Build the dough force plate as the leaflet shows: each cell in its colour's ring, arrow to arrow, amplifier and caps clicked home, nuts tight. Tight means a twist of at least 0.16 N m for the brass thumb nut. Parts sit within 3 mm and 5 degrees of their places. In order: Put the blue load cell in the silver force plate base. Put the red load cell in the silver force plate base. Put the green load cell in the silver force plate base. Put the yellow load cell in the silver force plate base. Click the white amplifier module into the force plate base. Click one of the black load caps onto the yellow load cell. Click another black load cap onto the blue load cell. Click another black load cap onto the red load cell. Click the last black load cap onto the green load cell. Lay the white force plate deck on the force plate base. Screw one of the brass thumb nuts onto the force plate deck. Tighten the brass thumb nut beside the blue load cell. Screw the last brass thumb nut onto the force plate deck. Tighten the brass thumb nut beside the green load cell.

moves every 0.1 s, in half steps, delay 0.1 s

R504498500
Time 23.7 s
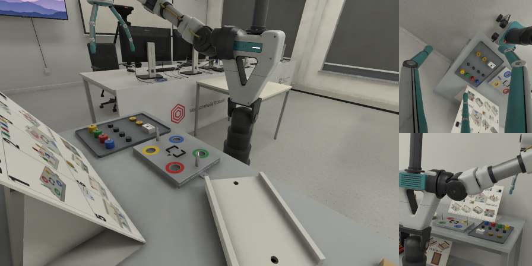C527 R407517459500600500581500442175t500404700i583548700m417548700e439466539

hold
R502500502
R500504504498498500500
R499508508498498498500
R497514512496496496500e495530516
R495522514495494494500e496536518
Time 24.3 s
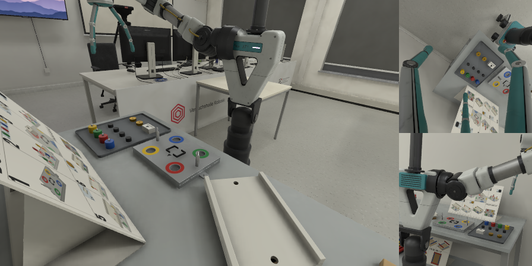C527 R406518459501600499582499442175t500404700i583548700m417548700e439467540

R495528514493492495500e494544521
R495536514491488493500e492554521
R495542510491486493500e490560521
R497548506489484493500e488566519
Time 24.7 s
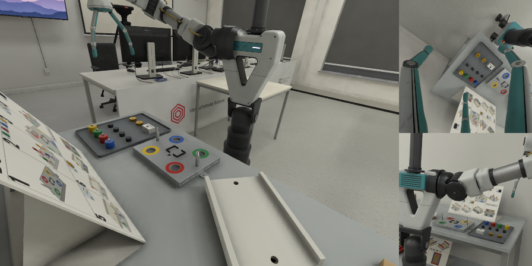C527 R405522462504600496584495445175t500404700i583548700m417548700e439473543

R498554500489480493500e485568513
R501558492489478491500e481576508
R504562482489472491500e478578502
R508564471487470491500e473580490
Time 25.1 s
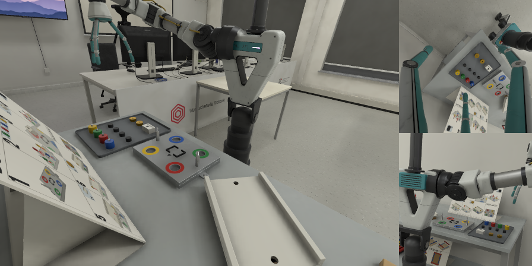C527 R405531462509599491588488455175t500404700i583548700m417548700e437483545

R511564461487466493500e473578486
R516562450487462493500e470570477
R521558440490458495500e465566467
R524554432490454497500e462558457
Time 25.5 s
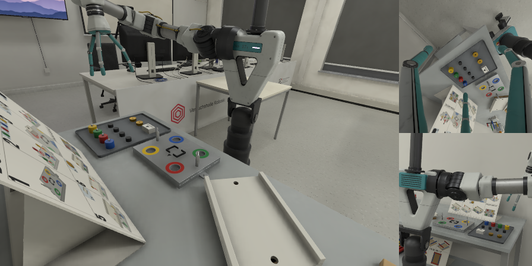C527 R406541456516598486594481472175t500404700i583548700m417548700e432496543

R528548425490452501500
R529540419490450503500
R533534417492450505500
R533526415493448507500e462534429
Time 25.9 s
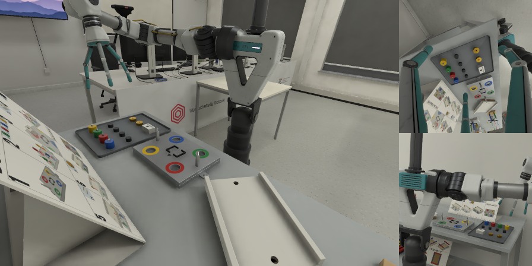C527 R410550445521597486598479498175t500404700i583548700m417548700e426505535

R533520417495448510500e466504433
R533510421497448512500e470480436
R532504425497450514500e472470432
R530500429499450516500e476472436
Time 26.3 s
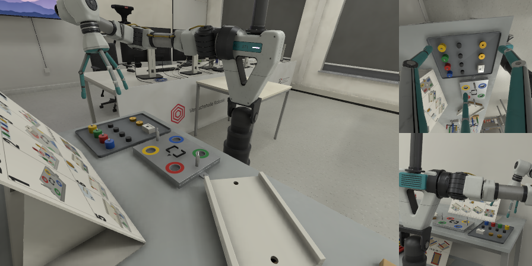C527 R415554433520597488595483525175t500404700i583548700m417548700e420509524

R525496438502454518500e478472436
R521492446502458518500e483470441
R518490452504462518500e485466445
R512488459504466518500e490464455
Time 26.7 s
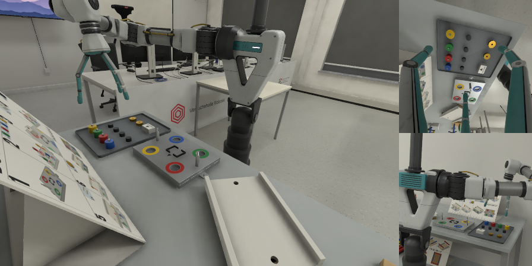C527 R418554422514599494586491549175t500404700i583548700m417548700e416504512

R511486467503470516500e493464461
R508486473503474516500e495468468
R506488477503478514500e496474472
R504490482503482512500
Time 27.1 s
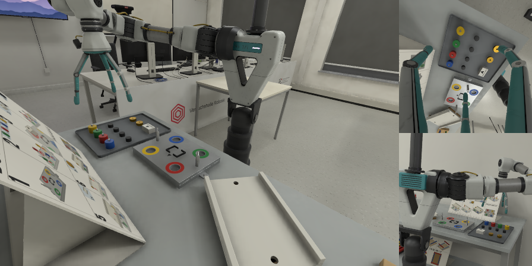C527 R419553416506600498577497564175t500404700i583548700m417548700e415498505

R505490488503486508500
R503492492503490506500
hold
hold
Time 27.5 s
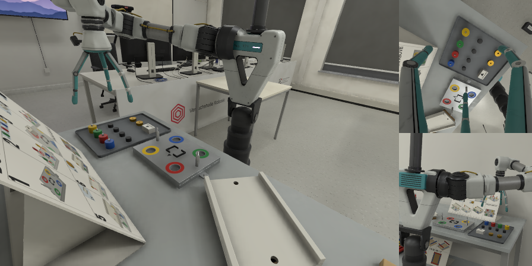C527 R419552414501600500571500570175t500404700i583548700m417548700e414495501

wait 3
R504496502
R506494501
hold
hold
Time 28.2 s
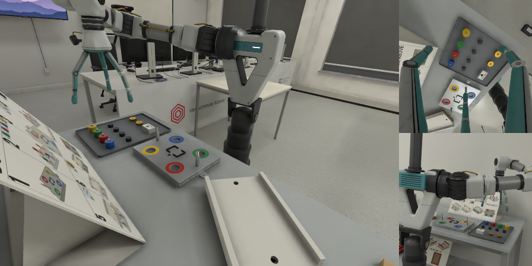C527 R419551414500600500570500571175t500404700i583548700m417548700e414495501

hold
R506500497t500502500i498499500m502499500
R506502495t500508500i493496500m507496500
R507506491t500512500i490494500m510494500
R505510490t500511500i490495500m510495500
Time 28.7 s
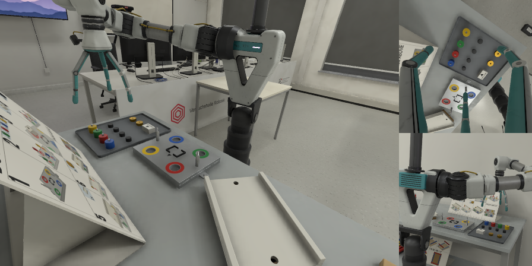C527 R419551414500600500570500571172t500408700i580546700m420546700e414495501

R507514487t500511500i491495500m509495500
R507516485t500511500i491495500m509495500
R509518483t500511500i491494500m509494500
R508520481t500511500i491494500m509494500
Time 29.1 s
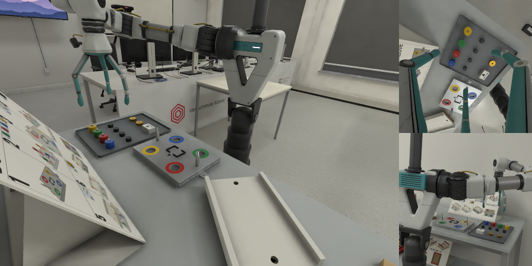C527 R420554412500600500570500571141t500424700i566539700m434539700e414496499

R510524479t500511500i490494500m510494500
R510526477t500511500i490495500m510495500
R510530475t500511500i490495500m510495500e498492482
R510532471t500511500i490494500m510494500e498496482
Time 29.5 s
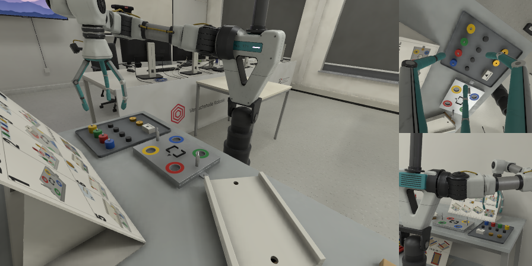C527 R421558409500600500570500571111t500439700i554531700m446531700e413496496

R510532471t500511500i490494500m510494500e498498482
R511536471t500512500i490494500m510494500
R511534471t500512500i490494500m510494500
R512536473t500512500i490494500m510494500
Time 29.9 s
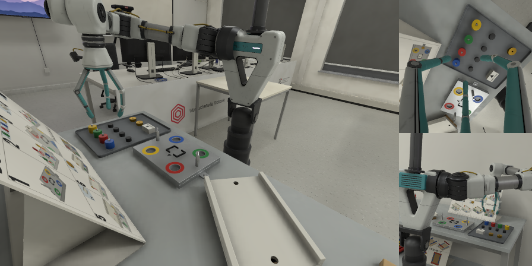C527 R422563404500600500570500571081t500454700i541524700m459524700e413496492

R512534473t500512500i489494500m511494500
R510536473t500506500i490494500m510494500
R510532477t500506500i495497500m505497500
R510530479t500503499i498499499m502499499
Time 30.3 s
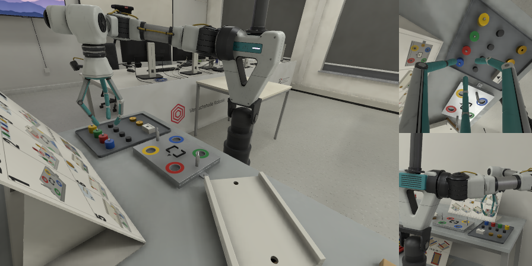C527 R423569399500600500570500571051t500469700i528516700m472516700e413497488

R510528481t500509498i492495498m508495498
R507526483t500501500i498499500m502499500
R505522486
R505518490i503502501m497502501
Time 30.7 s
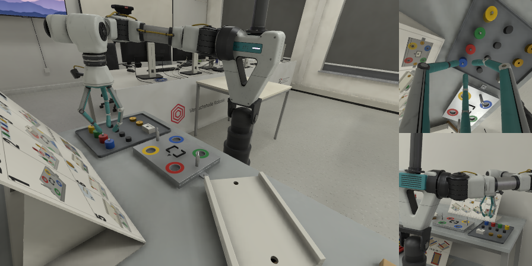C527 R424574396500600500570500571036t500476699i521512699m479512699e413499484

R505516492
R506514495
R504510496
R504508498
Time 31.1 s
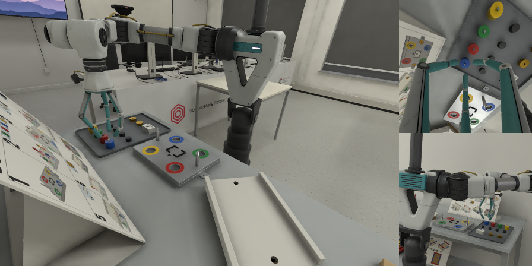C527 R424577395500600500570500571042t500473700i524514700m476514700e412500483

hold
hold
hold
hold
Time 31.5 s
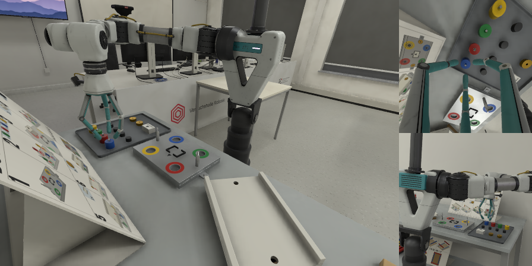C527 R424579394500600500570500571042t500473700i524514700m476514700e412501482

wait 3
R502512502
R502526502
R502538502
R502538500
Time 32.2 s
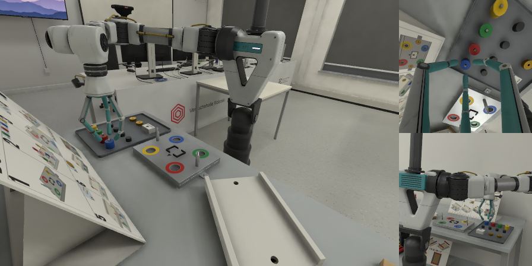C527 R424581394500600500570500571042t500473700i524514700m476514700e412501482

R502526500
hold
hold
Rt500503500i497499500m503499500
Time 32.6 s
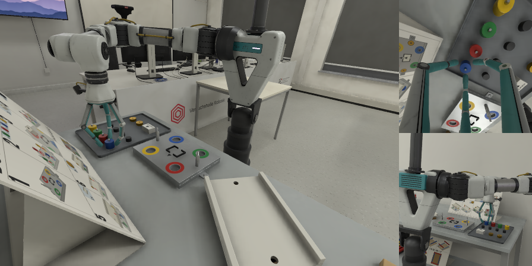C527 R424586394500600500570500571042t500473700i524514700m476514700e412503482

Rt500505500i493496500m507496500
Rt500505500i496497500m504497500
Rt500505500i496497500m504497500
Rt500505500i496498500m504498500
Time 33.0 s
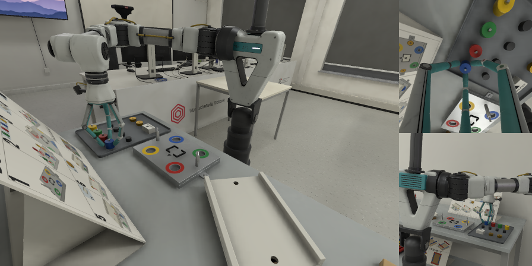C527 R424586394500600500570500571031t500478700i519511700m481511700e412503482

Rt500503499i495497499m506497499
Rt500507497i490495496m510494496
Rt500508497i489494496m512493496
Rm511493496
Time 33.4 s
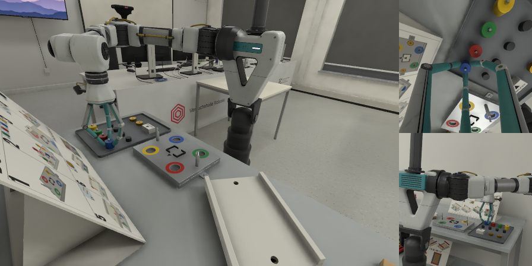C527 R424586394500600500570500571026t500481699i516509699m483510699e412503482

hold
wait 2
R504478500
R504460500e501484506
R506436499e502472502
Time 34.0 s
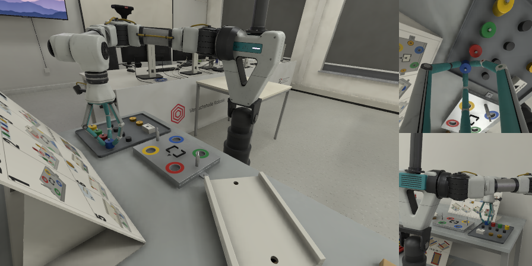C527 R424585394500600500570500571025t500481699i516509699m483510699e412503482

R510422503500500502500
R535420507t500508498i488494496m513493495
R566426514t500509497i487493495m514492494
R598438519t500510497i485492495m515491494
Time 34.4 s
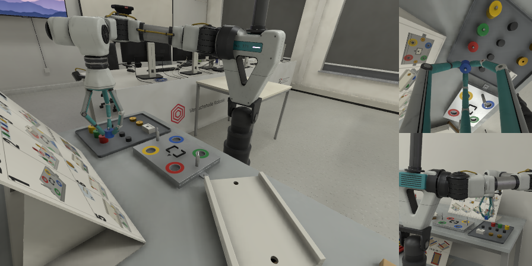C527 R427574395500600500570500571025t500481699i516509699m483510699e413499483

R621446524
R635458528
R641466530
R645478529e503482470
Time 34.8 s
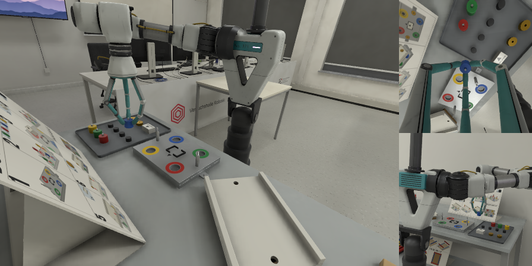C527 R445566398499600500570501571025t500481698i516509699m483509699e413495481

R645488529e506482457
R645506531e506488451
R639524530e509500439
R617548526e509512441
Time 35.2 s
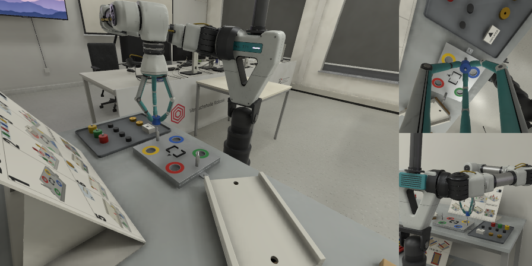C527 R467565403499600500570501571025t500481698i516509699m483509699e414492474

R590566520e506522451
R555568511
R529558508
R510536503
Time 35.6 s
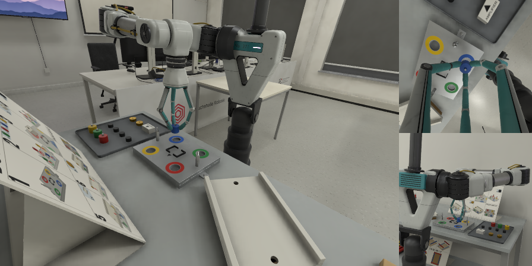C527 R481574406499600500570501571025t500481698i516509699m483509699e416494465

hold
hold
hold
hold
hold
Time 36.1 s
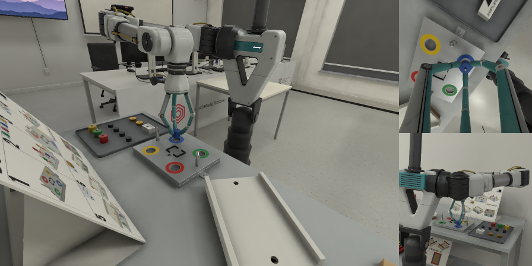C527 R481578406500600500570500571025t500481698i516509699m483509699e415496464

hold
R504508502
R504516502
R504522502
R502522500
R502522500
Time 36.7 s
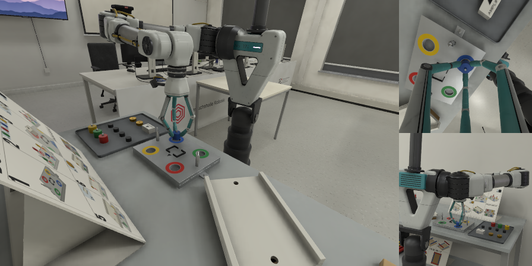C527 R481581406500600500570500571025t500481698i516509699m483509699e415498464

R502520500
hold
hold
hold
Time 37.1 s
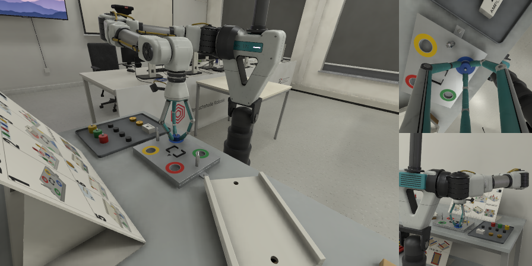C527 R481584406500600500570500571025t500481698i516509699m483509699e415499463

hold
Rt500505499i492496498m507495498
Rt500501500i500500501m500500501
Rt500499500i501500500m499501500
R504500502t500499500i501501500m499501500
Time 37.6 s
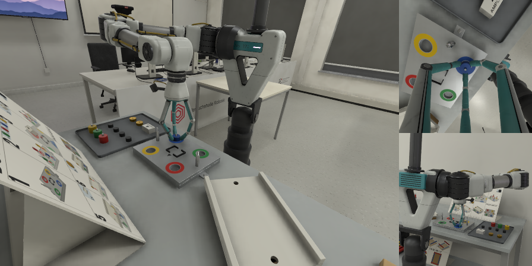C527 R481584406500600500570500571027t500480699i517509700m482510700e415499463

Rt500498499i501501499m499501499
Rt500497500i502501500m498501500
Rt500493500i506504500m495503500
R502498500t500495501
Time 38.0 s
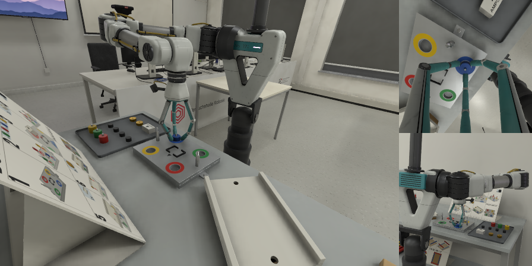C527 R481584406500600500570500571032t500477699i519510699m480511699e415500463

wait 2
Rm499500500
hold
R504488500t500499500
R504472500
R498448500
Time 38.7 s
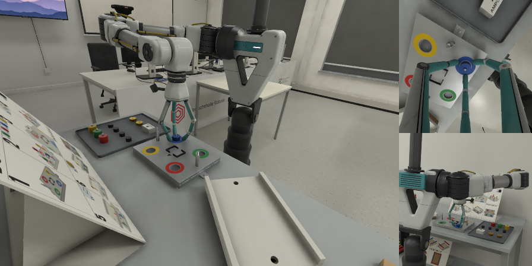C527 R481584406500600500570500571043t500473699i524514699m476513699e415500463

R490424501
R464416499
R429420496
R399440495e488486587
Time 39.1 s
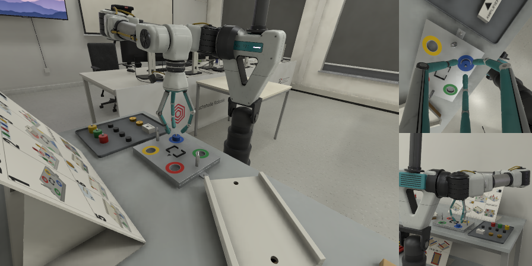C527 R479574406500600500570500571043t500472699i524514699m476513699e415495466

R377460495e488494595
R367480496
R363494494500500500500
R363506494
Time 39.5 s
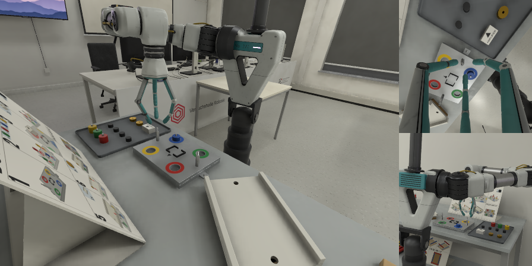C527 R462567405500600500570500571043t500472699i524514699m476513699e413494479

R363514494
R363522494
R365528494
R373536493
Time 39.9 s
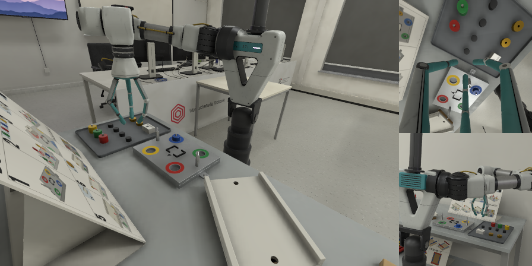C527 R440569404501600500570499571043t500472699i524514699m476513699e413497488

R385540494
R409542496e499514512
R438538497e500508504
R466530499e500504502
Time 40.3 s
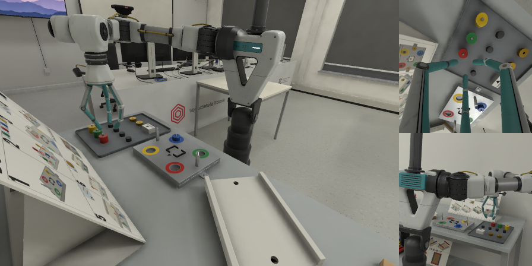C527 R420575403501600500570499571043t500472699i524514699m476513699e413500491

R486516499e500504502
Re500504502
hold
R502496500
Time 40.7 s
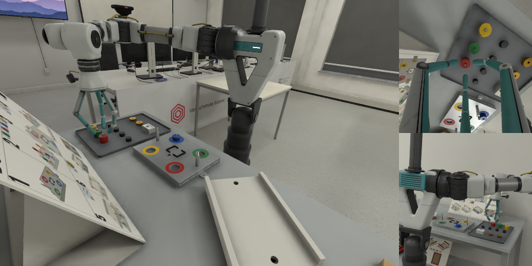C527 R416579403500600500570500571043t500472699i524514699m476513699e413501491

hold
hold
hold
R502512502
R502526502
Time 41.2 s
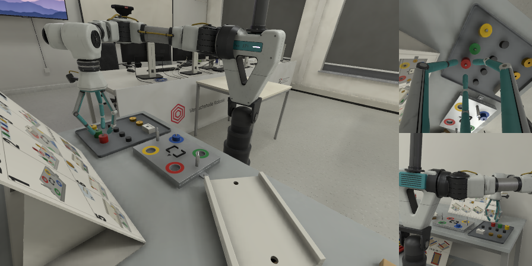C527 R415579403500600500570500571043t500472699i524514699m476513699e413500491

R502538502
R502536502
R504524500
R504512500
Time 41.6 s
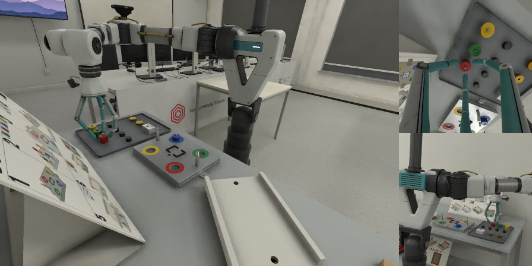C527 R415584403500600500570500571043t500472699i524514699m476513699e413502491

hold
Rt500503500i498499500m502499500
Rt500508500i493496500m507496500
Rt500501500i498499500m502499500
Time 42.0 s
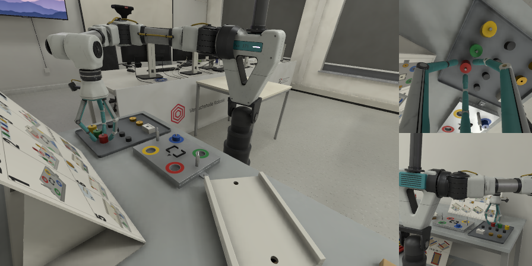C527 R415586403500600500570500571042t500473699i524513699m476513699e413503491

Rt500505499i492496498m508496498
Rt500504500i497498500m503499500
Ri497498501m503498501
Rt500499500i500501500m500500501
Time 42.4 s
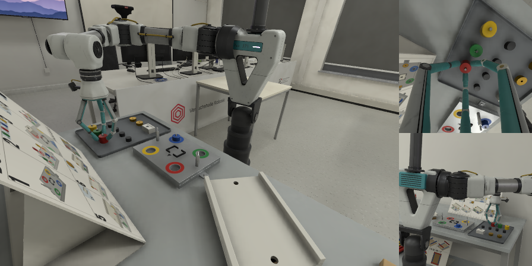C527 R415586403500600500570500571028t500479699i518510699m483510699e413503491

Rt500504499i493497498m506497498
Rt500509497i487493495m512493495
Rt500512496i485491494m515492494
Ri486492495
Rt500510497
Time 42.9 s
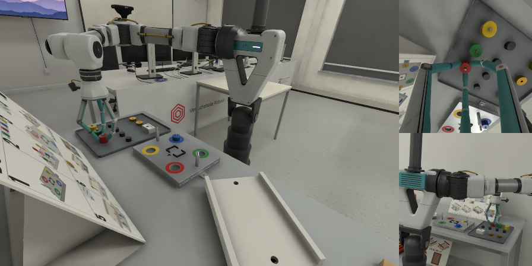C527 R415586403500600500570500571025t500481698i516509699m484509699e413503491

Rt500509497i486492495
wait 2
R502478502
R502456502
R506434499
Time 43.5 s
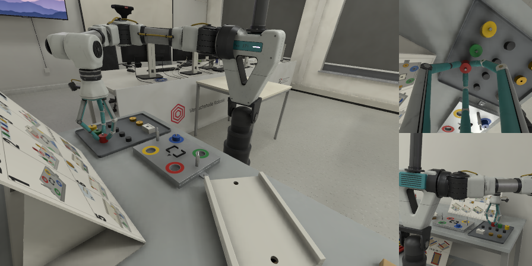C527 R415585403500600500570500571025t500481698i517509699m484509699e413503491

R516424495
R540430480i485493495
R569442462
R600458447e501480438
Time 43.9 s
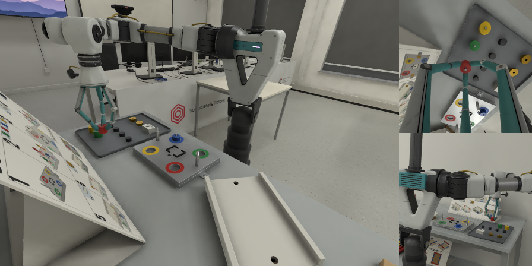C527 R418574401500600500570500571025t500481698i516509699m484509699e413500491

R621468433e503478419
R632478430e508482403
R636484426e511484399
R638490428e517486394
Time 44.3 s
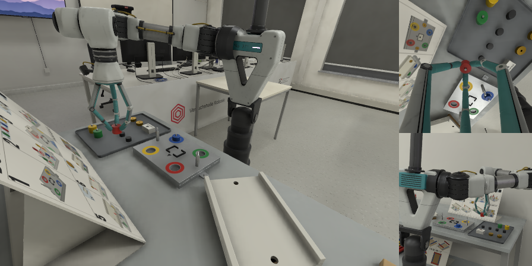C527 R436570391500600500570500571025t500481698i516509699m484509699e413496479

R638494426
R638500428
R640504425
R638508428
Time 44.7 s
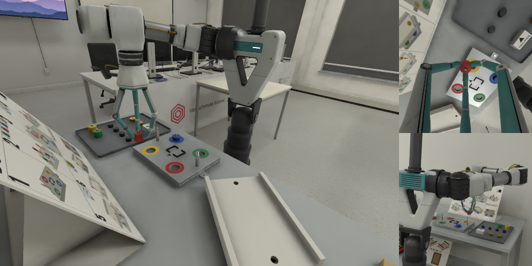C527 R457569379500600500570500571025t500481698i516509699m484509699e417494460

R634512428
R623520435
R606530445e548512409
R573538461e533514441
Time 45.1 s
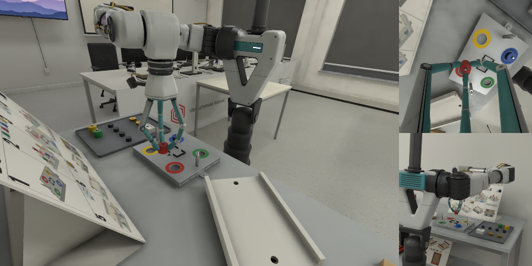C527 R477572368500600500570500571025t500481698i516509699m484509699e424494441

R542540480
R517528492
hold
hold
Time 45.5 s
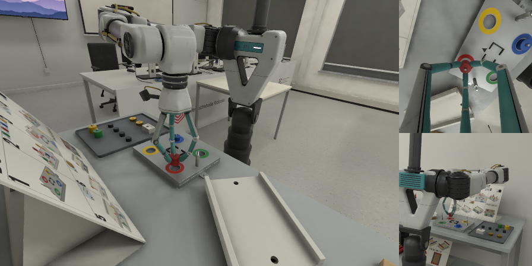C527 R484578364500600500570500571025t500481698i516509699m484509699e429496433

hold
R502498502t500509498i484494495
hold
hold
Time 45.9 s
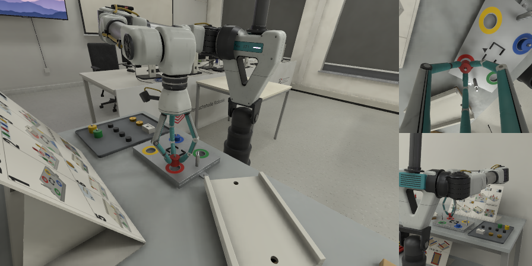C527 R484578364500600500570500571025t500481698i516510699m483509699e429497433

hold
R504506502
R504516502
R504522502i485492495m515493495
R502522500
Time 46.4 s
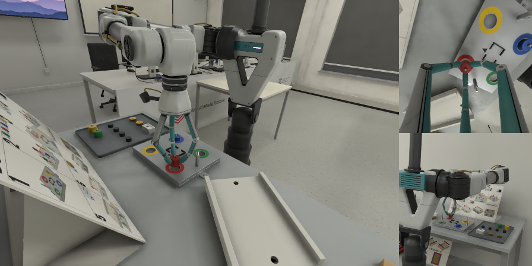C527 R484579364500600500570500571025t500481698i516510699m483509699e429497433

R502520500
R502518500
hold
R504506502
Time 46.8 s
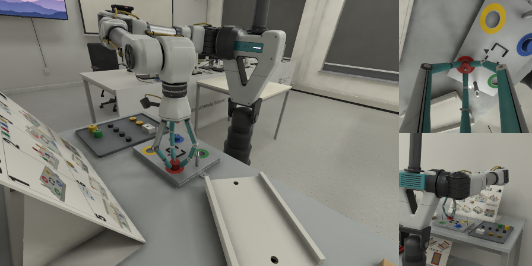C527 R484583364500600500570500571025t500481698i516510699m484509699e429499433

hold
hold
hold
Rt500507498i488494496m511495496
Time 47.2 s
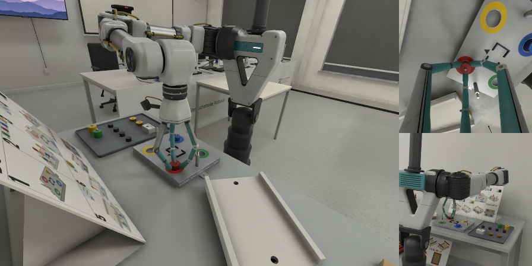C527 R485584365500600500570500571026t500481698i516510699m483510699e429500433

Rt500502499i496498499m504498499
R502498500t500499500i501500500m499500500
Rt500499500i501501500m499501500
Rt500499500i501501500m499501500
Rt500498500i502501500m498501500
Rt500494500i505503500m495503500
Ri505503500
Rt500496500i504502500
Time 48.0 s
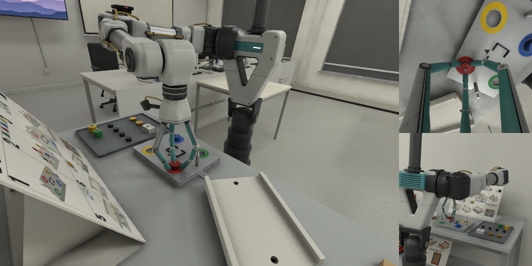C527 R484584364500600500570500571034t500477699i520512699m480512699e429500433

Rt500498501m498501500
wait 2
R502496502
R502482502
R500464502
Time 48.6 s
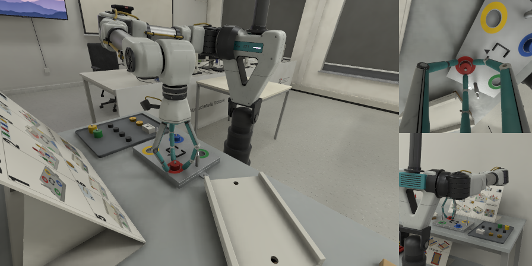C527 R484584364500600500570500571043t500472700i524514699m476514699e429500433

R494448505
R483442512
R456448528
R430460544
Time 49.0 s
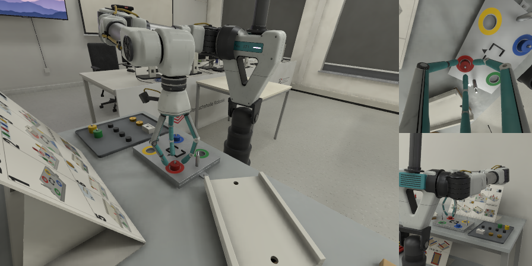C527 R483578365500600500570500571043t500472700i524514699m476514699e428497434

R405472561
R390480568
R382486575
R380490575e458500620
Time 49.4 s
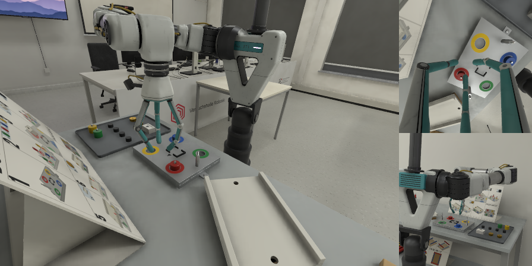C527 R470573373500600500570500571043t500472700i524514699m476514699e421495447

R380494575
R380496575
R380500575
R380500575
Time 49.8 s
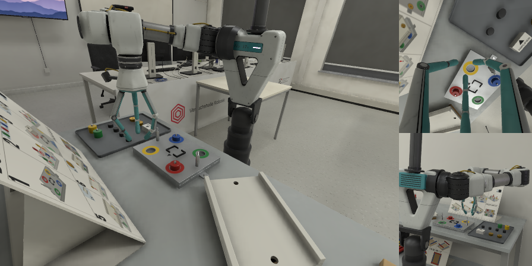C527 R451572385500600499570500571043t500472700i524514699m476514699e415496466

R380504575
R380506575
R380510575e498512597
R382512573
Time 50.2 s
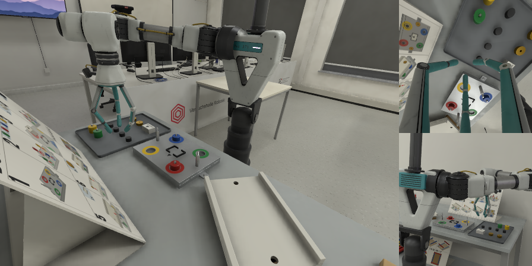C527 R431572396500600500570500571043t500472700i524514699m476514699e413498484

R390516568
R403520561
R426524547
R451524532
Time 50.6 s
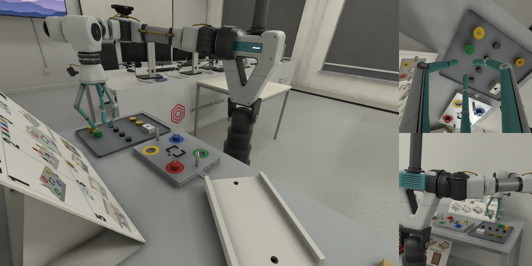C527 R413575407501600500570500571043t500472700i524514699m476514699e413500497

R475518516
hold
hold
R502498502
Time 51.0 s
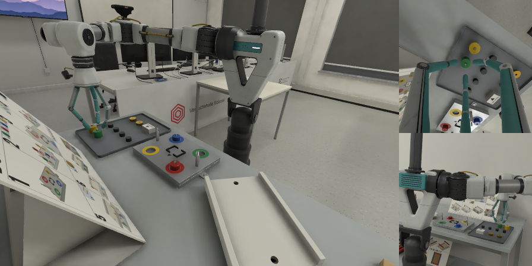C527 R407579411500600500570500571043t500472700i524514699m476514699e413502500

hold
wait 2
R502512500
R502526500
R502538502
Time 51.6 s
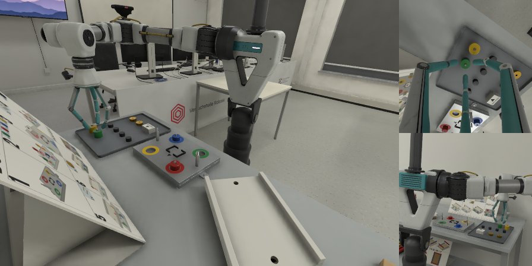C527 R406580412500600500570500571043t500472700i524514699m476514699e413502500

R502538502
R502526502
hold
hold
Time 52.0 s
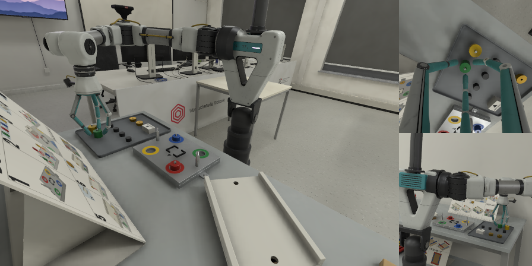C527 R406585412500600500570500571043t500472700i524514699m476514699e413504500

Rt500503500i498499500m502499500
Rt500509500i493496500m507496500
Rt500502500i498499500m502499500
Rt500506498i493496498m508496498
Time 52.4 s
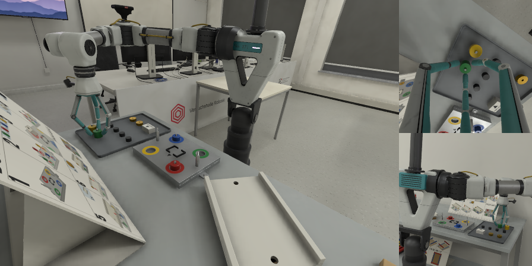C527 R406586412500600500570500571033t500478700i520511699m480512699e413504500

Rt500504500i497498500m503499500
Rm503498501
Rt500500499i499499500m501499500
Rt500504498i492496497m508495497
Rt500510496i487493495m514492494
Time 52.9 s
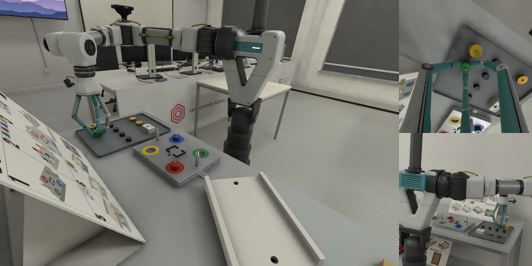C527 R406586412500600500570500571028t500480699i517510699m482510699e413504500

Ri487493495
hold
hold
hold
Ri487493496
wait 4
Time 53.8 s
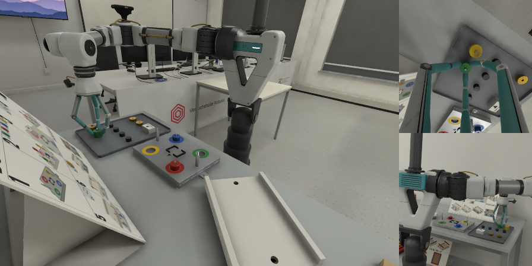C527 R406586412500600500570500571025t500481698i516509698m484510698e413504500

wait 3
R504478500
R504458500
R506434499
R514424497e502474500
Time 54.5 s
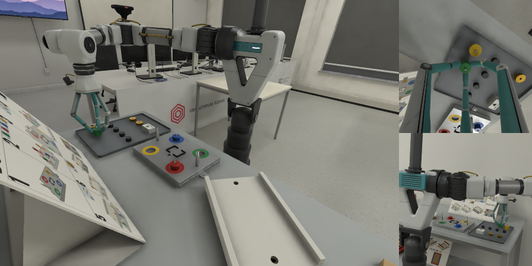C527 R406583412500600500570500571025t500481698i516509698m484510698e413504500

R541428490
R573440482
R608454472
R629462465
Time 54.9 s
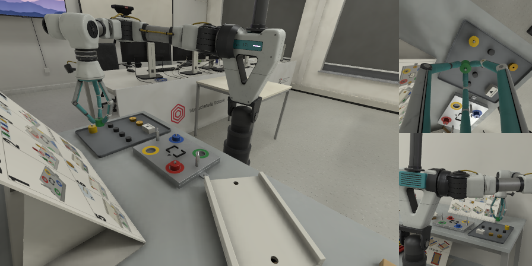C527 R413572410500600500570500571025t500481698i516509698m484510698e414500499

R641468462e495484446
R647474461e497482438
R649480461e500478426
R649482461
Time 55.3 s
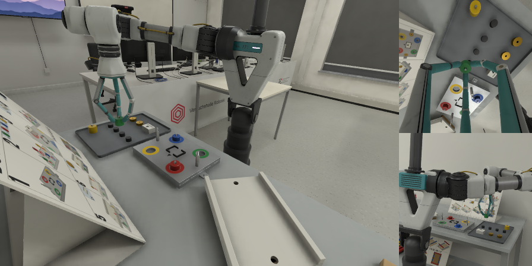C527 R434568404499600500570501571025t500481698i516509698m484510698e413497491

R651486461
R651490461
R651496461
R651498461
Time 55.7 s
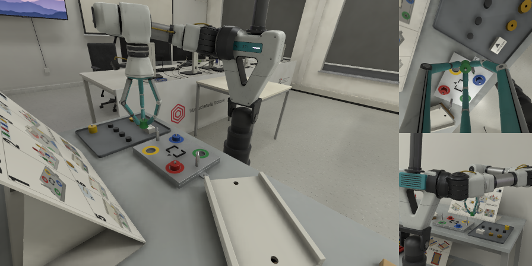C527 R457566397499600500570501571025t500481698i516509698m484510698e414494476

R649500463t500508498i486494495m513493495e532486381
R649504463e539484378
R649512461e547488375
R645520461e553496377
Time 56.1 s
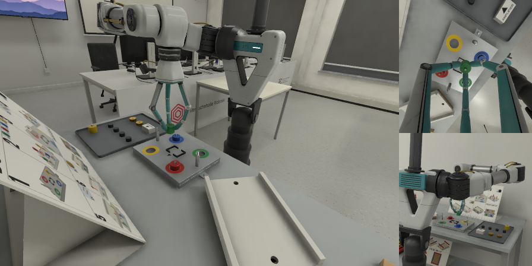C527 R480566391499600500570500571025t500481698i516509698m483510698e418491456

R632536466
R612548472
R577554483
R543550490
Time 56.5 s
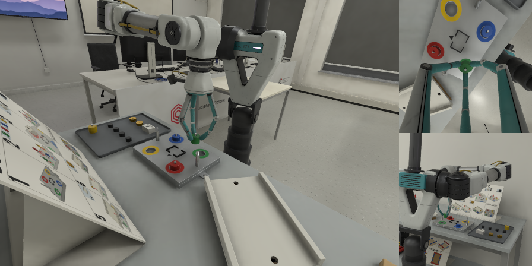C527 R500572385499600500570500571025t500481698i516509698m483510698e427491437

R518534498
hold
R502504502
hold
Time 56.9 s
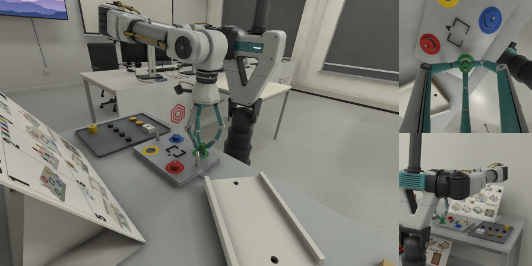C527 R504578385500600500570500571025t500481698i516509698m483510698e430494432

hold
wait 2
R502510500
R502522500
R502530502
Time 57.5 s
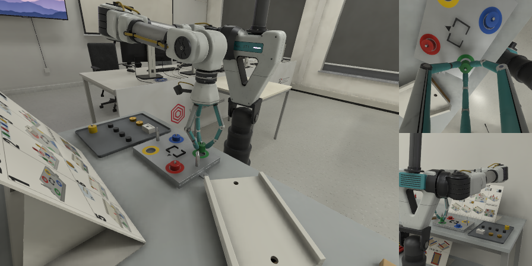C527 R504578385500600500570500571025t500481698i516509698m483510698e430495432

R502530502
R502520502
hold
hold
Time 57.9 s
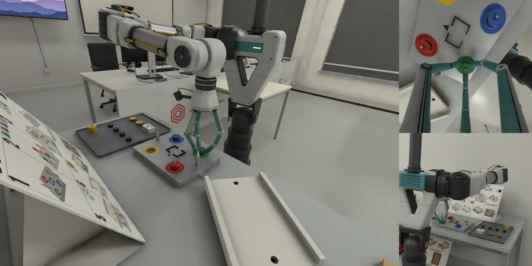C527 R503583385500600500570500571025t500481698i516510698m483510698e430497431

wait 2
Rt500504499i493496498m507496498
Rt500501500i500500501m500500501
Rt500499500i501501500m499501500
Rt500498500i501501500m499501500
Ri501501499m499501499
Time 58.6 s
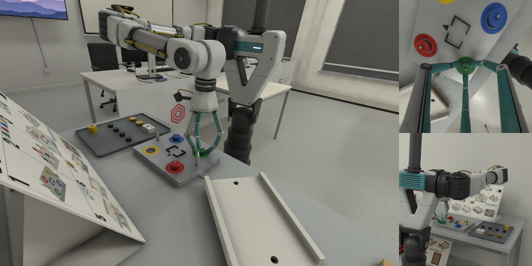C527 R503584385500600500570500571029t500480698i517510699m482511699e430498431

Rt500497500i502501500m498501500
Rt500495500i505503500m496502500
Rt500495501m496502501
Ri504502501
Rt500498501
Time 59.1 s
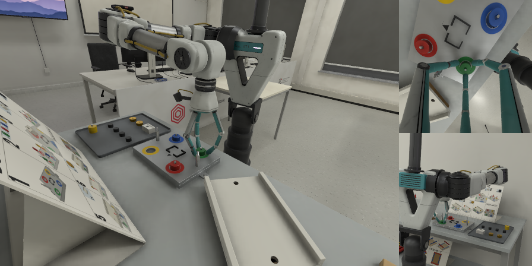C527 R503584385500600500570500571039t500474699i522513699m478513699e430498431

Rm499501500
hold
R504488500
R504470500
R496450502
R485438507
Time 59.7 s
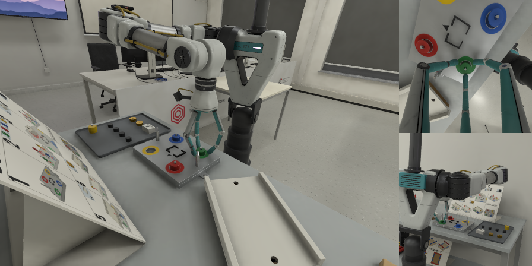C527 R503582385500600500570500571043t500473700i524514700m476514699e430497432

R457436518
R422444527e453476586
R391456538e442484616
R369468544e439496634
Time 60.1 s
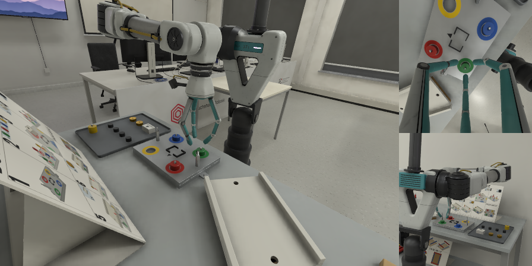C527 R498573387500600500570500571043t500473700i524514700m476514699e426493438

R360478548e444502643
R358486551
R356490551
R356494551
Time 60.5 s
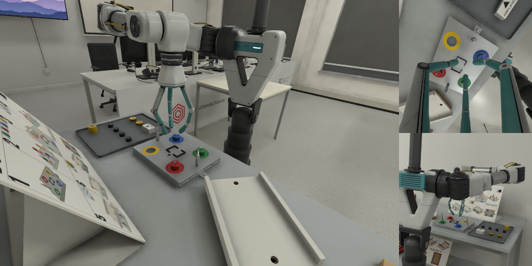C527 R476569394501600500570500571043t500473700i524514700m476514699e417492460

R356496549
R358498549
R358500549
R358504549e499518606
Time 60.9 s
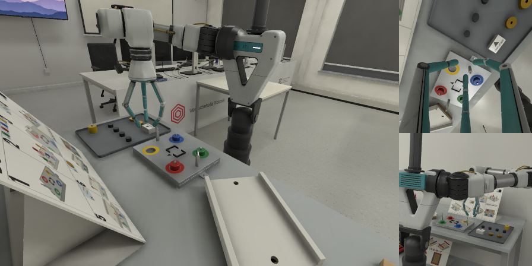C527 R453569401501600500570500571043t500473700i524514700m476514699e413495481

R356506551e504514594
R356510551e506516590
R356512551e509516576
R358516549e508516566
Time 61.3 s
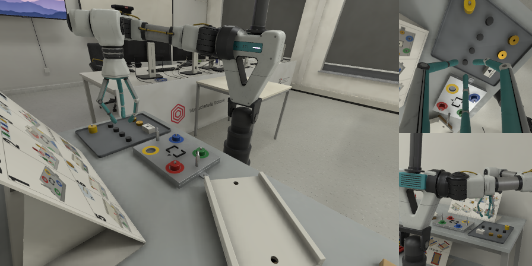C527 R430570409501600500570500571043t500473700i524514700m476514699e413498496

R364520546
R373528545
R395530535
R424534527
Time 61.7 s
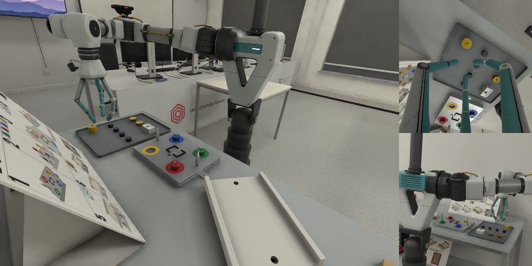C527 R408573417501600500570499571043t500473700i524514700m476514699e414500505

R455528518
hold
hold
hold
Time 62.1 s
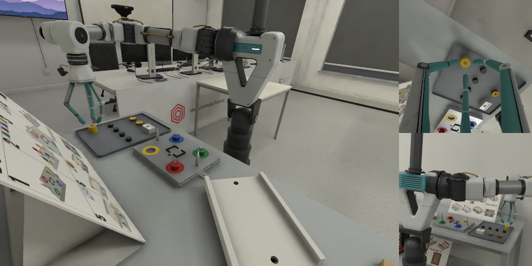C527 R398578420501600500570500571043t500473700i524514700m476514699e415502508

hold
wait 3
R502512500
R502528498
R502540498
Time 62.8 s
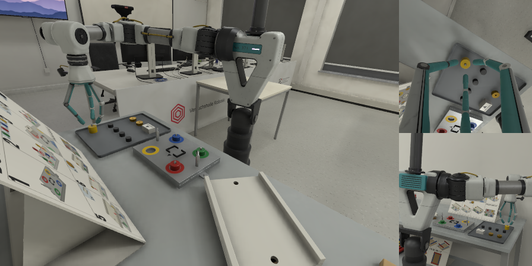C527 R397579420500600500570500571043t500473700i524514700m476514699e415502508

R502540498
R502526500
hold
hold
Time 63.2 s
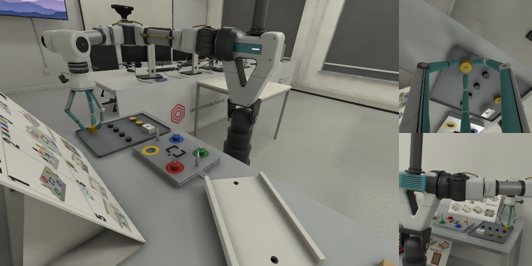C527 R397585420500600500570500571043t500473700i524514700m476514699e415504507

Rt500503500i498498500m502498500
Rt500505500i493496500m507496500
Rt500506500i496497500m504497500
Rt500505500i496498500m504498500
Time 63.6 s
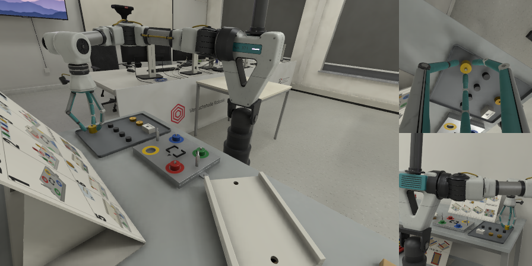C527 R397586420500600500570500571036t500476700i521512700m479512699e415504507

Rt500501500m501499500
Rt500505498i493496498m507496498
Rt500509497i487493496m513493496
Rt500512496i484491494m517491494
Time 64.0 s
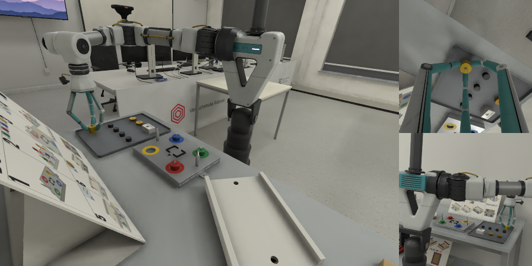C527 R397586420500600500570500571028t500480699i518510699m482510699e415504507

hold
hold
hold
hold
R504480500i484492494
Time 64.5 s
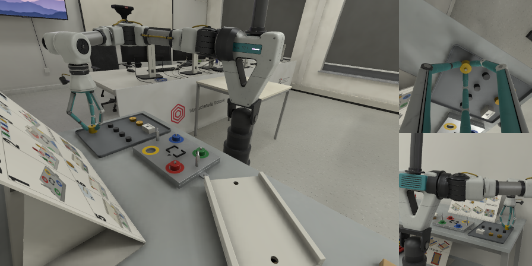C527 R397586420500600500570500571025t500482698i517509699m483510699e415504507

R504462500
R510444497
R521438492
R546440478
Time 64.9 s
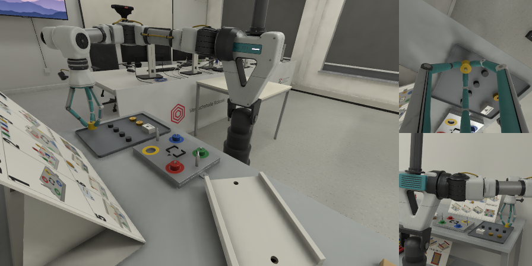C527 R398581420500600500570500571025t500482698i516509699m483510699e415503507

R573448461
R600460447e492482457
R615468442e493478446
R625476437
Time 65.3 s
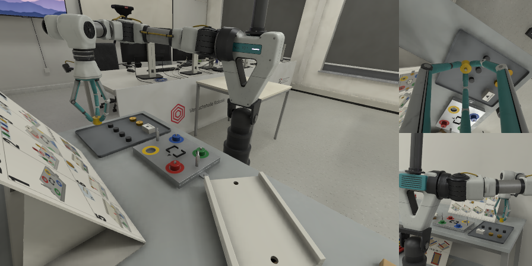C527 R408573414500600500570500571025t500482698i516509699m483510699e414501504

R627480437
R629488436
R629492434
R629494434e500484410
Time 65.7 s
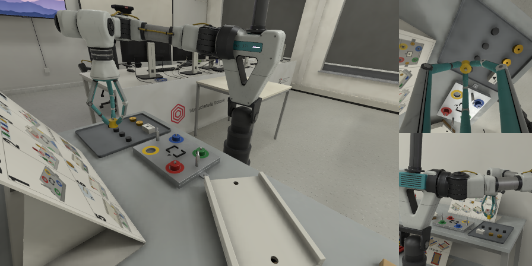C527 R428571404500600500570500571025t500482698i516509699m483510699e413498493

R629498434
R627502435
R623508437
R612518444
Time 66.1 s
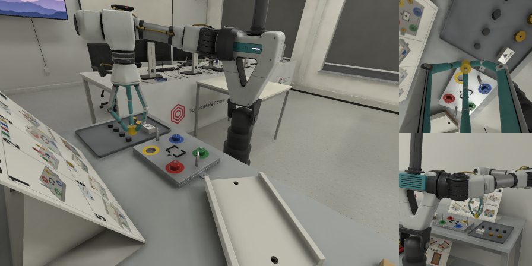C527 R447571393500600500570500571025t500482698i516509699m483510699e413495477

R592528456
R562534470
R533536485
R514526495t500509498i484493495m516491494
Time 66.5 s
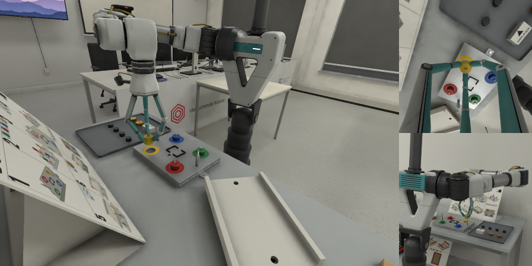C527 R461575386500600500570500571025t500482698i516509699m483510699e416496462

hold
hold
hold
hold
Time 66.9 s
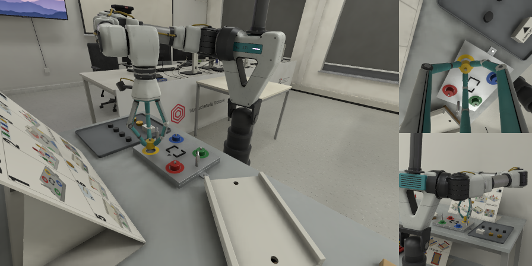C527 R462578385500600500570500571025t500482699i516509699m483509699e416498461

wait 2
R502510502
R502522502
R502530502e498510502
R502528502
R504518502
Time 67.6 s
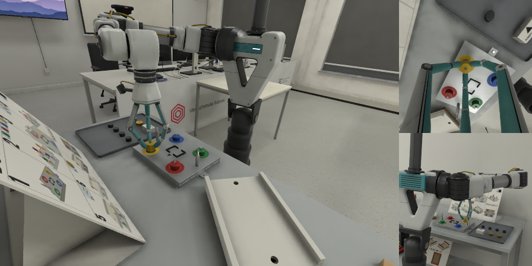C527 R462581386500600500570500571025t500482699i516509699m483509699e416499461

hold
hold
hold
R502498500
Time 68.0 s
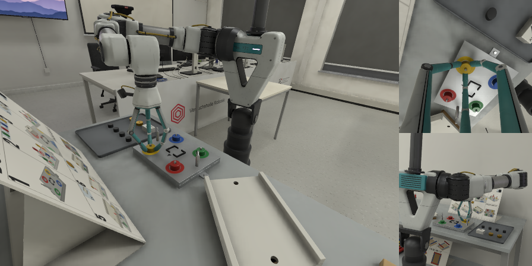C527 R462584386500600500570500571025t500482699i516509699m483509699e416499461

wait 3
R502498500m517492494
hold
hold
Rt500505499i492496498m509496498
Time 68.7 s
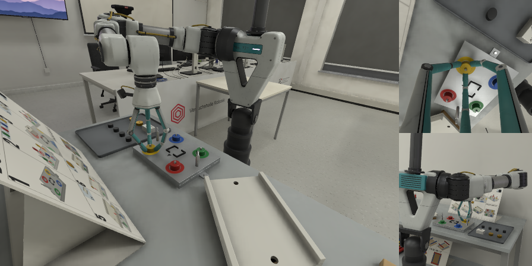C527 R462584386500600500570500571026t500481699i517510700m483510700e416500461

Rt500499500i499500500m500499500
Ri501500500m499500500
Rt500498500i501501500m499501500
R502500500t500498500i501501500m499501500
Rt500497500i502501500m498501500
Rt500494500i505503500m495503500
Ri505503500
Rt500496501
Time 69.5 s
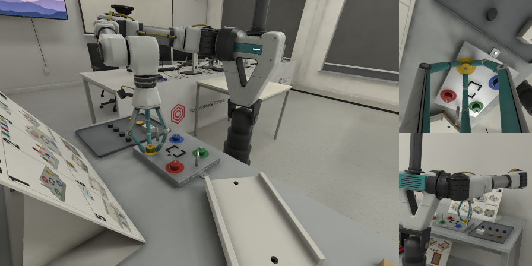C527 R462584386500600500570500571035t500476699i520512700m479512700e416500461

hold
Rt500499500
hold
R502486502t500495500i504502500m496503500
R502470502t500492500i507504500m493504500
R501442506
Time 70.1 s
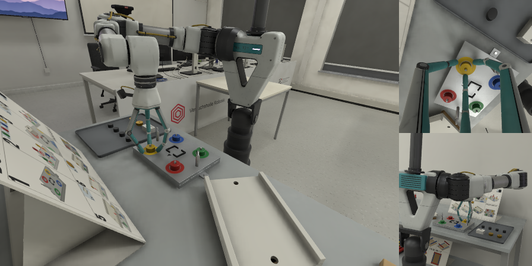C527 R462584386500600500570500571045t500471699i525514700m475514700e416500461

R501416514
R495406539
R487418575500498500500
R478446610
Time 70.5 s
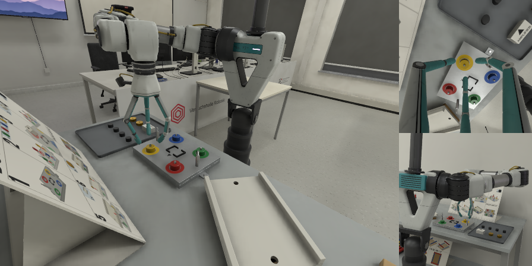C527 R461573387500600500570500571058t500464699i531518700m469517700e416495463

R472478633e484504642
R470508641e491516651
R470530639
R473546631502498500500
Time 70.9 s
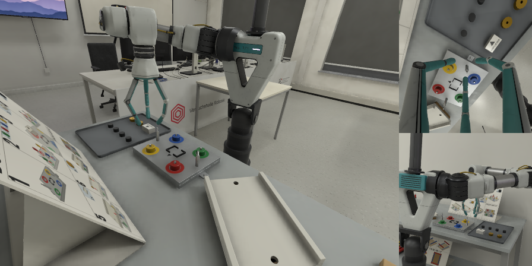C527 R457568406500600499570501572058t500464699i531518700m469517700e413495483

R478556618
R482558594
R489552563
R495538537
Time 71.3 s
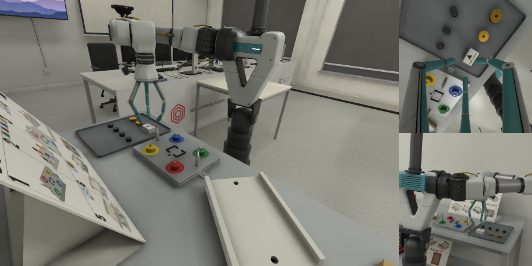C527 R452576425500600499569500572058t500464699i531518700m469517700e414501505

R499522516
hold
hold
hold
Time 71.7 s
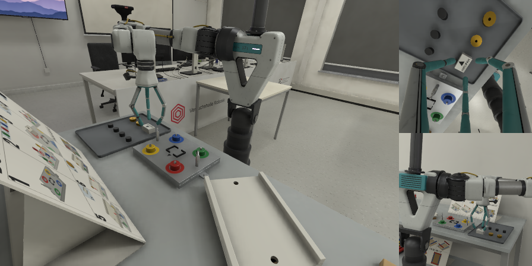C527 R451581430500600500569500572058t500464699i531518700m469517700e415503511

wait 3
R504512500
R504526500500500502500
R504536500
R504534500
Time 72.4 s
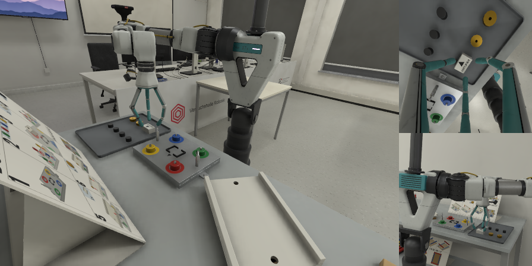C527 R451583430500600500569500572058t500464699i531518700m469517700e415504510

R502524500
hold
hold
Rt500503500i497498500m503499500
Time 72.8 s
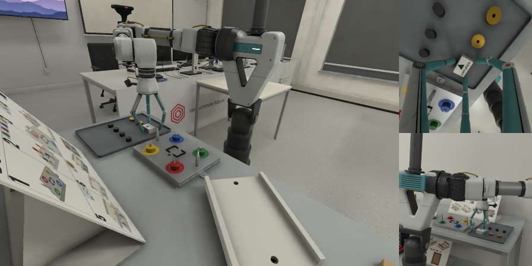C527 R451587430500600500569500572058t500464699i531518700m469517700e415505509

Rt500508500i495497500m505498500
R504498500t500505500m505497500
Rt500505500i495497500m505497500
Rt500501500i499499500m501499500
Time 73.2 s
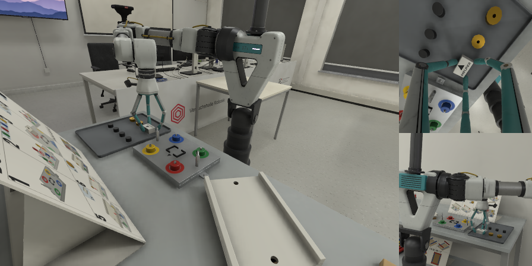C527 R451588430499600500569500572048t500471699i526515700m474516700e415505510

Rt500505499i494496498m506496498
Rt500510497i487493496m512493496
Rt500515496i483490495m517490495
Ri488491496m513490496
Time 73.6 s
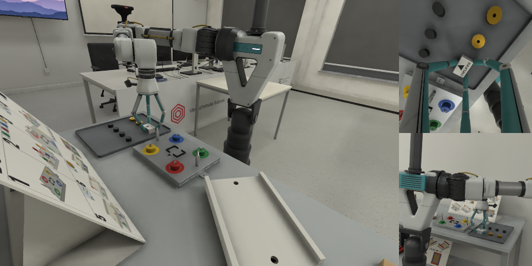C527 R451588430499600500569500572039t500472699i521513698m479514698e415505509

Rt500516496i493491498m511488496
Rt500514497i497490498m503490498
Rt500513497i499490499m500490499
Rt500512497i501491499m498490499
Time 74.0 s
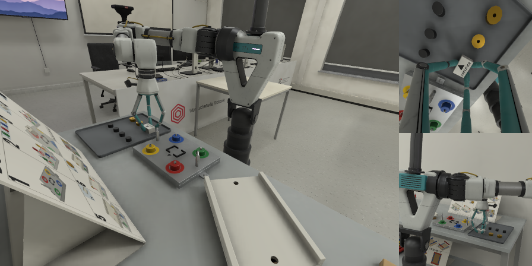C527 R451588430499600500569500572032t500473699i515513698m485513697e415505509

Rt500511498i503492500m497491500
Rt500510498i497495499m503495499
hold
Rt500510498m503496499
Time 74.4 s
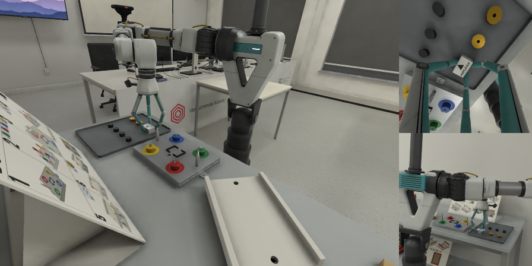C527 R451588430499600500569500572033t500472699i515512698m484512698e415505509

Rt500509498i499496499m501496499
Rt500507499i501496500m499496500
R502488500t500506499i502497500m498497500
R502472500
R506446495t500505499i502497500m498497500
R515420487m498497500
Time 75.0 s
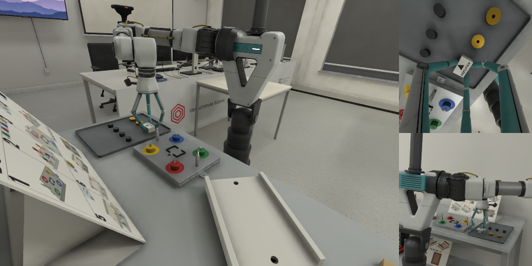C527 R451586430499600500569500572034t500472699i516513698m484513698e415505509

R531408465e492466457
R551412437t500506499i501497500m499497500e486456415
R569428414e487450375
R583448396e491456352
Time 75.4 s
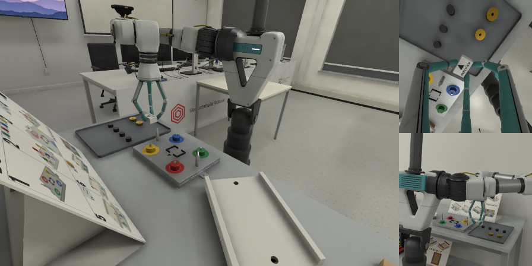C527 R456573424499600500569501572034t500472699i516513698m484513698e414500503

R591466390e502462339
R592482385t500505499m498497500e510472342
R592496383i502498500e522482341
R590512386m498498500e531490349
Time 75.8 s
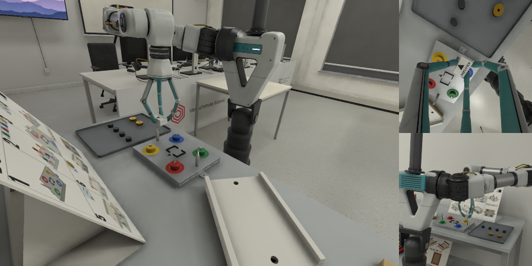C527 R469567406499600501569500572034t500472700i516513698m484513698e414493477

R585528394
R573548411i502497500
R555556435t500506499i501497500m499497500
R531556463m499496500
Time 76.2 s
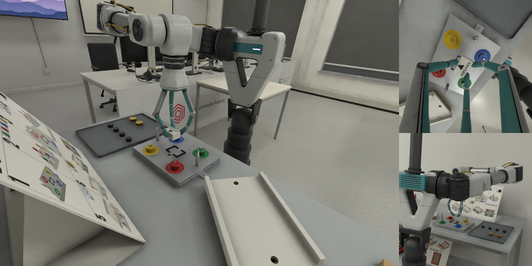C527 R482572390499600501569500572034t500472700i516513698m483514698e419492453

R515542485
R506526497m499497500
Rt500505499i502497500m498497500
Ri503498500m497498500
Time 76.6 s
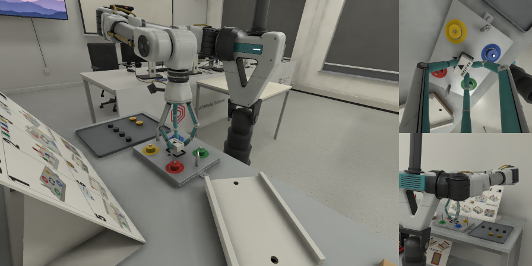C527 R484579387499600500569500572034t500472700i516513698m484513698e421496447

R502498500t500504499
hold
Rt500506499i500496500m500496500
Rt500508498i497495499m503495499
R504498500500498500500t500509498i497494499m503494499
Rt500508498i498495499m502495499
Rt500507498i500496499m500496499
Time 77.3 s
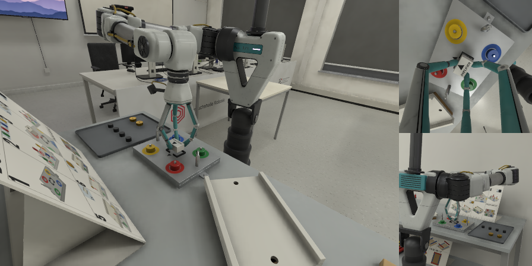C527 R484579387499600500569500573034t500473699i516513698m484513698e421496447

R502498500500500500500t500506499i501497500m499497500
Rt500505499i502497500m498497500
R502504502t500508498i498495499m502495499
R504512502
R504518502
R504518500
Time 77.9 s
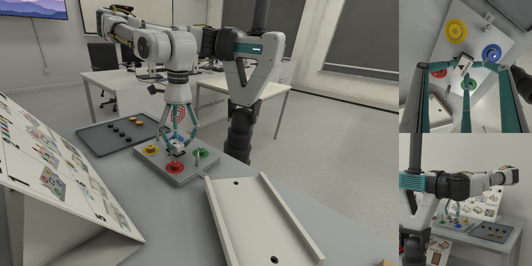C527 R484580387500600500569500573034t500473699i516513698m484513698e421497447

hold
hold
hold
Ri497495499m502495499
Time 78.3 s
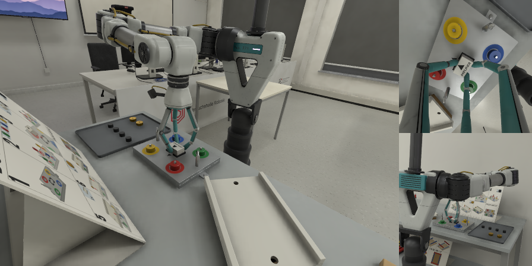C527 R484583387500600500569500573034t500473699i516513698m484513698e421498447

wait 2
Rt500518496i487488495m513489495
Rt500530489i472480486m528480486
Rt500539485i462474479m538474479
R502500502t500540484i471474483m528474483
Rt500538485i474475483m526475483
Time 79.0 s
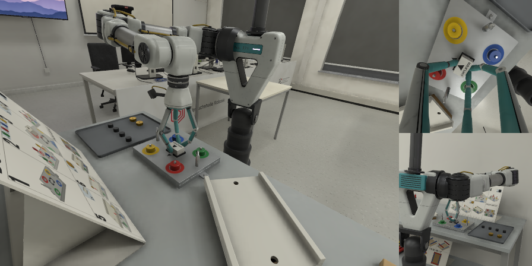C527 R484583386500600500569500573022t500474698i504513694m496513694e421498447

hold
hold
hold
R504502502
R504508502
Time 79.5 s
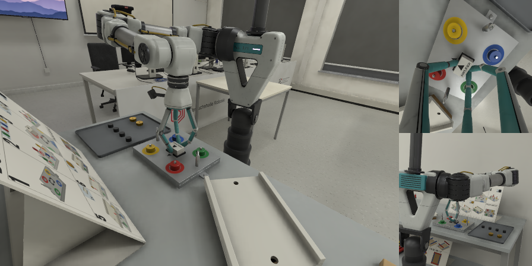C527 R484583387500600500569500573022t500474698i504513694m496513694e421498447

R504516502
R504522500
hold
R502508500
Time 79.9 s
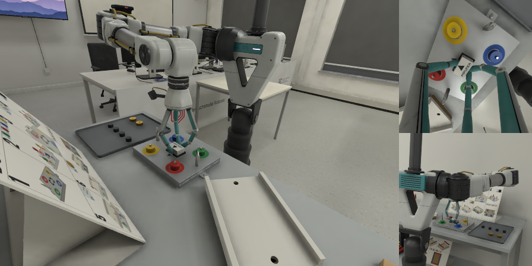C527 R484584386499600499569501573022t500474698i504513694m496513694e421498447

R504496502
R504488502
R504486502
R504486502
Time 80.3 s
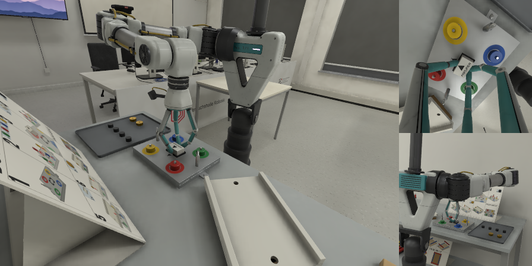C527 R484584386499600500569501573022t500475697i504513694m496513694e421499447

hold
hold
R504490502
R504492502t500529491i479482488m521482488
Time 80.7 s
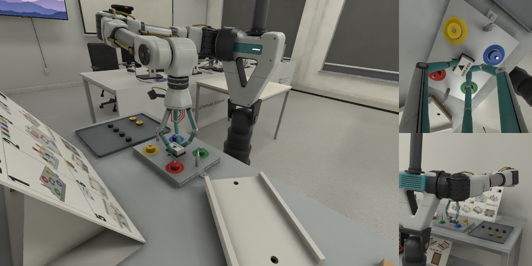C527 R484584386499600500569500573022t500475698i504513695m496513694e421498447

Rt500510498i493493497m507493497
R504494502t500499500i501500500m499500500
Rt500499500i501500500m499500500
Rt500499499i501501499m499501499
Rt500499500i501501500m498501500
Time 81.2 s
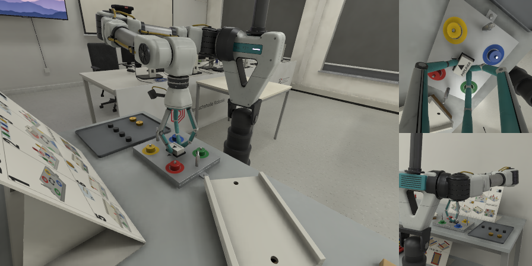C527 R484583387500600500569500573027t500471698i506514695m494514695e421498447

Rt500495500i508503501m492503501
Rt500493501i517503503m484503503
Ri517502503m484502503
Rt500499501i512500503m488500503
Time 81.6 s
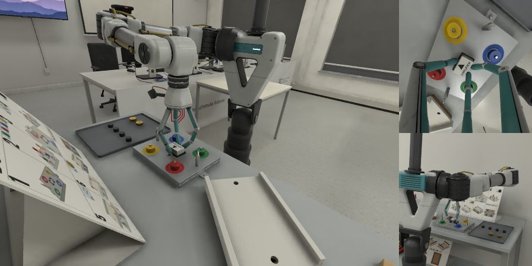C527 R484583387500600500569500573039t500466698i514516696m486517696e421498447

Rt500502501i506499502m494499502
Rt500503500m497499501
R502494500t500502500i499498500m501498500
R504482500t500506500i496497500m504497500e499484506
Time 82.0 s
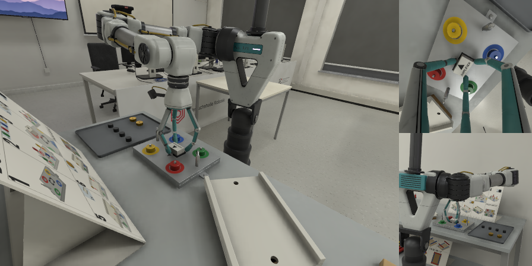C527 R484583387500600500569500573052t500466699i527516700m473516699e421498447

R502464500t500510500i496497500e499480508
R490444505t500505500i496498500m504498500e494470523
R475430512t500501500i498498500m501499500
R444432527t500509498i488493497m511493497
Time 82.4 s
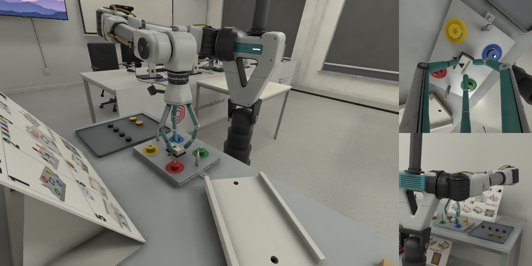C527 R484579387500600500569500573041t500474700i523514700m477514699e421496447

R417442539t500510497i487492496m512492496
R394458549t500500501i501500501m499500501
R382472553t500495502m494504503
R376488555
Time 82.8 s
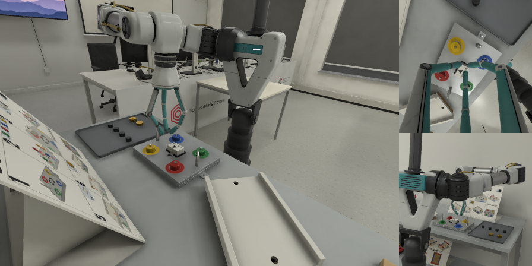C527 R473570391500600500569500573021t500481698i513507697m486508697e417493460

R376500553e481514622
R378516553m499500500
R382530551
R400546545
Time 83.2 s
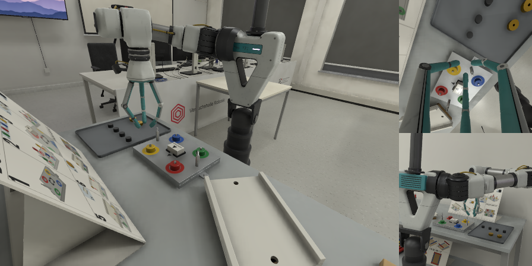C527 R453569400500600500569500573034t500476700i520511700m480512700e413495479

R419558537
R448558525
R473548512
R490532505
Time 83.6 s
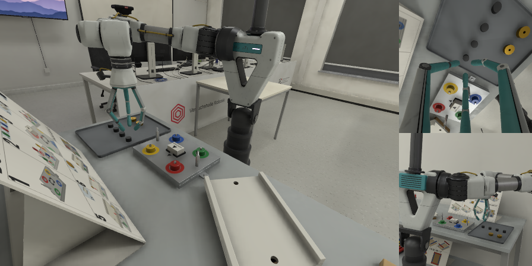C527 R438577406500600500569500573034t500476700i520511700m480511700e413500491

hold
hold
hold
hold
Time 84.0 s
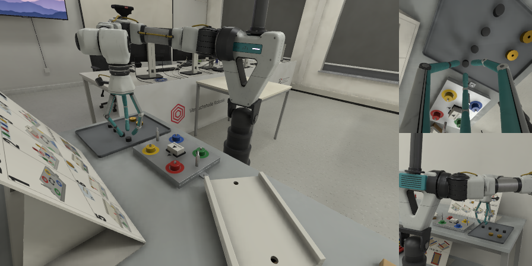C527 R436581407500600500569500573034t500476700i520511700m480511700e413501492

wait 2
R504510502
R504524500
R504536502
R504536500
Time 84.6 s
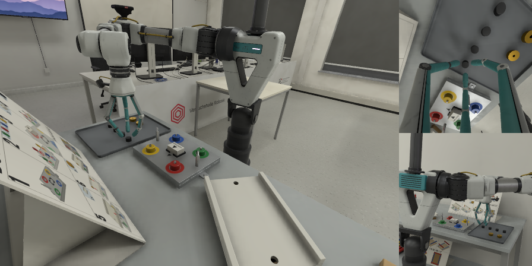C527 R437584407500600500569500573034t500476700i520511700m480511700e412502492

R502524500
hold
R502502500
Rt500503500i497498500m503499500
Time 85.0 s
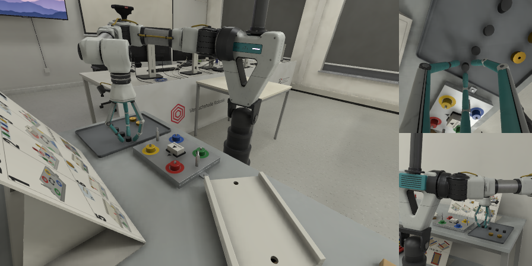C527 R436588407500600500569500573034t500476700i520511700m480511700e412504491

Rt500505500i495497500m505498500
Rt500505500i495497500m505497500
Rt500505500i495497500m504497500
Rt500505500i496498500m504497500
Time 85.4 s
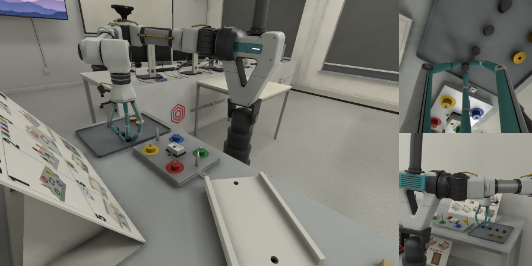C527 R436588407500600500569500573023t500482700i515508700m485509700e412504491

Rt500504499i495498498m505497498
Rt500508497i488494495m511494496
Rt500514495i481490492m518490493
Rt500515494i480489491m520489491
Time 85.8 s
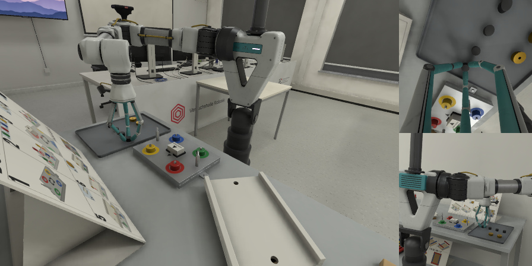C527 R436588407500600500569500573016t500486699i512507699m487507699e412504491

Rm520488491
Ri480489492
hold
Rt500513496
hold
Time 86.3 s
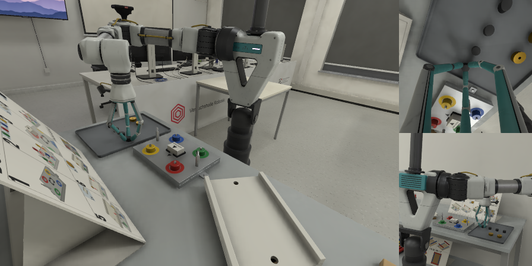C527 R436588407500600500569500573015t500487698i512507699m487508699e412504491

hold
R504478500
R506458499
R513434493e500476502
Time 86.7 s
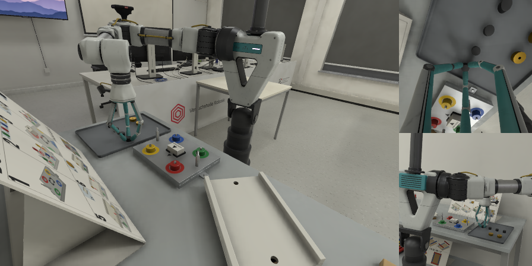C527 R436588407500600500569500573015t500486698i511506699m487507699e412504491

R525424484e501468486
R551422461500498500500
R577428439
R599442421
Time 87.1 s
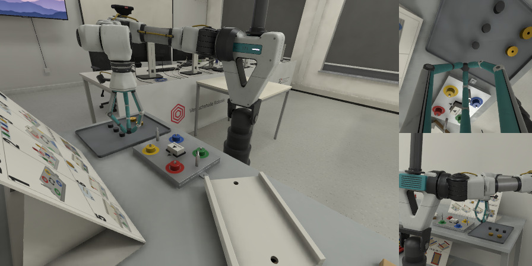C527 R439577405500600500569500573015t500486698i511506699m487507699e412499489

R609458412
R603484417e518480384
R588506428
R562526452
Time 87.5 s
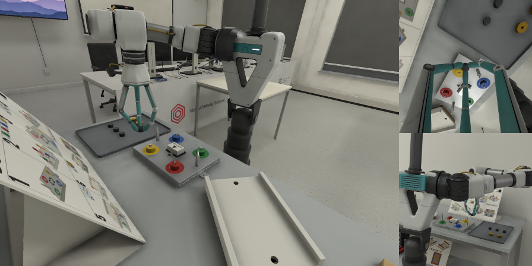C527 R455570392499600500568500573015t500486698i511506699m487507699e414495470

R534536475
R513530493
R504516500
Rm521488491
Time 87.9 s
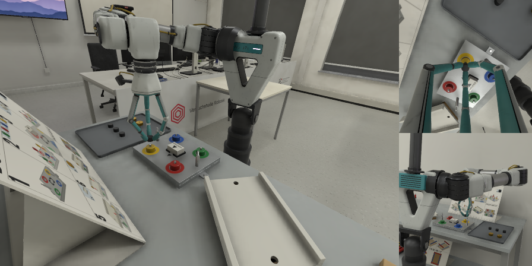C527 R462575386500600500568500573015t500486698i511506699m487507699e416495461

hold
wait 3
R502506502
R502514502
R502520502
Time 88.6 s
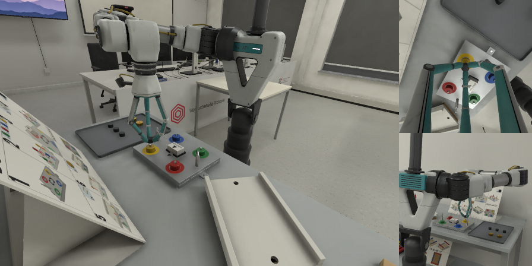C527 R462575386500600500568500573015t500486698i512506699m487507699e416496461

R502520500
R502514500
hold
hold
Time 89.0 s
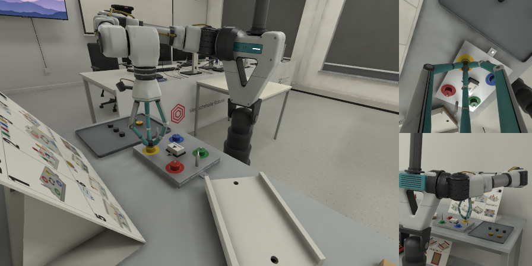C527 R462579386500600500568500573015t500486698i512506699m487507699e416497461

hold
hold
Rt500523491i469483484m533482483
Rt500533485i457476475m544475473
R502502500i456476474m545474472
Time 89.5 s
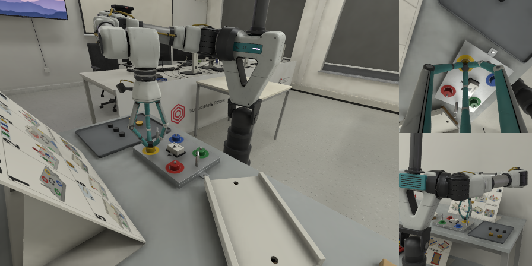C527 R462579386500600500568500573015t500487698i511506699m488507699e416498461

R502508500i456476473
R502516500i455476473m544473472
R502522502
R502518502
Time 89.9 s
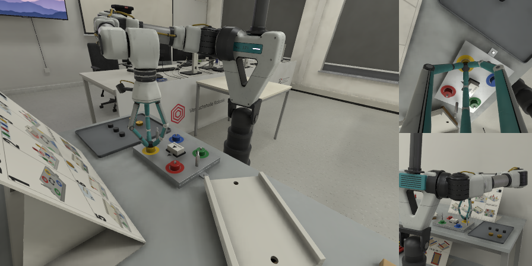C527 R462580386500600500568500573014t500488697i512506698m488508698e416498461

R502506502
R502494502t500527489i462479480m536478481
R502484500t500523491i467482484m531481485
R502482502t500520492i471485486m528483487
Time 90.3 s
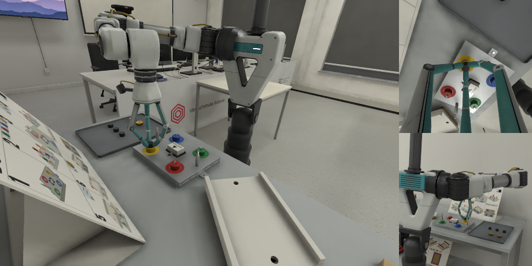C527 R462580386500600500568500573014t500488697i512506698m488508698e416498461

R504482502t500517494i474486489m525484489
Rt500515495i477488490m522486490
Rt500513496i479489491m520487491
Rt500512496i481490492m518488492
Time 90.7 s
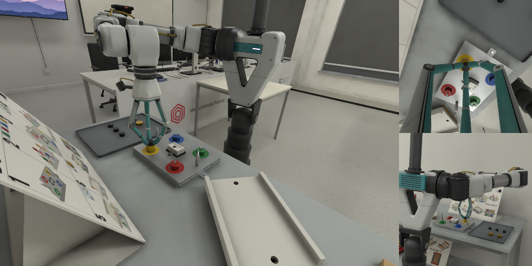C527 R462578386500600500568500573015t500487698i512506699m488508699e416497461

Rt500511497i482491493m517489493
R502498500t500510497i484492494m516490494
Rt500509497i485492494m515491494
Rt500509497i487493495m513492495
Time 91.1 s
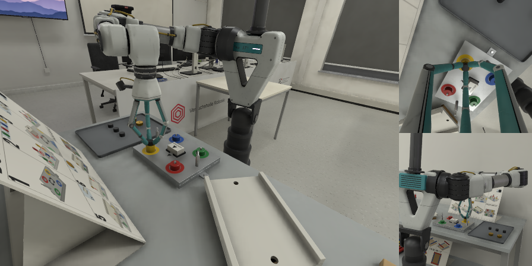C527 R462578386500600500568500573015t500486698i512506699m488508699e416497461

Rt500508497i488494495m512493495
Rt500507498i488494496
Ri489494496
Rt500509497i487493495m513492495
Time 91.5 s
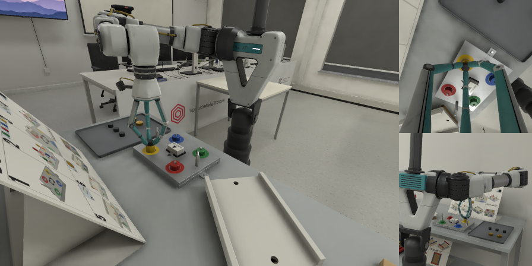C527 R462578386500600500568500573016t500486698i512506699m488508699e416497461

R504502500m512493495
R504508500t500506498i490495497m509495497
Rt500502500i497498499m503498499
Rt500499500i501500500m499500500
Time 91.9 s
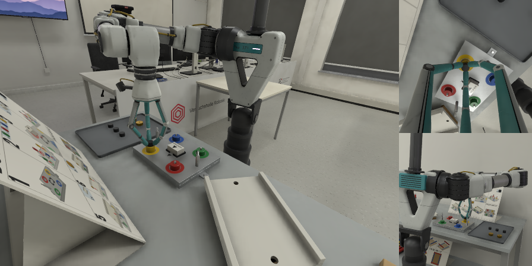C527 R462579386500600500568500573016t500486698i513506699m488508699e416498461

Rt500499500i501501500m499500500
R502498502t500498500i501501500m499501500
Rt500498500i502501500m498501500
Rt500494500i506504500m495503500
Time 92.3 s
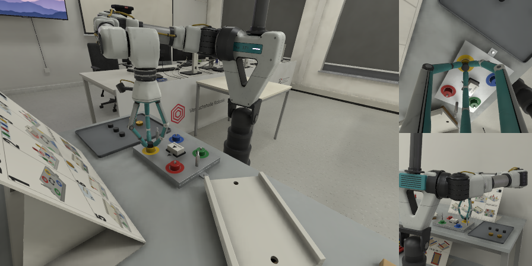C527 R462579386500600500568500573021t500483699i514507700m486509699e416498461

hold
Rm496502500
Rt500498501i501502500
Rm499500500
hold
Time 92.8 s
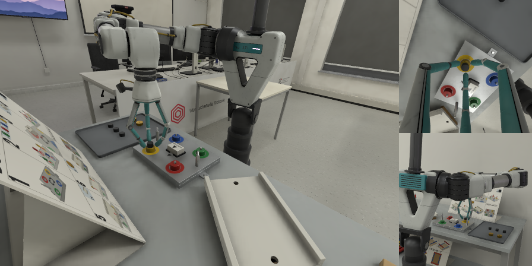C527 R462579386500600500568500573034t500477699i520511700m480512699e416498461

R504496500
R504482500
R500468502
R487460513
R470462529
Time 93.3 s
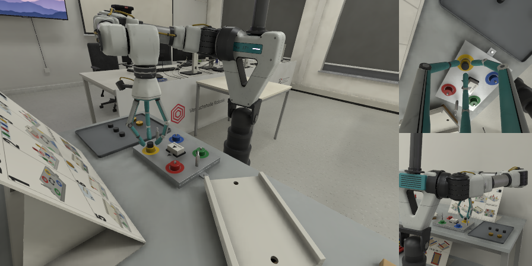C527 R462577386500600500568500573034t500476700i520512700m480512699e416497461

R444470551e485490580
R426482569
R411494580
R405504587
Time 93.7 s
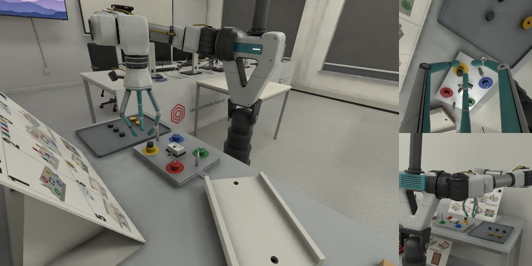C527 R453573394500600500568500573034t500476700i520512700m480512699e414496471

R401512589
R403518589
R413526580
R426532569
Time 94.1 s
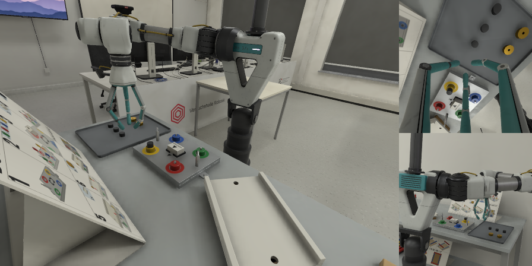C527 R437575407500600500568500573034t500476700i520512700m480512699e413499491

R448536549
R469534531
R485522515
hold
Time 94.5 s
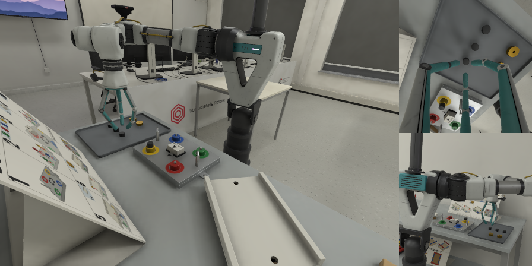C527 R428581415500600500568500573034t500476700i520512700m480512699e414503502

R500502502
hold
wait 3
R502510500500502500500e500500504
R502524500e500502502
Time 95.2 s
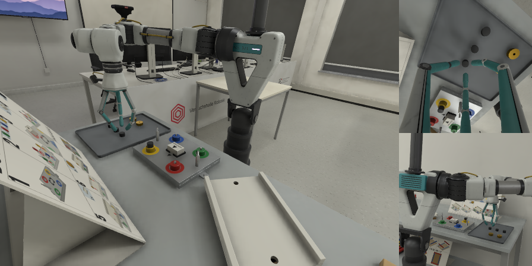C527 R428582416500600500568500573034t500476700i520512700m480512699e414503503

R502534500
R502534500
R502524500
hold
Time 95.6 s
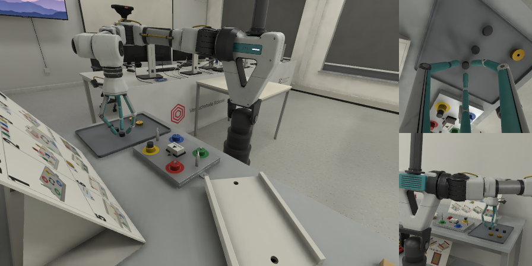C527 R427586415500600500569500573034t500476700i520512700m480512699e414504503

hold
Rt500503500i497498500m502499500
Rt500506500i495497500m507496500
Rm504497500
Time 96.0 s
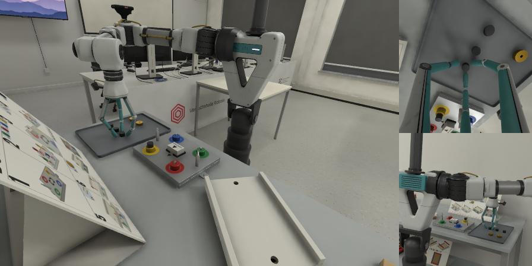C527 R427588415500600500569500573033t500477700i520511700m480512699e414504502

Rt500506500i495497500m504497500
Rt500502499i498499499
Rt500506498i492496497m508496498
Rt500512496i485491494m515491494
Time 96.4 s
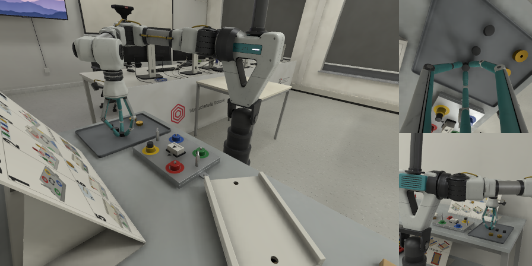C527 R427588415500600500569500573020t500484700i514508700m486508699e414504502

Rt500517494i479488492m521488491
hold
Rt500515495i481489492
Rt500514495
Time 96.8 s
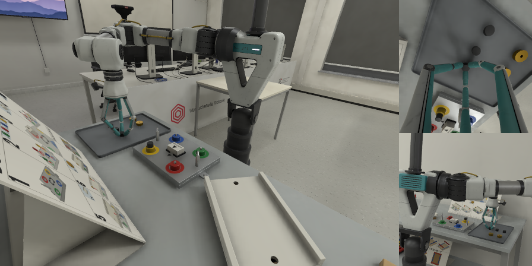C527 R427588415500600500569500573015t500487698i512507699m487507699e414504502

hold
hold
R502480500
R504460500
R512436499
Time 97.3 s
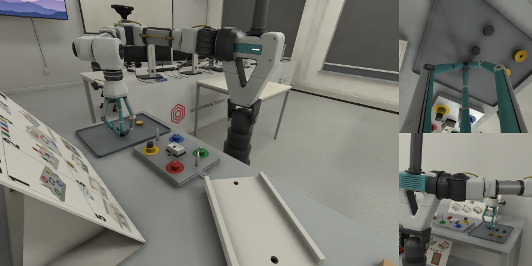C527 R427587415500600500569500573015t500487698i512507699m487507699e414504502

R528424498
R561422491
R593428484
R621440479e495470446
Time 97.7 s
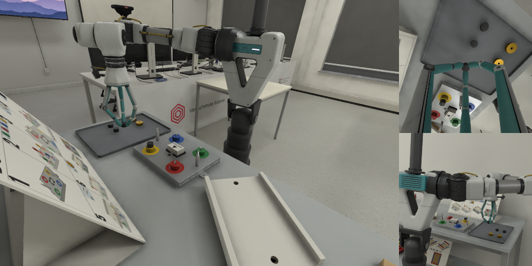C527 R432576415500600500569500573015t500487698i512507699m487507699e414501502

R634452476e496466432
R642464475
R644474475
R646484475
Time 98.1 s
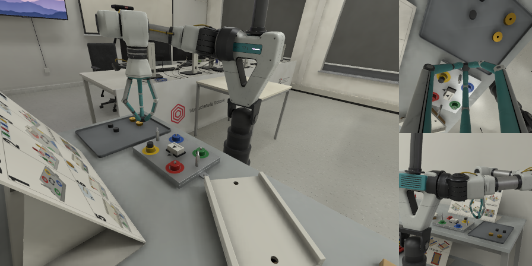C527 R453569411499600500569501573015t500487698i512507699m487507699e413496491

R645496477
R633514478i480490492e511488397
R611530482
R573540490
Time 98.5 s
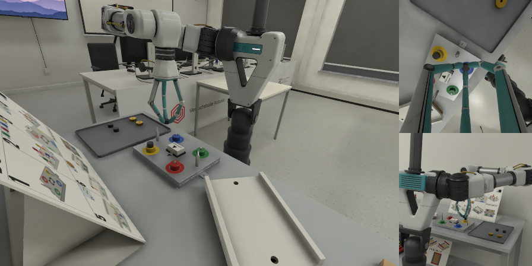C527 R474569407499600500569501573015t500487698i512507699m487507699e414493473

R542542496
R516530501
R506516501
hold
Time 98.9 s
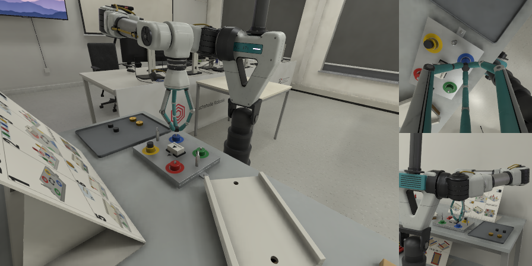C527 R481575406500600500569500573015t500487698i512508699m487507699e416494464

hold
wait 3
R502508500
R502516500
R502522500
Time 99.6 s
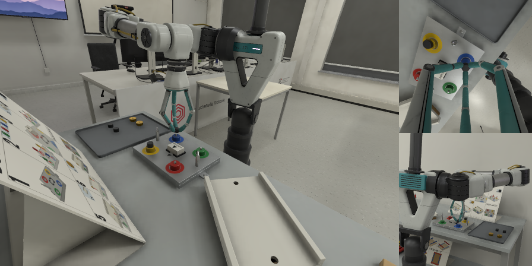C527 R481576406500600500569500573015t500487698i512508699m487507699e415494464

R502522500
hold
Rt500513496m521488491
hold
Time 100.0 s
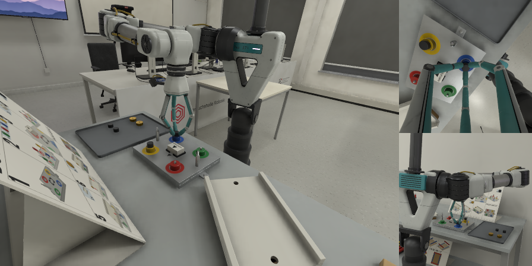C527 R481579406500600500569500573015t500487698i512508699m487507699e415496464

hold
Rt500517494i475486489m526486488
Rt500529488i462478479m539478478
R502500500t500533485i457475474m545475473
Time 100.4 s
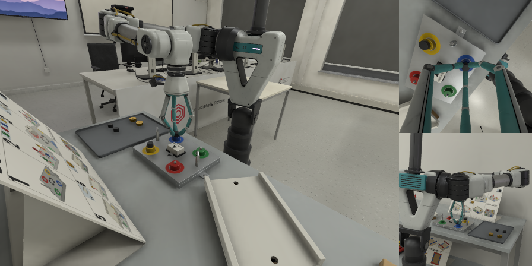C527 R481579406500600500569500573015t500487698i511507699m487507699e415497464

R502506500t500533484i457475473m545475472
R502514500t500533485
R504520500i456475473m545474472
R504522500t500532486m544474473
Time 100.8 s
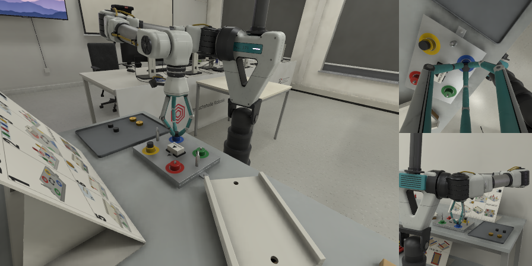C527 R481580406500600500569500573014t500488697i511507698m488508698e415497464

R502512500
R502500500t500531486i460477477m540476477
R502490500t500525490i467481483m534480483
R502484500t500521492i471483486m529482486
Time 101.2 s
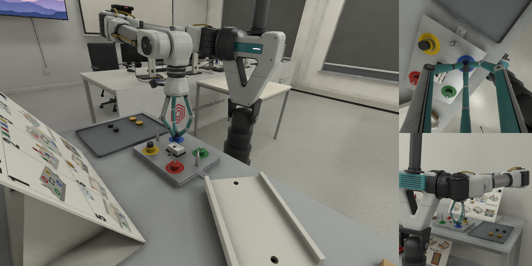C527 R481580406500600500569500573014t500488697i512507698m488508698e415497464

R504484502t500518493i475485488m526484488
R504486502t500516495i478487491m523486490
Rt500514496i480489492m520488492
Rt500513496i482490492m519488492
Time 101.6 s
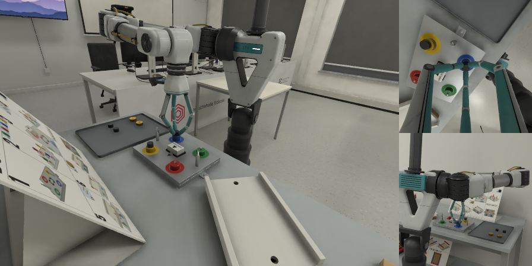C527 R481578406500600500569500573015t500487698i512506699m488508699e415497464

R502496500t500511496i484492493m516490493
Rt500510497i487493495m514492495
Rt500508498i488494496m512493496
Ri489494496
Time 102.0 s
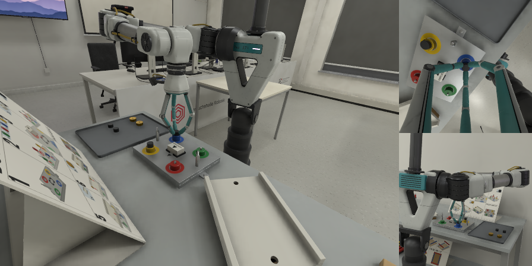C527 R481578406500600500569500573016t500487698i512507699m488508699e415496464

Rt500507498i490495496m511493496
Rt500506498i491496497m509494497
Rt500505498i493497497m507495497
Rt500504499i494497498
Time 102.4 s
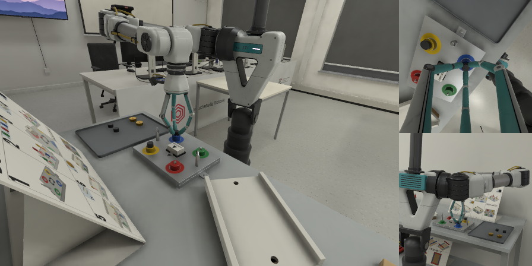C527 R481578406500600500569500573016t500486699i512507699m487508699e415496464

Rm507496498
Rt500506498i492495497m509495497
R502500502t500507498
R502506500
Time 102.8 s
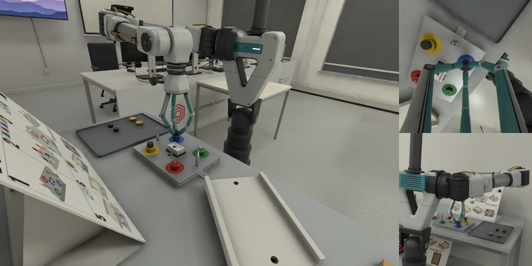C527 R481578406500600500569500573017t500486699i513507699m487508699e415496464

R502510500t500503499i496498499m504497499e499498506
Rt500499500i499500500m500499500e499498506
R504502500i501500500m499500500
Rt500498500i501501500m499501500
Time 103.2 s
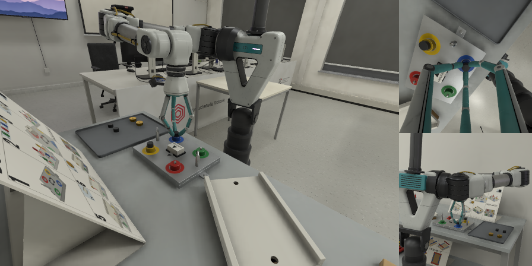C527 R481579406500600500569500573018t500485699i514508699m486508700e415496464

Rt500498500i502501500m498501500
Rt500497500i502501500m497501500
Rt500494500i505503500m495503500
Rm496502500
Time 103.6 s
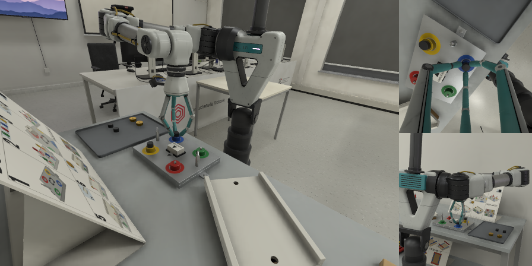C527 R481579406500600500569500573024t500482699i516509699m484510700e415496464

Rt500496501
hold
Rm499500500
hold
R502488500
R502470502
R488450505
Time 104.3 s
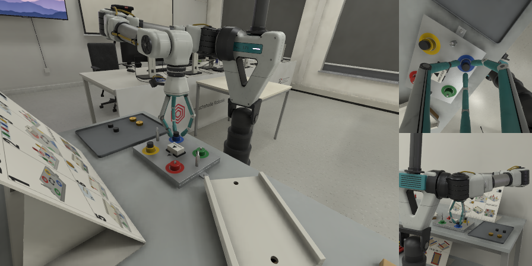C527 R481579406500600500569500573034t500477700i520511699m480512700e415496464

R463436513
R428440522
R394456531
R373476539
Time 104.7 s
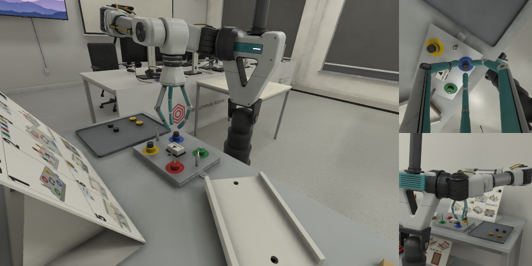C527 R476571407500600500569500573034t500477700i520511699m480512700e414493470

R361492542
R359506544
R359516542e506528618
R361524542e511522605
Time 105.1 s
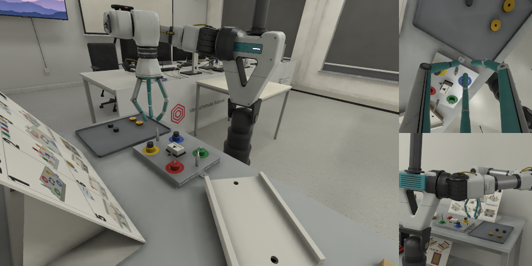C527 R455569413501600500569500573034t500477700i520511699m480512700e413497491

R361530542
R369536540
R379542539
R402544531
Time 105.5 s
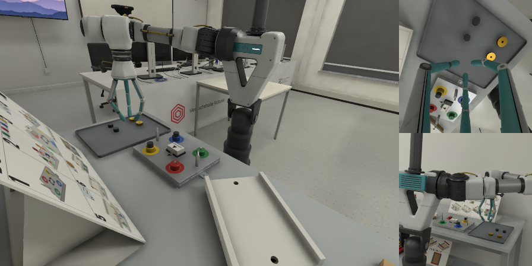C527 R433573420501600500569500573034t500477700i520511699m480512700e415500507

R432542522
R461532513
R482520506
hold
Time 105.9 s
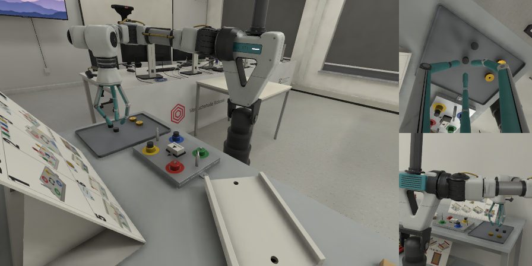C527 R419580424501600500569500573034t500477700i520511699m480512700e416503512

hold
hold
hold
hold
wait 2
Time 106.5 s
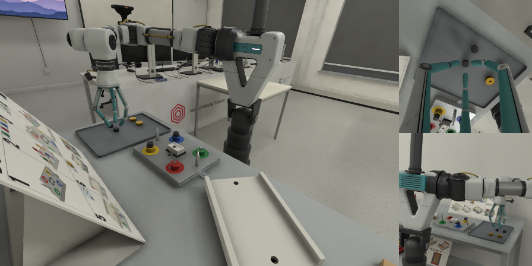C527 R418582424500600500569500573034t500477700i520511699m480512700e416504513

R502510502
R502524500
R502534502
R502534500
R504522500
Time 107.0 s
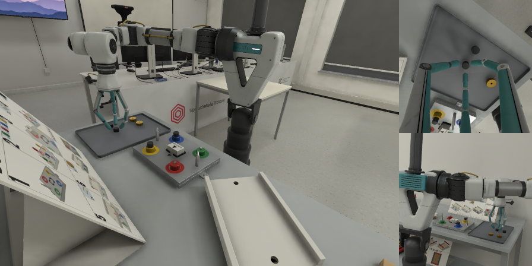C527 R418586424500600500569500573034t500477700i520511699m480512700e416505513

R504510500
hold
Rt500504500i498499500m503498500
Rt500506500i496498500m505497500
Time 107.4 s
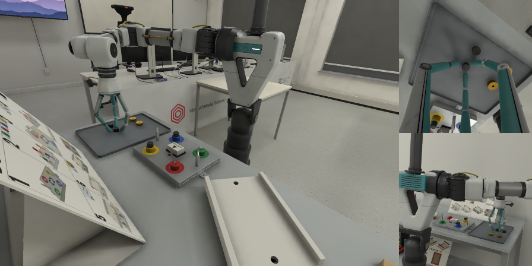C527 R418588424500600500569500573034t500477700i520511699m480512700e416505512

Rt500506500i496498500
Rt500506500i496498500m505497500
Ri496498500m504498500
Ri499499500m502499500
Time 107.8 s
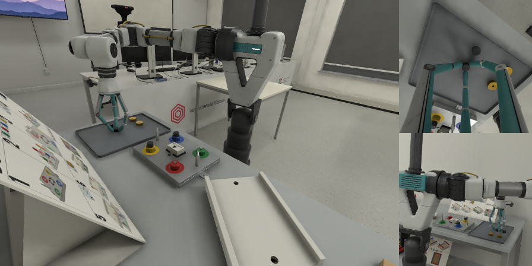C527 R418588424500600500569500573020t500485700i515509699m486508700e416505512

Rt500507497i492495497m509495496
Rt500513495i485491494m515491493
Ri485491494m515491494
Rt500512496i482490493m516491494
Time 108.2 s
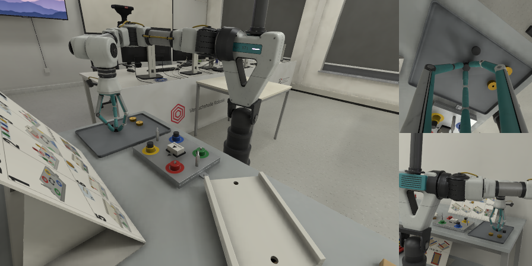C527 R418588424500600500569500573016t500488699i514508699m488507699e416505512

Rt500514495i480489492m518489493
hold
Rm519490492
Ri481488492
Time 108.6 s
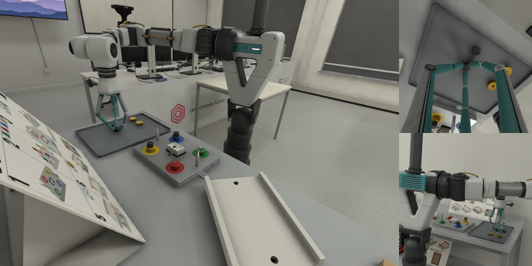C527 R418588424500600500569500573015t500488699i513508699m488507699e416505512

hold
hold
R502480500
R504462500
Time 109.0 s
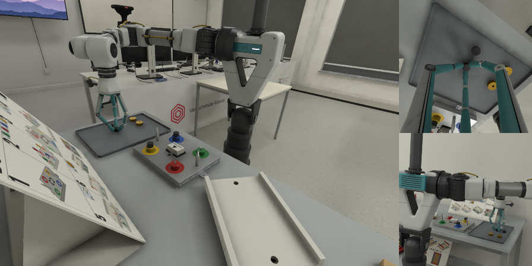C527 R418588424500600500569500573015t500488699i513508699m488507699e416505512

R510444495
R521436486
R543440464e491478467
R567446442e487474439
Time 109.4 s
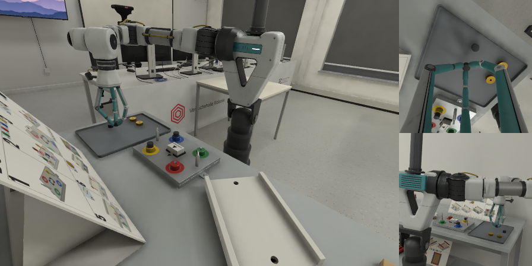C527 R420580423500600500569500573015t500488699i513508699m488507699e416504512

R590456422e484470409
R601464411
R610470406
R612474404
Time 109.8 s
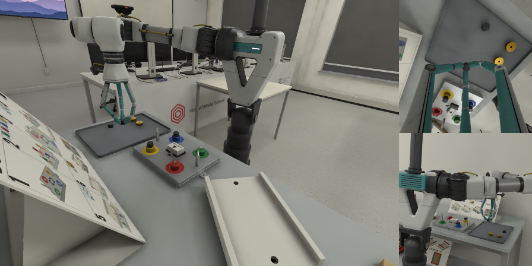C527 R433573411500600500569500573015t500488699i513508699m488507699e413499500

R612478402e501476373
R612480402
R612482402
R612486402
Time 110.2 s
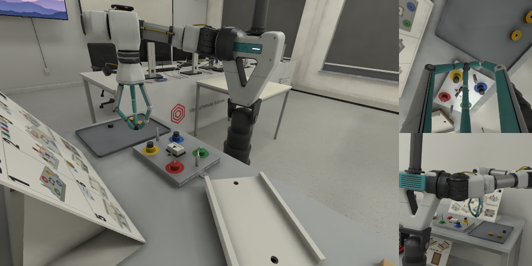C527 R450570396500600500569500573015t500488699i513508699m488507699e413495478

R614490404
R614492404e541490368
R614496404e547488373
R610502404e553494377
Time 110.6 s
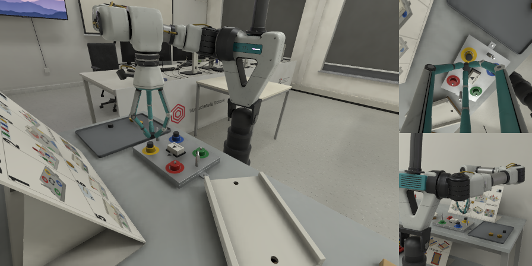C527 R467569380500600501569500573015t500488699i513508699m488507699e418493456

R599510415e553498393
R584520428
R558530453t500513496m519491493
R532534475
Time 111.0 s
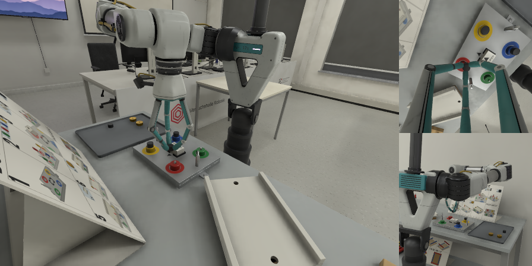C527 R482571366500600501569500573015t500488699i513508699m488507699e427492437

R513528491
hold
Rt500512496i481490492m517491493
hold
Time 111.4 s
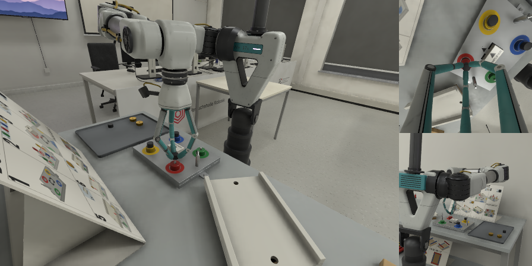C527 R484575364500600500569500573015t500488699i514508699m488507699e429494433

Rt500511497i482491493m516492494
hold
hold
R504506500500498500500t500510496i483491493m515492494
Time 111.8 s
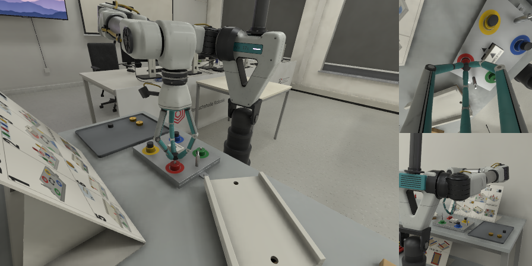C527 R484575364500600500569500573015t500488699i513508699m488507699e429494433

R504514500t500509497i485491494m514493495
R504522498t500508497i486492494m513494495
R502520500i485492494m514494495
R502514500t500509497i484491494
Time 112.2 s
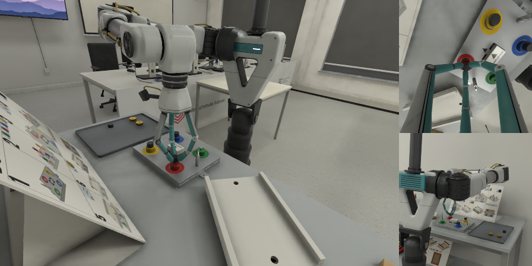C527 R484578364500600500568500573016t500488699i513508699m488507699e429495433

Rt500510497i483491493m515493494
Ri482490493m516492494
hold
Ri483491493
hold
Rt500518493i474485488m525488489
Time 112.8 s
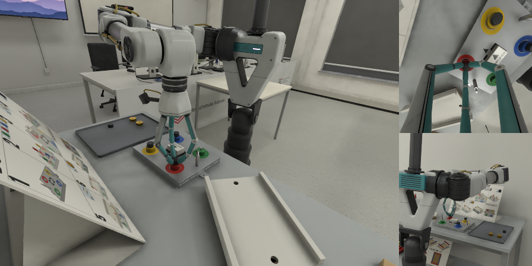C527 R484579364500600500568500573015t500488699i513508699m488507699e429496433

Rt500527488i463479480m535481482
R504502500t500527488i462479479m536481481
R504510500t500527488i461477477m538480479
R504518500t500528488i459475476m540478478
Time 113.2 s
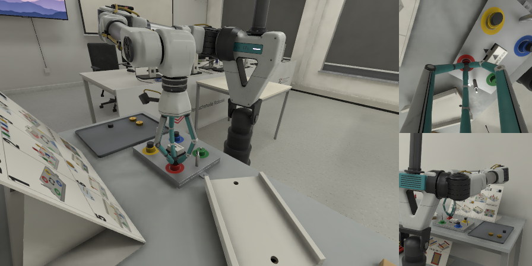C527 R484579364500600500568500573014t500490698i513509699m488507699e429496433

R502522502t500529487i458474475m541478477
R502518502t500531486i456474473m543477475
R502506502
R502494502t500516494i477486490m523488490
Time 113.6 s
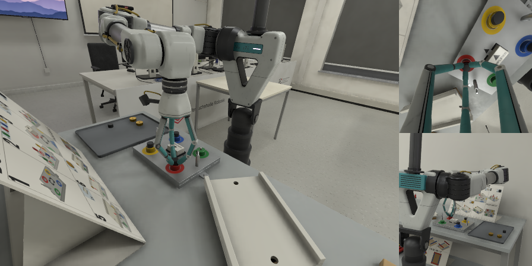C527 R484580364500600500568500573014t500489698i513508698m488507698e429497432

R502486502t500501500i500500501m500500501
R504482502t500501500m501500500
hold
hold
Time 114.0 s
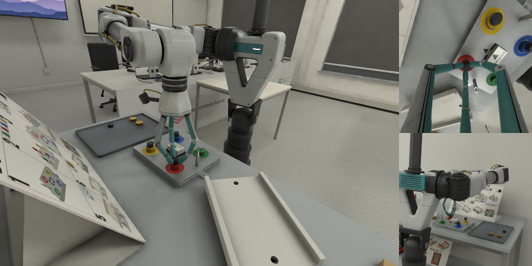C527 R484579364500600500568500573018t500488699i515510700m487508699e429496433

hold
R502496500i497498499m503498499
Rt500503499i496498498
Rm504497499
Ri496497498
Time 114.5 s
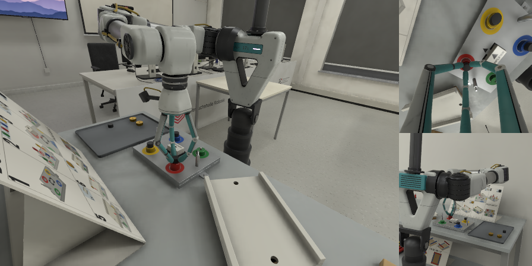C527 R485578364500600500568500573018t500488699i514510699m487508699e429496433

Rt500504498i496497498m505497498
Ri495497498m505497498
Ri495496498
Rt500501500i497497499
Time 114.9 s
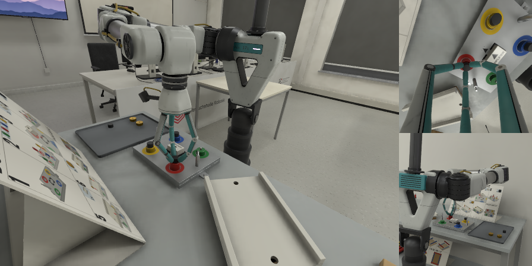C527 R484578364500600500568500573017t500488698i514510699m487508699e429496433

Rt500505499i491494497m510494496
R502504500t500511497i485491495m516491494
R502508500t500509497i487493496m513493496
Rt500503499i496498499m504498499
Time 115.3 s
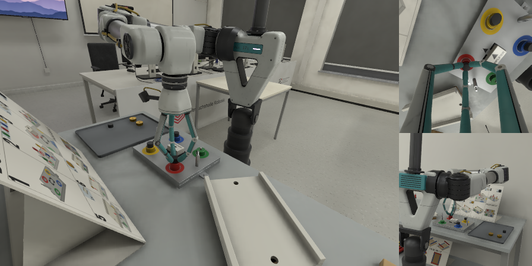C527 R484578364500600500568500573016t500488698i514508699m488507699e429496433

R504504502t500499500i501501500m499501500
Rt500498500i502501500m498501500
Rt500497500i502501500m498501500
Rt500497500i502501500m498501500
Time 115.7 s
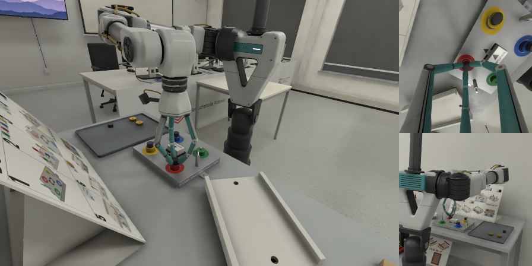C527 R484579364500600500568500573019t500486699i515510699m486508699e429497433

R502498500t500494500i505502500m495503500
Rt500494501i504502500m495503500
Rt500495501i502501500
hold
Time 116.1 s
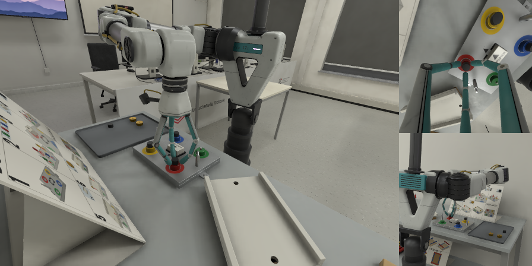C527 R484579364500600500568500573031t500480699i520512699m481510699e429497433

Rt500498500
Rt500499500
R502496500
R502482502
R498466504
R482460520
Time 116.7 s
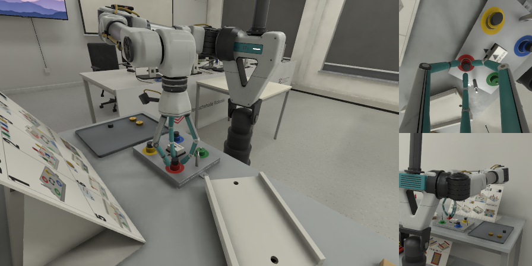C527 R484579364500600500568500573034t500477699i520512699m480511699e429496433

R459464542
R432474566
R411482584
R398490595e441500632
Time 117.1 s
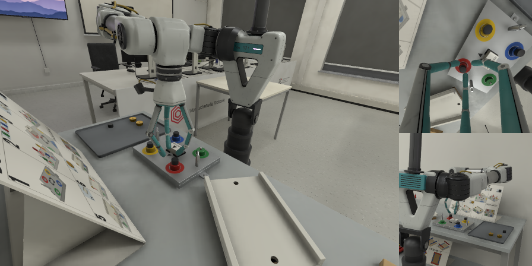C527 R479573369500600500568500573034t500477699i520512699m480511699e425494439

R394494600e448504637
R392498602e456506640
R394498602
R392502602
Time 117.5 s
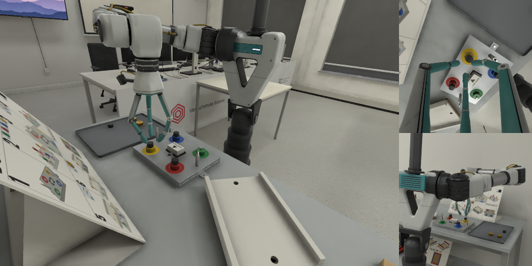C527 R462572384500600499568500573034t500477699i520512699m480511699e416494460

R394504602
R392506602
R392506600
R392508602e506520638
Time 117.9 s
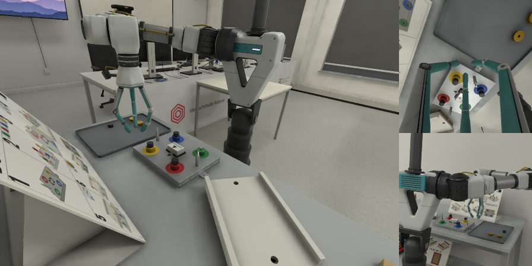C527 R445573400500600499568500573034t500477699i520512699m480511699e413497483

R394510602e513518629
R394512602
R396516599
R402520593
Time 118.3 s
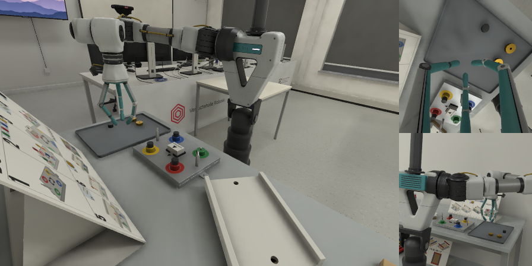C527 R428575416501600500568500573034t500477699i520512699m480511699e414500504

R411524584
R433526564
R454526544
R476518524
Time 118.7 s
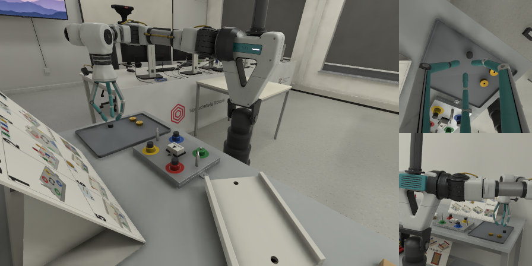C527 R413579430501600500568500573034t500477699i520512699m480511699e418504519

hold
hold
hold
hold
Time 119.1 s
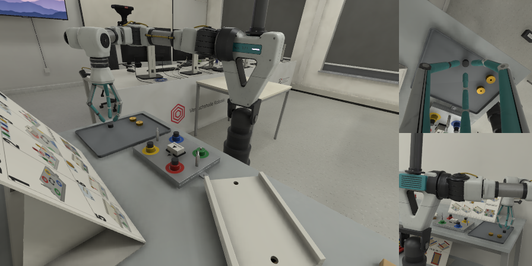C527 R409581433500600500568500573034t500477699i520512699m480511699e419505521

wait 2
R504512500
R502526500
R502536500
R502534500
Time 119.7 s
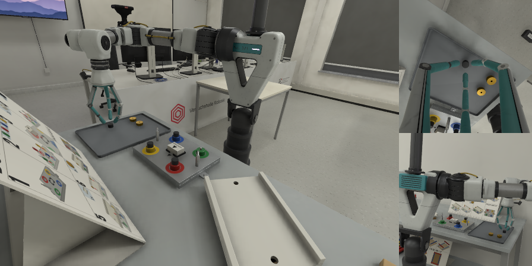C527 R409584433500600500568500573034t500477699i520512699m480511699e419506521

R504524500
R504512502
hold
Rt500503500i498499500m502499500
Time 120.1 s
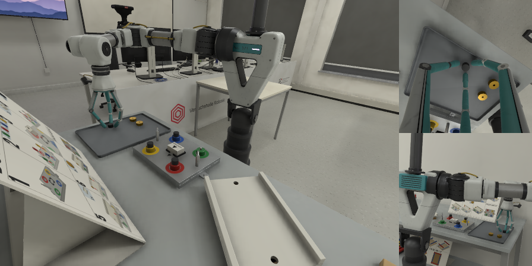C527 R409588433500600500568500573034t500477699i520512699m480511699e419506521

Rt500508500i493496500m504498500
Rt500505500i492495500m504498500
Rt500505500i496498500m504498500
Rt500503500i497498500m504498500
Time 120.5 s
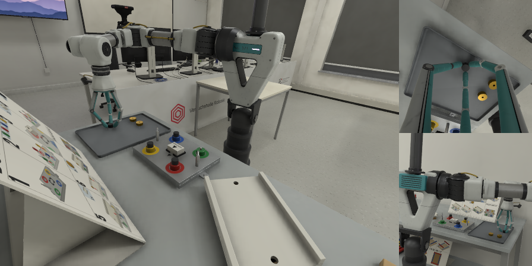C527 R409588433500600500568500573021t500483699i513508699m484509699e419506521

Rt500501500i499499500m501500500
Rt500506498i491495497m508495497
Rt500512495i484491493m515491493
Rt500516494i480488491m520488491
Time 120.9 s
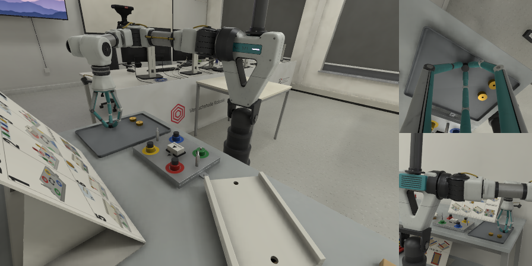C527 R409588433500600500568500573017t500485699i512507699m486508699e419506521

Ri481489492
Rt500514495
hold
Rm519488492
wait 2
R502480500
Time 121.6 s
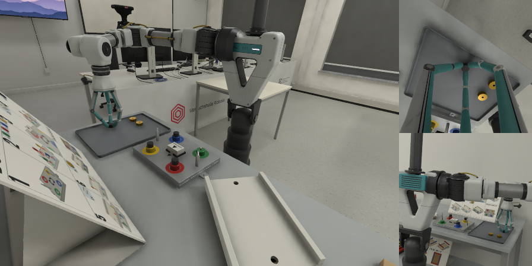C527 R409588433500600500568500573015t500487698i511506699m487508699e419506521

R504462500
R510444495
R521436492500496500500
R546438478500484500500e493480485
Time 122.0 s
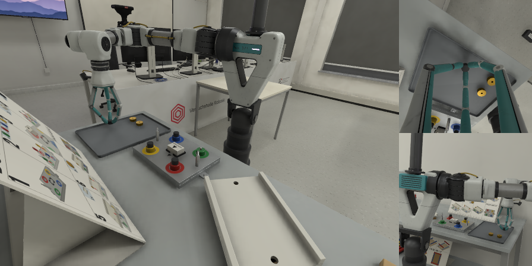C527 R410583432500600500568500573015t500487698i511506699m487508699e419506521

R573444465500470500500
R598452451502456500500
R616460444502448500500
R623468439502440500500i480490492
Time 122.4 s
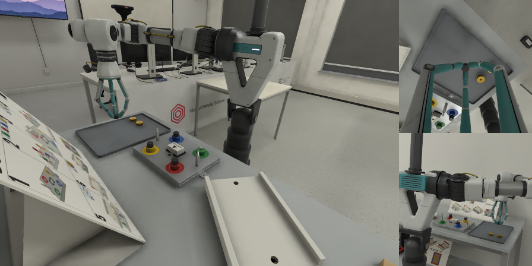C527 R421574427500600500555500583015t500487698i511506699m487508699e417503517

R627472437500436500500
R627476439500432500500
R629480438500430498500e487474401
R629482438500428498500
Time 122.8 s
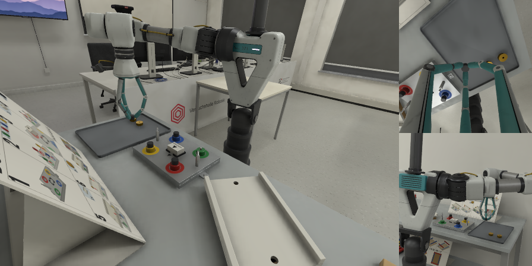C527 R440570417499600500524500597015t500487698i511507699m486508699e414499503

R629484436500428498500
R629486436500428498500
R629490436500428498500
R629492438500430498500e517484370
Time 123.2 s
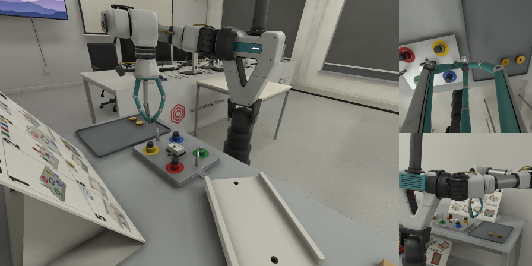C527 R460568407500600501484499599015t500487698i511507699m486508699e413495484

R629494438498432500500e525482369
R629496438498434500500
R629498436498438498500
R629504438500444498500
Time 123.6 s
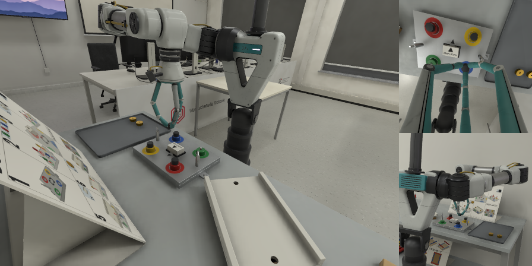C527 R479568397499600500449499586015t500487698i510507699m486508699e417492461

R625510439500452498500
R612520446500466500500
R592528456498480500500e548508411
R562536472498490500500
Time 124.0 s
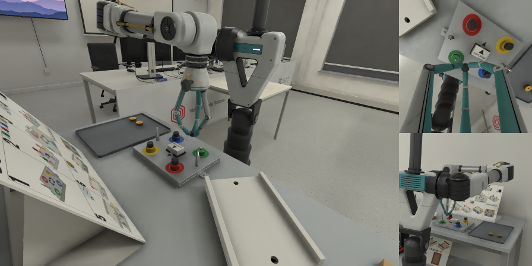C527 R498570387500600501429499571015t500487698i510507699m486508699e425492439

R533538487
R512528497
hold
hold
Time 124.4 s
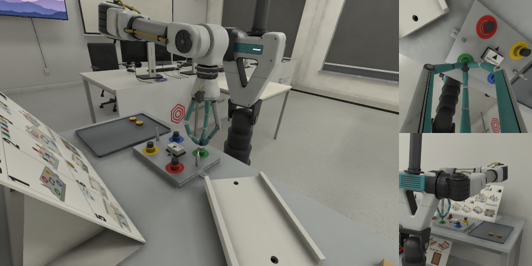C527 R504575385500600500427499569015t500487698i510507699m486508699e430494432

hold
Rt500513496i481489492m520488492
hold
hold
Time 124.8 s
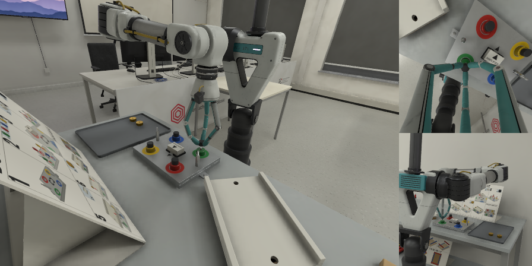C527 R504576385500600500427500569015t500487698i511507699m486508699e430494432

R502508500
R502516498
R502522498
R502520498
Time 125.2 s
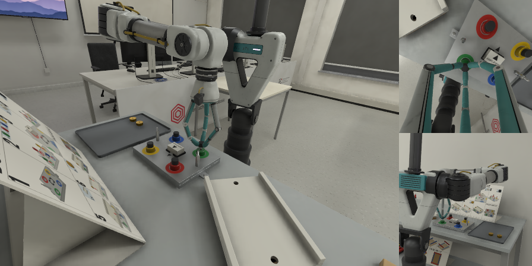C527 R503577384500600500427500569015t500487698i511507699m486508699e430495432

R504514500
hold
hold
hold
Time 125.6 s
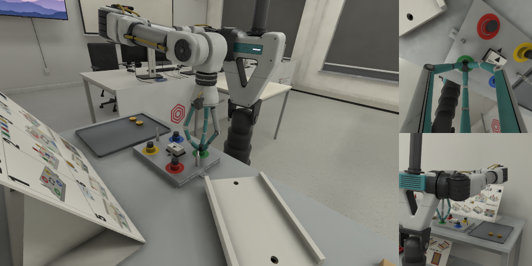C527 R504579384500600500427500569015t500487698i511507699m486508699e430496431

hold
Rt500523491i469483484m531482484
Rt500533485i458476474m543475475
R502502502t500533484i457476473m544475473
R502510502
R502518502i457475473m545474473
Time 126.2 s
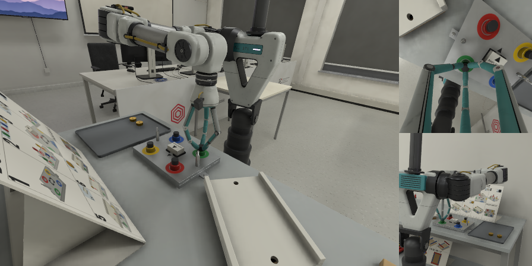C527 R504580384500600500427500569014t500488697i510507698m487508698e430496431

R502524502t499531486
R502518502m544474474
R502506502
R502494502t500528488i463478480m538478480
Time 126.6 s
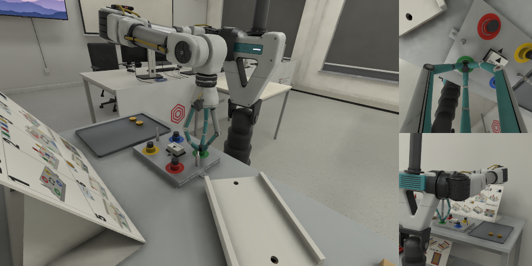C527 R504580384500600500427500569014t500488697i510507698m487508698e430497431

R502486502t500525490i467480483m534480483
R502482502t500522491i470482485m531482485
Rt500520493i473484487m528483487
Rt500518494i475485488m526484488
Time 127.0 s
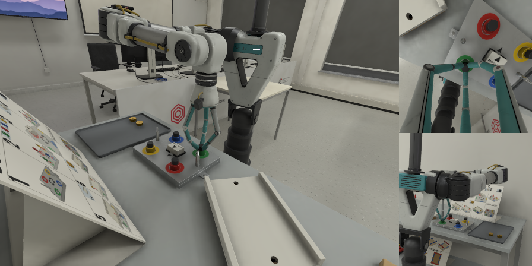C527 R504579384500600500427500569014t500488697i510507698m487508699e430497431

Rt500517494i476486489m524485489
Rt500516494i478487490m522487490
Rt500515495i480489491m521488491
Rt500514496i481489492m520489492
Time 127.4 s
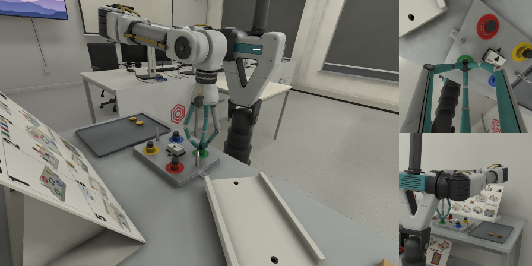C527 R503578384500600500427500569015t500487698i510506698m486508699e430496431

Ri482490492m519489492
Rt500513496i482490493m518489493
Rt500512496i484491494m516490494
Rt500511496i485492494m515491494
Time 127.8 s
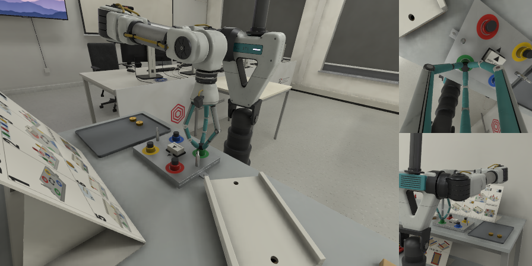C527 R503578384500600500427500569015t500487698i511506699m486508699e430496431

Rt500510497i487493495m514492495
Rt500508497i488493495m512493495
R502504500m512493496
R502508500t500506498i491495497m509495497
R502510500t500502499i497498499m503498499
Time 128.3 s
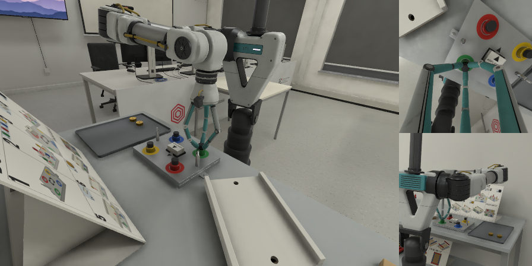C527 R503578384500600500427500569016t500486698i511506699m486508699e430496431

Rt500499500i501500500m499500500
Rt500499500i501501500m499501500
Rt500499500i501501500m499501500
Rt500498500i502501500m498501500
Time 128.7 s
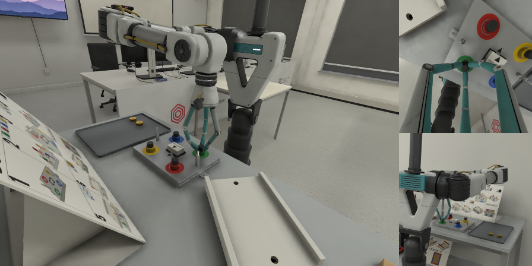C527 R503580384500600500427500569020t500484698i513507699m484509699e430497431

Rt500494500i506504500m495503500
Rt500494501i506504500m496502500
Ri505503500
Rt500498501
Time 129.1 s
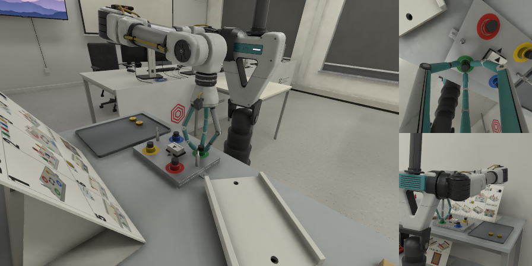C527 R503580384500600500427500569032t500478699i518511699m480511699e430497431

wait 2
R504494500
R504480500
R504460498500502500500
R511436485500506500500
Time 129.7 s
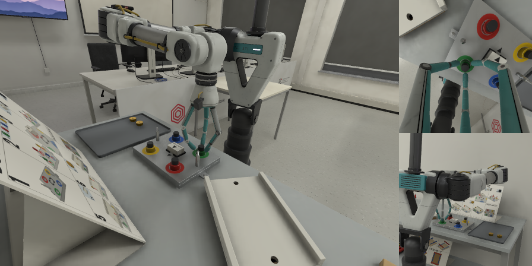C527 R503579384500600500427500569034t500477700i520512699m480511699e430497431

R519420466500510500500e523456482
R534422433502516502500e542454456
R548434405502522502500t500497500i503501500m498502500
R556452385502526502500t500491500i508504500m493504500
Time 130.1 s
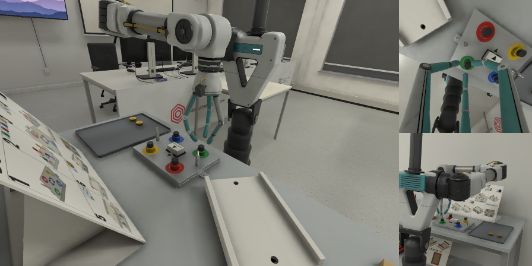C527 R505569380500600500430500572034t500477700i520512699m480511699e432491429

R561468374502530502500t500487500i512506500m488507500
R561480370502532502500t500484500i514508500m486508500
R563490370502534502500t500484500i514508500m485509500
R563496370502534502500t500484500i515509500m485509500
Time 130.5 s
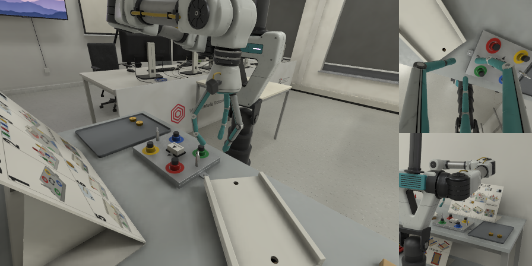C527 R514562361499600503442497582062t500462700i532518699m468518699e446487415

R563504370502534502500t500484500i515509500m485509500
R563510370500534504500t500484500i515509500m485508500
R561516370500534504500t500483500i515509500m485508500
R558522380500532502500t500483500i515508500m485508500
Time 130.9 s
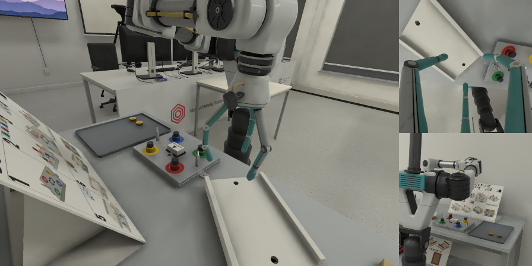C527 R523563340499600506458495591107t500440700i552530700m448530700e464489402

R549528395500530502500t500484500i514508500m486509500
R537532422500526502500t500484500i514508500m486509500
R526532448498524502500t500486500i513508500m487508500
R514522473
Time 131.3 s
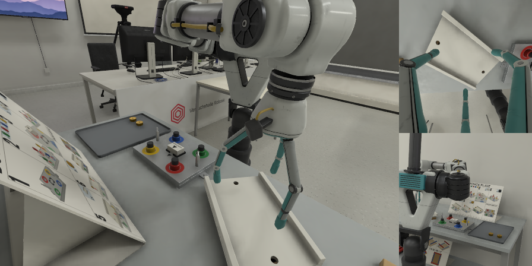C527 R531567323499600508474492596152t500417700i571541700m429541700e484494393

hold
hold
hold
hold
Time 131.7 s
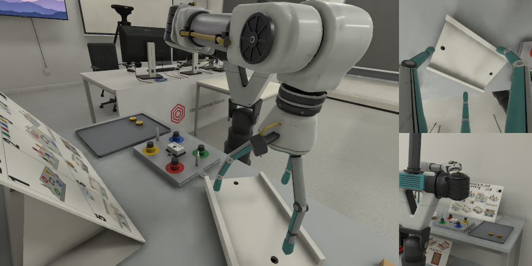C527 R533570319499600507481493598171t500409700i579546700m421546700e489496392

hold
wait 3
R500498504
hold
hold
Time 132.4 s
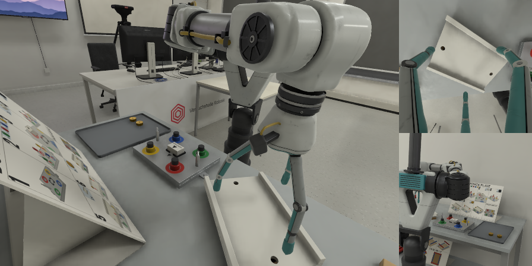C527 R533570319499600507481493598171t500409700i579546700m421546700e489496392

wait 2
Rt500498499i501501499m499500499
Rt500489495i509505495m491505495
Rt500478489i519511489m481511489
Rt500473486i524513485m476514485
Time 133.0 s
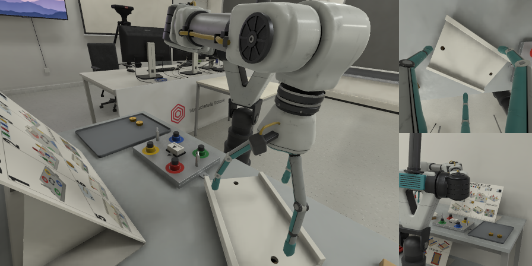C527 R533570319499600507481493598175t500401696i585549697m415549697e489496392

Rt500479489i519511488m481511488
Ri510506493m490506493
hold
hold
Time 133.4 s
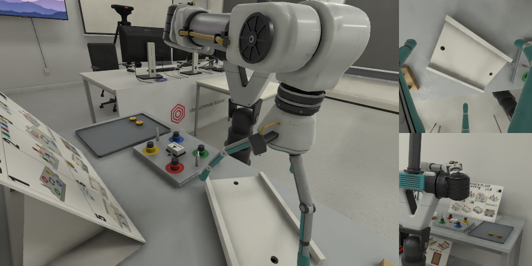C527 R533570319499600507481493598175t500375683i607562682m393562683e489496392

hold
R502512502500502500500t500506502i495497502m505497502
R502526502
R502542504i495497502m504497502
R502550504t500505502i495497504m504497503
R500554504t500505503m504497504
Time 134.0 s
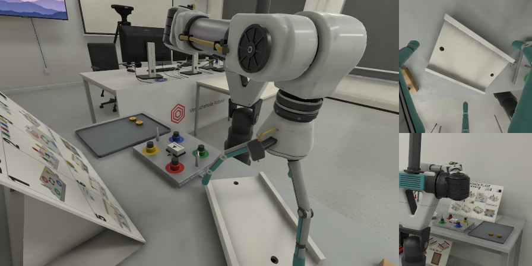C527 R533573319499600507482493598175t500381685i602559684m397559684e489498392

R500556502t500500499i500500501m501500500
R500548502t500505502i493496504m508496504
R502540502t500502501i499499501m501500501
R502524502t500506503i492496504m507496504
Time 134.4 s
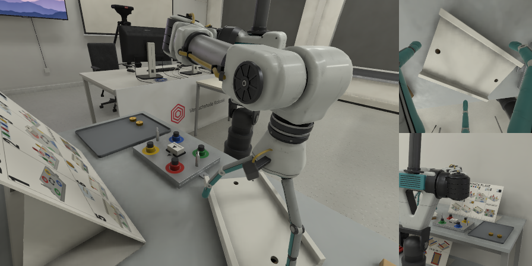C527 R533582320499600507482493598175t500385687i598557688m402557687e488502392

Rt500512505i485491507m515491507
Rt500498500i503502499m498501499
Rt500495500i507504497
Rt500497499i500501500m499501500
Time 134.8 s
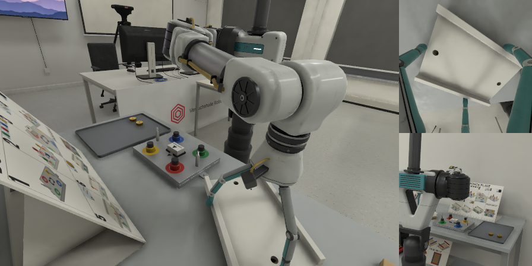C527 R533585320499600507482493598175t500394691i591552692m409552692e488504391

Rt500512504i484491507m515492507
Rt500503502i500500501m499501500
Rt500504504i506503497
Rt500499499i497499501m503499501
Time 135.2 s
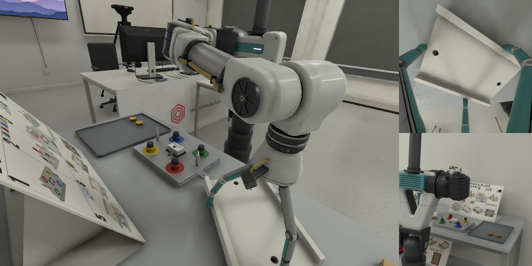C527 R533585320499600507482493598175t500394692i591552693m409552693e488504391

Rt500511503i481489508m519489508
Rt500519505i470483511m530483511
Rm525486509
Ri475487508
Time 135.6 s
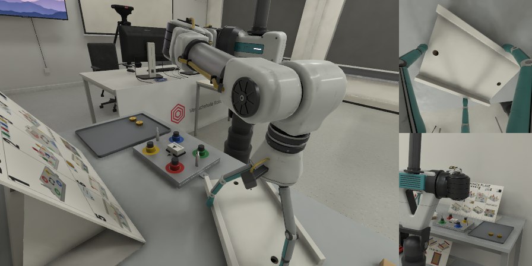C527 R533585320499600507482493598175t500396693i590551694m411551694e488504391

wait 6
R502484502
R500466504
R495440510
R484418523500498500500t500518506i476488508m524489507
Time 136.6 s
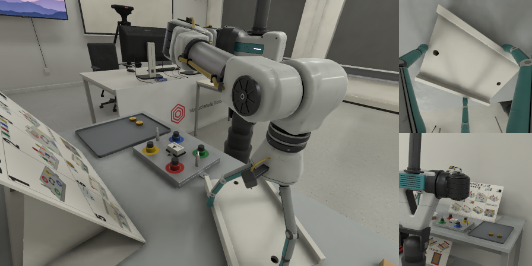C527 R533584320499600507482493598175t500397693i589550694m411550694e488503392

R466410549500492500500
R447418577502484500500
R430432598502474500500
R421446609502468500500
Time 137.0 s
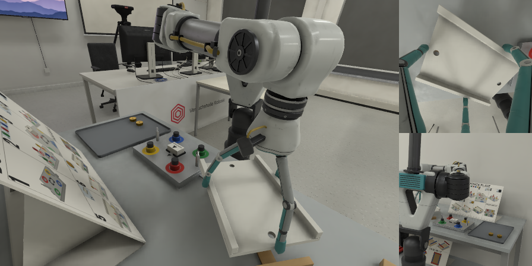C527 R529572325498600506479494597175t500398693i590551694m411551694e479496395

R418458614502462500500
R418466616502458500500e382470575
R418474618502456500500i474487508m523487507
R418480618502456500500
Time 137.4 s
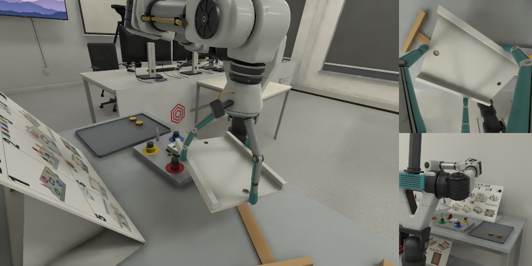C527 R516565342497600505461494592175t500398693i590551694m411552694e459490405

R416484618504458500500
R416490618504458500500
R418496618504462502500
R422502613502466502500
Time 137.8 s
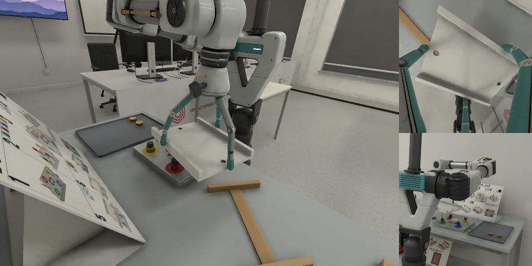C527 R502563361496600505440494580175t500398693i589552694m411551694e441487420

R429510603502476502500
R441516585
R459524560
R479528534e475516534
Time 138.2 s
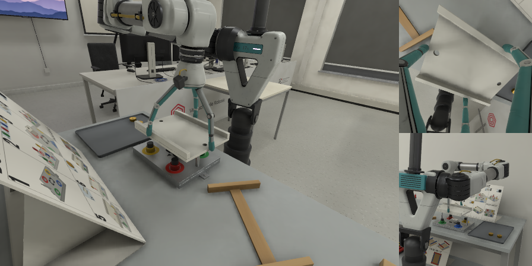C527 R490564377495600504428494570175t500398693i589552694m411551694e429489435

R493522515502498502500e489506515
hold
R502500502
hold
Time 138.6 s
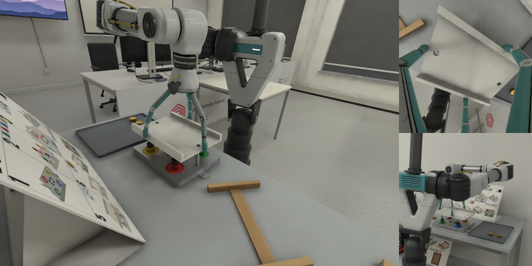C527 R487568382495600505428493569175t500398693i589552694m411551694e426491439

Ri475488507m524489507
hold
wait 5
R506496499
hold
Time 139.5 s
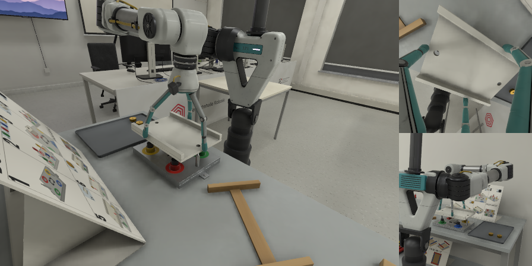C527 R487569382495600505428493569175t500398694i589552694m411552694e426490439

hold
hold
hold
R502506500
R502518498500502500500
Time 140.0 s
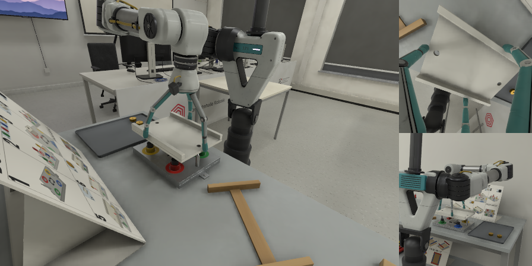C527 R487569382495600505428493569175t500398694i589552694m411552694e426490439

R502530498
R502532500
R502530500
R502524502
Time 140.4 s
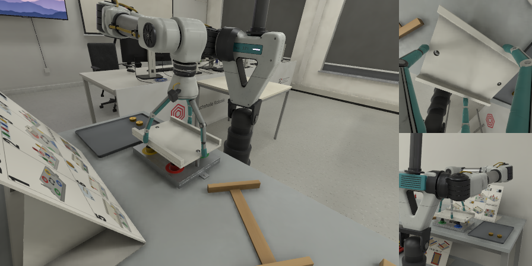C527 R487573381495600505428493569175t500398694i589552694m411552694e426493438

R502514502
hold
R504498500
Rt500517505i474489507
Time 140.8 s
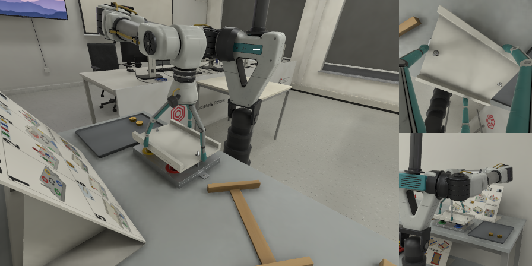C527 R487576382495600505428493569175t500398694i589552694m411552694e426495438

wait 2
R502498500500500500500t500508503i488494505m512494505
Rt500499500i500499500m501500500
Rt500499499i501500499m500500499
Rt500499499i501500499m499501499
Rt500498498i501501498m499501498
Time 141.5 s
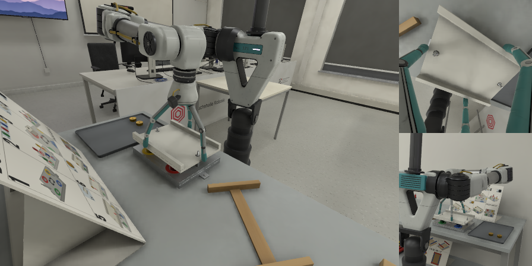C527 R487577381496600505428494569175t500397693i591553693m409553693e426495438

Ri502501498m499501498
Rm499501499
Rt500500501
Rt500497499i503502498m496502498
Rt500494498i504503498m495502498
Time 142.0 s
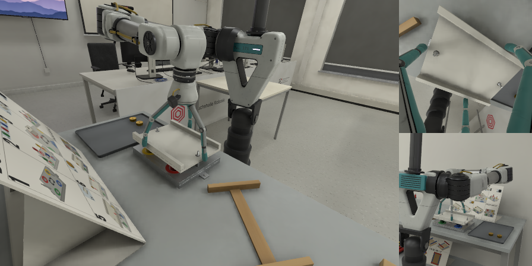C527 R487576381496600505428494569175t500394692i593554691m407554691e426495438

Rt500493497i505503498m495502498
Rt500495498m497502499
R504494502500498500500i502501499m498501499
R504488502498494500500t500499499
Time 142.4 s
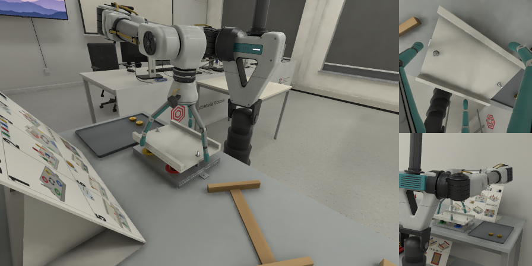C527 R487577381496600505428493569175t500387689i598557688m402557689e426495438

R502478502498492500500t500499499
R502468502498490500500
R500460502500488500500
R500460504500488498500
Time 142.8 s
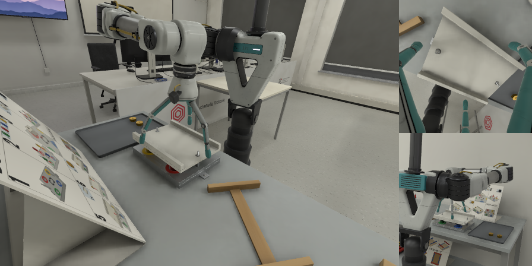C527 R487573381495600504425494566175t500386688i599557688m401557688e425494439

R495464510500486498500t500505504i495497504m506497504
R486474521500486498500t500511508i490494508m511494508
R477482532500486500500t500512508i489493508m511494508
R468488543500486500500t500512507i490494507m509495507
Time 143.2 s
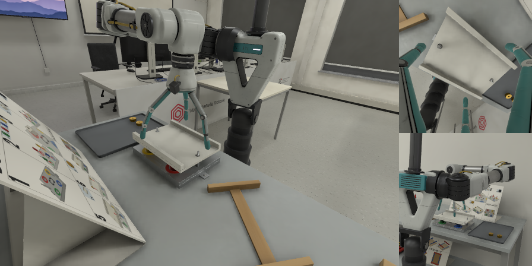C527 R485568383496600503420495560175t500394694i592553694m409553694e424492441

R460492552500484500500t500511504i490494504m509495504
R455494558500484500500t500510503i491495503m510494503
R453494560500484498500t500510501i492495501m509495501e468504587
R451496561500484498500t500512500i491494500m510494500
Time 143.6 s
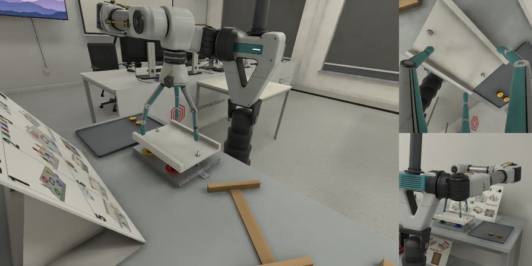C527 R479567391496600502416496553170t500408700i579546699m421546700e420492451

R451496561500482498500t500511500i489494500m510494500
R451498563500482500500t500512500i489494500m510494500
R451498563500482500500t500512500i489494500m510494500
R453498562500482500500t500511500i489494500m510494500
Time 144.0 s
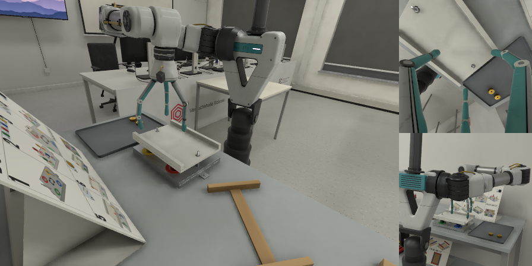C527 R470567401497600502411497545138t500425700i565538699m434538700e416493465

R453500562500482500500t500512500i489494500m510494500
R451502563500482500500t500512500i489494500m510494500
R451502563500482500500t500512500i489494500m510494500
R451504563500482498500t500512500i489494500m510494500
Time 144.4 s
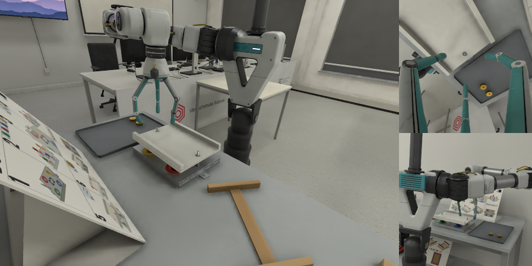C527 R462567410497600501407497536106t500441700i551530699m448530700e413496480

R451504563500482498500t500512500i489494500m510494500
R451506563500482500500t500512500i490494500m510494500
R451508563500482500500t500512500i490494500m510494500
R453512560500484500500t500512500i490494500m510494500
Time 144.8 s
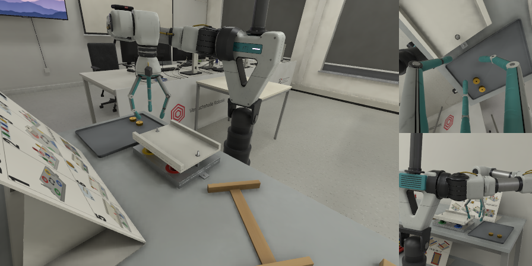C527 R454568420498600500404498527075t500457700i537522699m461522700e413499496

R453514560502484500500t500512500i490494500m511494500
R453516560502484500500t500505500i496497500m510495500
R453520558502484500500t500504500i496497500m505498500
R455524556500484500500t500503499i497498499m503499499
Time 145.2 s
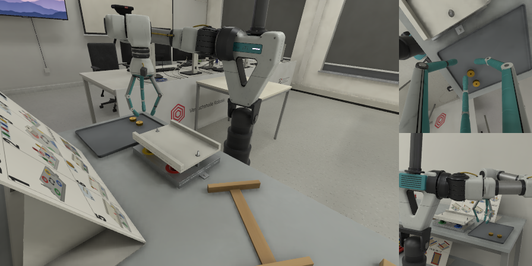C527 R446571430499600500402499518050t500469700i528516699m474515700e415502510

R460528552500486500500t500511497i487493497m511494497
R466532545500486500500t500501500i499499500m502499500
R475534534500486500500t500497501m498501501
R482534524500486500500i505503502
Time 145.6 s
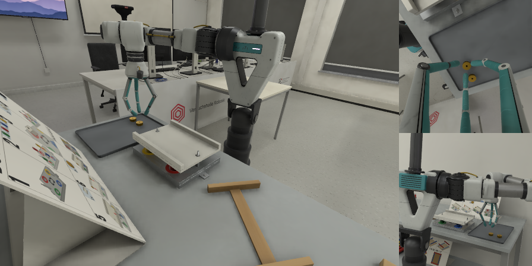C527 R440576438499600500400499510037t500475699i521512698m479513699e420505523

R491530517500488498500
R495524508500490500500
R500516504500492500500
hold
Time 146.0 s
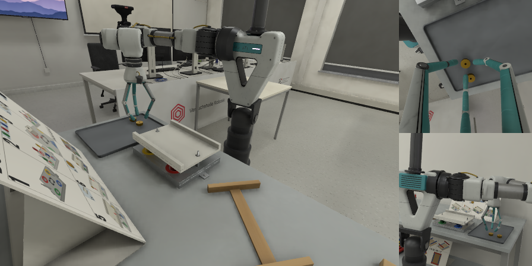C527 R438581440500600500400500503044t500472699i525514700m476514699e422507527

hold
R502498500
hold
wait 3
R504512500
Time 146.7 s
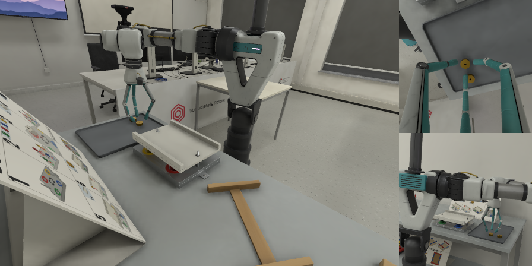C527 R437582441500600500400500502044t500472699i525514700m476514699e422507527

R504526500
R504536500
R502534500
R504524502
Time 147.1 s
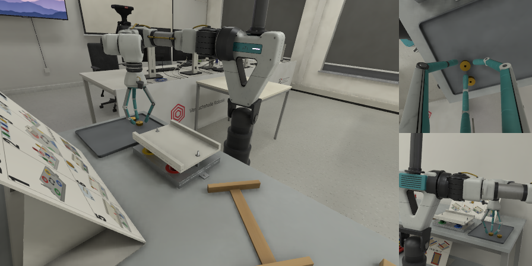C527 R437586440500600500400500502044t500472699i525514700m476514699e421507527

hold
hold
Rt500502500i497498500m502498500
Rt500508500i492496500m507496500
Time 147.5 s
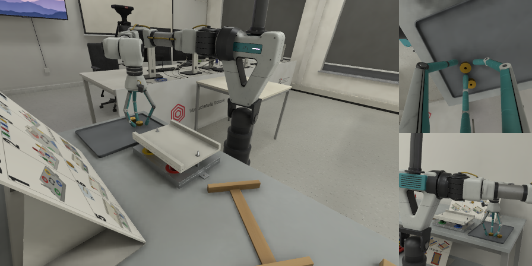C527 R438588441500600500400500502044t500472699i524514700m476514699e421508527

R502498500t500501500i498499500m501499500
Rt500505499i493496498m507496498
Rt500502500i498499500m502499500
Rt500504500i496498500m503498500
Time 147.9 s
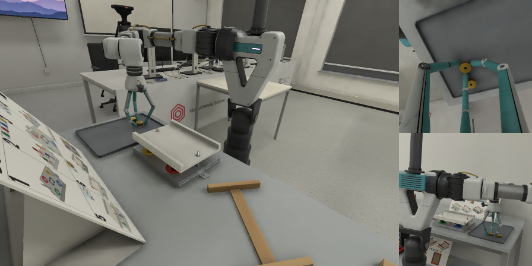C527 R437588440500600500400500502030t500478699i517510699m482511698e421508527

Rt500503501i498498501m502499501
Rt500500501
Rt500503499i495497498m504497499
Rt500508497i490494496m509495497
Rt500510497i488494496m511494496
Rt500509497i489494496m511494496
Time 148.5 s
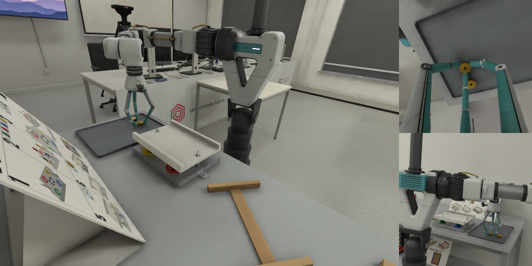C527 R437588440500600500400500502025t500480699i515509699m483509699e421508527

Rm511493496
Ri488494496m512493496
hold
hold
R504480500
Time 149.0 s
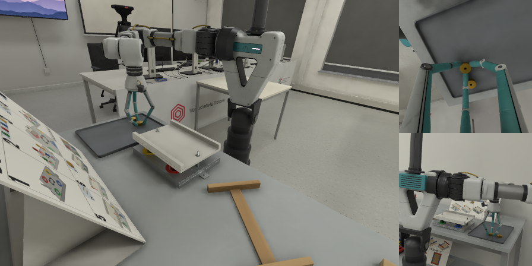C527 R437588440500600500400500502024t500481699i515509699m484510699e421508527

R504462500500496500500
R508442495500480500500
R513430487500462500500
R529424463500438500500t500509497i486493494m514491494
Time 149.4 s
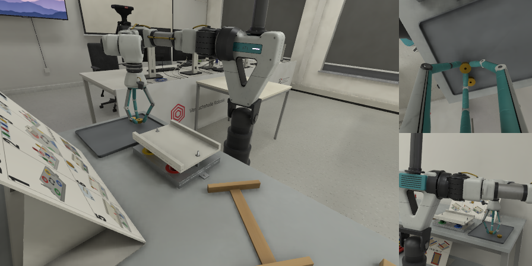C527 R438584440500600500400500499024t500481699i515509699m484510699e422507527

R545424440500422500500t500510497i484492494m516490494e470470428
R561430416500408500500t500511497
R570436406502400500500
R575444399500396500500
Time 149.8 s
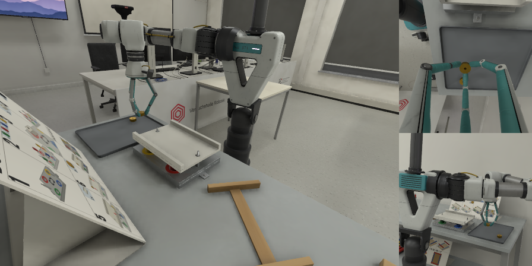C527 R443573433500600500407500462024t500481698i515509699m484509699e417504517

R579452395500396500500
R581460395500400500500e486468359
R579470397500408500500e496468360
R570486408500422500500
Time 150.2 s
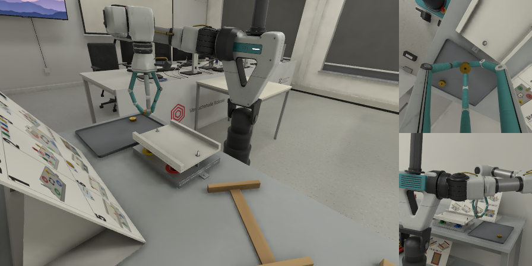C527 R454565416500600500442500419024t500481698i515509699m484509699e413498494

R558506427498440500500
R538522452498464500500
R522530476498482500500
R509524493
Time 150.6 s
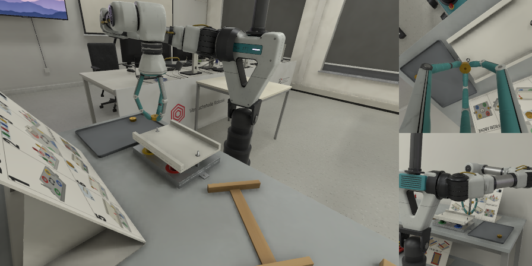C527 R464565403500600501476500403024t500481698i515509699m484509699e413495475

hold
hold
Rm517491493
hold
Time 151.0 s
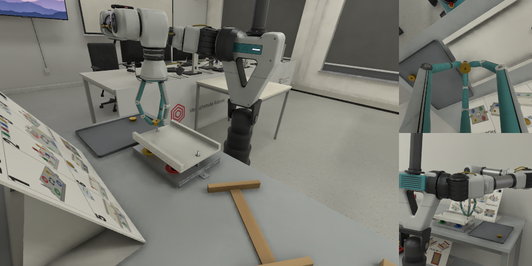C527 R465568402500600500478500402024t500481698i515509699m484509699e413497474

hold
hold
R504508500
R506518499
R506526499
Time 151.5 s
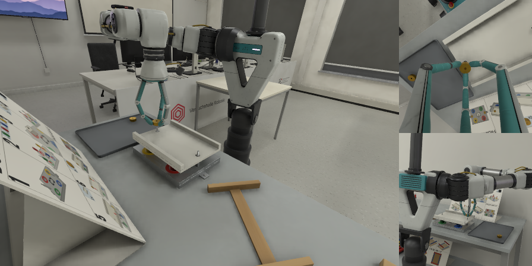C527 R465568402500600500478500402024t500481698i515509699m484509699e413497474

R504526500
hold
R502508502
hold
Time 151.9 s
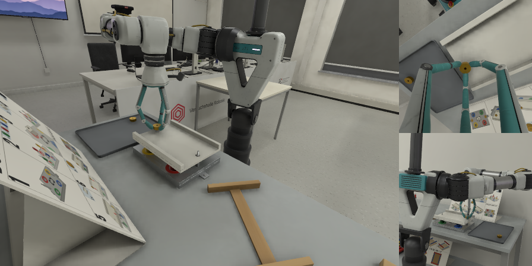C527 R465573402500600500478500402024t500481698i515509699m484509699e413499474

hold
hold
R504498500500544500500t500512496i482492493m518489492
R504498500500590500500t500513496i481492493m519488492e500498504
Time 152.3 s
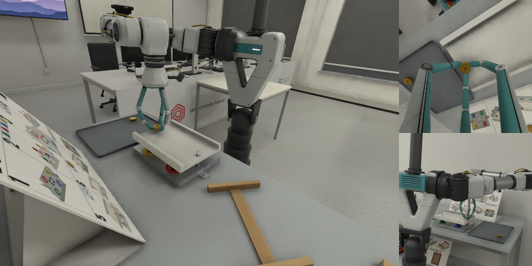C527 R465573402500600500478500402024t500481699i515509699m484509699e413499474

R502498498500628500500i480492493
R502498498500642500500m520488492e499494508
R502498498500646500500t500508498i487495496m514491495
R500498500500648500500
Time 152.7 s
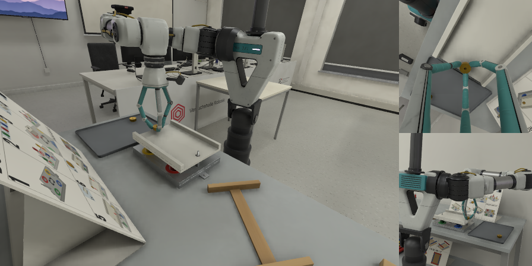C527 R465573402500600500430500428023t500482698i515509699m484509698e413498474

R500498500500650500500i487496496e499496510
R500498500500650500500m514492495
R500498500500650500500e499490512
R500498500500650500500t500510497i485495495m515491494
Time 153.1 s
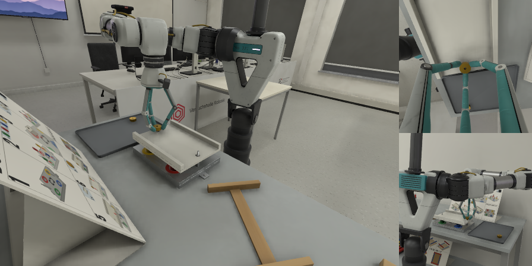C527 R465573402500600500400500501024t500481699i515509699m484509699e413497474

R500498500500650500500t500509498i487496496m514492495
R500498502500650500500t500510497i486495495m515491494
R500498502500650500500t500509498i487496496m514492495e499494512
R502498502500650500500t500510497i485494495m516490494
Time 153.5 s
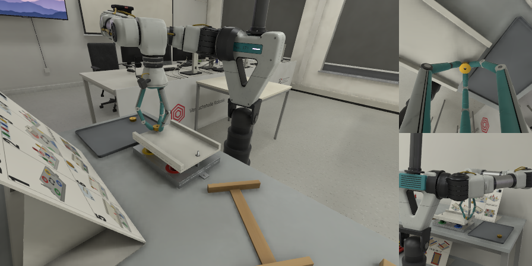C527 R464573402501600500432500573024t500481699i514509699m484509699e413497474

R502498502500648502500t500512496i483493494m519489493
R502498502500648502500t500514495i481492493m521488491e501490506
R502498502502648500500
R502498504500650500500
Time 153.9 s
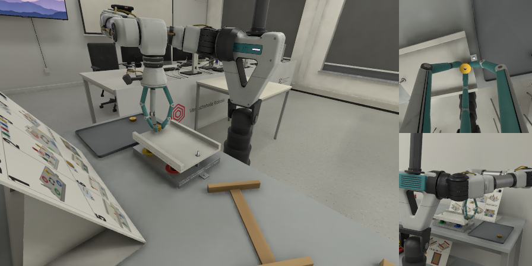C527 R464573402500600500506500600023t500482698i514509699m484509699e414495475

R502498504500650500500t500512496m520488492
R504498504500650500500t500507498i487495496m514492495e502492504
R504498502502650500500t500509498i485494495m516490494
R504498502502650500500t500511497i483493494m519489492
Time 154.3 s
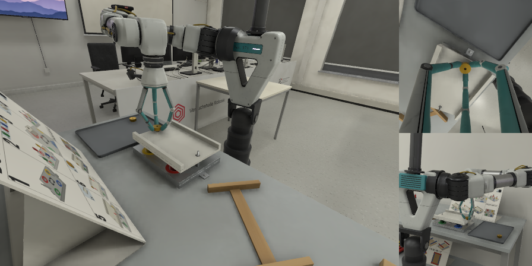C527 R464573403500600500577500564023t500482698i514509699m484510699e414494475

R504498502502650500500t500513496i481492493m521488491e500490504
R504498502500648500500t500508498i487495496m515491494
R506498501500648500500i486495496m516490494
R506498501500642500500i487495496m515491494
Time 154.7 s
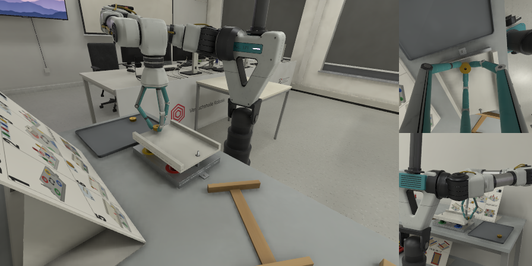C527 R465573403501600500599499489023t500482698i514509699m484510698e414492475

R504498500500604500500
R504498500500560500500
hold
R504498502500508500500
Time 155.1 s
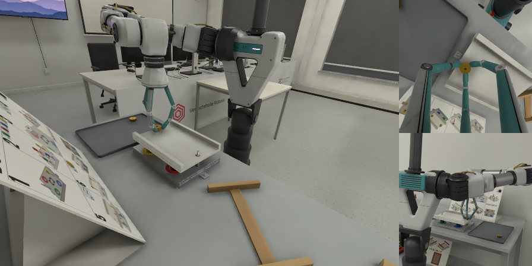C527 R465573403500600500574500432024t500482699i515509699m484510698e414492475

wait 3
Rt500504499i493498498m508495497
Rt500499500i500500501m501500500
Ri501500500m499500500
Rt500498500i502501500m499501500
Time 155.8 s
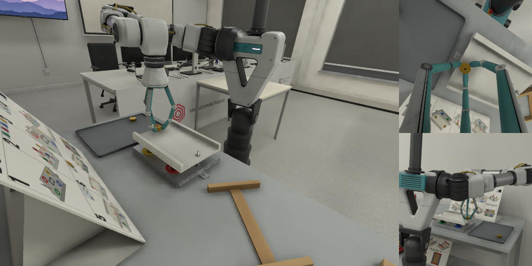C527 R465573403500600500571499430027t500480699i515510700m482511699e414492475

Rt500498500m499501500
Rt500497500i503502500m499501500
R502498500t500498500m499501500
hold
Rt500499500i502501500m499500500
R502496498i502501500m499500500
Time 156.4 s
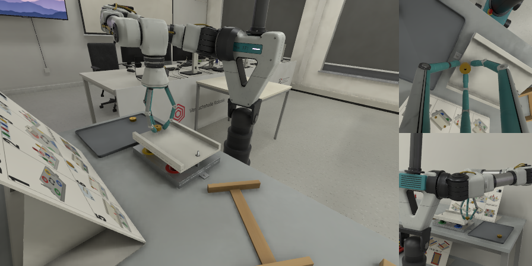C527 R465573403500600500571500430033t500477699i519512699m480512699e414492475

R502496498500476500500i502501500e500496502
R502496498500432500500t500499500m499501500
R502498498500388500500i501500500
R502498500500362500500
R502498500500352502500e498508502
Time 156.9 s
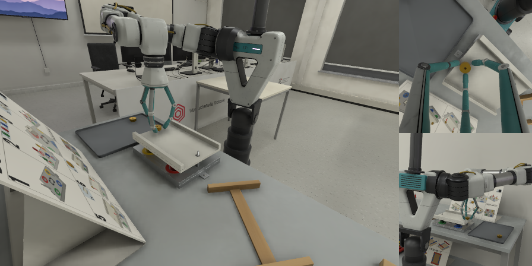C527 R465573402501600500587499452036t500476699i521513699m479513699e414492475

R502498500500350502500
R504498502498348502500
R502498502500348500500
R502498502500348500500e497512508
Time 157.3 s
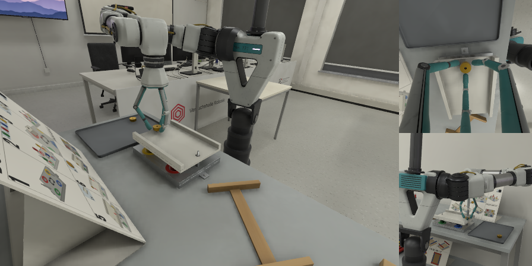C527 R465573402500600500595500530037t500475699i521512699m479513699e414493474

R502498500500348500500
R504498500500348500500e497506508
R504498500500348500500
R502498502498348500500
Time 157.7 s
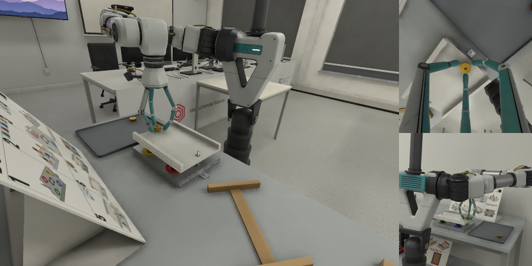C527 R465573402500600500543500590037t500475699i521512699m479513699e414495474

R502498500498348500500e499508508
R502498500498348500500
R504498500500348500500
R504498500500348500500
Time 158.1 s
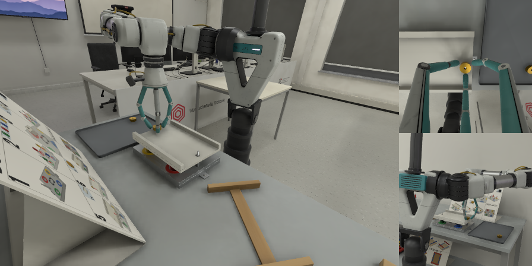C527 R465573402500600500463500593037t500475699i521512699m479513699e413496474

R504498500500348500500e498510504
R502498500500348500500
R502498502500348500500
R502498502500346500500e497506510
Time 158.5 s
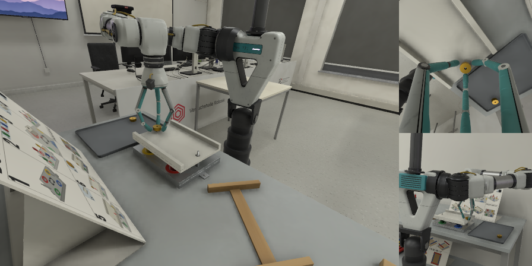C527 R465573402500600500406500535037t500475699i521512699m479513699e413497474

R502498500498346500500
R504496500498348500500
R504496500498348500500e499504508
R504498502500348500500
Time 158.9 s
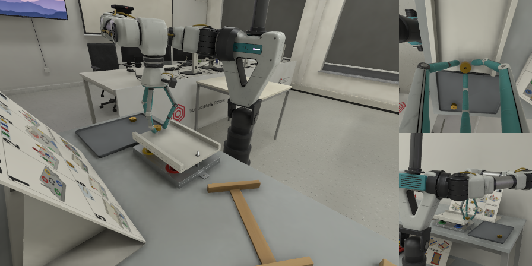C527 R465573402500600500411500454037t500475699i521512699m479513699e413498474

R502498502500348500500
R504498502500348500500t500503500i496498500m503498500
R502498500500348500500e500508502
R504498500500372502500t500503500i496498500m503498500
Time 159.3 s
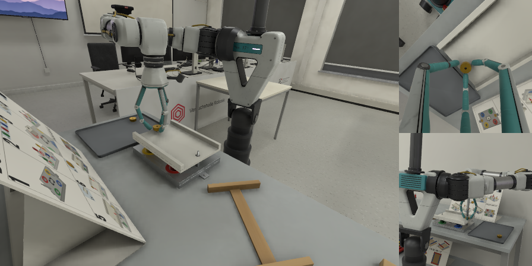C527 R465573403501600500473500404035t500476699i521512699m479512699e413499474

R502498500500416502500t500503500i496498500m503498500
Rt500503500i497498500m503498500
Rt500503501i500499500m499500501
R502498500500522500500t500501500i496497499m504498499
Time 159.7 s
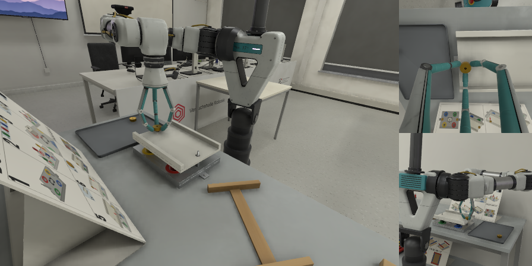C527 R465573402500600500528500404027t500480699i516510700m482510699e413500474

R504498500500568500500t500507498i488492496m512494496
R504498500500612500500t500512495i481488492m518490493e499496508
R504498502500638500500i481490493
R504498502500648500500t500512496i481491493
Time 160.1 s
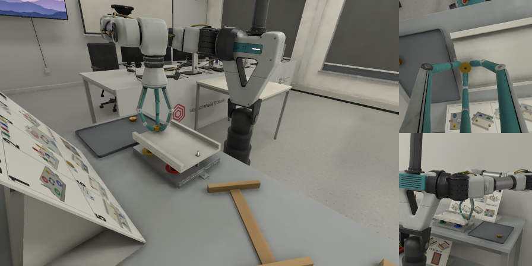C527 R465573402500600500503500400024t500482699i516509699m484509699e413500474

R504498500500650500500t500512496e499496508
R504498500500652500500i480489492
R504496500500652500500t500513496m517490494
R502496500500652500500e502494504
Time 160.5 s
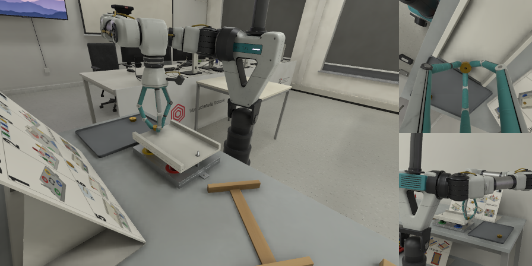C527 R465573402500600500430500429023t500482698i515509699m484508699e413499474

R502496500500652500500i479489491m518490493
R502496500500652500500
R502498500500652500500e501494506
R502496500500652500500
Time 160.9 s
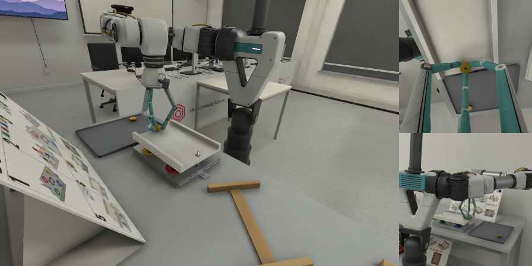C527 R465573402500600500400500503023t500482698i515509699m484508699e413498474

R502496500500654500500
R504496500500654500500e501492506
R504496500500654500500
R504496500500652500500
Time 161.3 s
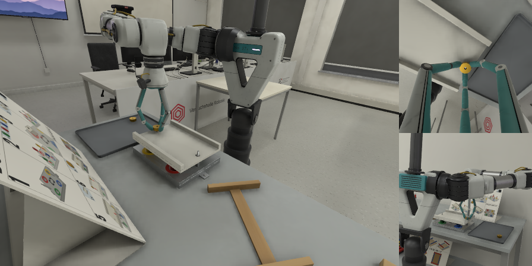C527 R465573402500600500435500576023t500482698i515509699m484508699e413497474

R502496500500652500500t500514495i480488492m519491493e502492504
R502496502500652500500
R502496502502652500500
R502496502502652500500e501492506
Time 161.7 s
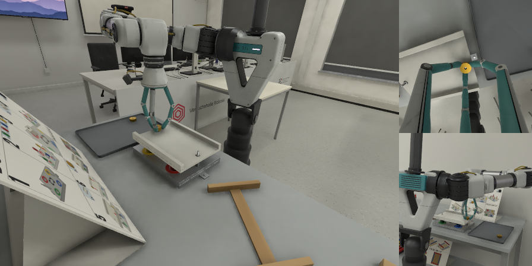C527 R465573402500600500512500599023t500482698i515509699m484509699e414495474

R502496500502652500500
R502496500500652502500
R504496502500652502500
R504496502500652500500e501490508
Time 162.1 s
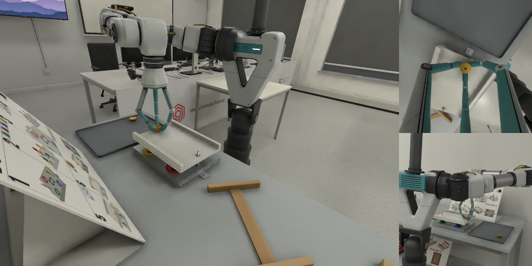C527 R465574402500600500581499559023t500482698i515509699m484509699e414494474

R504496502500652500500
R502496502500654500500
R504496502500654500500
R504496502500628500500e500494504
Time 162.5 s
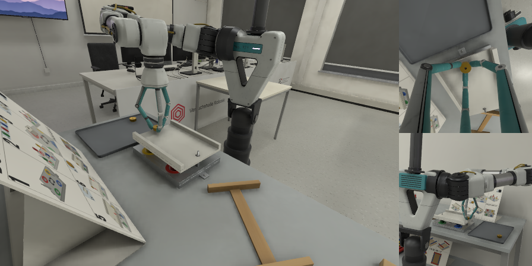C527 R465574402500600500598500480023t500482698i515509699m484509699e414492474

R504496502500584500500
hold
hold
hold
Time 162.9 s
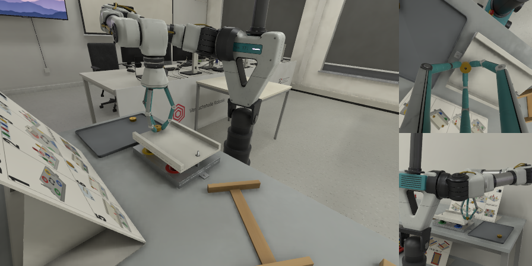C527 R465574402500600500572500431023t500482698i515509699m484509699e414491474

hold
Rt500510497i484491494m514493495
Rt500503499i495497498m505498499
Rt500499500i501500500m499500500
Rt500499500i501501500m499501500
Rt500499500i501501500m499501500
Rt500498500i502501500m499501500
R502498500t500498500i502501500m499501500
hold
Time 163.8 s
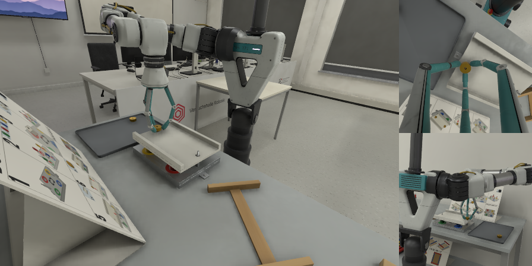C527 R465573403500600500571500430030t500479698i518511699m481510699e414491475

Ri503501500m498501500
Rt500499501m498501500
R502498500500492500500t500498501i502501500
R502498500500454500500t500498501m499501500
R504498500500410500500
R504498500500374500500t500499500e498508504
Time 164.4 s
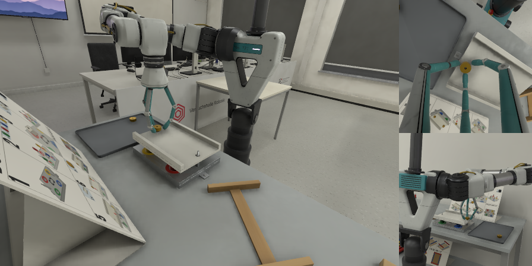C527 R465573402500600500575500434036t500476699i521512699m479512699e414492475

R504498500500356500500
R502498500500350502500
R502498502500348502500
R502498502498348500500e499508508
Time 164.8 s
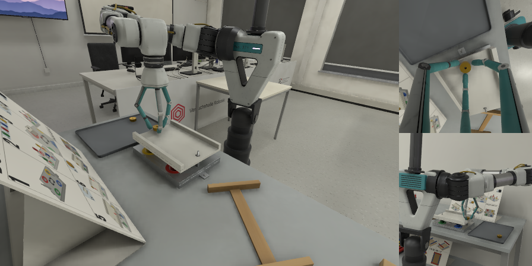C527 R465573402501600500600499499037t500475699i521512699m478512699e414493474

R502498500498348500500
R504498500498348500500
R504498500500348500500
R504498500500348500500
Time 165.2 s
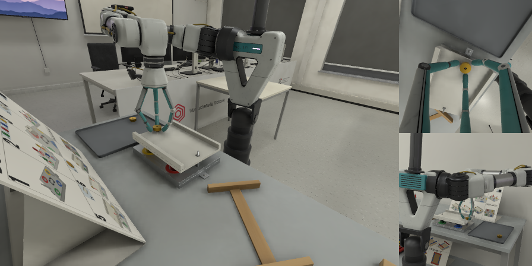C527 R465574402500600500568500573037t500475699i521512699m478512699e414494474

R502498500500348500500e497508508
R502498502498348500500
R502496502498348500500
R504496502500348500500
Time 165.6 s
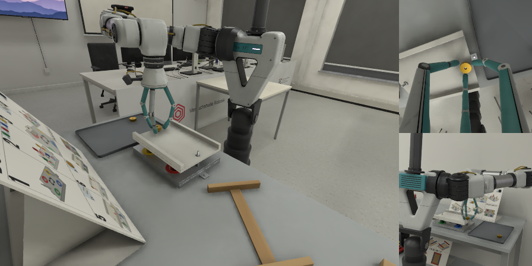C527 R465574402501600500492500600037t500475699i521512699m478512699e414496474

R504498500500348502500e497506506
R504498500500348500500
R502498500498348500500
R502498500500348500500e499506506
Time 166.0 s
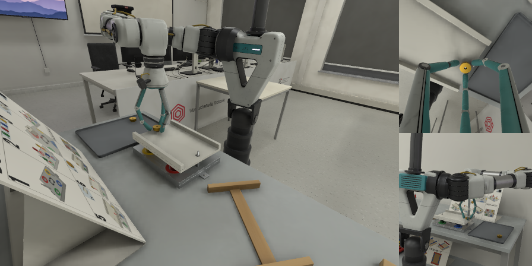C527 R465574402500600500422500562037t500475699i521512699m478512699e413497474

R502498500500348500500
R504498500500348500500
R504498502500348500500
R502498502500348500500e499510506
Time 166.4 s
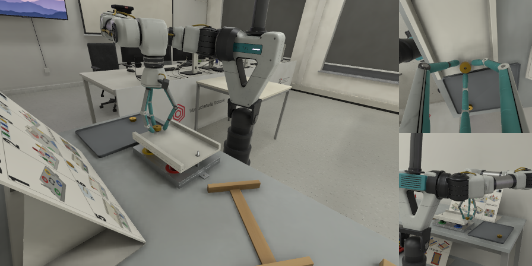C527 R465573402500600500401500484037t500475699i521512699m478512699e413498474

R502498502498346500500
R504498500500346500500e499502506
R504498500500348500500t500502500i498499500m502499500
R504498500500348500500t500505500i496498500m504498500
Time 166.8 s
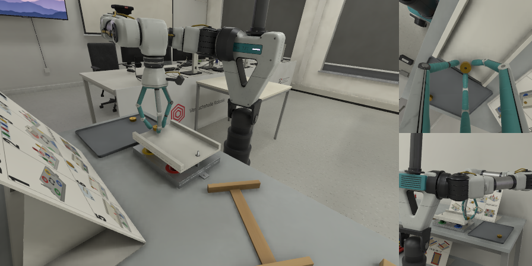C527 R465574402500600500445500416037t500475699i521512699m478512699e413499474

R502498500500356500500i496498500m504498500
R502498500500394500500t500505500i496498500m504498500
R502496500500438500500t500502499i497498499m503498499
Rt500508497i490494496m510494496
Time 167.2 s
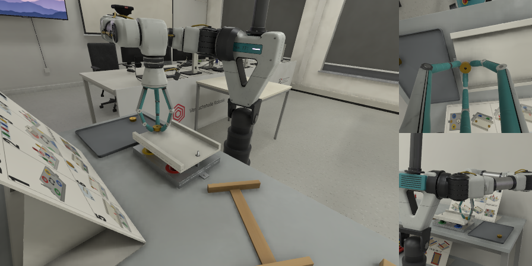C527 R465573402501600500519500402028t500480699i517510699m482510700e413500474

R504498500500500500500t500512496i484489494m517491494
R502498502500544500500t500513496i484488494m517491494e499496510
R502498502500590502500
R502498502500628502500
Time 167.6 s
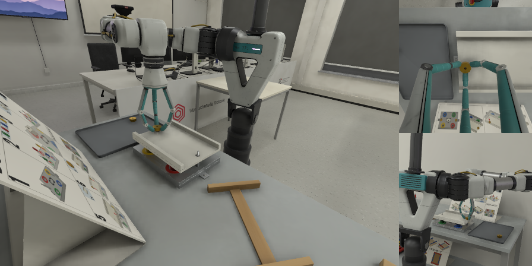C527 R465574402501600500525500403023t500482698i515510699m484509699e413500474

R504498502500644502500m514490494e500494504
R504498502500650500500t500513496i482489493m515489494
R504496502500652500500t500514495i481489492m516488493e499490510
R504496500500652500500
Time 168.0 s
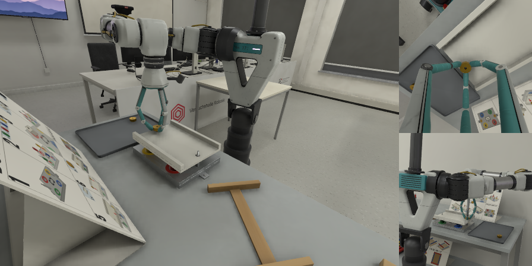C527 R465574402500600500455500411023t500482698i516509699m485510699e413499474

R504496500500652500500i482488492
R504496500500652500500m516488493e501492506
R504496500500652500500
R504496500500654500500
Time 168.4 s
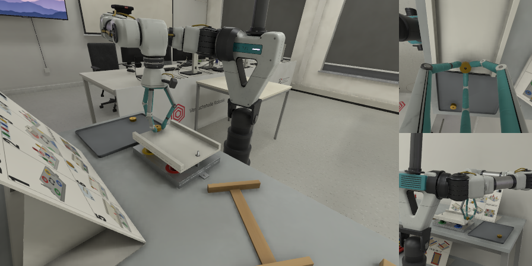C527 R465574402500600500404500472023t500482698i515509698m485509699e413498474

R504496500500654500500
R504496500500654500500e501494506
R504496500500652500500
R504496500500652500500
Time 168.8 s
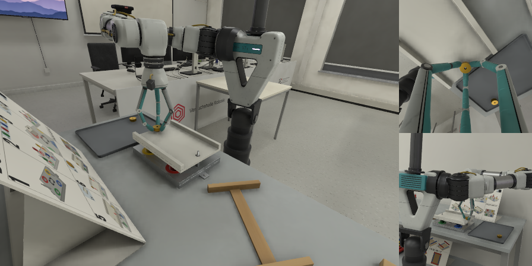C527 R465574402501600500415500553023t500482698i515509698m485509699e413497474

R504496500500652500500e499492510
R502496500500652500500t500514496m516487493
R502496500500652500500
R502496500502652500500
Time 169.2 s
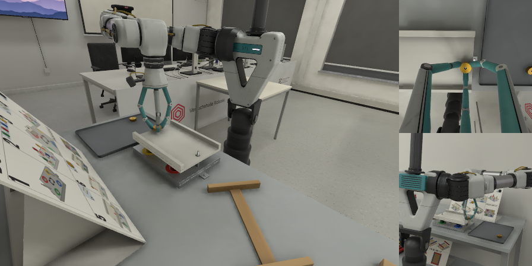C527 R465574402501600500481500598023t500482698i515509698m485509699e413496474

R502496500502652500500e501490506
R502496500502652500500
R502496500500652502500
R502496500500654502500
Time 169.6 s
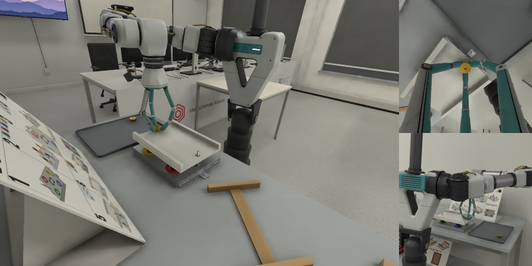C527 R465574402501600500559499581023t500482698i515509698m485509699e414494474

R502496500500654502500e500494504
R502496500500654500500
R502496500500652500500i483487493m516487493e501492506
R502496500500652500500
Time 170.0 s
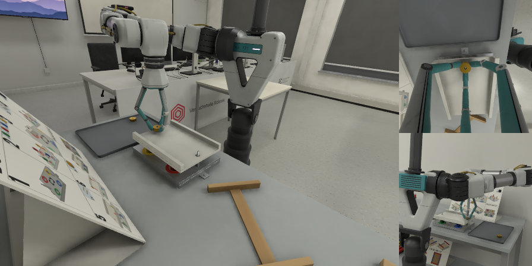C527 R465574402500600500599500511023t500482698i515509698m485509699e414493474

R502496502500644500500
R502496502500606500500e501490506
R502496502500562500500
hold
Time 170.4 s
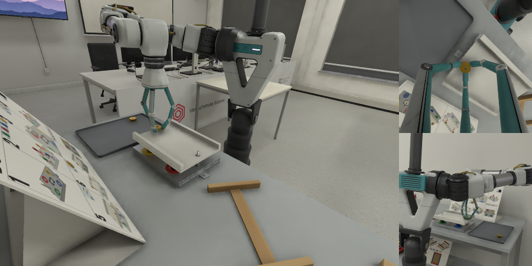C527 R465574402500600500579500438023t500482698i515509699m485509699e414492474

hold
hold
hold
Rt500507498i491493497m508493497
Rt500499500i500500501m501500500
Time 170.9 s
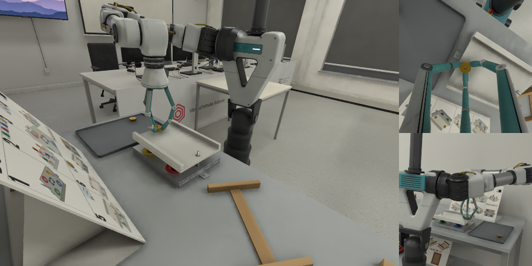C527 R465574402500600500571500430025t500481699i516510699m484510699e414491474

Ri501500500m499500500
Rt500499500i501500500m499500500
Rt500498500i501500499m498500500
Rt500497500i502501500m498501500
Rt500498500i502501499m498501499
Ri502501500
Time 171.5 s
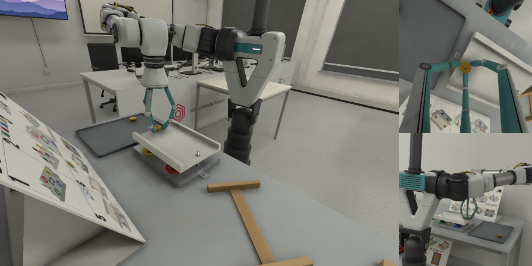C527 R465574402500600500571500430031t500478699i518511699m481511699e414491474

Rt500499500i502501500m498501500
Rt500498501m498501501
R504498500500476500500
R504498500500432500500i501501501
R502498500500388500500
R502500500500362500500
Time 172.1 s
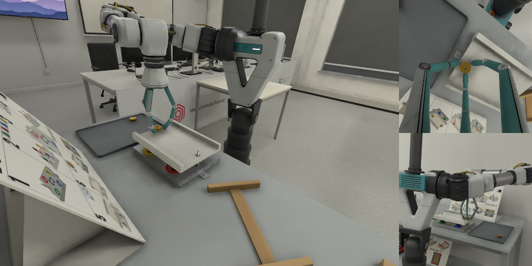C527 R465574402500600500578500438036t500476700i521512699m479512699e414491474

R502498502500352500500e497512508
R502498502500350500500
R504498502500348500500
R504498500500348500500e498506504
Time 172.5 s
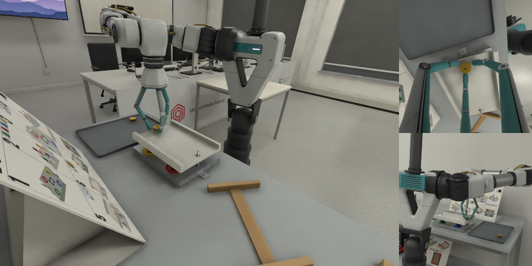C527 R465574402501600500600499510037t500476700i521513700m479512699e414493474

R504498500498348500500
R502498500498348500500
R502498500498348500500
R502498500500348500500e498508504
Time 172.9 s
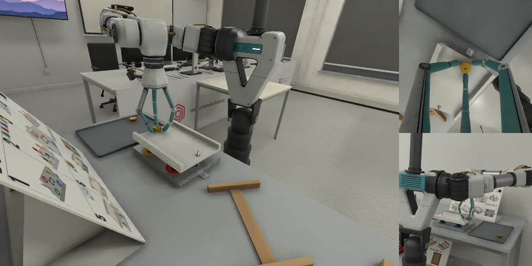C527 R465574402501600500560499580037t500476700i521513700m479512699e414494474

R502498500500348502500
R504496500498348502500
R504498502498348500500
R502498502500348500500e499508506
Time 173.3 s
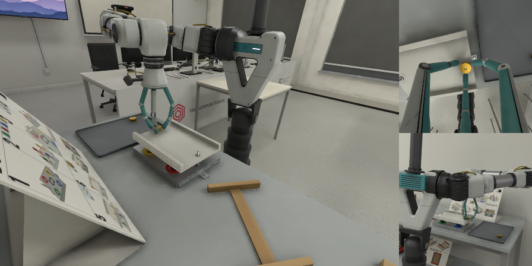C527 R465574402500600500482500598037t500476700i521513700m479512699e414496474

R502498502500348500500
R504498500500348500500
R504496500500348500500e499506506
R504498500500348500500
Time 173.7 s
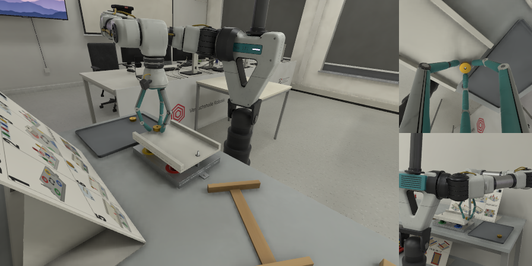C527 R465574402500600500416500554037t500476700i521513700m479512699e413497474

R502498500500348500500
R502498500500348500500
R502498500500348500500e499506506
R502498502500346500500
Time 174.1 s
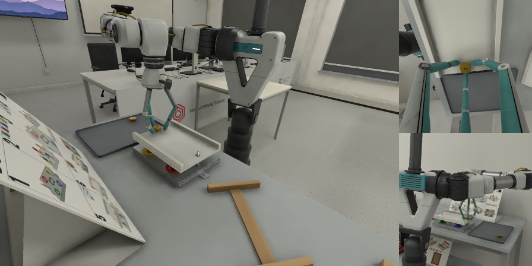C527 R465574402500600500403500474037t500476700i521513700m479512699e413498474

R504498502500346500500
R504498502500348500500
R502498500500348500500t500505500i495497500m504498500e499506506
R502498500500348500500
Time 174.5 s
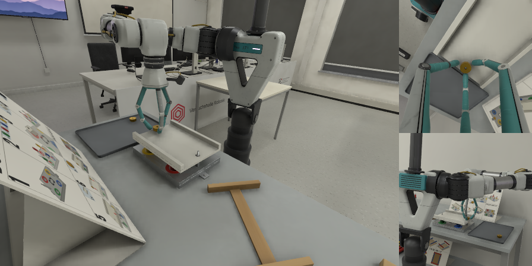C527 R465574403500600500454500411037t500476700i521513700m479512699e413499474

R502496500500372500500t500505500i495497500m504498500
R504498500500416500500t500501500i499499500m500499500
Rt500505498i493495497m506496498
Rt500510496i486491494m512493495
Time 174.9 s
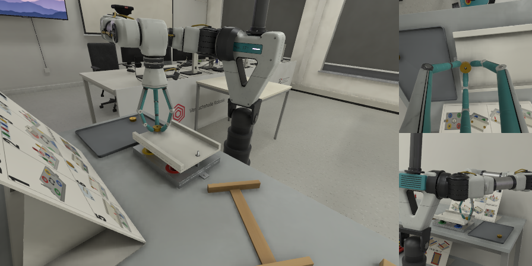C527 R465574402500600500524500403028t500480700i517511700m483510699e413500474

R502498500500522500500i488492495m512494496
R502498500500568500500t500511497i487492495m513493496e501496506
R502496500500612500500t500510497
R502496500500638500500i485494495
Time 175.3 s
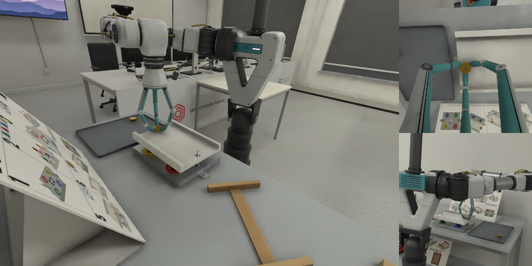C527 R465574402501600500519500402024t500482699i516509699m484510699e413500474

R502496500500648500500m511491496e499494510
R502498500500650500500
R502496500500652502500
R502498502500652502500t500512497i483493495m514491495e499494508
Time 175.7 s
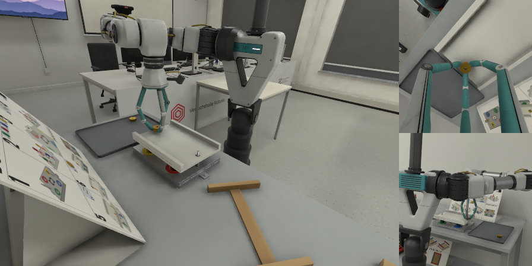C527 R465574402501600500446500416024t500482699i516509699m484509699e413499474

R502496502500652500500t500514496i481492494m516490494
R502496502500652500500t500515495i479491492m518488493
R502496502500652500500e501494506
R502498502500652500500
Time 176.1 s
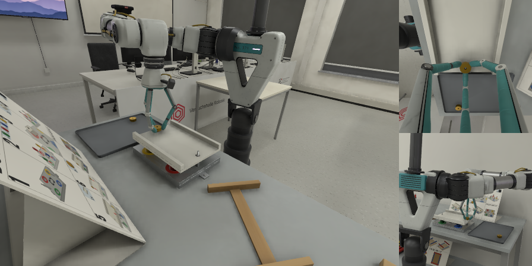C527 R465574402500600500402500483023t500482699i516509699m484509699e413498474

R502496502500652500500
R504496502500654500500e501490506
R504496502500654500500t500510497i486495495m512492495
R504496502502652500500t500512497i484494495m514491495
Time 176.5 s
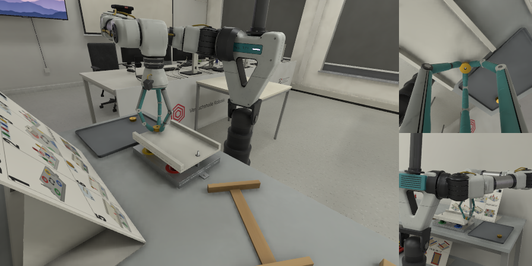C527 R465574402500600500421500561023t500482699i515509699m484509699e413497475

R504496502500652500500t500513496i481493494m516489494
R504496502500652500500t500512496i483494494m514490494e499494508
R504496502500652500500t500513495i481493493m516489493
R504496502500652500500t500515495i480491492m518488492
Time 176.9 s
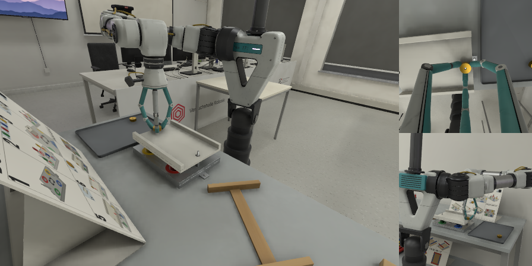C527 R465574402500600500491500600024t500482699i515510699m484509699e413496474

R504496500502652500500e500490504
R504496500500652500500
R504496500500652500500t500512496i483493494m515490494
R504496500500654500500t500510497i486495495m512492495
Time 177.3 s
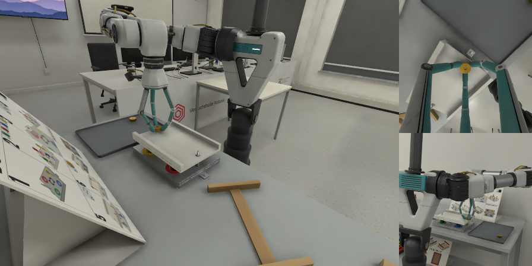C527 R465574402500600500567500574023t500482698i515509699m484509699e414494474

R504496500500654500500i485495495m513491495e501490506
R504496500500654500500t500512497i483493494m516490494
R504496500500652500500t500510497i485494495m514491495
R504496500500652500500t500512496i483493494m516490494
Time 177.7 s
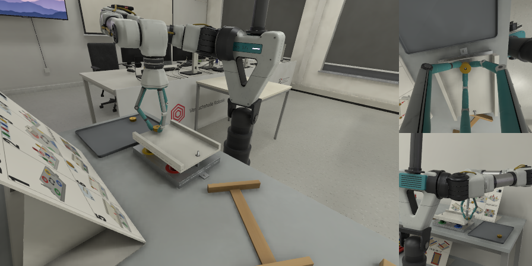C527 R465574403500600500600500500024t500482698i515510699m484509699e414493474

R502496500502628500500t500514496i481492493m518488493
R502496500500584500500t500515495i480491492m519488492
Rt500512496i483493494m516489493e501494506
R502496500500514500500t500510497i485494495m514491495
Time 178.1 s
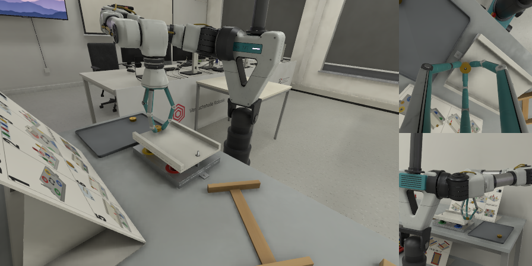C527 R465574403500600500575500434023t500482698i515510699m484509699e414493474

Rt500512497i483493494m516489494
Rt500513496i481491493m518488493
Rt500512496i483493494m516489493
Rt500510497i486494495m513492495
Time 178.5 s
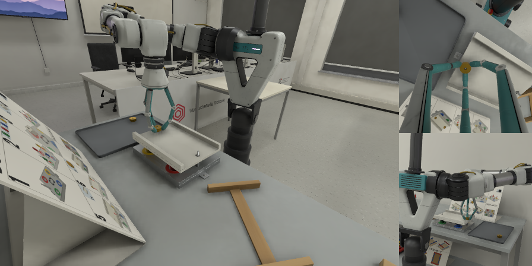C527 R465574403500600500571500430025t500482699i516510699m483509699e414492474

Rt500503499i495498499m504497499
Rt500499500i501500500m499500500
Rt500499500i501501500m499500500
Rt500498500i501501500m498501500
Rt500498500i501501500m498501500
Rt500497500i502502500m497501500
Rm499501500
Rt500498500i502501500m499501500
Rm499501500
Rt500499501i502500500
Rt500499501
R504498500500492500500
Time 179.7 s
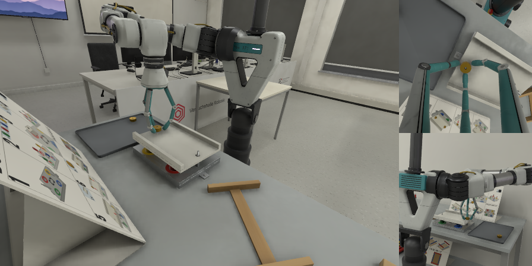C527 R465574402500600500571500430035t500476699i520513700m479512699e414491474

R504498500500456500500
R504498500500412500500
R502498500500376500500
R502498500498358500500e499512506
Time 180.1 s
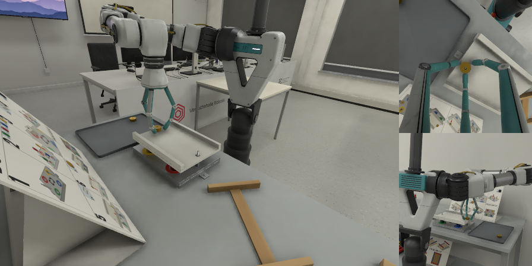C527 R465574402501600500583500444037t500476700i521513700m479512699e414492474

R502498500498352500500
R504498502498350500500
R504498502500350502500e498510502
R502498500500350502500
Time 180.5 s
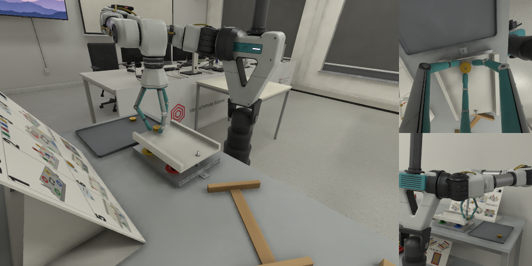C527 R465574402501600500598499518037t500476700i521513700m479512699e414494475

R502498500500350502500e498504504
R502496500500352500500
R502496502500352500500
R504498502500352500500e497510508
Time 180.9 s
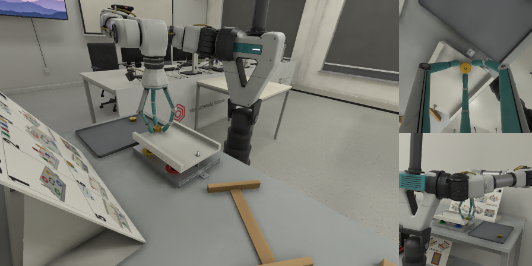C527 R465574402500600500554500584037t500476700i521513700m479512699e414495474

R502498500498350500500
R504498500498350500500
R502498500498350500500e499510508
R504498500500350500500
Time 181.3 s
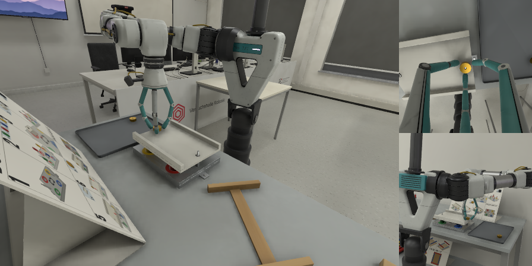C527 R465574402500600500477500597037t500476700i521513700m479512699e413496474

R504498500500350500500
R504498500500350500500t500504500i497498500m502499501e499504506
R502498502500350500500t500506500i495497500m504498501
R502498502500358500500t500506500m504498500
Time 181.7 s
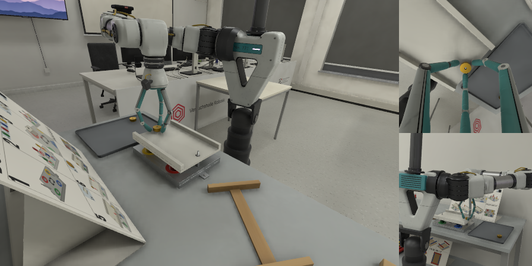C527 R465574402500600500413500550035t500477700i521512700m479512699e413497474

R504498502500396500500t500501500i499499500m502500500
R502498500500440500500t500506498i493496498m507496498
R502498500t500512496i486491495m514492495
R502498500500500500500t500513496i486491495m515492495
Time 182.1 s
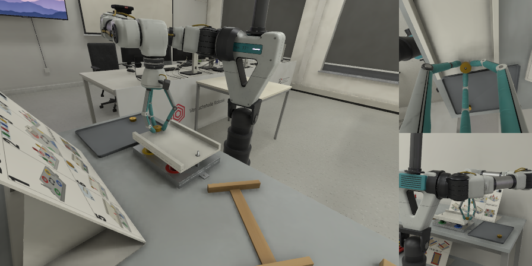C527 R465574402500600500401500489026t500481700i517510700m483510700e413498474

R502498502500538500500m514493495
R502498502500578500500m514493495e499494510
R502498502500608500500t500512496m514492494
R502496500500624502500i485494495m513490495
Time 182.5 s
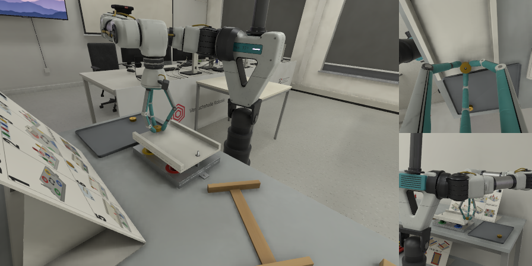C527 R465574402501600500400501501024t500482699i517508699m485510699e413498474

R502496500500628500500
R502496500500630500500e501494506
R502496502500630500500i484495494
R502496502500630500500t500513496m514489494
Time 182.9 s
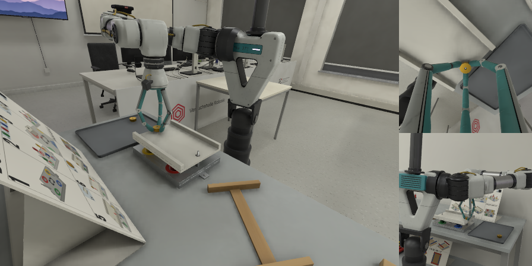C527 R465574402501600500423500564024t500482699i516508699m485510699e413497474

R504496502500630500500t500514496i483494494m515489494
R504496502500630500500t500515495i482493493m517488493e501492506
R504496502502630500500i481492493
R504496502502628500500
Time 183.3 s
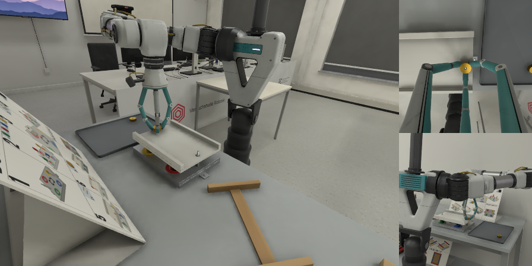C527 R465574402501600500483501599023t500482699i516508699m484509699e413496475

R504496502502612500500t500516495i480492493m519487492
R504496502500594500500
R504496502500580500500
R504496502500574500500e501494506
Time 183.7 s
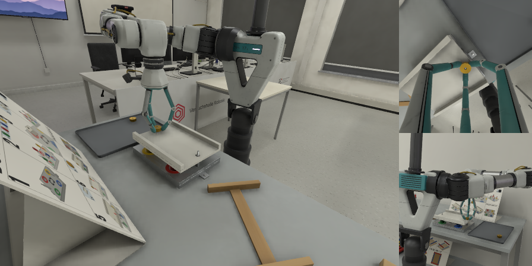C527 R465574402501600500545500589023t500482699i516508699m484509699e414495474

R504496500500570500500
R504496500500570502500
R504496500500570500500i478494492m517485492
R504496502500570500500
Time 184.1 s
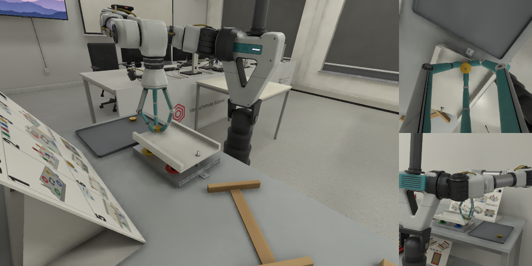C527 R465574402500600500576500565023t500483699i517507699m486511699e414494474

R502496502500570500500i476497492m515482492
R504496502500570500500i475499492m514481492
R504496500502570500500e500492504
R504496500500570500500i475501492m513479492
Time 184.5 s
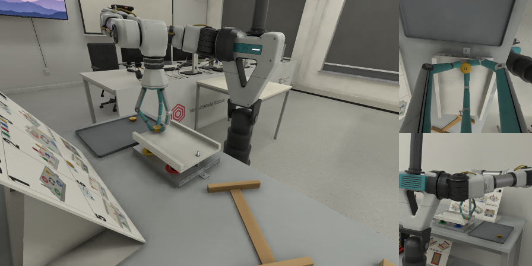C527 R465574402500600500594500533023t500483699i517505699m487512699e414494475

R504496500500570500500i474503492m513478492
R504496500500568500500m512476492
R504496500500550500500i473505493m511475492
Ri478497493m509474492
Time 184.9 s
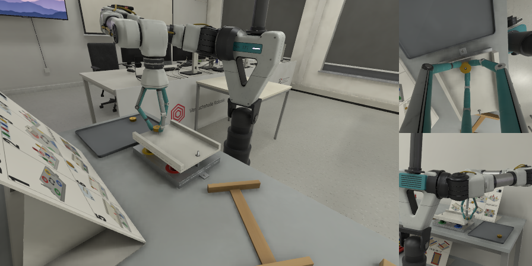C527 R465574402500600500600500497023t500482699i515510699m489513699e414493474

R502496502500514500500
hold
hold
hold
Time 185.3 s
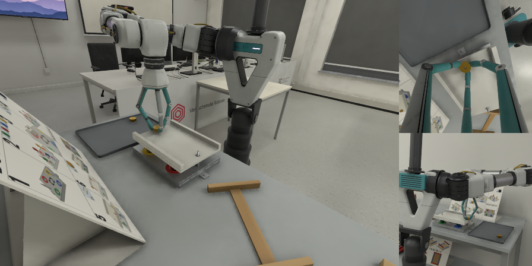C527 R465574402500600500599500485023t500481699i516509699m490513699e414493474

Rt500509498i488499497m506491497
Rt500501500i500500501m500499500
Rt500499500i501501500m499500500
Rt500498500i501501500m498499500
R502498500t500498499i502501499m498499499
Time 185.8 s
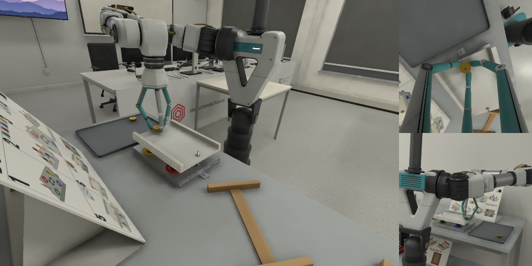C527 R465574402500600500599500484027t500479700i517510700m489516699e414493474

Rt500498500i502501500m497499500
Rt500493500i507504500m488501500
Rt500494500m486500500
Rm490499500
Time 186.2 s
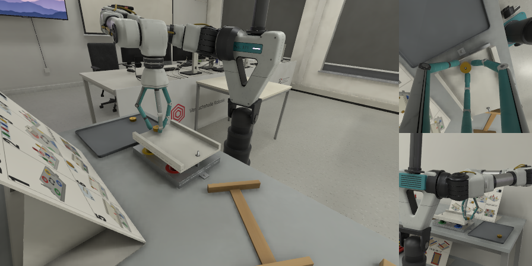C527 R465574402500600500599500483038t500474699i522513699m481516699e414493475

Rt500499500m497499500
hold
Rm501499501
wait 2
R504488500500488500500
R504472500500470500500
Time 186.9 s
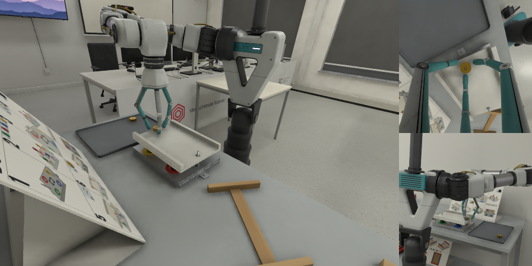C527 R465574402500600500599500483044t500472699i524514699m476514700e414493475

R497462510500448500500
R484460525500430500500
R462472551500416502500
R443486577500408502500
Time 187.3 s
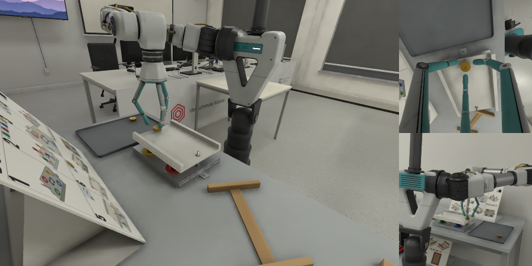C527 R463569404501600500599499511044t500472699i524514699m476514700e414492477

R428498597500400500500
R419508607500396500500
R415516612500392500500
R416522614500392502500
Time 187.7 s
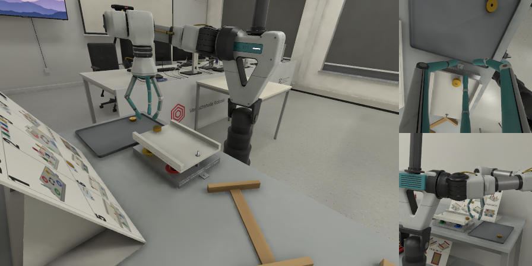C527 R452569419501600500580500560044t500472699i524514699m476514700e413496496

R416526614500392502500
R418530614500394502500
R421534607502396502500
R428540599502402502500
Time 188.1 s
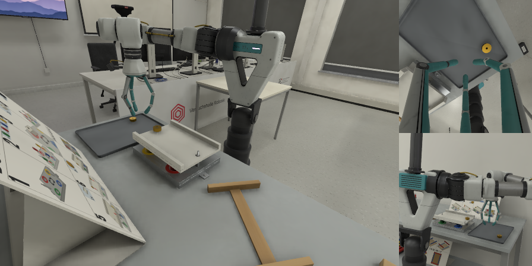C527 R438573437501600499533500594044t500472699i524514699m476514700e419503521

R443540577500410502500
R461540556500420502500
R479530532500436502500e525516538
R491518515
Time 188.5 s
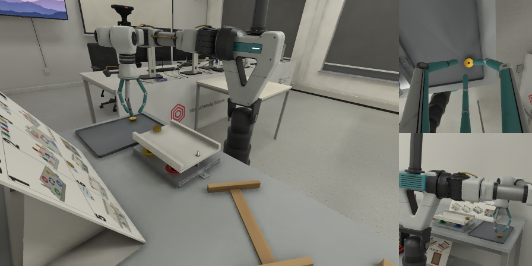C527 R429580449500600500486500599044t500472699i524514699m476514700e427507537

hold
R500500502500494500500
hold
hold
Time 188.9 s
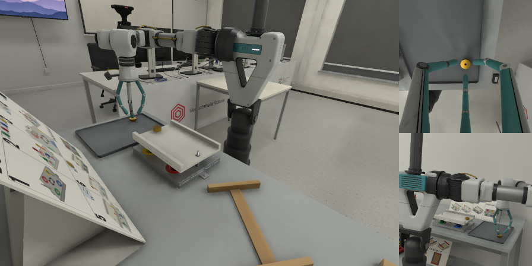C527 R428582450500600500474500596044t500472699i524514699m476514700e428509539

hold
hold
R504510500e502490502
R504524498
R504534498
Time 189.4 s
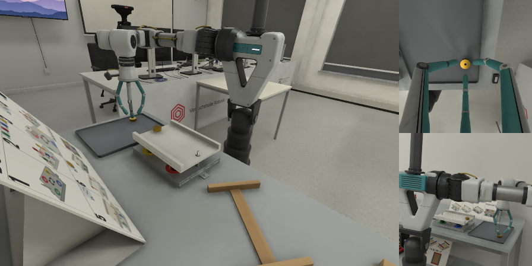C527 R428582450500600500474500596044t500472699i524514699m476514700e428508539

R504534500
R502524500
hold
hold
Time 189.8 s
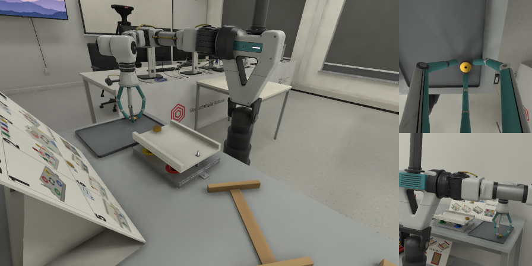C527 R428588450501600500474500596044t500472699i524514699m476514700e428507538

Rt500502500i498499500m503498500
Rt500508500i493496500m508495500
Rt500501500i499499500m502499500
Rt500505499i493496498m507496498
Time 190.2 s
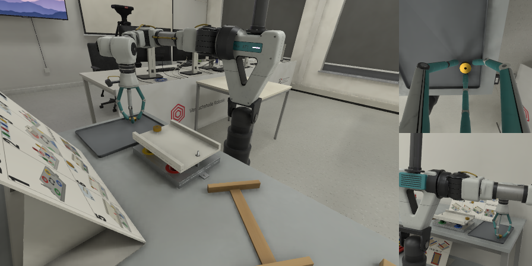C527 R428588450500600500474500596037t500475699i522513699m479512700e428508538

Rt500502500i498499500m503499500
Rt500504500i497498500m504498500
Rt500503501i498499501m499500501
Rt500501500i500500501m501499500
Rt500504499i495497499m507496498
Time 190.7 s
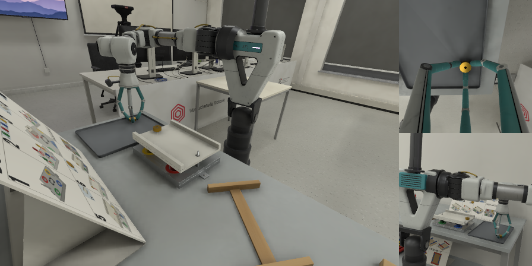C527 R428588450500600500474500596027t500480700i517510699m483510700e428508538

Rt500508497i489494496m512493496
Ri490494496m510494496
Rt500508497i489494496m511494496
hold
hold
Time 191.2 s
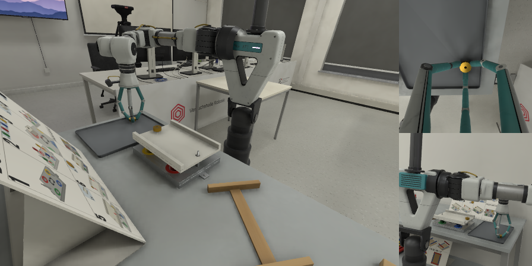C527 R428588450500600500474500596024t500481699i516509699m485509699e428508538

R504480500t500507498
R504462500
R510442495500498500500
R517434484500492500500
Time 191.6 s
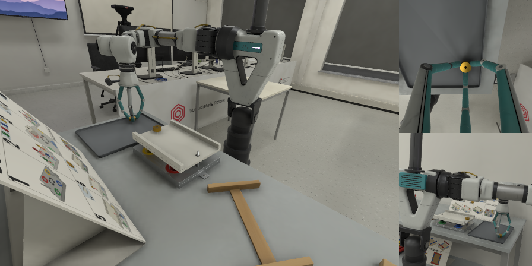C527 R428586450500600500474500596024t500481698i516510699m485509699e428507538

R537434461500474500500
R557440437500456502500
R579448417500436500500t500509497i488492495m512492495
R590454404500424500500t500510497i486491494m514491494
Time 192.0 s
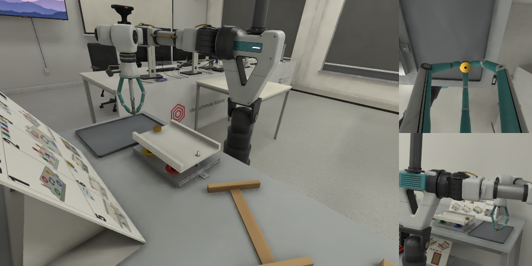C527 R432577445500600500464500593024t500481698i516510699m485509699e425506533

R597460397500414500500t500511497i484490494m516491494e448470370
R597464395500408500500e457466355
R599468395500404500500e465464352
R599470395500400500500
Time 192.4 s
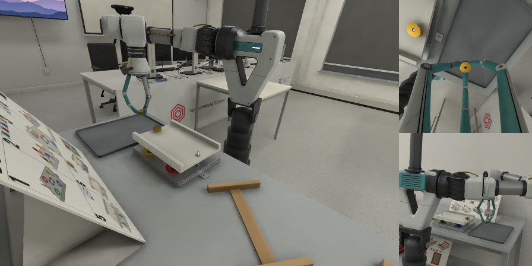C527 R446570430500600500427500569023t500481698i516509699m485508699e416502512

R601474393500396500500
R599476393500394500500
R601478393500394498500
R601480393500396498500e515482352
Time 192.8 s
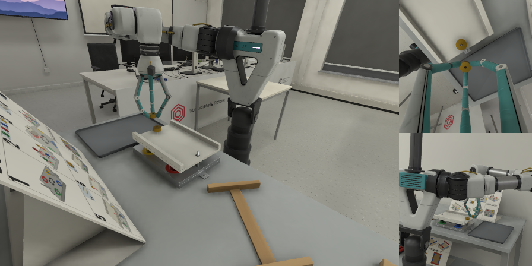C527 R461566413499600501402499520023t500481698i516509699m485508699e413497486

R601482393498398498500
R601484393498402498500
R601486393498406500500
R601488393498412500500
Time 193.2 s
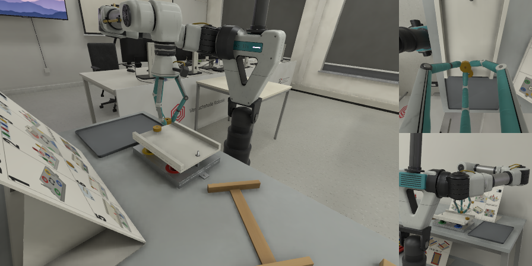C527 R476564395500600501407500464023t500481698i516509699m485508699e417494460

R601492393498418500500e561494370
R599498397498428500500
R588506408498448500500
R575514421498470500500
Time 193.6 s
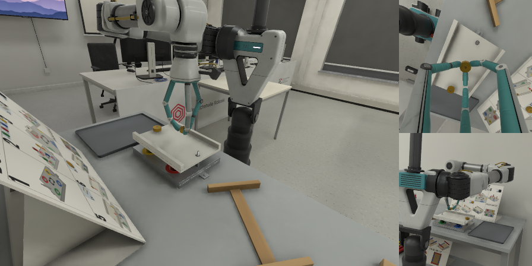C527 R491562378500600501433500426023t500481698i516509699m486508699e426493438

R550526447
R528532471
R511524491
hold
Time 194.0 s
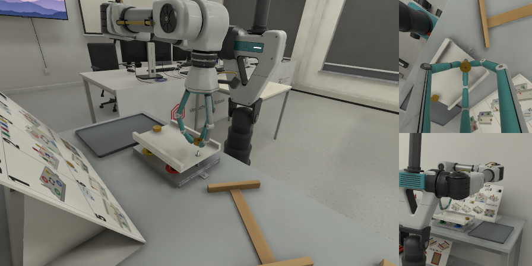C527 R501566368500600501443500418023t500481698i516509699m486508699e434494426

R504504502t500509497i487492495m512493495
Rt500507498i490494496m510494496
hold
hold
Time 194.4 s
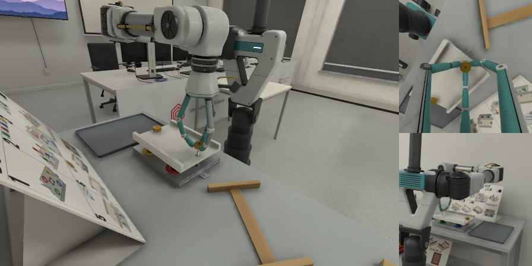C527 R501568368500600500443500418024t500481698i517509699m485508699e434496426

hold
R500508502
R498518502500498500500
R498526502
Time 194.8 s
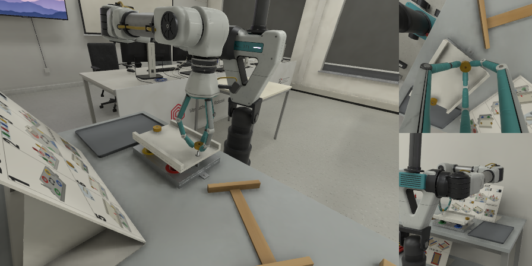C527 R501569368500600500443500418024t500481698i517509699m485508699e434496426

R500524502
R502516502
hold
hold
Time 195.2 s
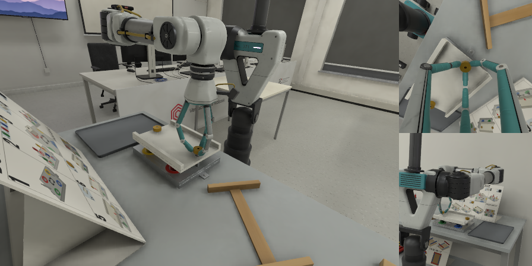C527 R500572368500600500444500417024t500481698i517509699m485508699e434498426

hold
hold
R504500500500544500500t500509498i488492496m512493496
R504500502500588500500
R504498502502624500500e498492502
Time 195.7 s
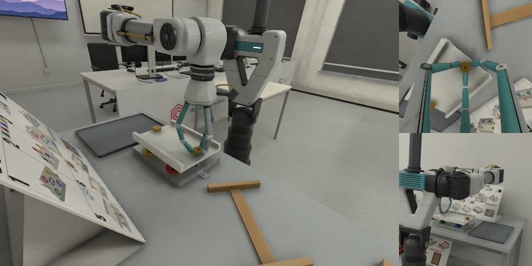C527 R500573368500600500441500419024t500481698i517509699m485508699e433498426

R504496502500636500500t500511497i486493495m513492495
R504498502500640500500t500510497m511492495
R504498502500642500500m511492496
R504498502500644500500t501511497i485492495m514491495
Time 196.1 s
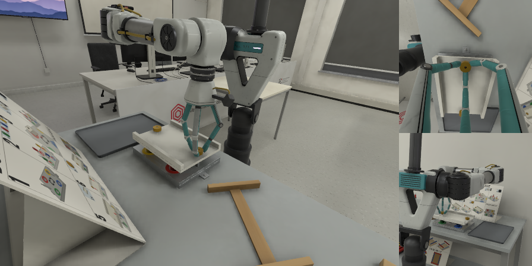C527 R501573368500600500403500476024t500481699i517508699m486508699e434497426

R504498502500644500500t501513496i483491494m516490494e498488504
R504498500500644500500t501510497i487493496m512492496
R504498500500642500500i486493495m512492495
R504498500500642500500t501512496i484492494m515491494
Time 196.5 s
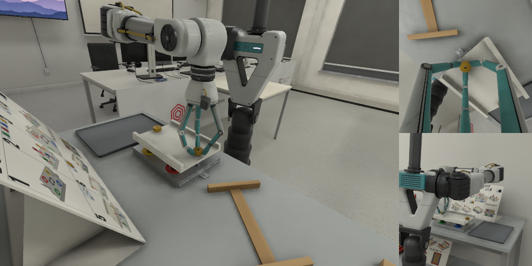C527 R501573369500600500414500551024t500481699i517508699m486508699e434495426

R504498500500644500500t501510497i487493496m512492496
R504498500500644502500t501511497i485492495m514491495e504482500
R504498500502644500500t501513496i483491494m516490494
R504498500502642500500t501515495i481490493m518489492
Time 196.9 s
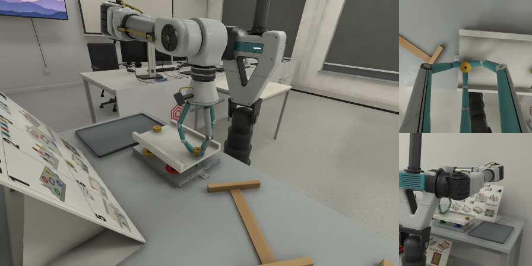C527 R501573368500600500474500597024t500481698i517509699m485508699e434494426

R502498500500642500500t501515495
R502498500500644500500t501512496i484491494m515491494
R502498500500644502500t501513496i482490493m517490493e502480502
R502498500500644500500t501514496i481489493m518489493
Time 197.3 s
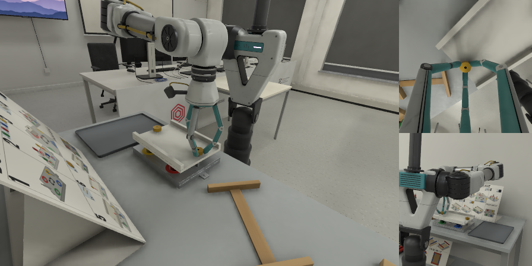C527 R502573368500600500549500587023t500481698i516509699m485508699e435491426

R502498500502642500500
R502498500502642500500
R502498500502642500500
R500498500500644500500
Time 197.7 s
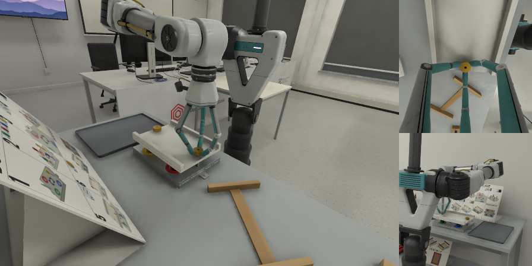C527 R501573368501600500596499527023t500481698i516509699m486507699e435488426

R500498502500636500500t501512496i484491494m515492494e504478502
R502498502500600500500t501509498i487493496m512493496
R502498502500558500500t501510497i486492495m513492495
Rt501512496i484491494m515491494
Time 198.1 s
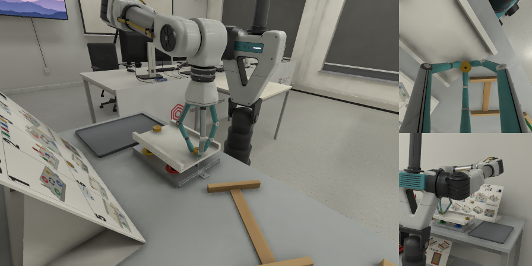C527 R501573368500600500590500456023t500481698i517509699m486508699e436485426

Rt501514496i482490493m518490493
Rt501514496i481489493
Rt501514496m519489493
Rt500507498i490494497m509494497
Rt500499500i500500501m500500501
Ri501500500m499500500
Rt500499500i501501500m499501500
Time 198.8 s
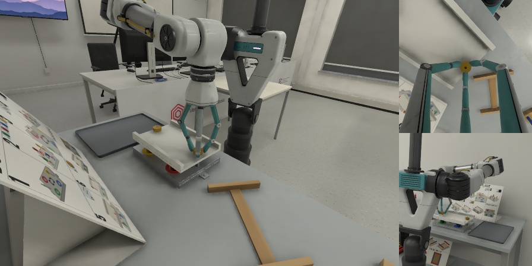C527 R501573368501600500585499447026t500480698i518510700m484509700e436484426

Rt500498500i502501499m499501499
Rt500497500i502501500m498501500
Ri502501500m498501500
Rt500500499
Rt500500501i501501500m497502500
R502498502t500499501i501501500
R502498502500476500500t500498501
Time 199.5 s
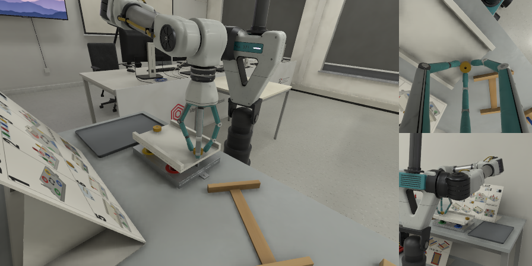C527 R501573368500600500585500447034t500477699i520511699m480511699e436484426

R502498502500432500500
R502498502500388500500
R502498502500362502500
R504498502500352502500
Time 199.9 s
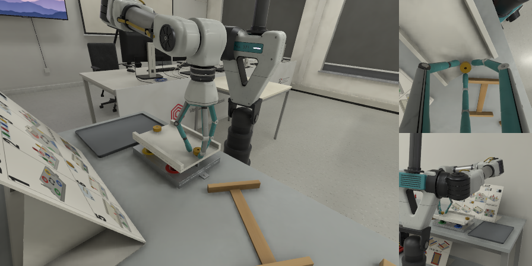C527 R501573368501600500598499481036t500476699i521512699m479512699e436486427

R504498500500350502500
R504498500500348500500
R502498500500348500500e494516503
R502498500500348500500
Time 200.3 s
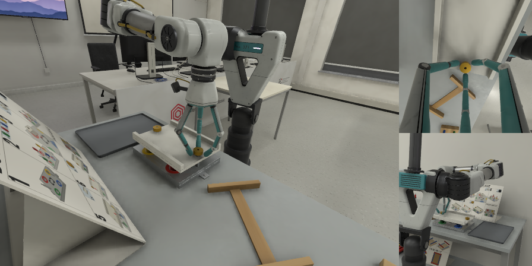C527 R501573368500600501581499559036t500476699i521512699m479512699e435490426

R502498502498348500500
R504498502500348500500
R502498500500348500500
R502498500500348500500
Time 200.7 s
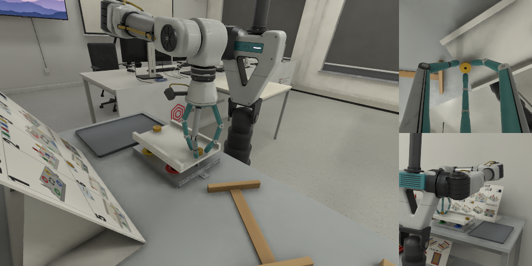C527 R501573368500600500511500599036t500476699i521512699m479512699e435492426

R504498500500348500500e494516503
R504498502500348500500
R502498502498348500500
R502498502500348500500e494512505
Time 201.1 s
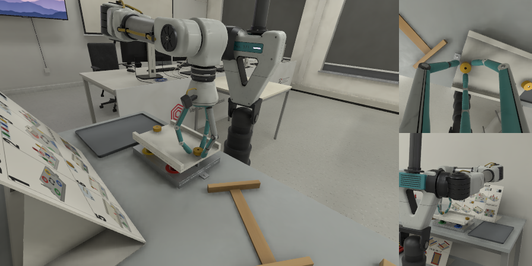C527 R501573368500600501435500576036t500476699i521512699m479512699e434494426

R502498500500348500500
R502498500500348500500
R504500500500348500500
R504500500500348500500
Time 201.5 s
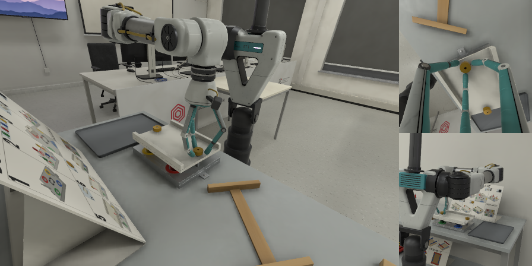C527 R501573368500600500400500503036t500476699i521512699m479512699e434496426

R502498502500348500500e494508505
R502498500500348500500
R502498500500348500500
R502498500500348500500
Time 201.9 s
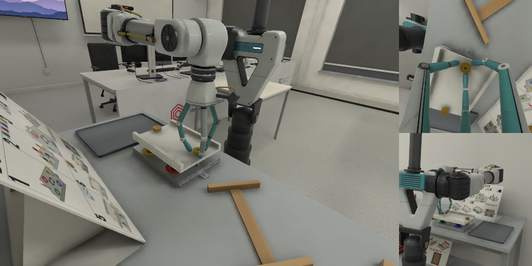C527 R501573368500600500430500429036t500476699i521512699m479512699e434498426

R504498500500348500500
R504498502500348500500t500504500i496498500m504498500e498506502
R504498502500348500500
R502498502500372500500t500504500i496498500m504498500
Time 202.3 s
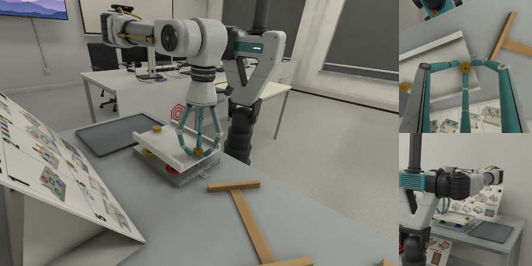C527 R501573368500600500505500400031t500478699i519511699m481511699e434500426

R502498500500416500500t500501500i500500501m500499500
R502498500500458500500t500505499i493496498m508495498
Rt500511496i486491494m515491494
R504498502500520500500m514493495
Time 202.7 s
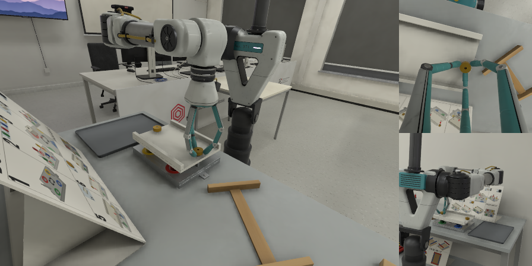C527 R501573368500600500549500413025t500481699i517510699m484509699e434500426

R502498502500568500500i487491495
R502498502500612500500m513493495
R504498502500638500500m513491495
R504498502500648500500t500510497i486492495e500490502
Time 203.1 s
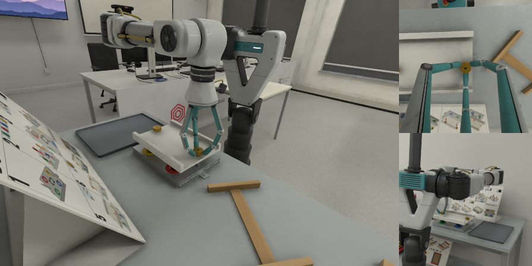C527 R501573368500600500516500401024t500482698i516509699m485510699e434500426

R504496502500650500500i485492495m513490495
R504496500500652500500t500511497i484491494m514489494
R504498500500652500500t500512496i483490493m515489493
R504498500502652500500m516489493
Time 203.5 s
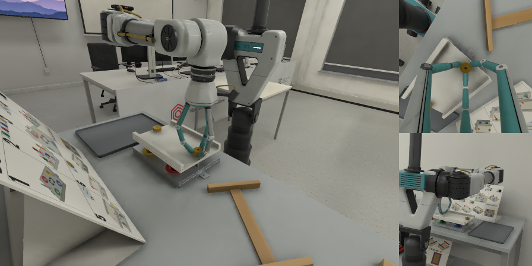C527 R501573368500600500439500421024t500482698i516510699m485509699e434498426

R504496500500652500500t500513496i483490493e502488500
R504496500500652500500i482490493m517488493
R504496500500654500500t500514496i482489493
R504496500500654500500
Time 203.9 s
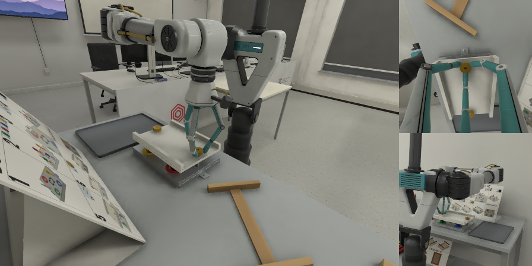C527 R501573368500600500400500491023t500482698i515510699m485509699e434497426

R502496500500654500500
R502496500500652500500e498488504
R502496500500652500500
R502496500500652500500
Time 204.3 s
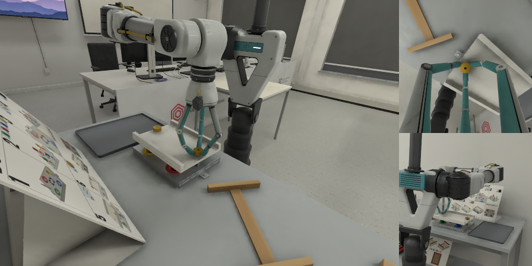C527 R501573368500600500426500568023t500482698i515510699m485509699e434496426

R502496500500652500500
R502496500500652502500e502480502
R502496500500652500500
R502496500502652500500m517487492
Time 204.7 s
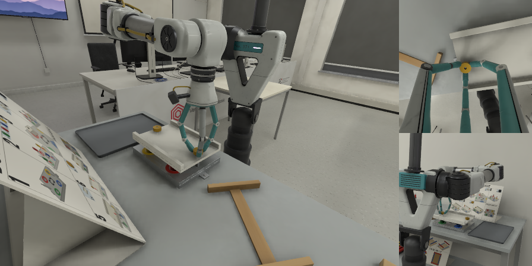C527 R501573368500600500500500600023t500482698i515510699m485509699e434494426

R502496500502654500500
R502496500502654500500
R502496500500652502500
R502496500500652502500e502476504
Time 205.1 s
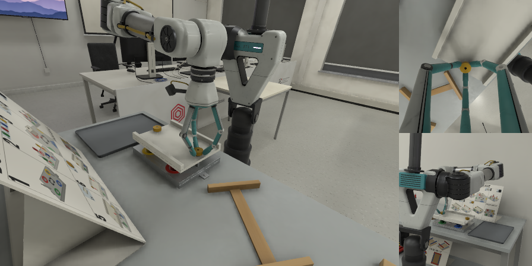C527 R501573368501600500574499567023t500482698i516510699m485509699e435491426

R502496502500652502500
R502496502500652500500
R502496502500652500500
R502496502500628500500
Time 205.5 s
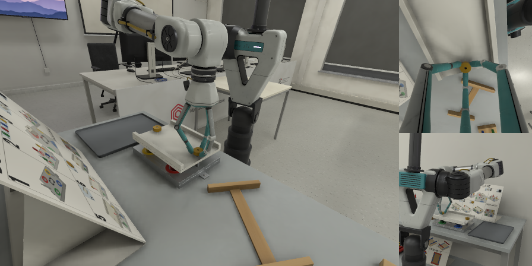C527 R501573368500600500600500492023t500482698i516510699m485509698e436487426

R502496502500584500500
hold
hold
hold
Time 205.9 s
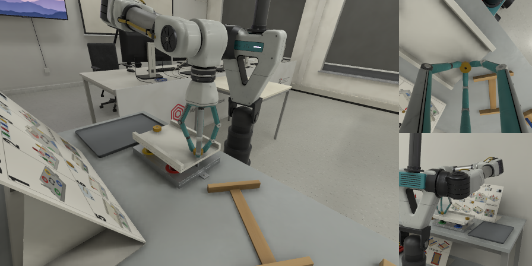C527 R501574368500600500585500448023t500482698i516510699m485509698e436486426

Rm517486492
Rt500510497i487491495m513489495
Rt500503499i496497499m504496499
Rt500499500i501500500m500501500
Rt500499500i501501500m499501500
Rt500498500i501501500m499501500
Rt500498500i502501500m498500500
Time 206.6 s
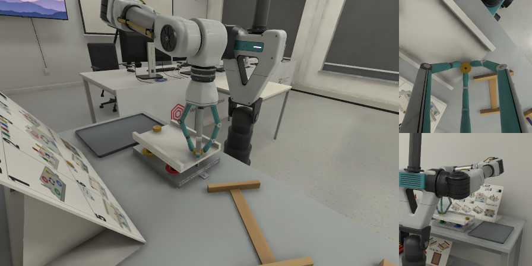C527 R501573368500600500585500448028t500480698i517511699m483510699e436486427

Rt500498500m498500499
hold
Rt500499500i501500500m498501500
Rt500498501i502500500
R504500500500494500500t500498501m498501501
R504500500500456500500
R504498500500410500500t500499500m499501500
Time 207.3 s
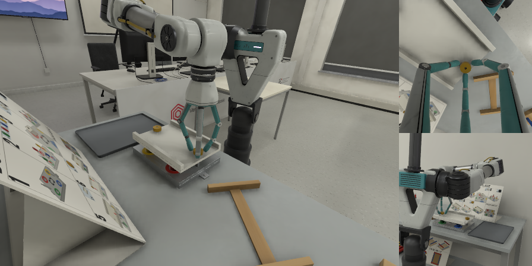C527 R501573368500600500586500449035t500476699i521512699m479512699e436486426

R502498500500372500500
R502498500500356500500e496514500
R502498500500350500500
R502498500500348500500
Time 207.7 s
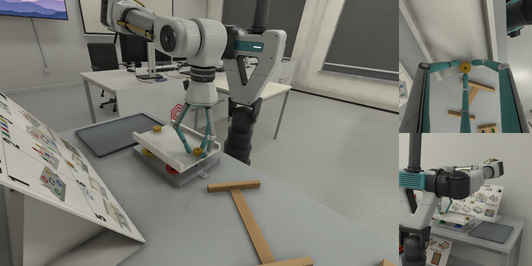C527 R501573368501600500599499511036t500475699i521512699m479512699e435488426

R504498500498348500500
R502498502498348500500
R502498502498348500500
R502498502500348502500
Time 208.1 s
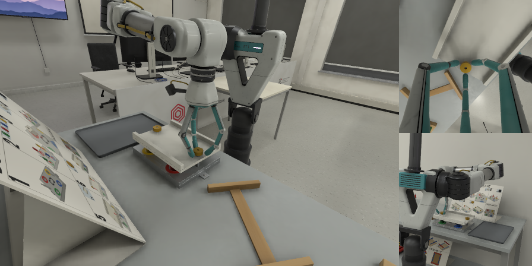C527 R501573368501600500559499581036t500475699i521512699m479512699e435491426

R504498500500348500500
R502498500500348500500e498512500
R504498500500348500500
R502498500498348500500
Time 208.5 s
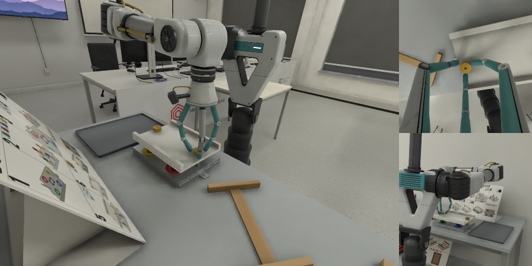C527 R501573368500600501481499598036t500475699i521512699m479512699e434494426

R504498500498348500500
R502498502498348500500
R502498502500348500500
R502498502500348500500
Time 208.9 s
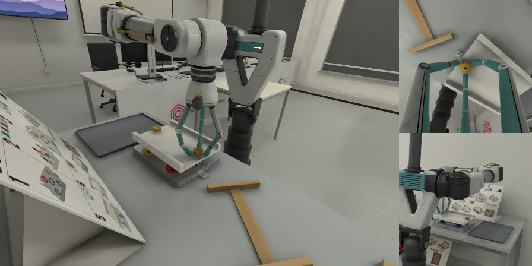C527 R501573368500600500415500552036t500475699i521512699m479512699e434495426

R504498500500348500500e498510500
R502498500500348500500
R502498500500348500500
R502498502500348500500
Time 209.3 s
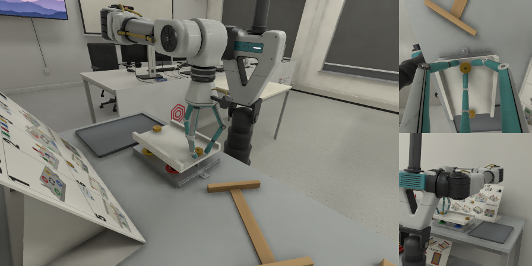C527 R501573368500600500404500473036t500475699i521512699m479512699e434497426

R502498502500348500500
R504498500500348500500e500508500
R504500500500348500500
R504500500500348500500t500502500i498499500m502499500
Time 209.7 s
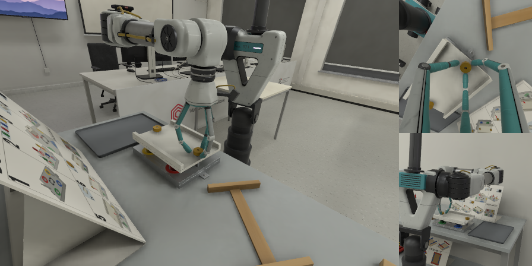C527 R501573368500600500455501411036t500475699i521512699m479512699e434499426

R502500500500348500500t500505500i496498500m504498500
R502498500500354500500
R502496500500392500500t500505500i496498500m504498500
Ri501500500m503498500
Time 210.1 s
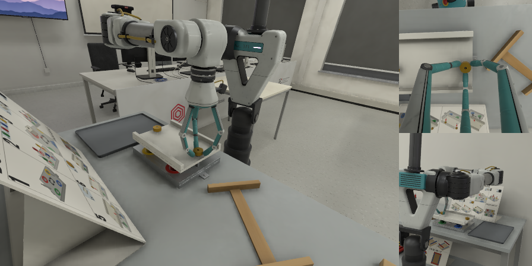C527 R501573368500600500534500406028t500480699i518511699m482510699e434500426

R502498502t500505498i493496498m506497498
R502500500500500500500t500510496i487492495m512493495
R502500500500544500500i488493496m511494496e496494504
R502498500500590500500t500510497i487493496m513493496
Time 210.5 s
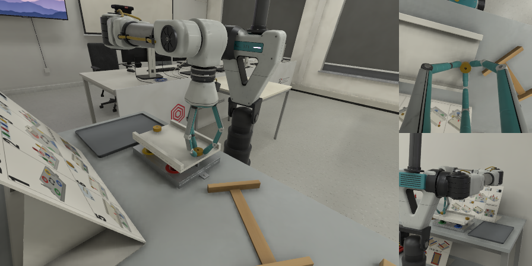C527 R501573368500600501549500413024t500482699i516509699m484509699e434501426

R502498500500628500500
R504498500500644500500m511491496
R504498500500650502500i486495495
R502498500500652502500
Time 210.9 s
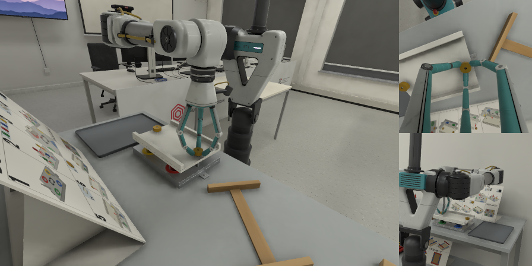C527 R501573368501600500486500401024t500482699i517508699m485510699e434500426

R502498500500652502500t500511497i485495495m512491495e500486502
R502498500500652500500t500510497i486495496m511492496
R502498502500652500500t500512497i484494495m513491495
R502498502500652500500t500514496i482493494m516489494
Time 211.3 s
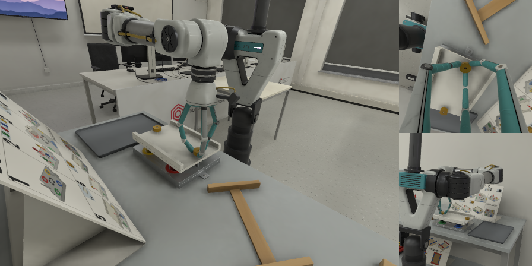C527 R501574368500600500418500443024t500482699i516508699m484509699e434498426

R502498502500652500500t500512497i485494495m514490495
R502498502500652500500t500511497i485495495m512491495
R502498502500654500500t500510497i486496496e500488502
R502498502500654500500i485495496
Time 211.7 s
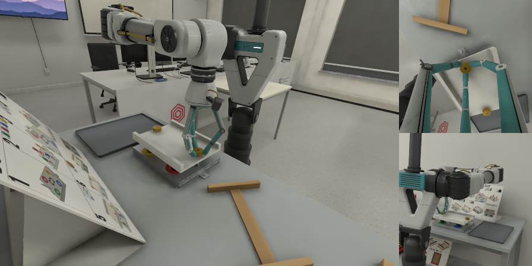C527 R501574368500600500402500522024t500482699i516509699m484509699e434497426

R502498502500654500500i486495496m511491496
R502498502500652500500t500512497i484494495m514490495
R502498502502652500500t500510497i486495496m512491496
R504498502502652500500e504482500
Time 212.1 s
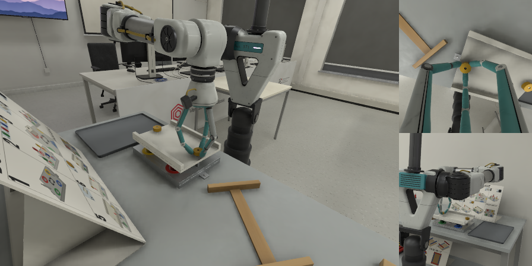C527 R501574368500600500451500587024t500482699i516509699m484509699e434495426

R504498500502652500500t500511496i486495495m513491494
R504496500500652502500t500510497i487496496m512491495
R504498502500652502500
R504496502500652502500
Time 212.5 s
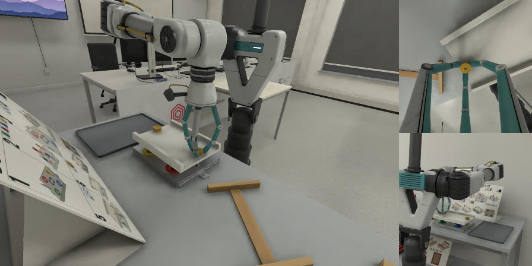C527 R501574368500600500531500595024t500482699i516509699m484509699e434492426

R504496500500652500500t500510497i486495495m513490495
R504496500500652500500i487495495m512491495
R504498500500652500500
R504496500500652500500e502478504
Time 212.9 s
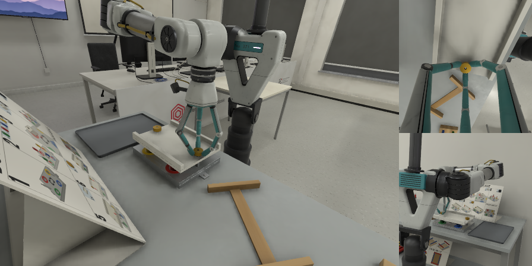C527 R501574368500600500591500542024t500482699i516509699m484509699e435490426

R504496500500652500500i487495496
R504496500500646500500i486495496m513491495
R504498500500608500500t500512496i483494494m515489494
Rt500511497i485495495m513491495
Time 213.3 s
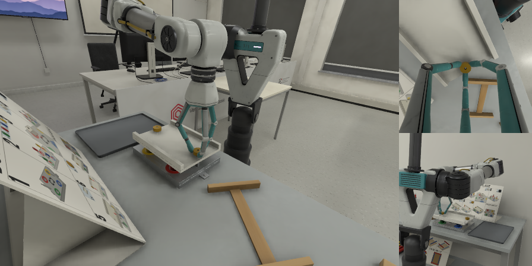C527 R501574368500600500593500463024t500482699i516509699m484509699e436487426

R502496500t500510497i487496496m512491495
Rt500511496i485494495m514490494
R502496500500502500500t500513496i483493494m516489493
Rt500511497i484494495m514490495
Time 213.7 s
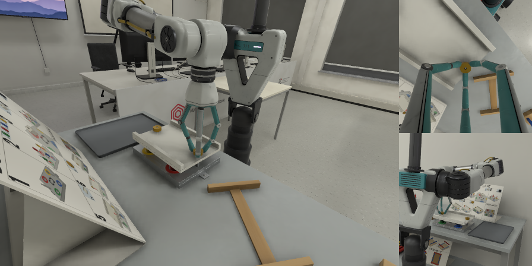C527 R501574368500600500585500447023t500482699i516509699m484509699e436486426

Rt500509498i487496496m512491496
Rt500505499i493498498m506496498
Rt500500499i500499500m501500500
Rt500499500i501500500m499500500
Rt500499500i501501500m499500500
Rt500499500i501501500m498501500
Rt500498500i502502500m498501500
hold
Rt500498500i502501500m498501500
Rt500498500i502501500m498501500
hold
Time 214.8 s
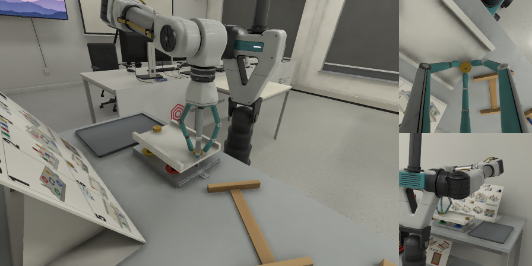C527 R501573368500600500585500447034t500477699i520512699m480511699e436486426

Rt500499500m499501500
Rt500499500
R504500500500476500500
R504500500500432500500
R502500500500388500500
R502498500500362500500
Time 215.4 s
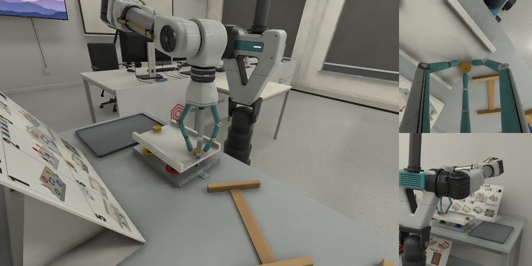C527 R501574368500600500590500457036t500475699i521512699m479512699e436486426

R502498502500352500500
R502498502498350500500
R504498500498348500500e496516500
R504498502498348500500
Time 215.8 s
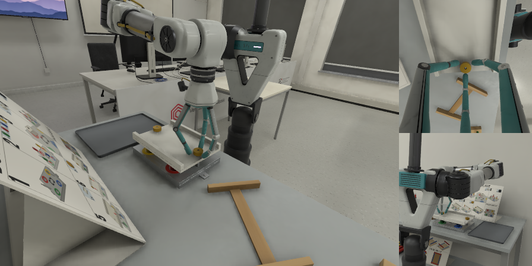C527 R501574368501600501595499531036t500475699i521512699m479512699e435490426

R502498500500348502500
R502498500500348500500
R502498500500348500500
R502498502500348500500e496512502
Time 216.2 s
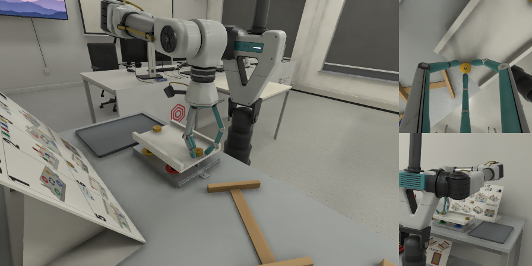C527 R501573368500600500541499591037t500475699i521512699m479512699e435492426

R502498502498348500500
R504498502498348500500
R504498500498348500500
R504498500500348500500
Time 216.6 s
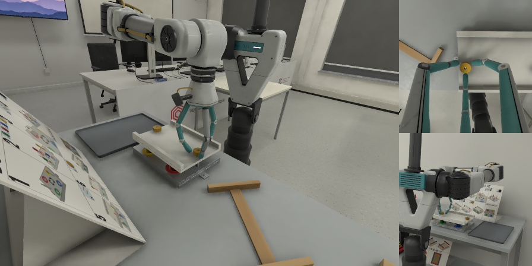C527 R501573368500600500461500592037t500475699i521512699m479512699e434494426

R502498500500348500500
R502498502500348500500
R502498500500348500500e496510502
R502498500500348500500
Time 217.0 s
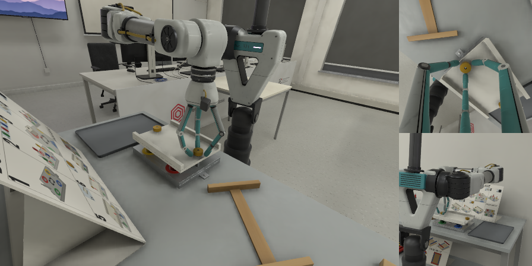C527 R501573368500600500406500534037t500475699i521512699m479512699e434497426

R504498500500348500500
R504498500500348500500
R502498502500348500500
R502498502500348500500e494508505
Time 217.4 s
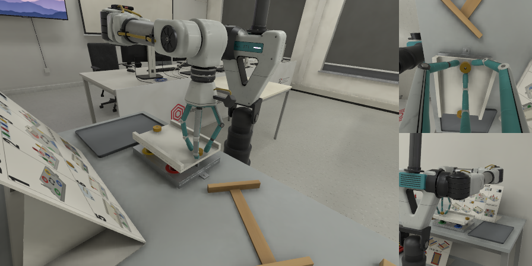C527 R501573368500600500411500454037t500475699i521512699m479512699e434498426

R502500502500346500500
R502500500500346500500
R504498500500348500500t500504500i496498500m504498500
R504498500500348500500
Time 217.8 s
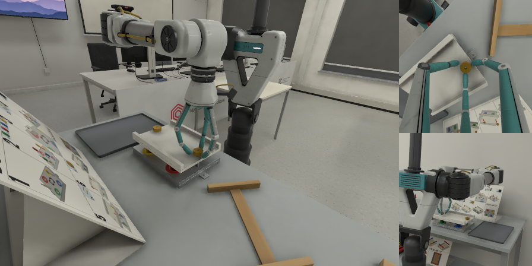C527 R501574368500600500475500403037t500475699i521512699m479512699e434499426

R504498500500374500500t500504500i496498500m504498500
R502498500500416500500t500504500i496498500m504498500
Rt500499500i499500500m501500500
Rt500505498i493495497m508496497
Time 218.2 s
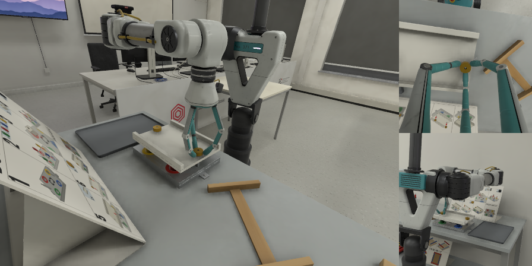C527 R501574368500600500544500410027t500480699i517510699m483510699e434501425

R504500502500520500500t500510497i486491495m514493495e500494502
R504498502500568500500t500510497i486491495m514493495
R504498502500612500500
R504498502500638500500i486493495
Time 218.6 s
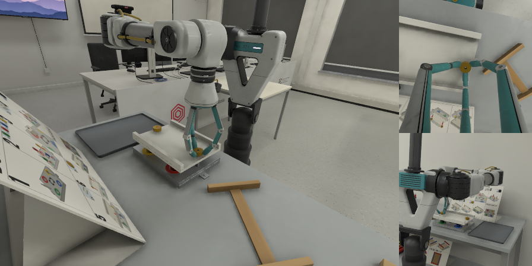C527 R501574368500600500541500409024t500481698i516509699m485509699e434500426

R504498502500648500500t500510497i485492495m514492495
R504498502500650500500t500511497i483491494m516491494
R504498500500652500500t500513496i481489493m518490493e496490504
R504498500500652500500i481488492m519490493
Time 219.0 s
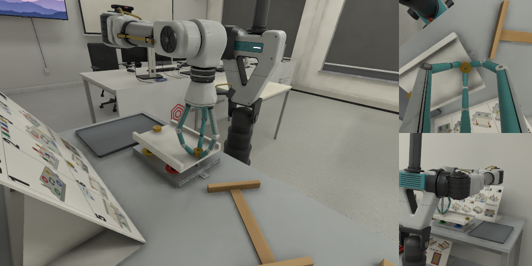C527 R501574368500600500466500406024t500482698i515510699m484508699e434500426

R504498500500652502500t500513496
R504498500500652502500
R504498500500652500500
R502498500500654500500e498490504
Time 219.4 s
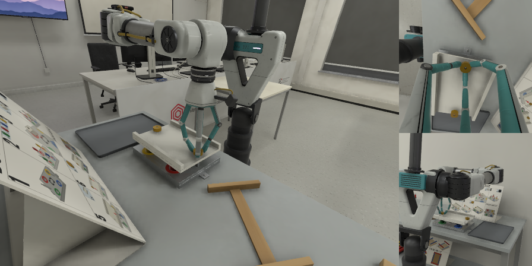C527 R501574368500600500408500461023t500482698i515510699m484508699e434498426

R502498500500654500500
R502496500500654500500
R504498500500652500500
R502498500500652500500
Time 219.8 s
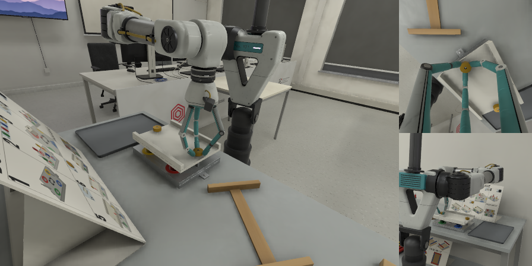C527 R501574368500600500409500542023t500482698i515509699m485508699e434496426

R502498500500652500500e502484502
R502496500500652500500
R502496500500652500500t500508498i486493496m513495496
R502496500500652500500t500510497i484492494m515493494
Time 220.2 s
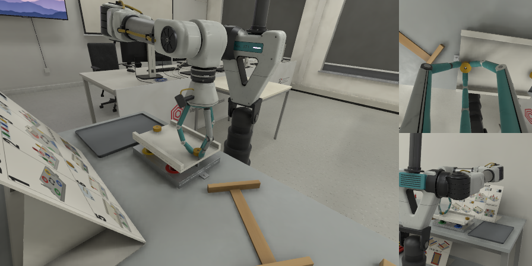C527 R501574368500600500469500595023t500482698i515509699m485508699e434494426

R502498500502652500500t500511497i483491494m516492494
R502498500502652500500
R502498502502652500500i482490493m518491494
R502496502500654502500t500512496i481489492m519491493e502480502
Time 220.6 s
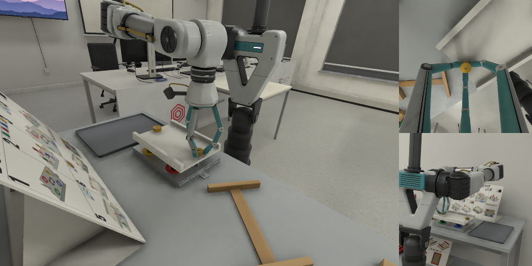C527 R501574368501600500549500587023t500482698i516510699m485509699e434492426

R502496502500654502500
R502496502500652502500t500513496i480489492
R502496502500652500500m519490492
R502496502500652500500e504480502
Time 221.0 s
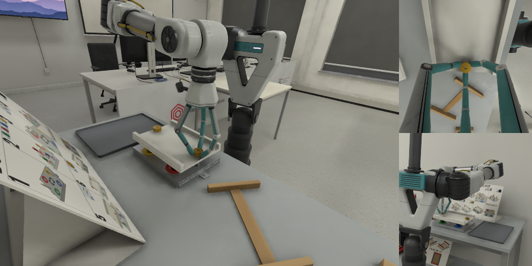C527 R501574368500600500597500522023t500482698i515510699m485509699e435489426

R502496502500628500500
R504496502500584500500
hold
hold
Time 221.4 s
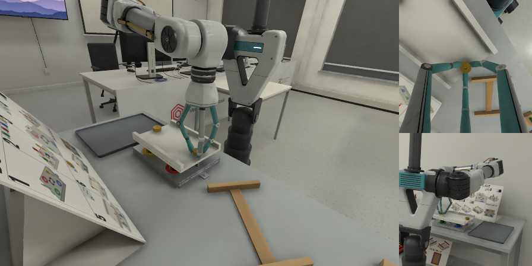C527 R501574368500600500588500453023t500482698i515510699m485509699e436486426

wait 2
Rt500510497i485492494m515493495
Rt500503499i495497498m505498498
Rt500499500i501500500m499500500
Rt500499500i501501500m499501500
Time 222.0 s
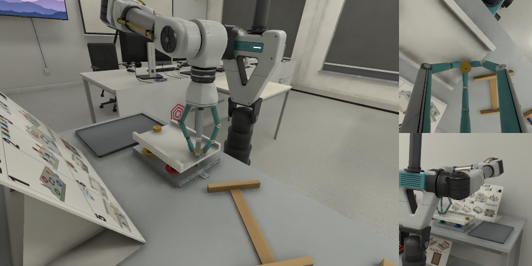C527 R501574368500600500585500447026t500481698i516510699m483509699e436486426

Rt500499500i501501500m499501500
Rt500498500i502501500m499501500
Rt500497500i502501500m498501500
Rt500498500i502501500
R502500500i502501500m498501500
Ri502501500m498502500
R502500500500494500500t500499501
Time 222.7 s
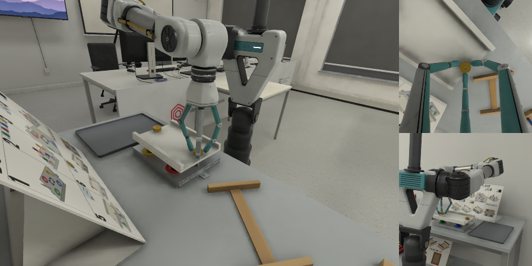C527 R501574368500600500585500447033t500477699i520512699m480511699e436486426

R502500500500458500500t500498501i501500500
R502498502500416500500
R502498502500380500500
R502498502500364500500i501500500
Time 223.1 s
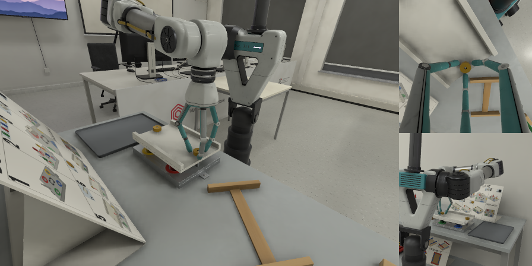C527 R501574368500600500595500470036t500475699i521513699m479512699e436487426

R502498500500358500500
R502498500500358500500e496516500
R504498500500358500500
R502498502500358500500
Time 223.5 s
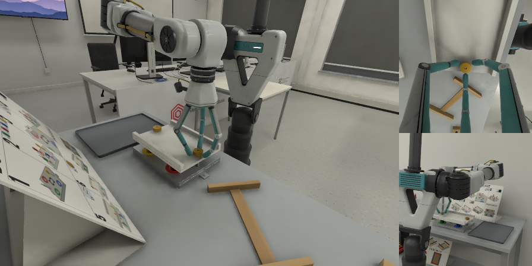C527 R501574368501600500590499544037t500475699i522513699m479512699e435490426

R504498502498356500500
R502498500498356500500
R502498500498356500500
R502498500500356500500e498510500
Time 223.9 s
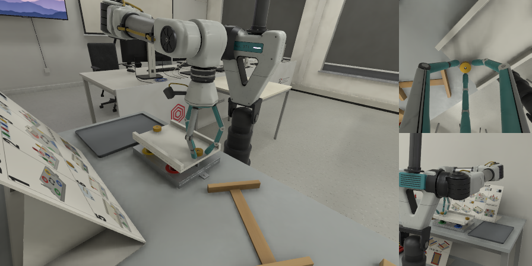C527 R501574368501600500532500595037t500475699i522513699m479512699e434493426

R504498500500358500500
R504498500500358500500
R504498502498358500500
R502498502498356500500
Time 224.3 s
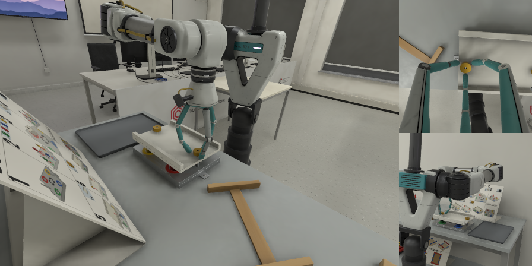C527 R501574368500600501457500590037t500475699i522513699m479512699e434494426

R502498502498356500500
R502498500500356500500
R502498500500358500500e500508500
R502500500500358500500
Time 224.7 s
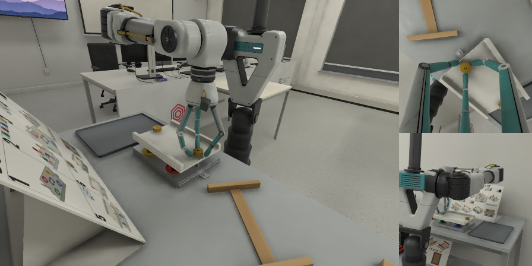C527 R501574368500600500406500534037t500475699i522513699m479512699e434497426

R502498500500358500500
R504498502500356500500t500503500i498499500m502499500
R502498500500356500500t500505500i496498500m504498500
R504498500500364500500t500505500i496498500
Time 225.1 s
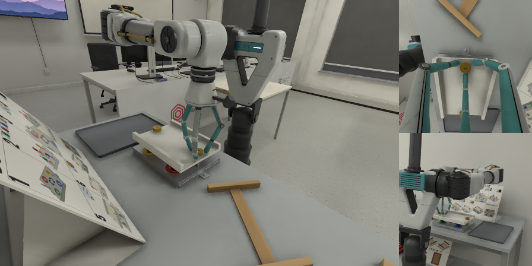C527 R501574368500600500409501458034t500477699i521512699m480512699e434498426

R502498502500400500500t500505500i496498500m504498500
R502498500500442500500t500501500i500499500m499500500
Rt500505498i495497498m506497498
R502500500500500500500t500511496i487492495m514492495
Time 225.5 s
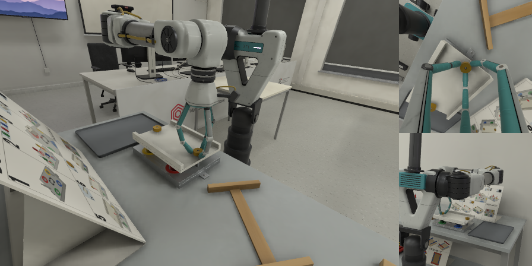C527 R501574368500600501443501418028t500480700i517510699m482510699e434499426

R502500500500542500500t500517494i480489492m520489492e496494504
R502498500500586500500
R504498500500620502500m518490493
R504498500500636502500
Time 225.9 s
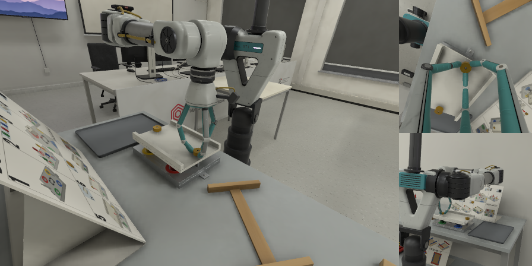C527 R501574368501600501425501434023t500482699i516509698m485509698e434499426

R502498500500642502500
R502498500500644500500
R502498500500644500500e498488504
R502498500500644500500
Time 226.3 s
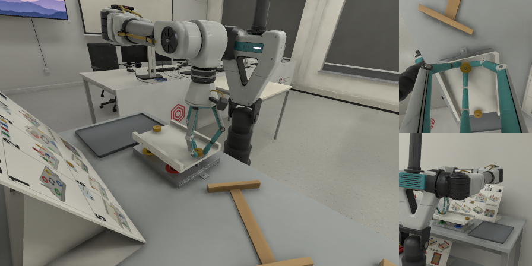C527 R501574368500600501400500504023t500482698i516509698m485509698e434498426

R502498500500644502500
R502498500500644502500
R502498500500644502500
R502498500500644500500
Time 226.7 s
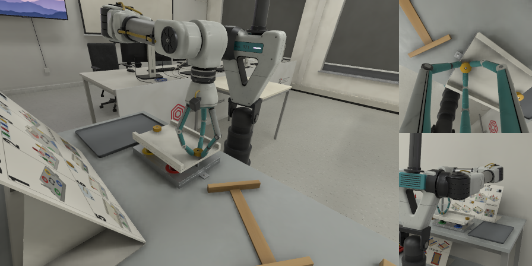C527 R501574368500600500432500574023t500482698i516509698m485509698e434496426

R502496502500644500500
R502496502500640500500e498488504
R502496502500622500500
R502496502500600500500
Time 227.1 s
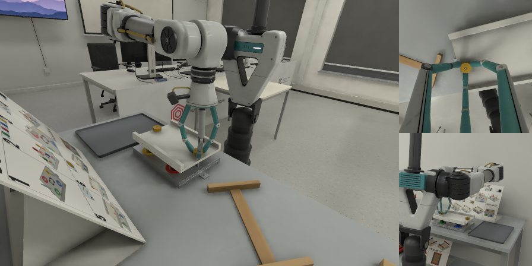C527 R501574368500600500503500600023t500482698i516509698m485509698e434494426

R502498502500582500500t500514495i482488493
R502498502500574500500
R502496502500570500500
R502496502502570500500
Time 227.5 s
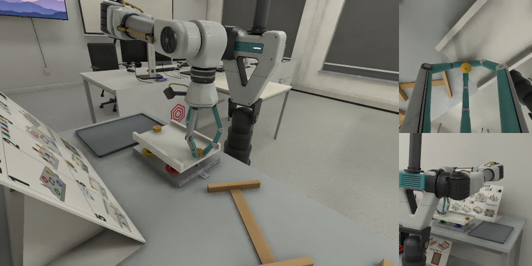C527 R501574368500600500548500588023t500482698i517508698m485510698e434493426

R502496502502570500500i480492493m516487494e500490502
R502496502500570500500t500512497i483496495m512487495
R504496502500568502500t500510498i484500496m509486496
R504498502500568502500t500511497i482499495m511483494
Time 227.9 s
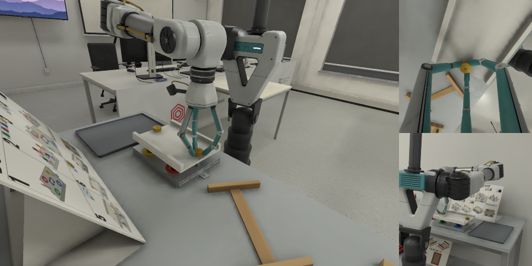C527 R501574368501600500577500564023t500483698i517505698m487512699e434492426

R504498500500570500500t500513496i479499494m513481493
R504498500500570500500t500514495i478500493m513479492
R504498500500570500500i477501493m512478492
R504498500500566500500i476503493m511477492
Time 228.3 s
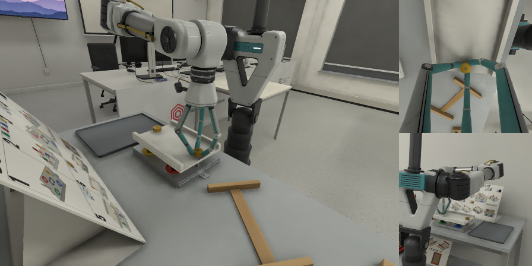C527 R501574368500600500595500531023t500483698i517503698m487513698e435490426

R504496500500550500500i476504493m510475492
Ri475505493
hold
Rt501514496i475507493m509474492
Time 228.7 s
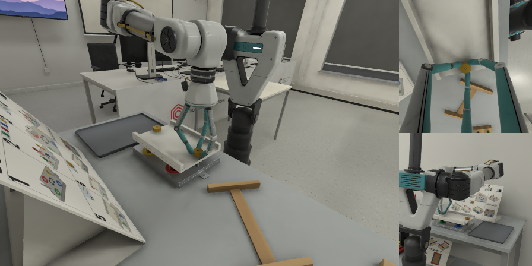C527 R501574368500600500600500507023t500483698i517502698m488514698e435490426

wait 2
Rt500507498i490500497m507490497
Rt500500499i500500501m501500500
Rt500499500i501501500m499500500
Rt500499500i500502500m497500500
Rt500499500i500503499m497500500
Rt500498500i501503500m497501500
Rt500492500i505509500m492501500
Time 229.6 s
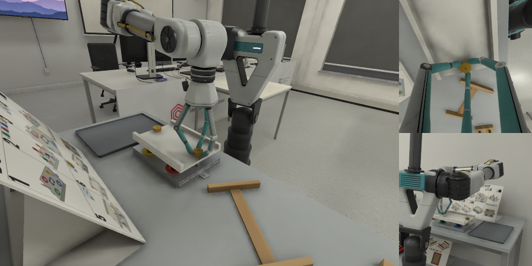C527 R501574368500600500600500506028t500480699i520502698m486516698e435489426

Rt500492501i506511501m492500501
Rt500495501i503508501m493499501
Rm496499501
Rm498499500
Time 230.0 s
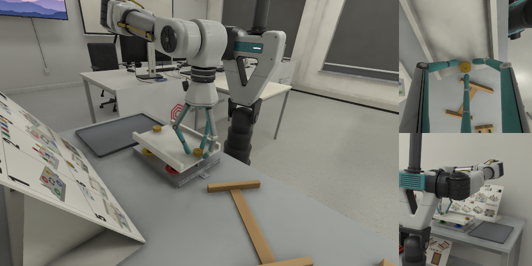C527 R501574368500600500600500506043t500472699i525513699m478516699e435489426

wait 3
R502490502500496500500t500494500i505503500m495502500
R502472502500488500500t500488500i509506500m490505500
R503442506500480500500t500484500i513508500m486507500
R503412512500472500500t500484500i514509500m485508500
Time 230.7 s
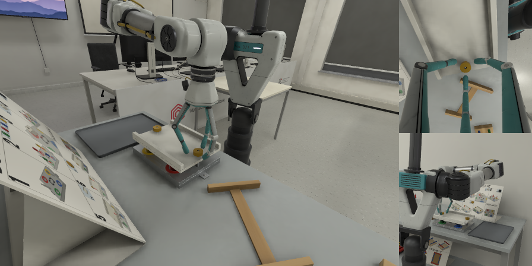C527 R501573368500600500600500507055t500465700i530517699m471517699e435489426

R506390528500468500500t500489500i511506500m489506500e496446526
R508376547500464500500
R510378565500464502500
R511390577500464502500
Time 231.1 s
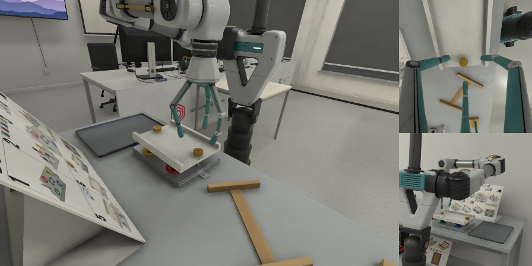C527 R501558371501600500597499523089t500449700i544525699m456525699e434482430

R510412573502466502500
R509436561502470500500
R506458542502476500500
R504476522
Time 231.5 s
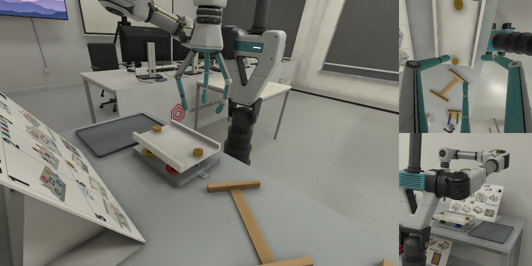C527 R502542383500600499591500541090t500449700i544525699m456525699e432474436

hold
hold
hold
R504498502
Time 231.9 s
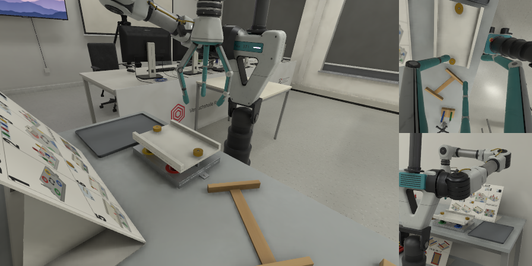C527 R503540385500600500588500547090t500449700i544525699m456525699e432474438

hold
hold
hold
hold
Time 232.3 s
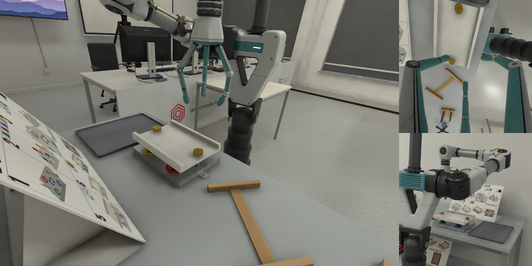C527 R503540385500600500588500547090t500449700i544525699m456525699e432474438

hold
hold
hold
hold
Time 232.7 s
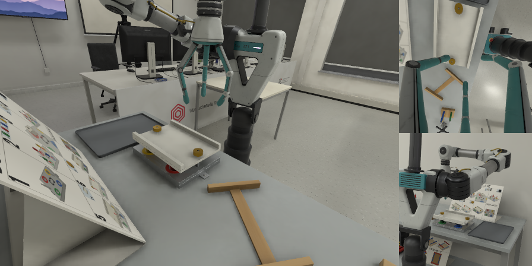C527 R503540385500600500588500547090t500449700i544525699m456525699e432474438

done
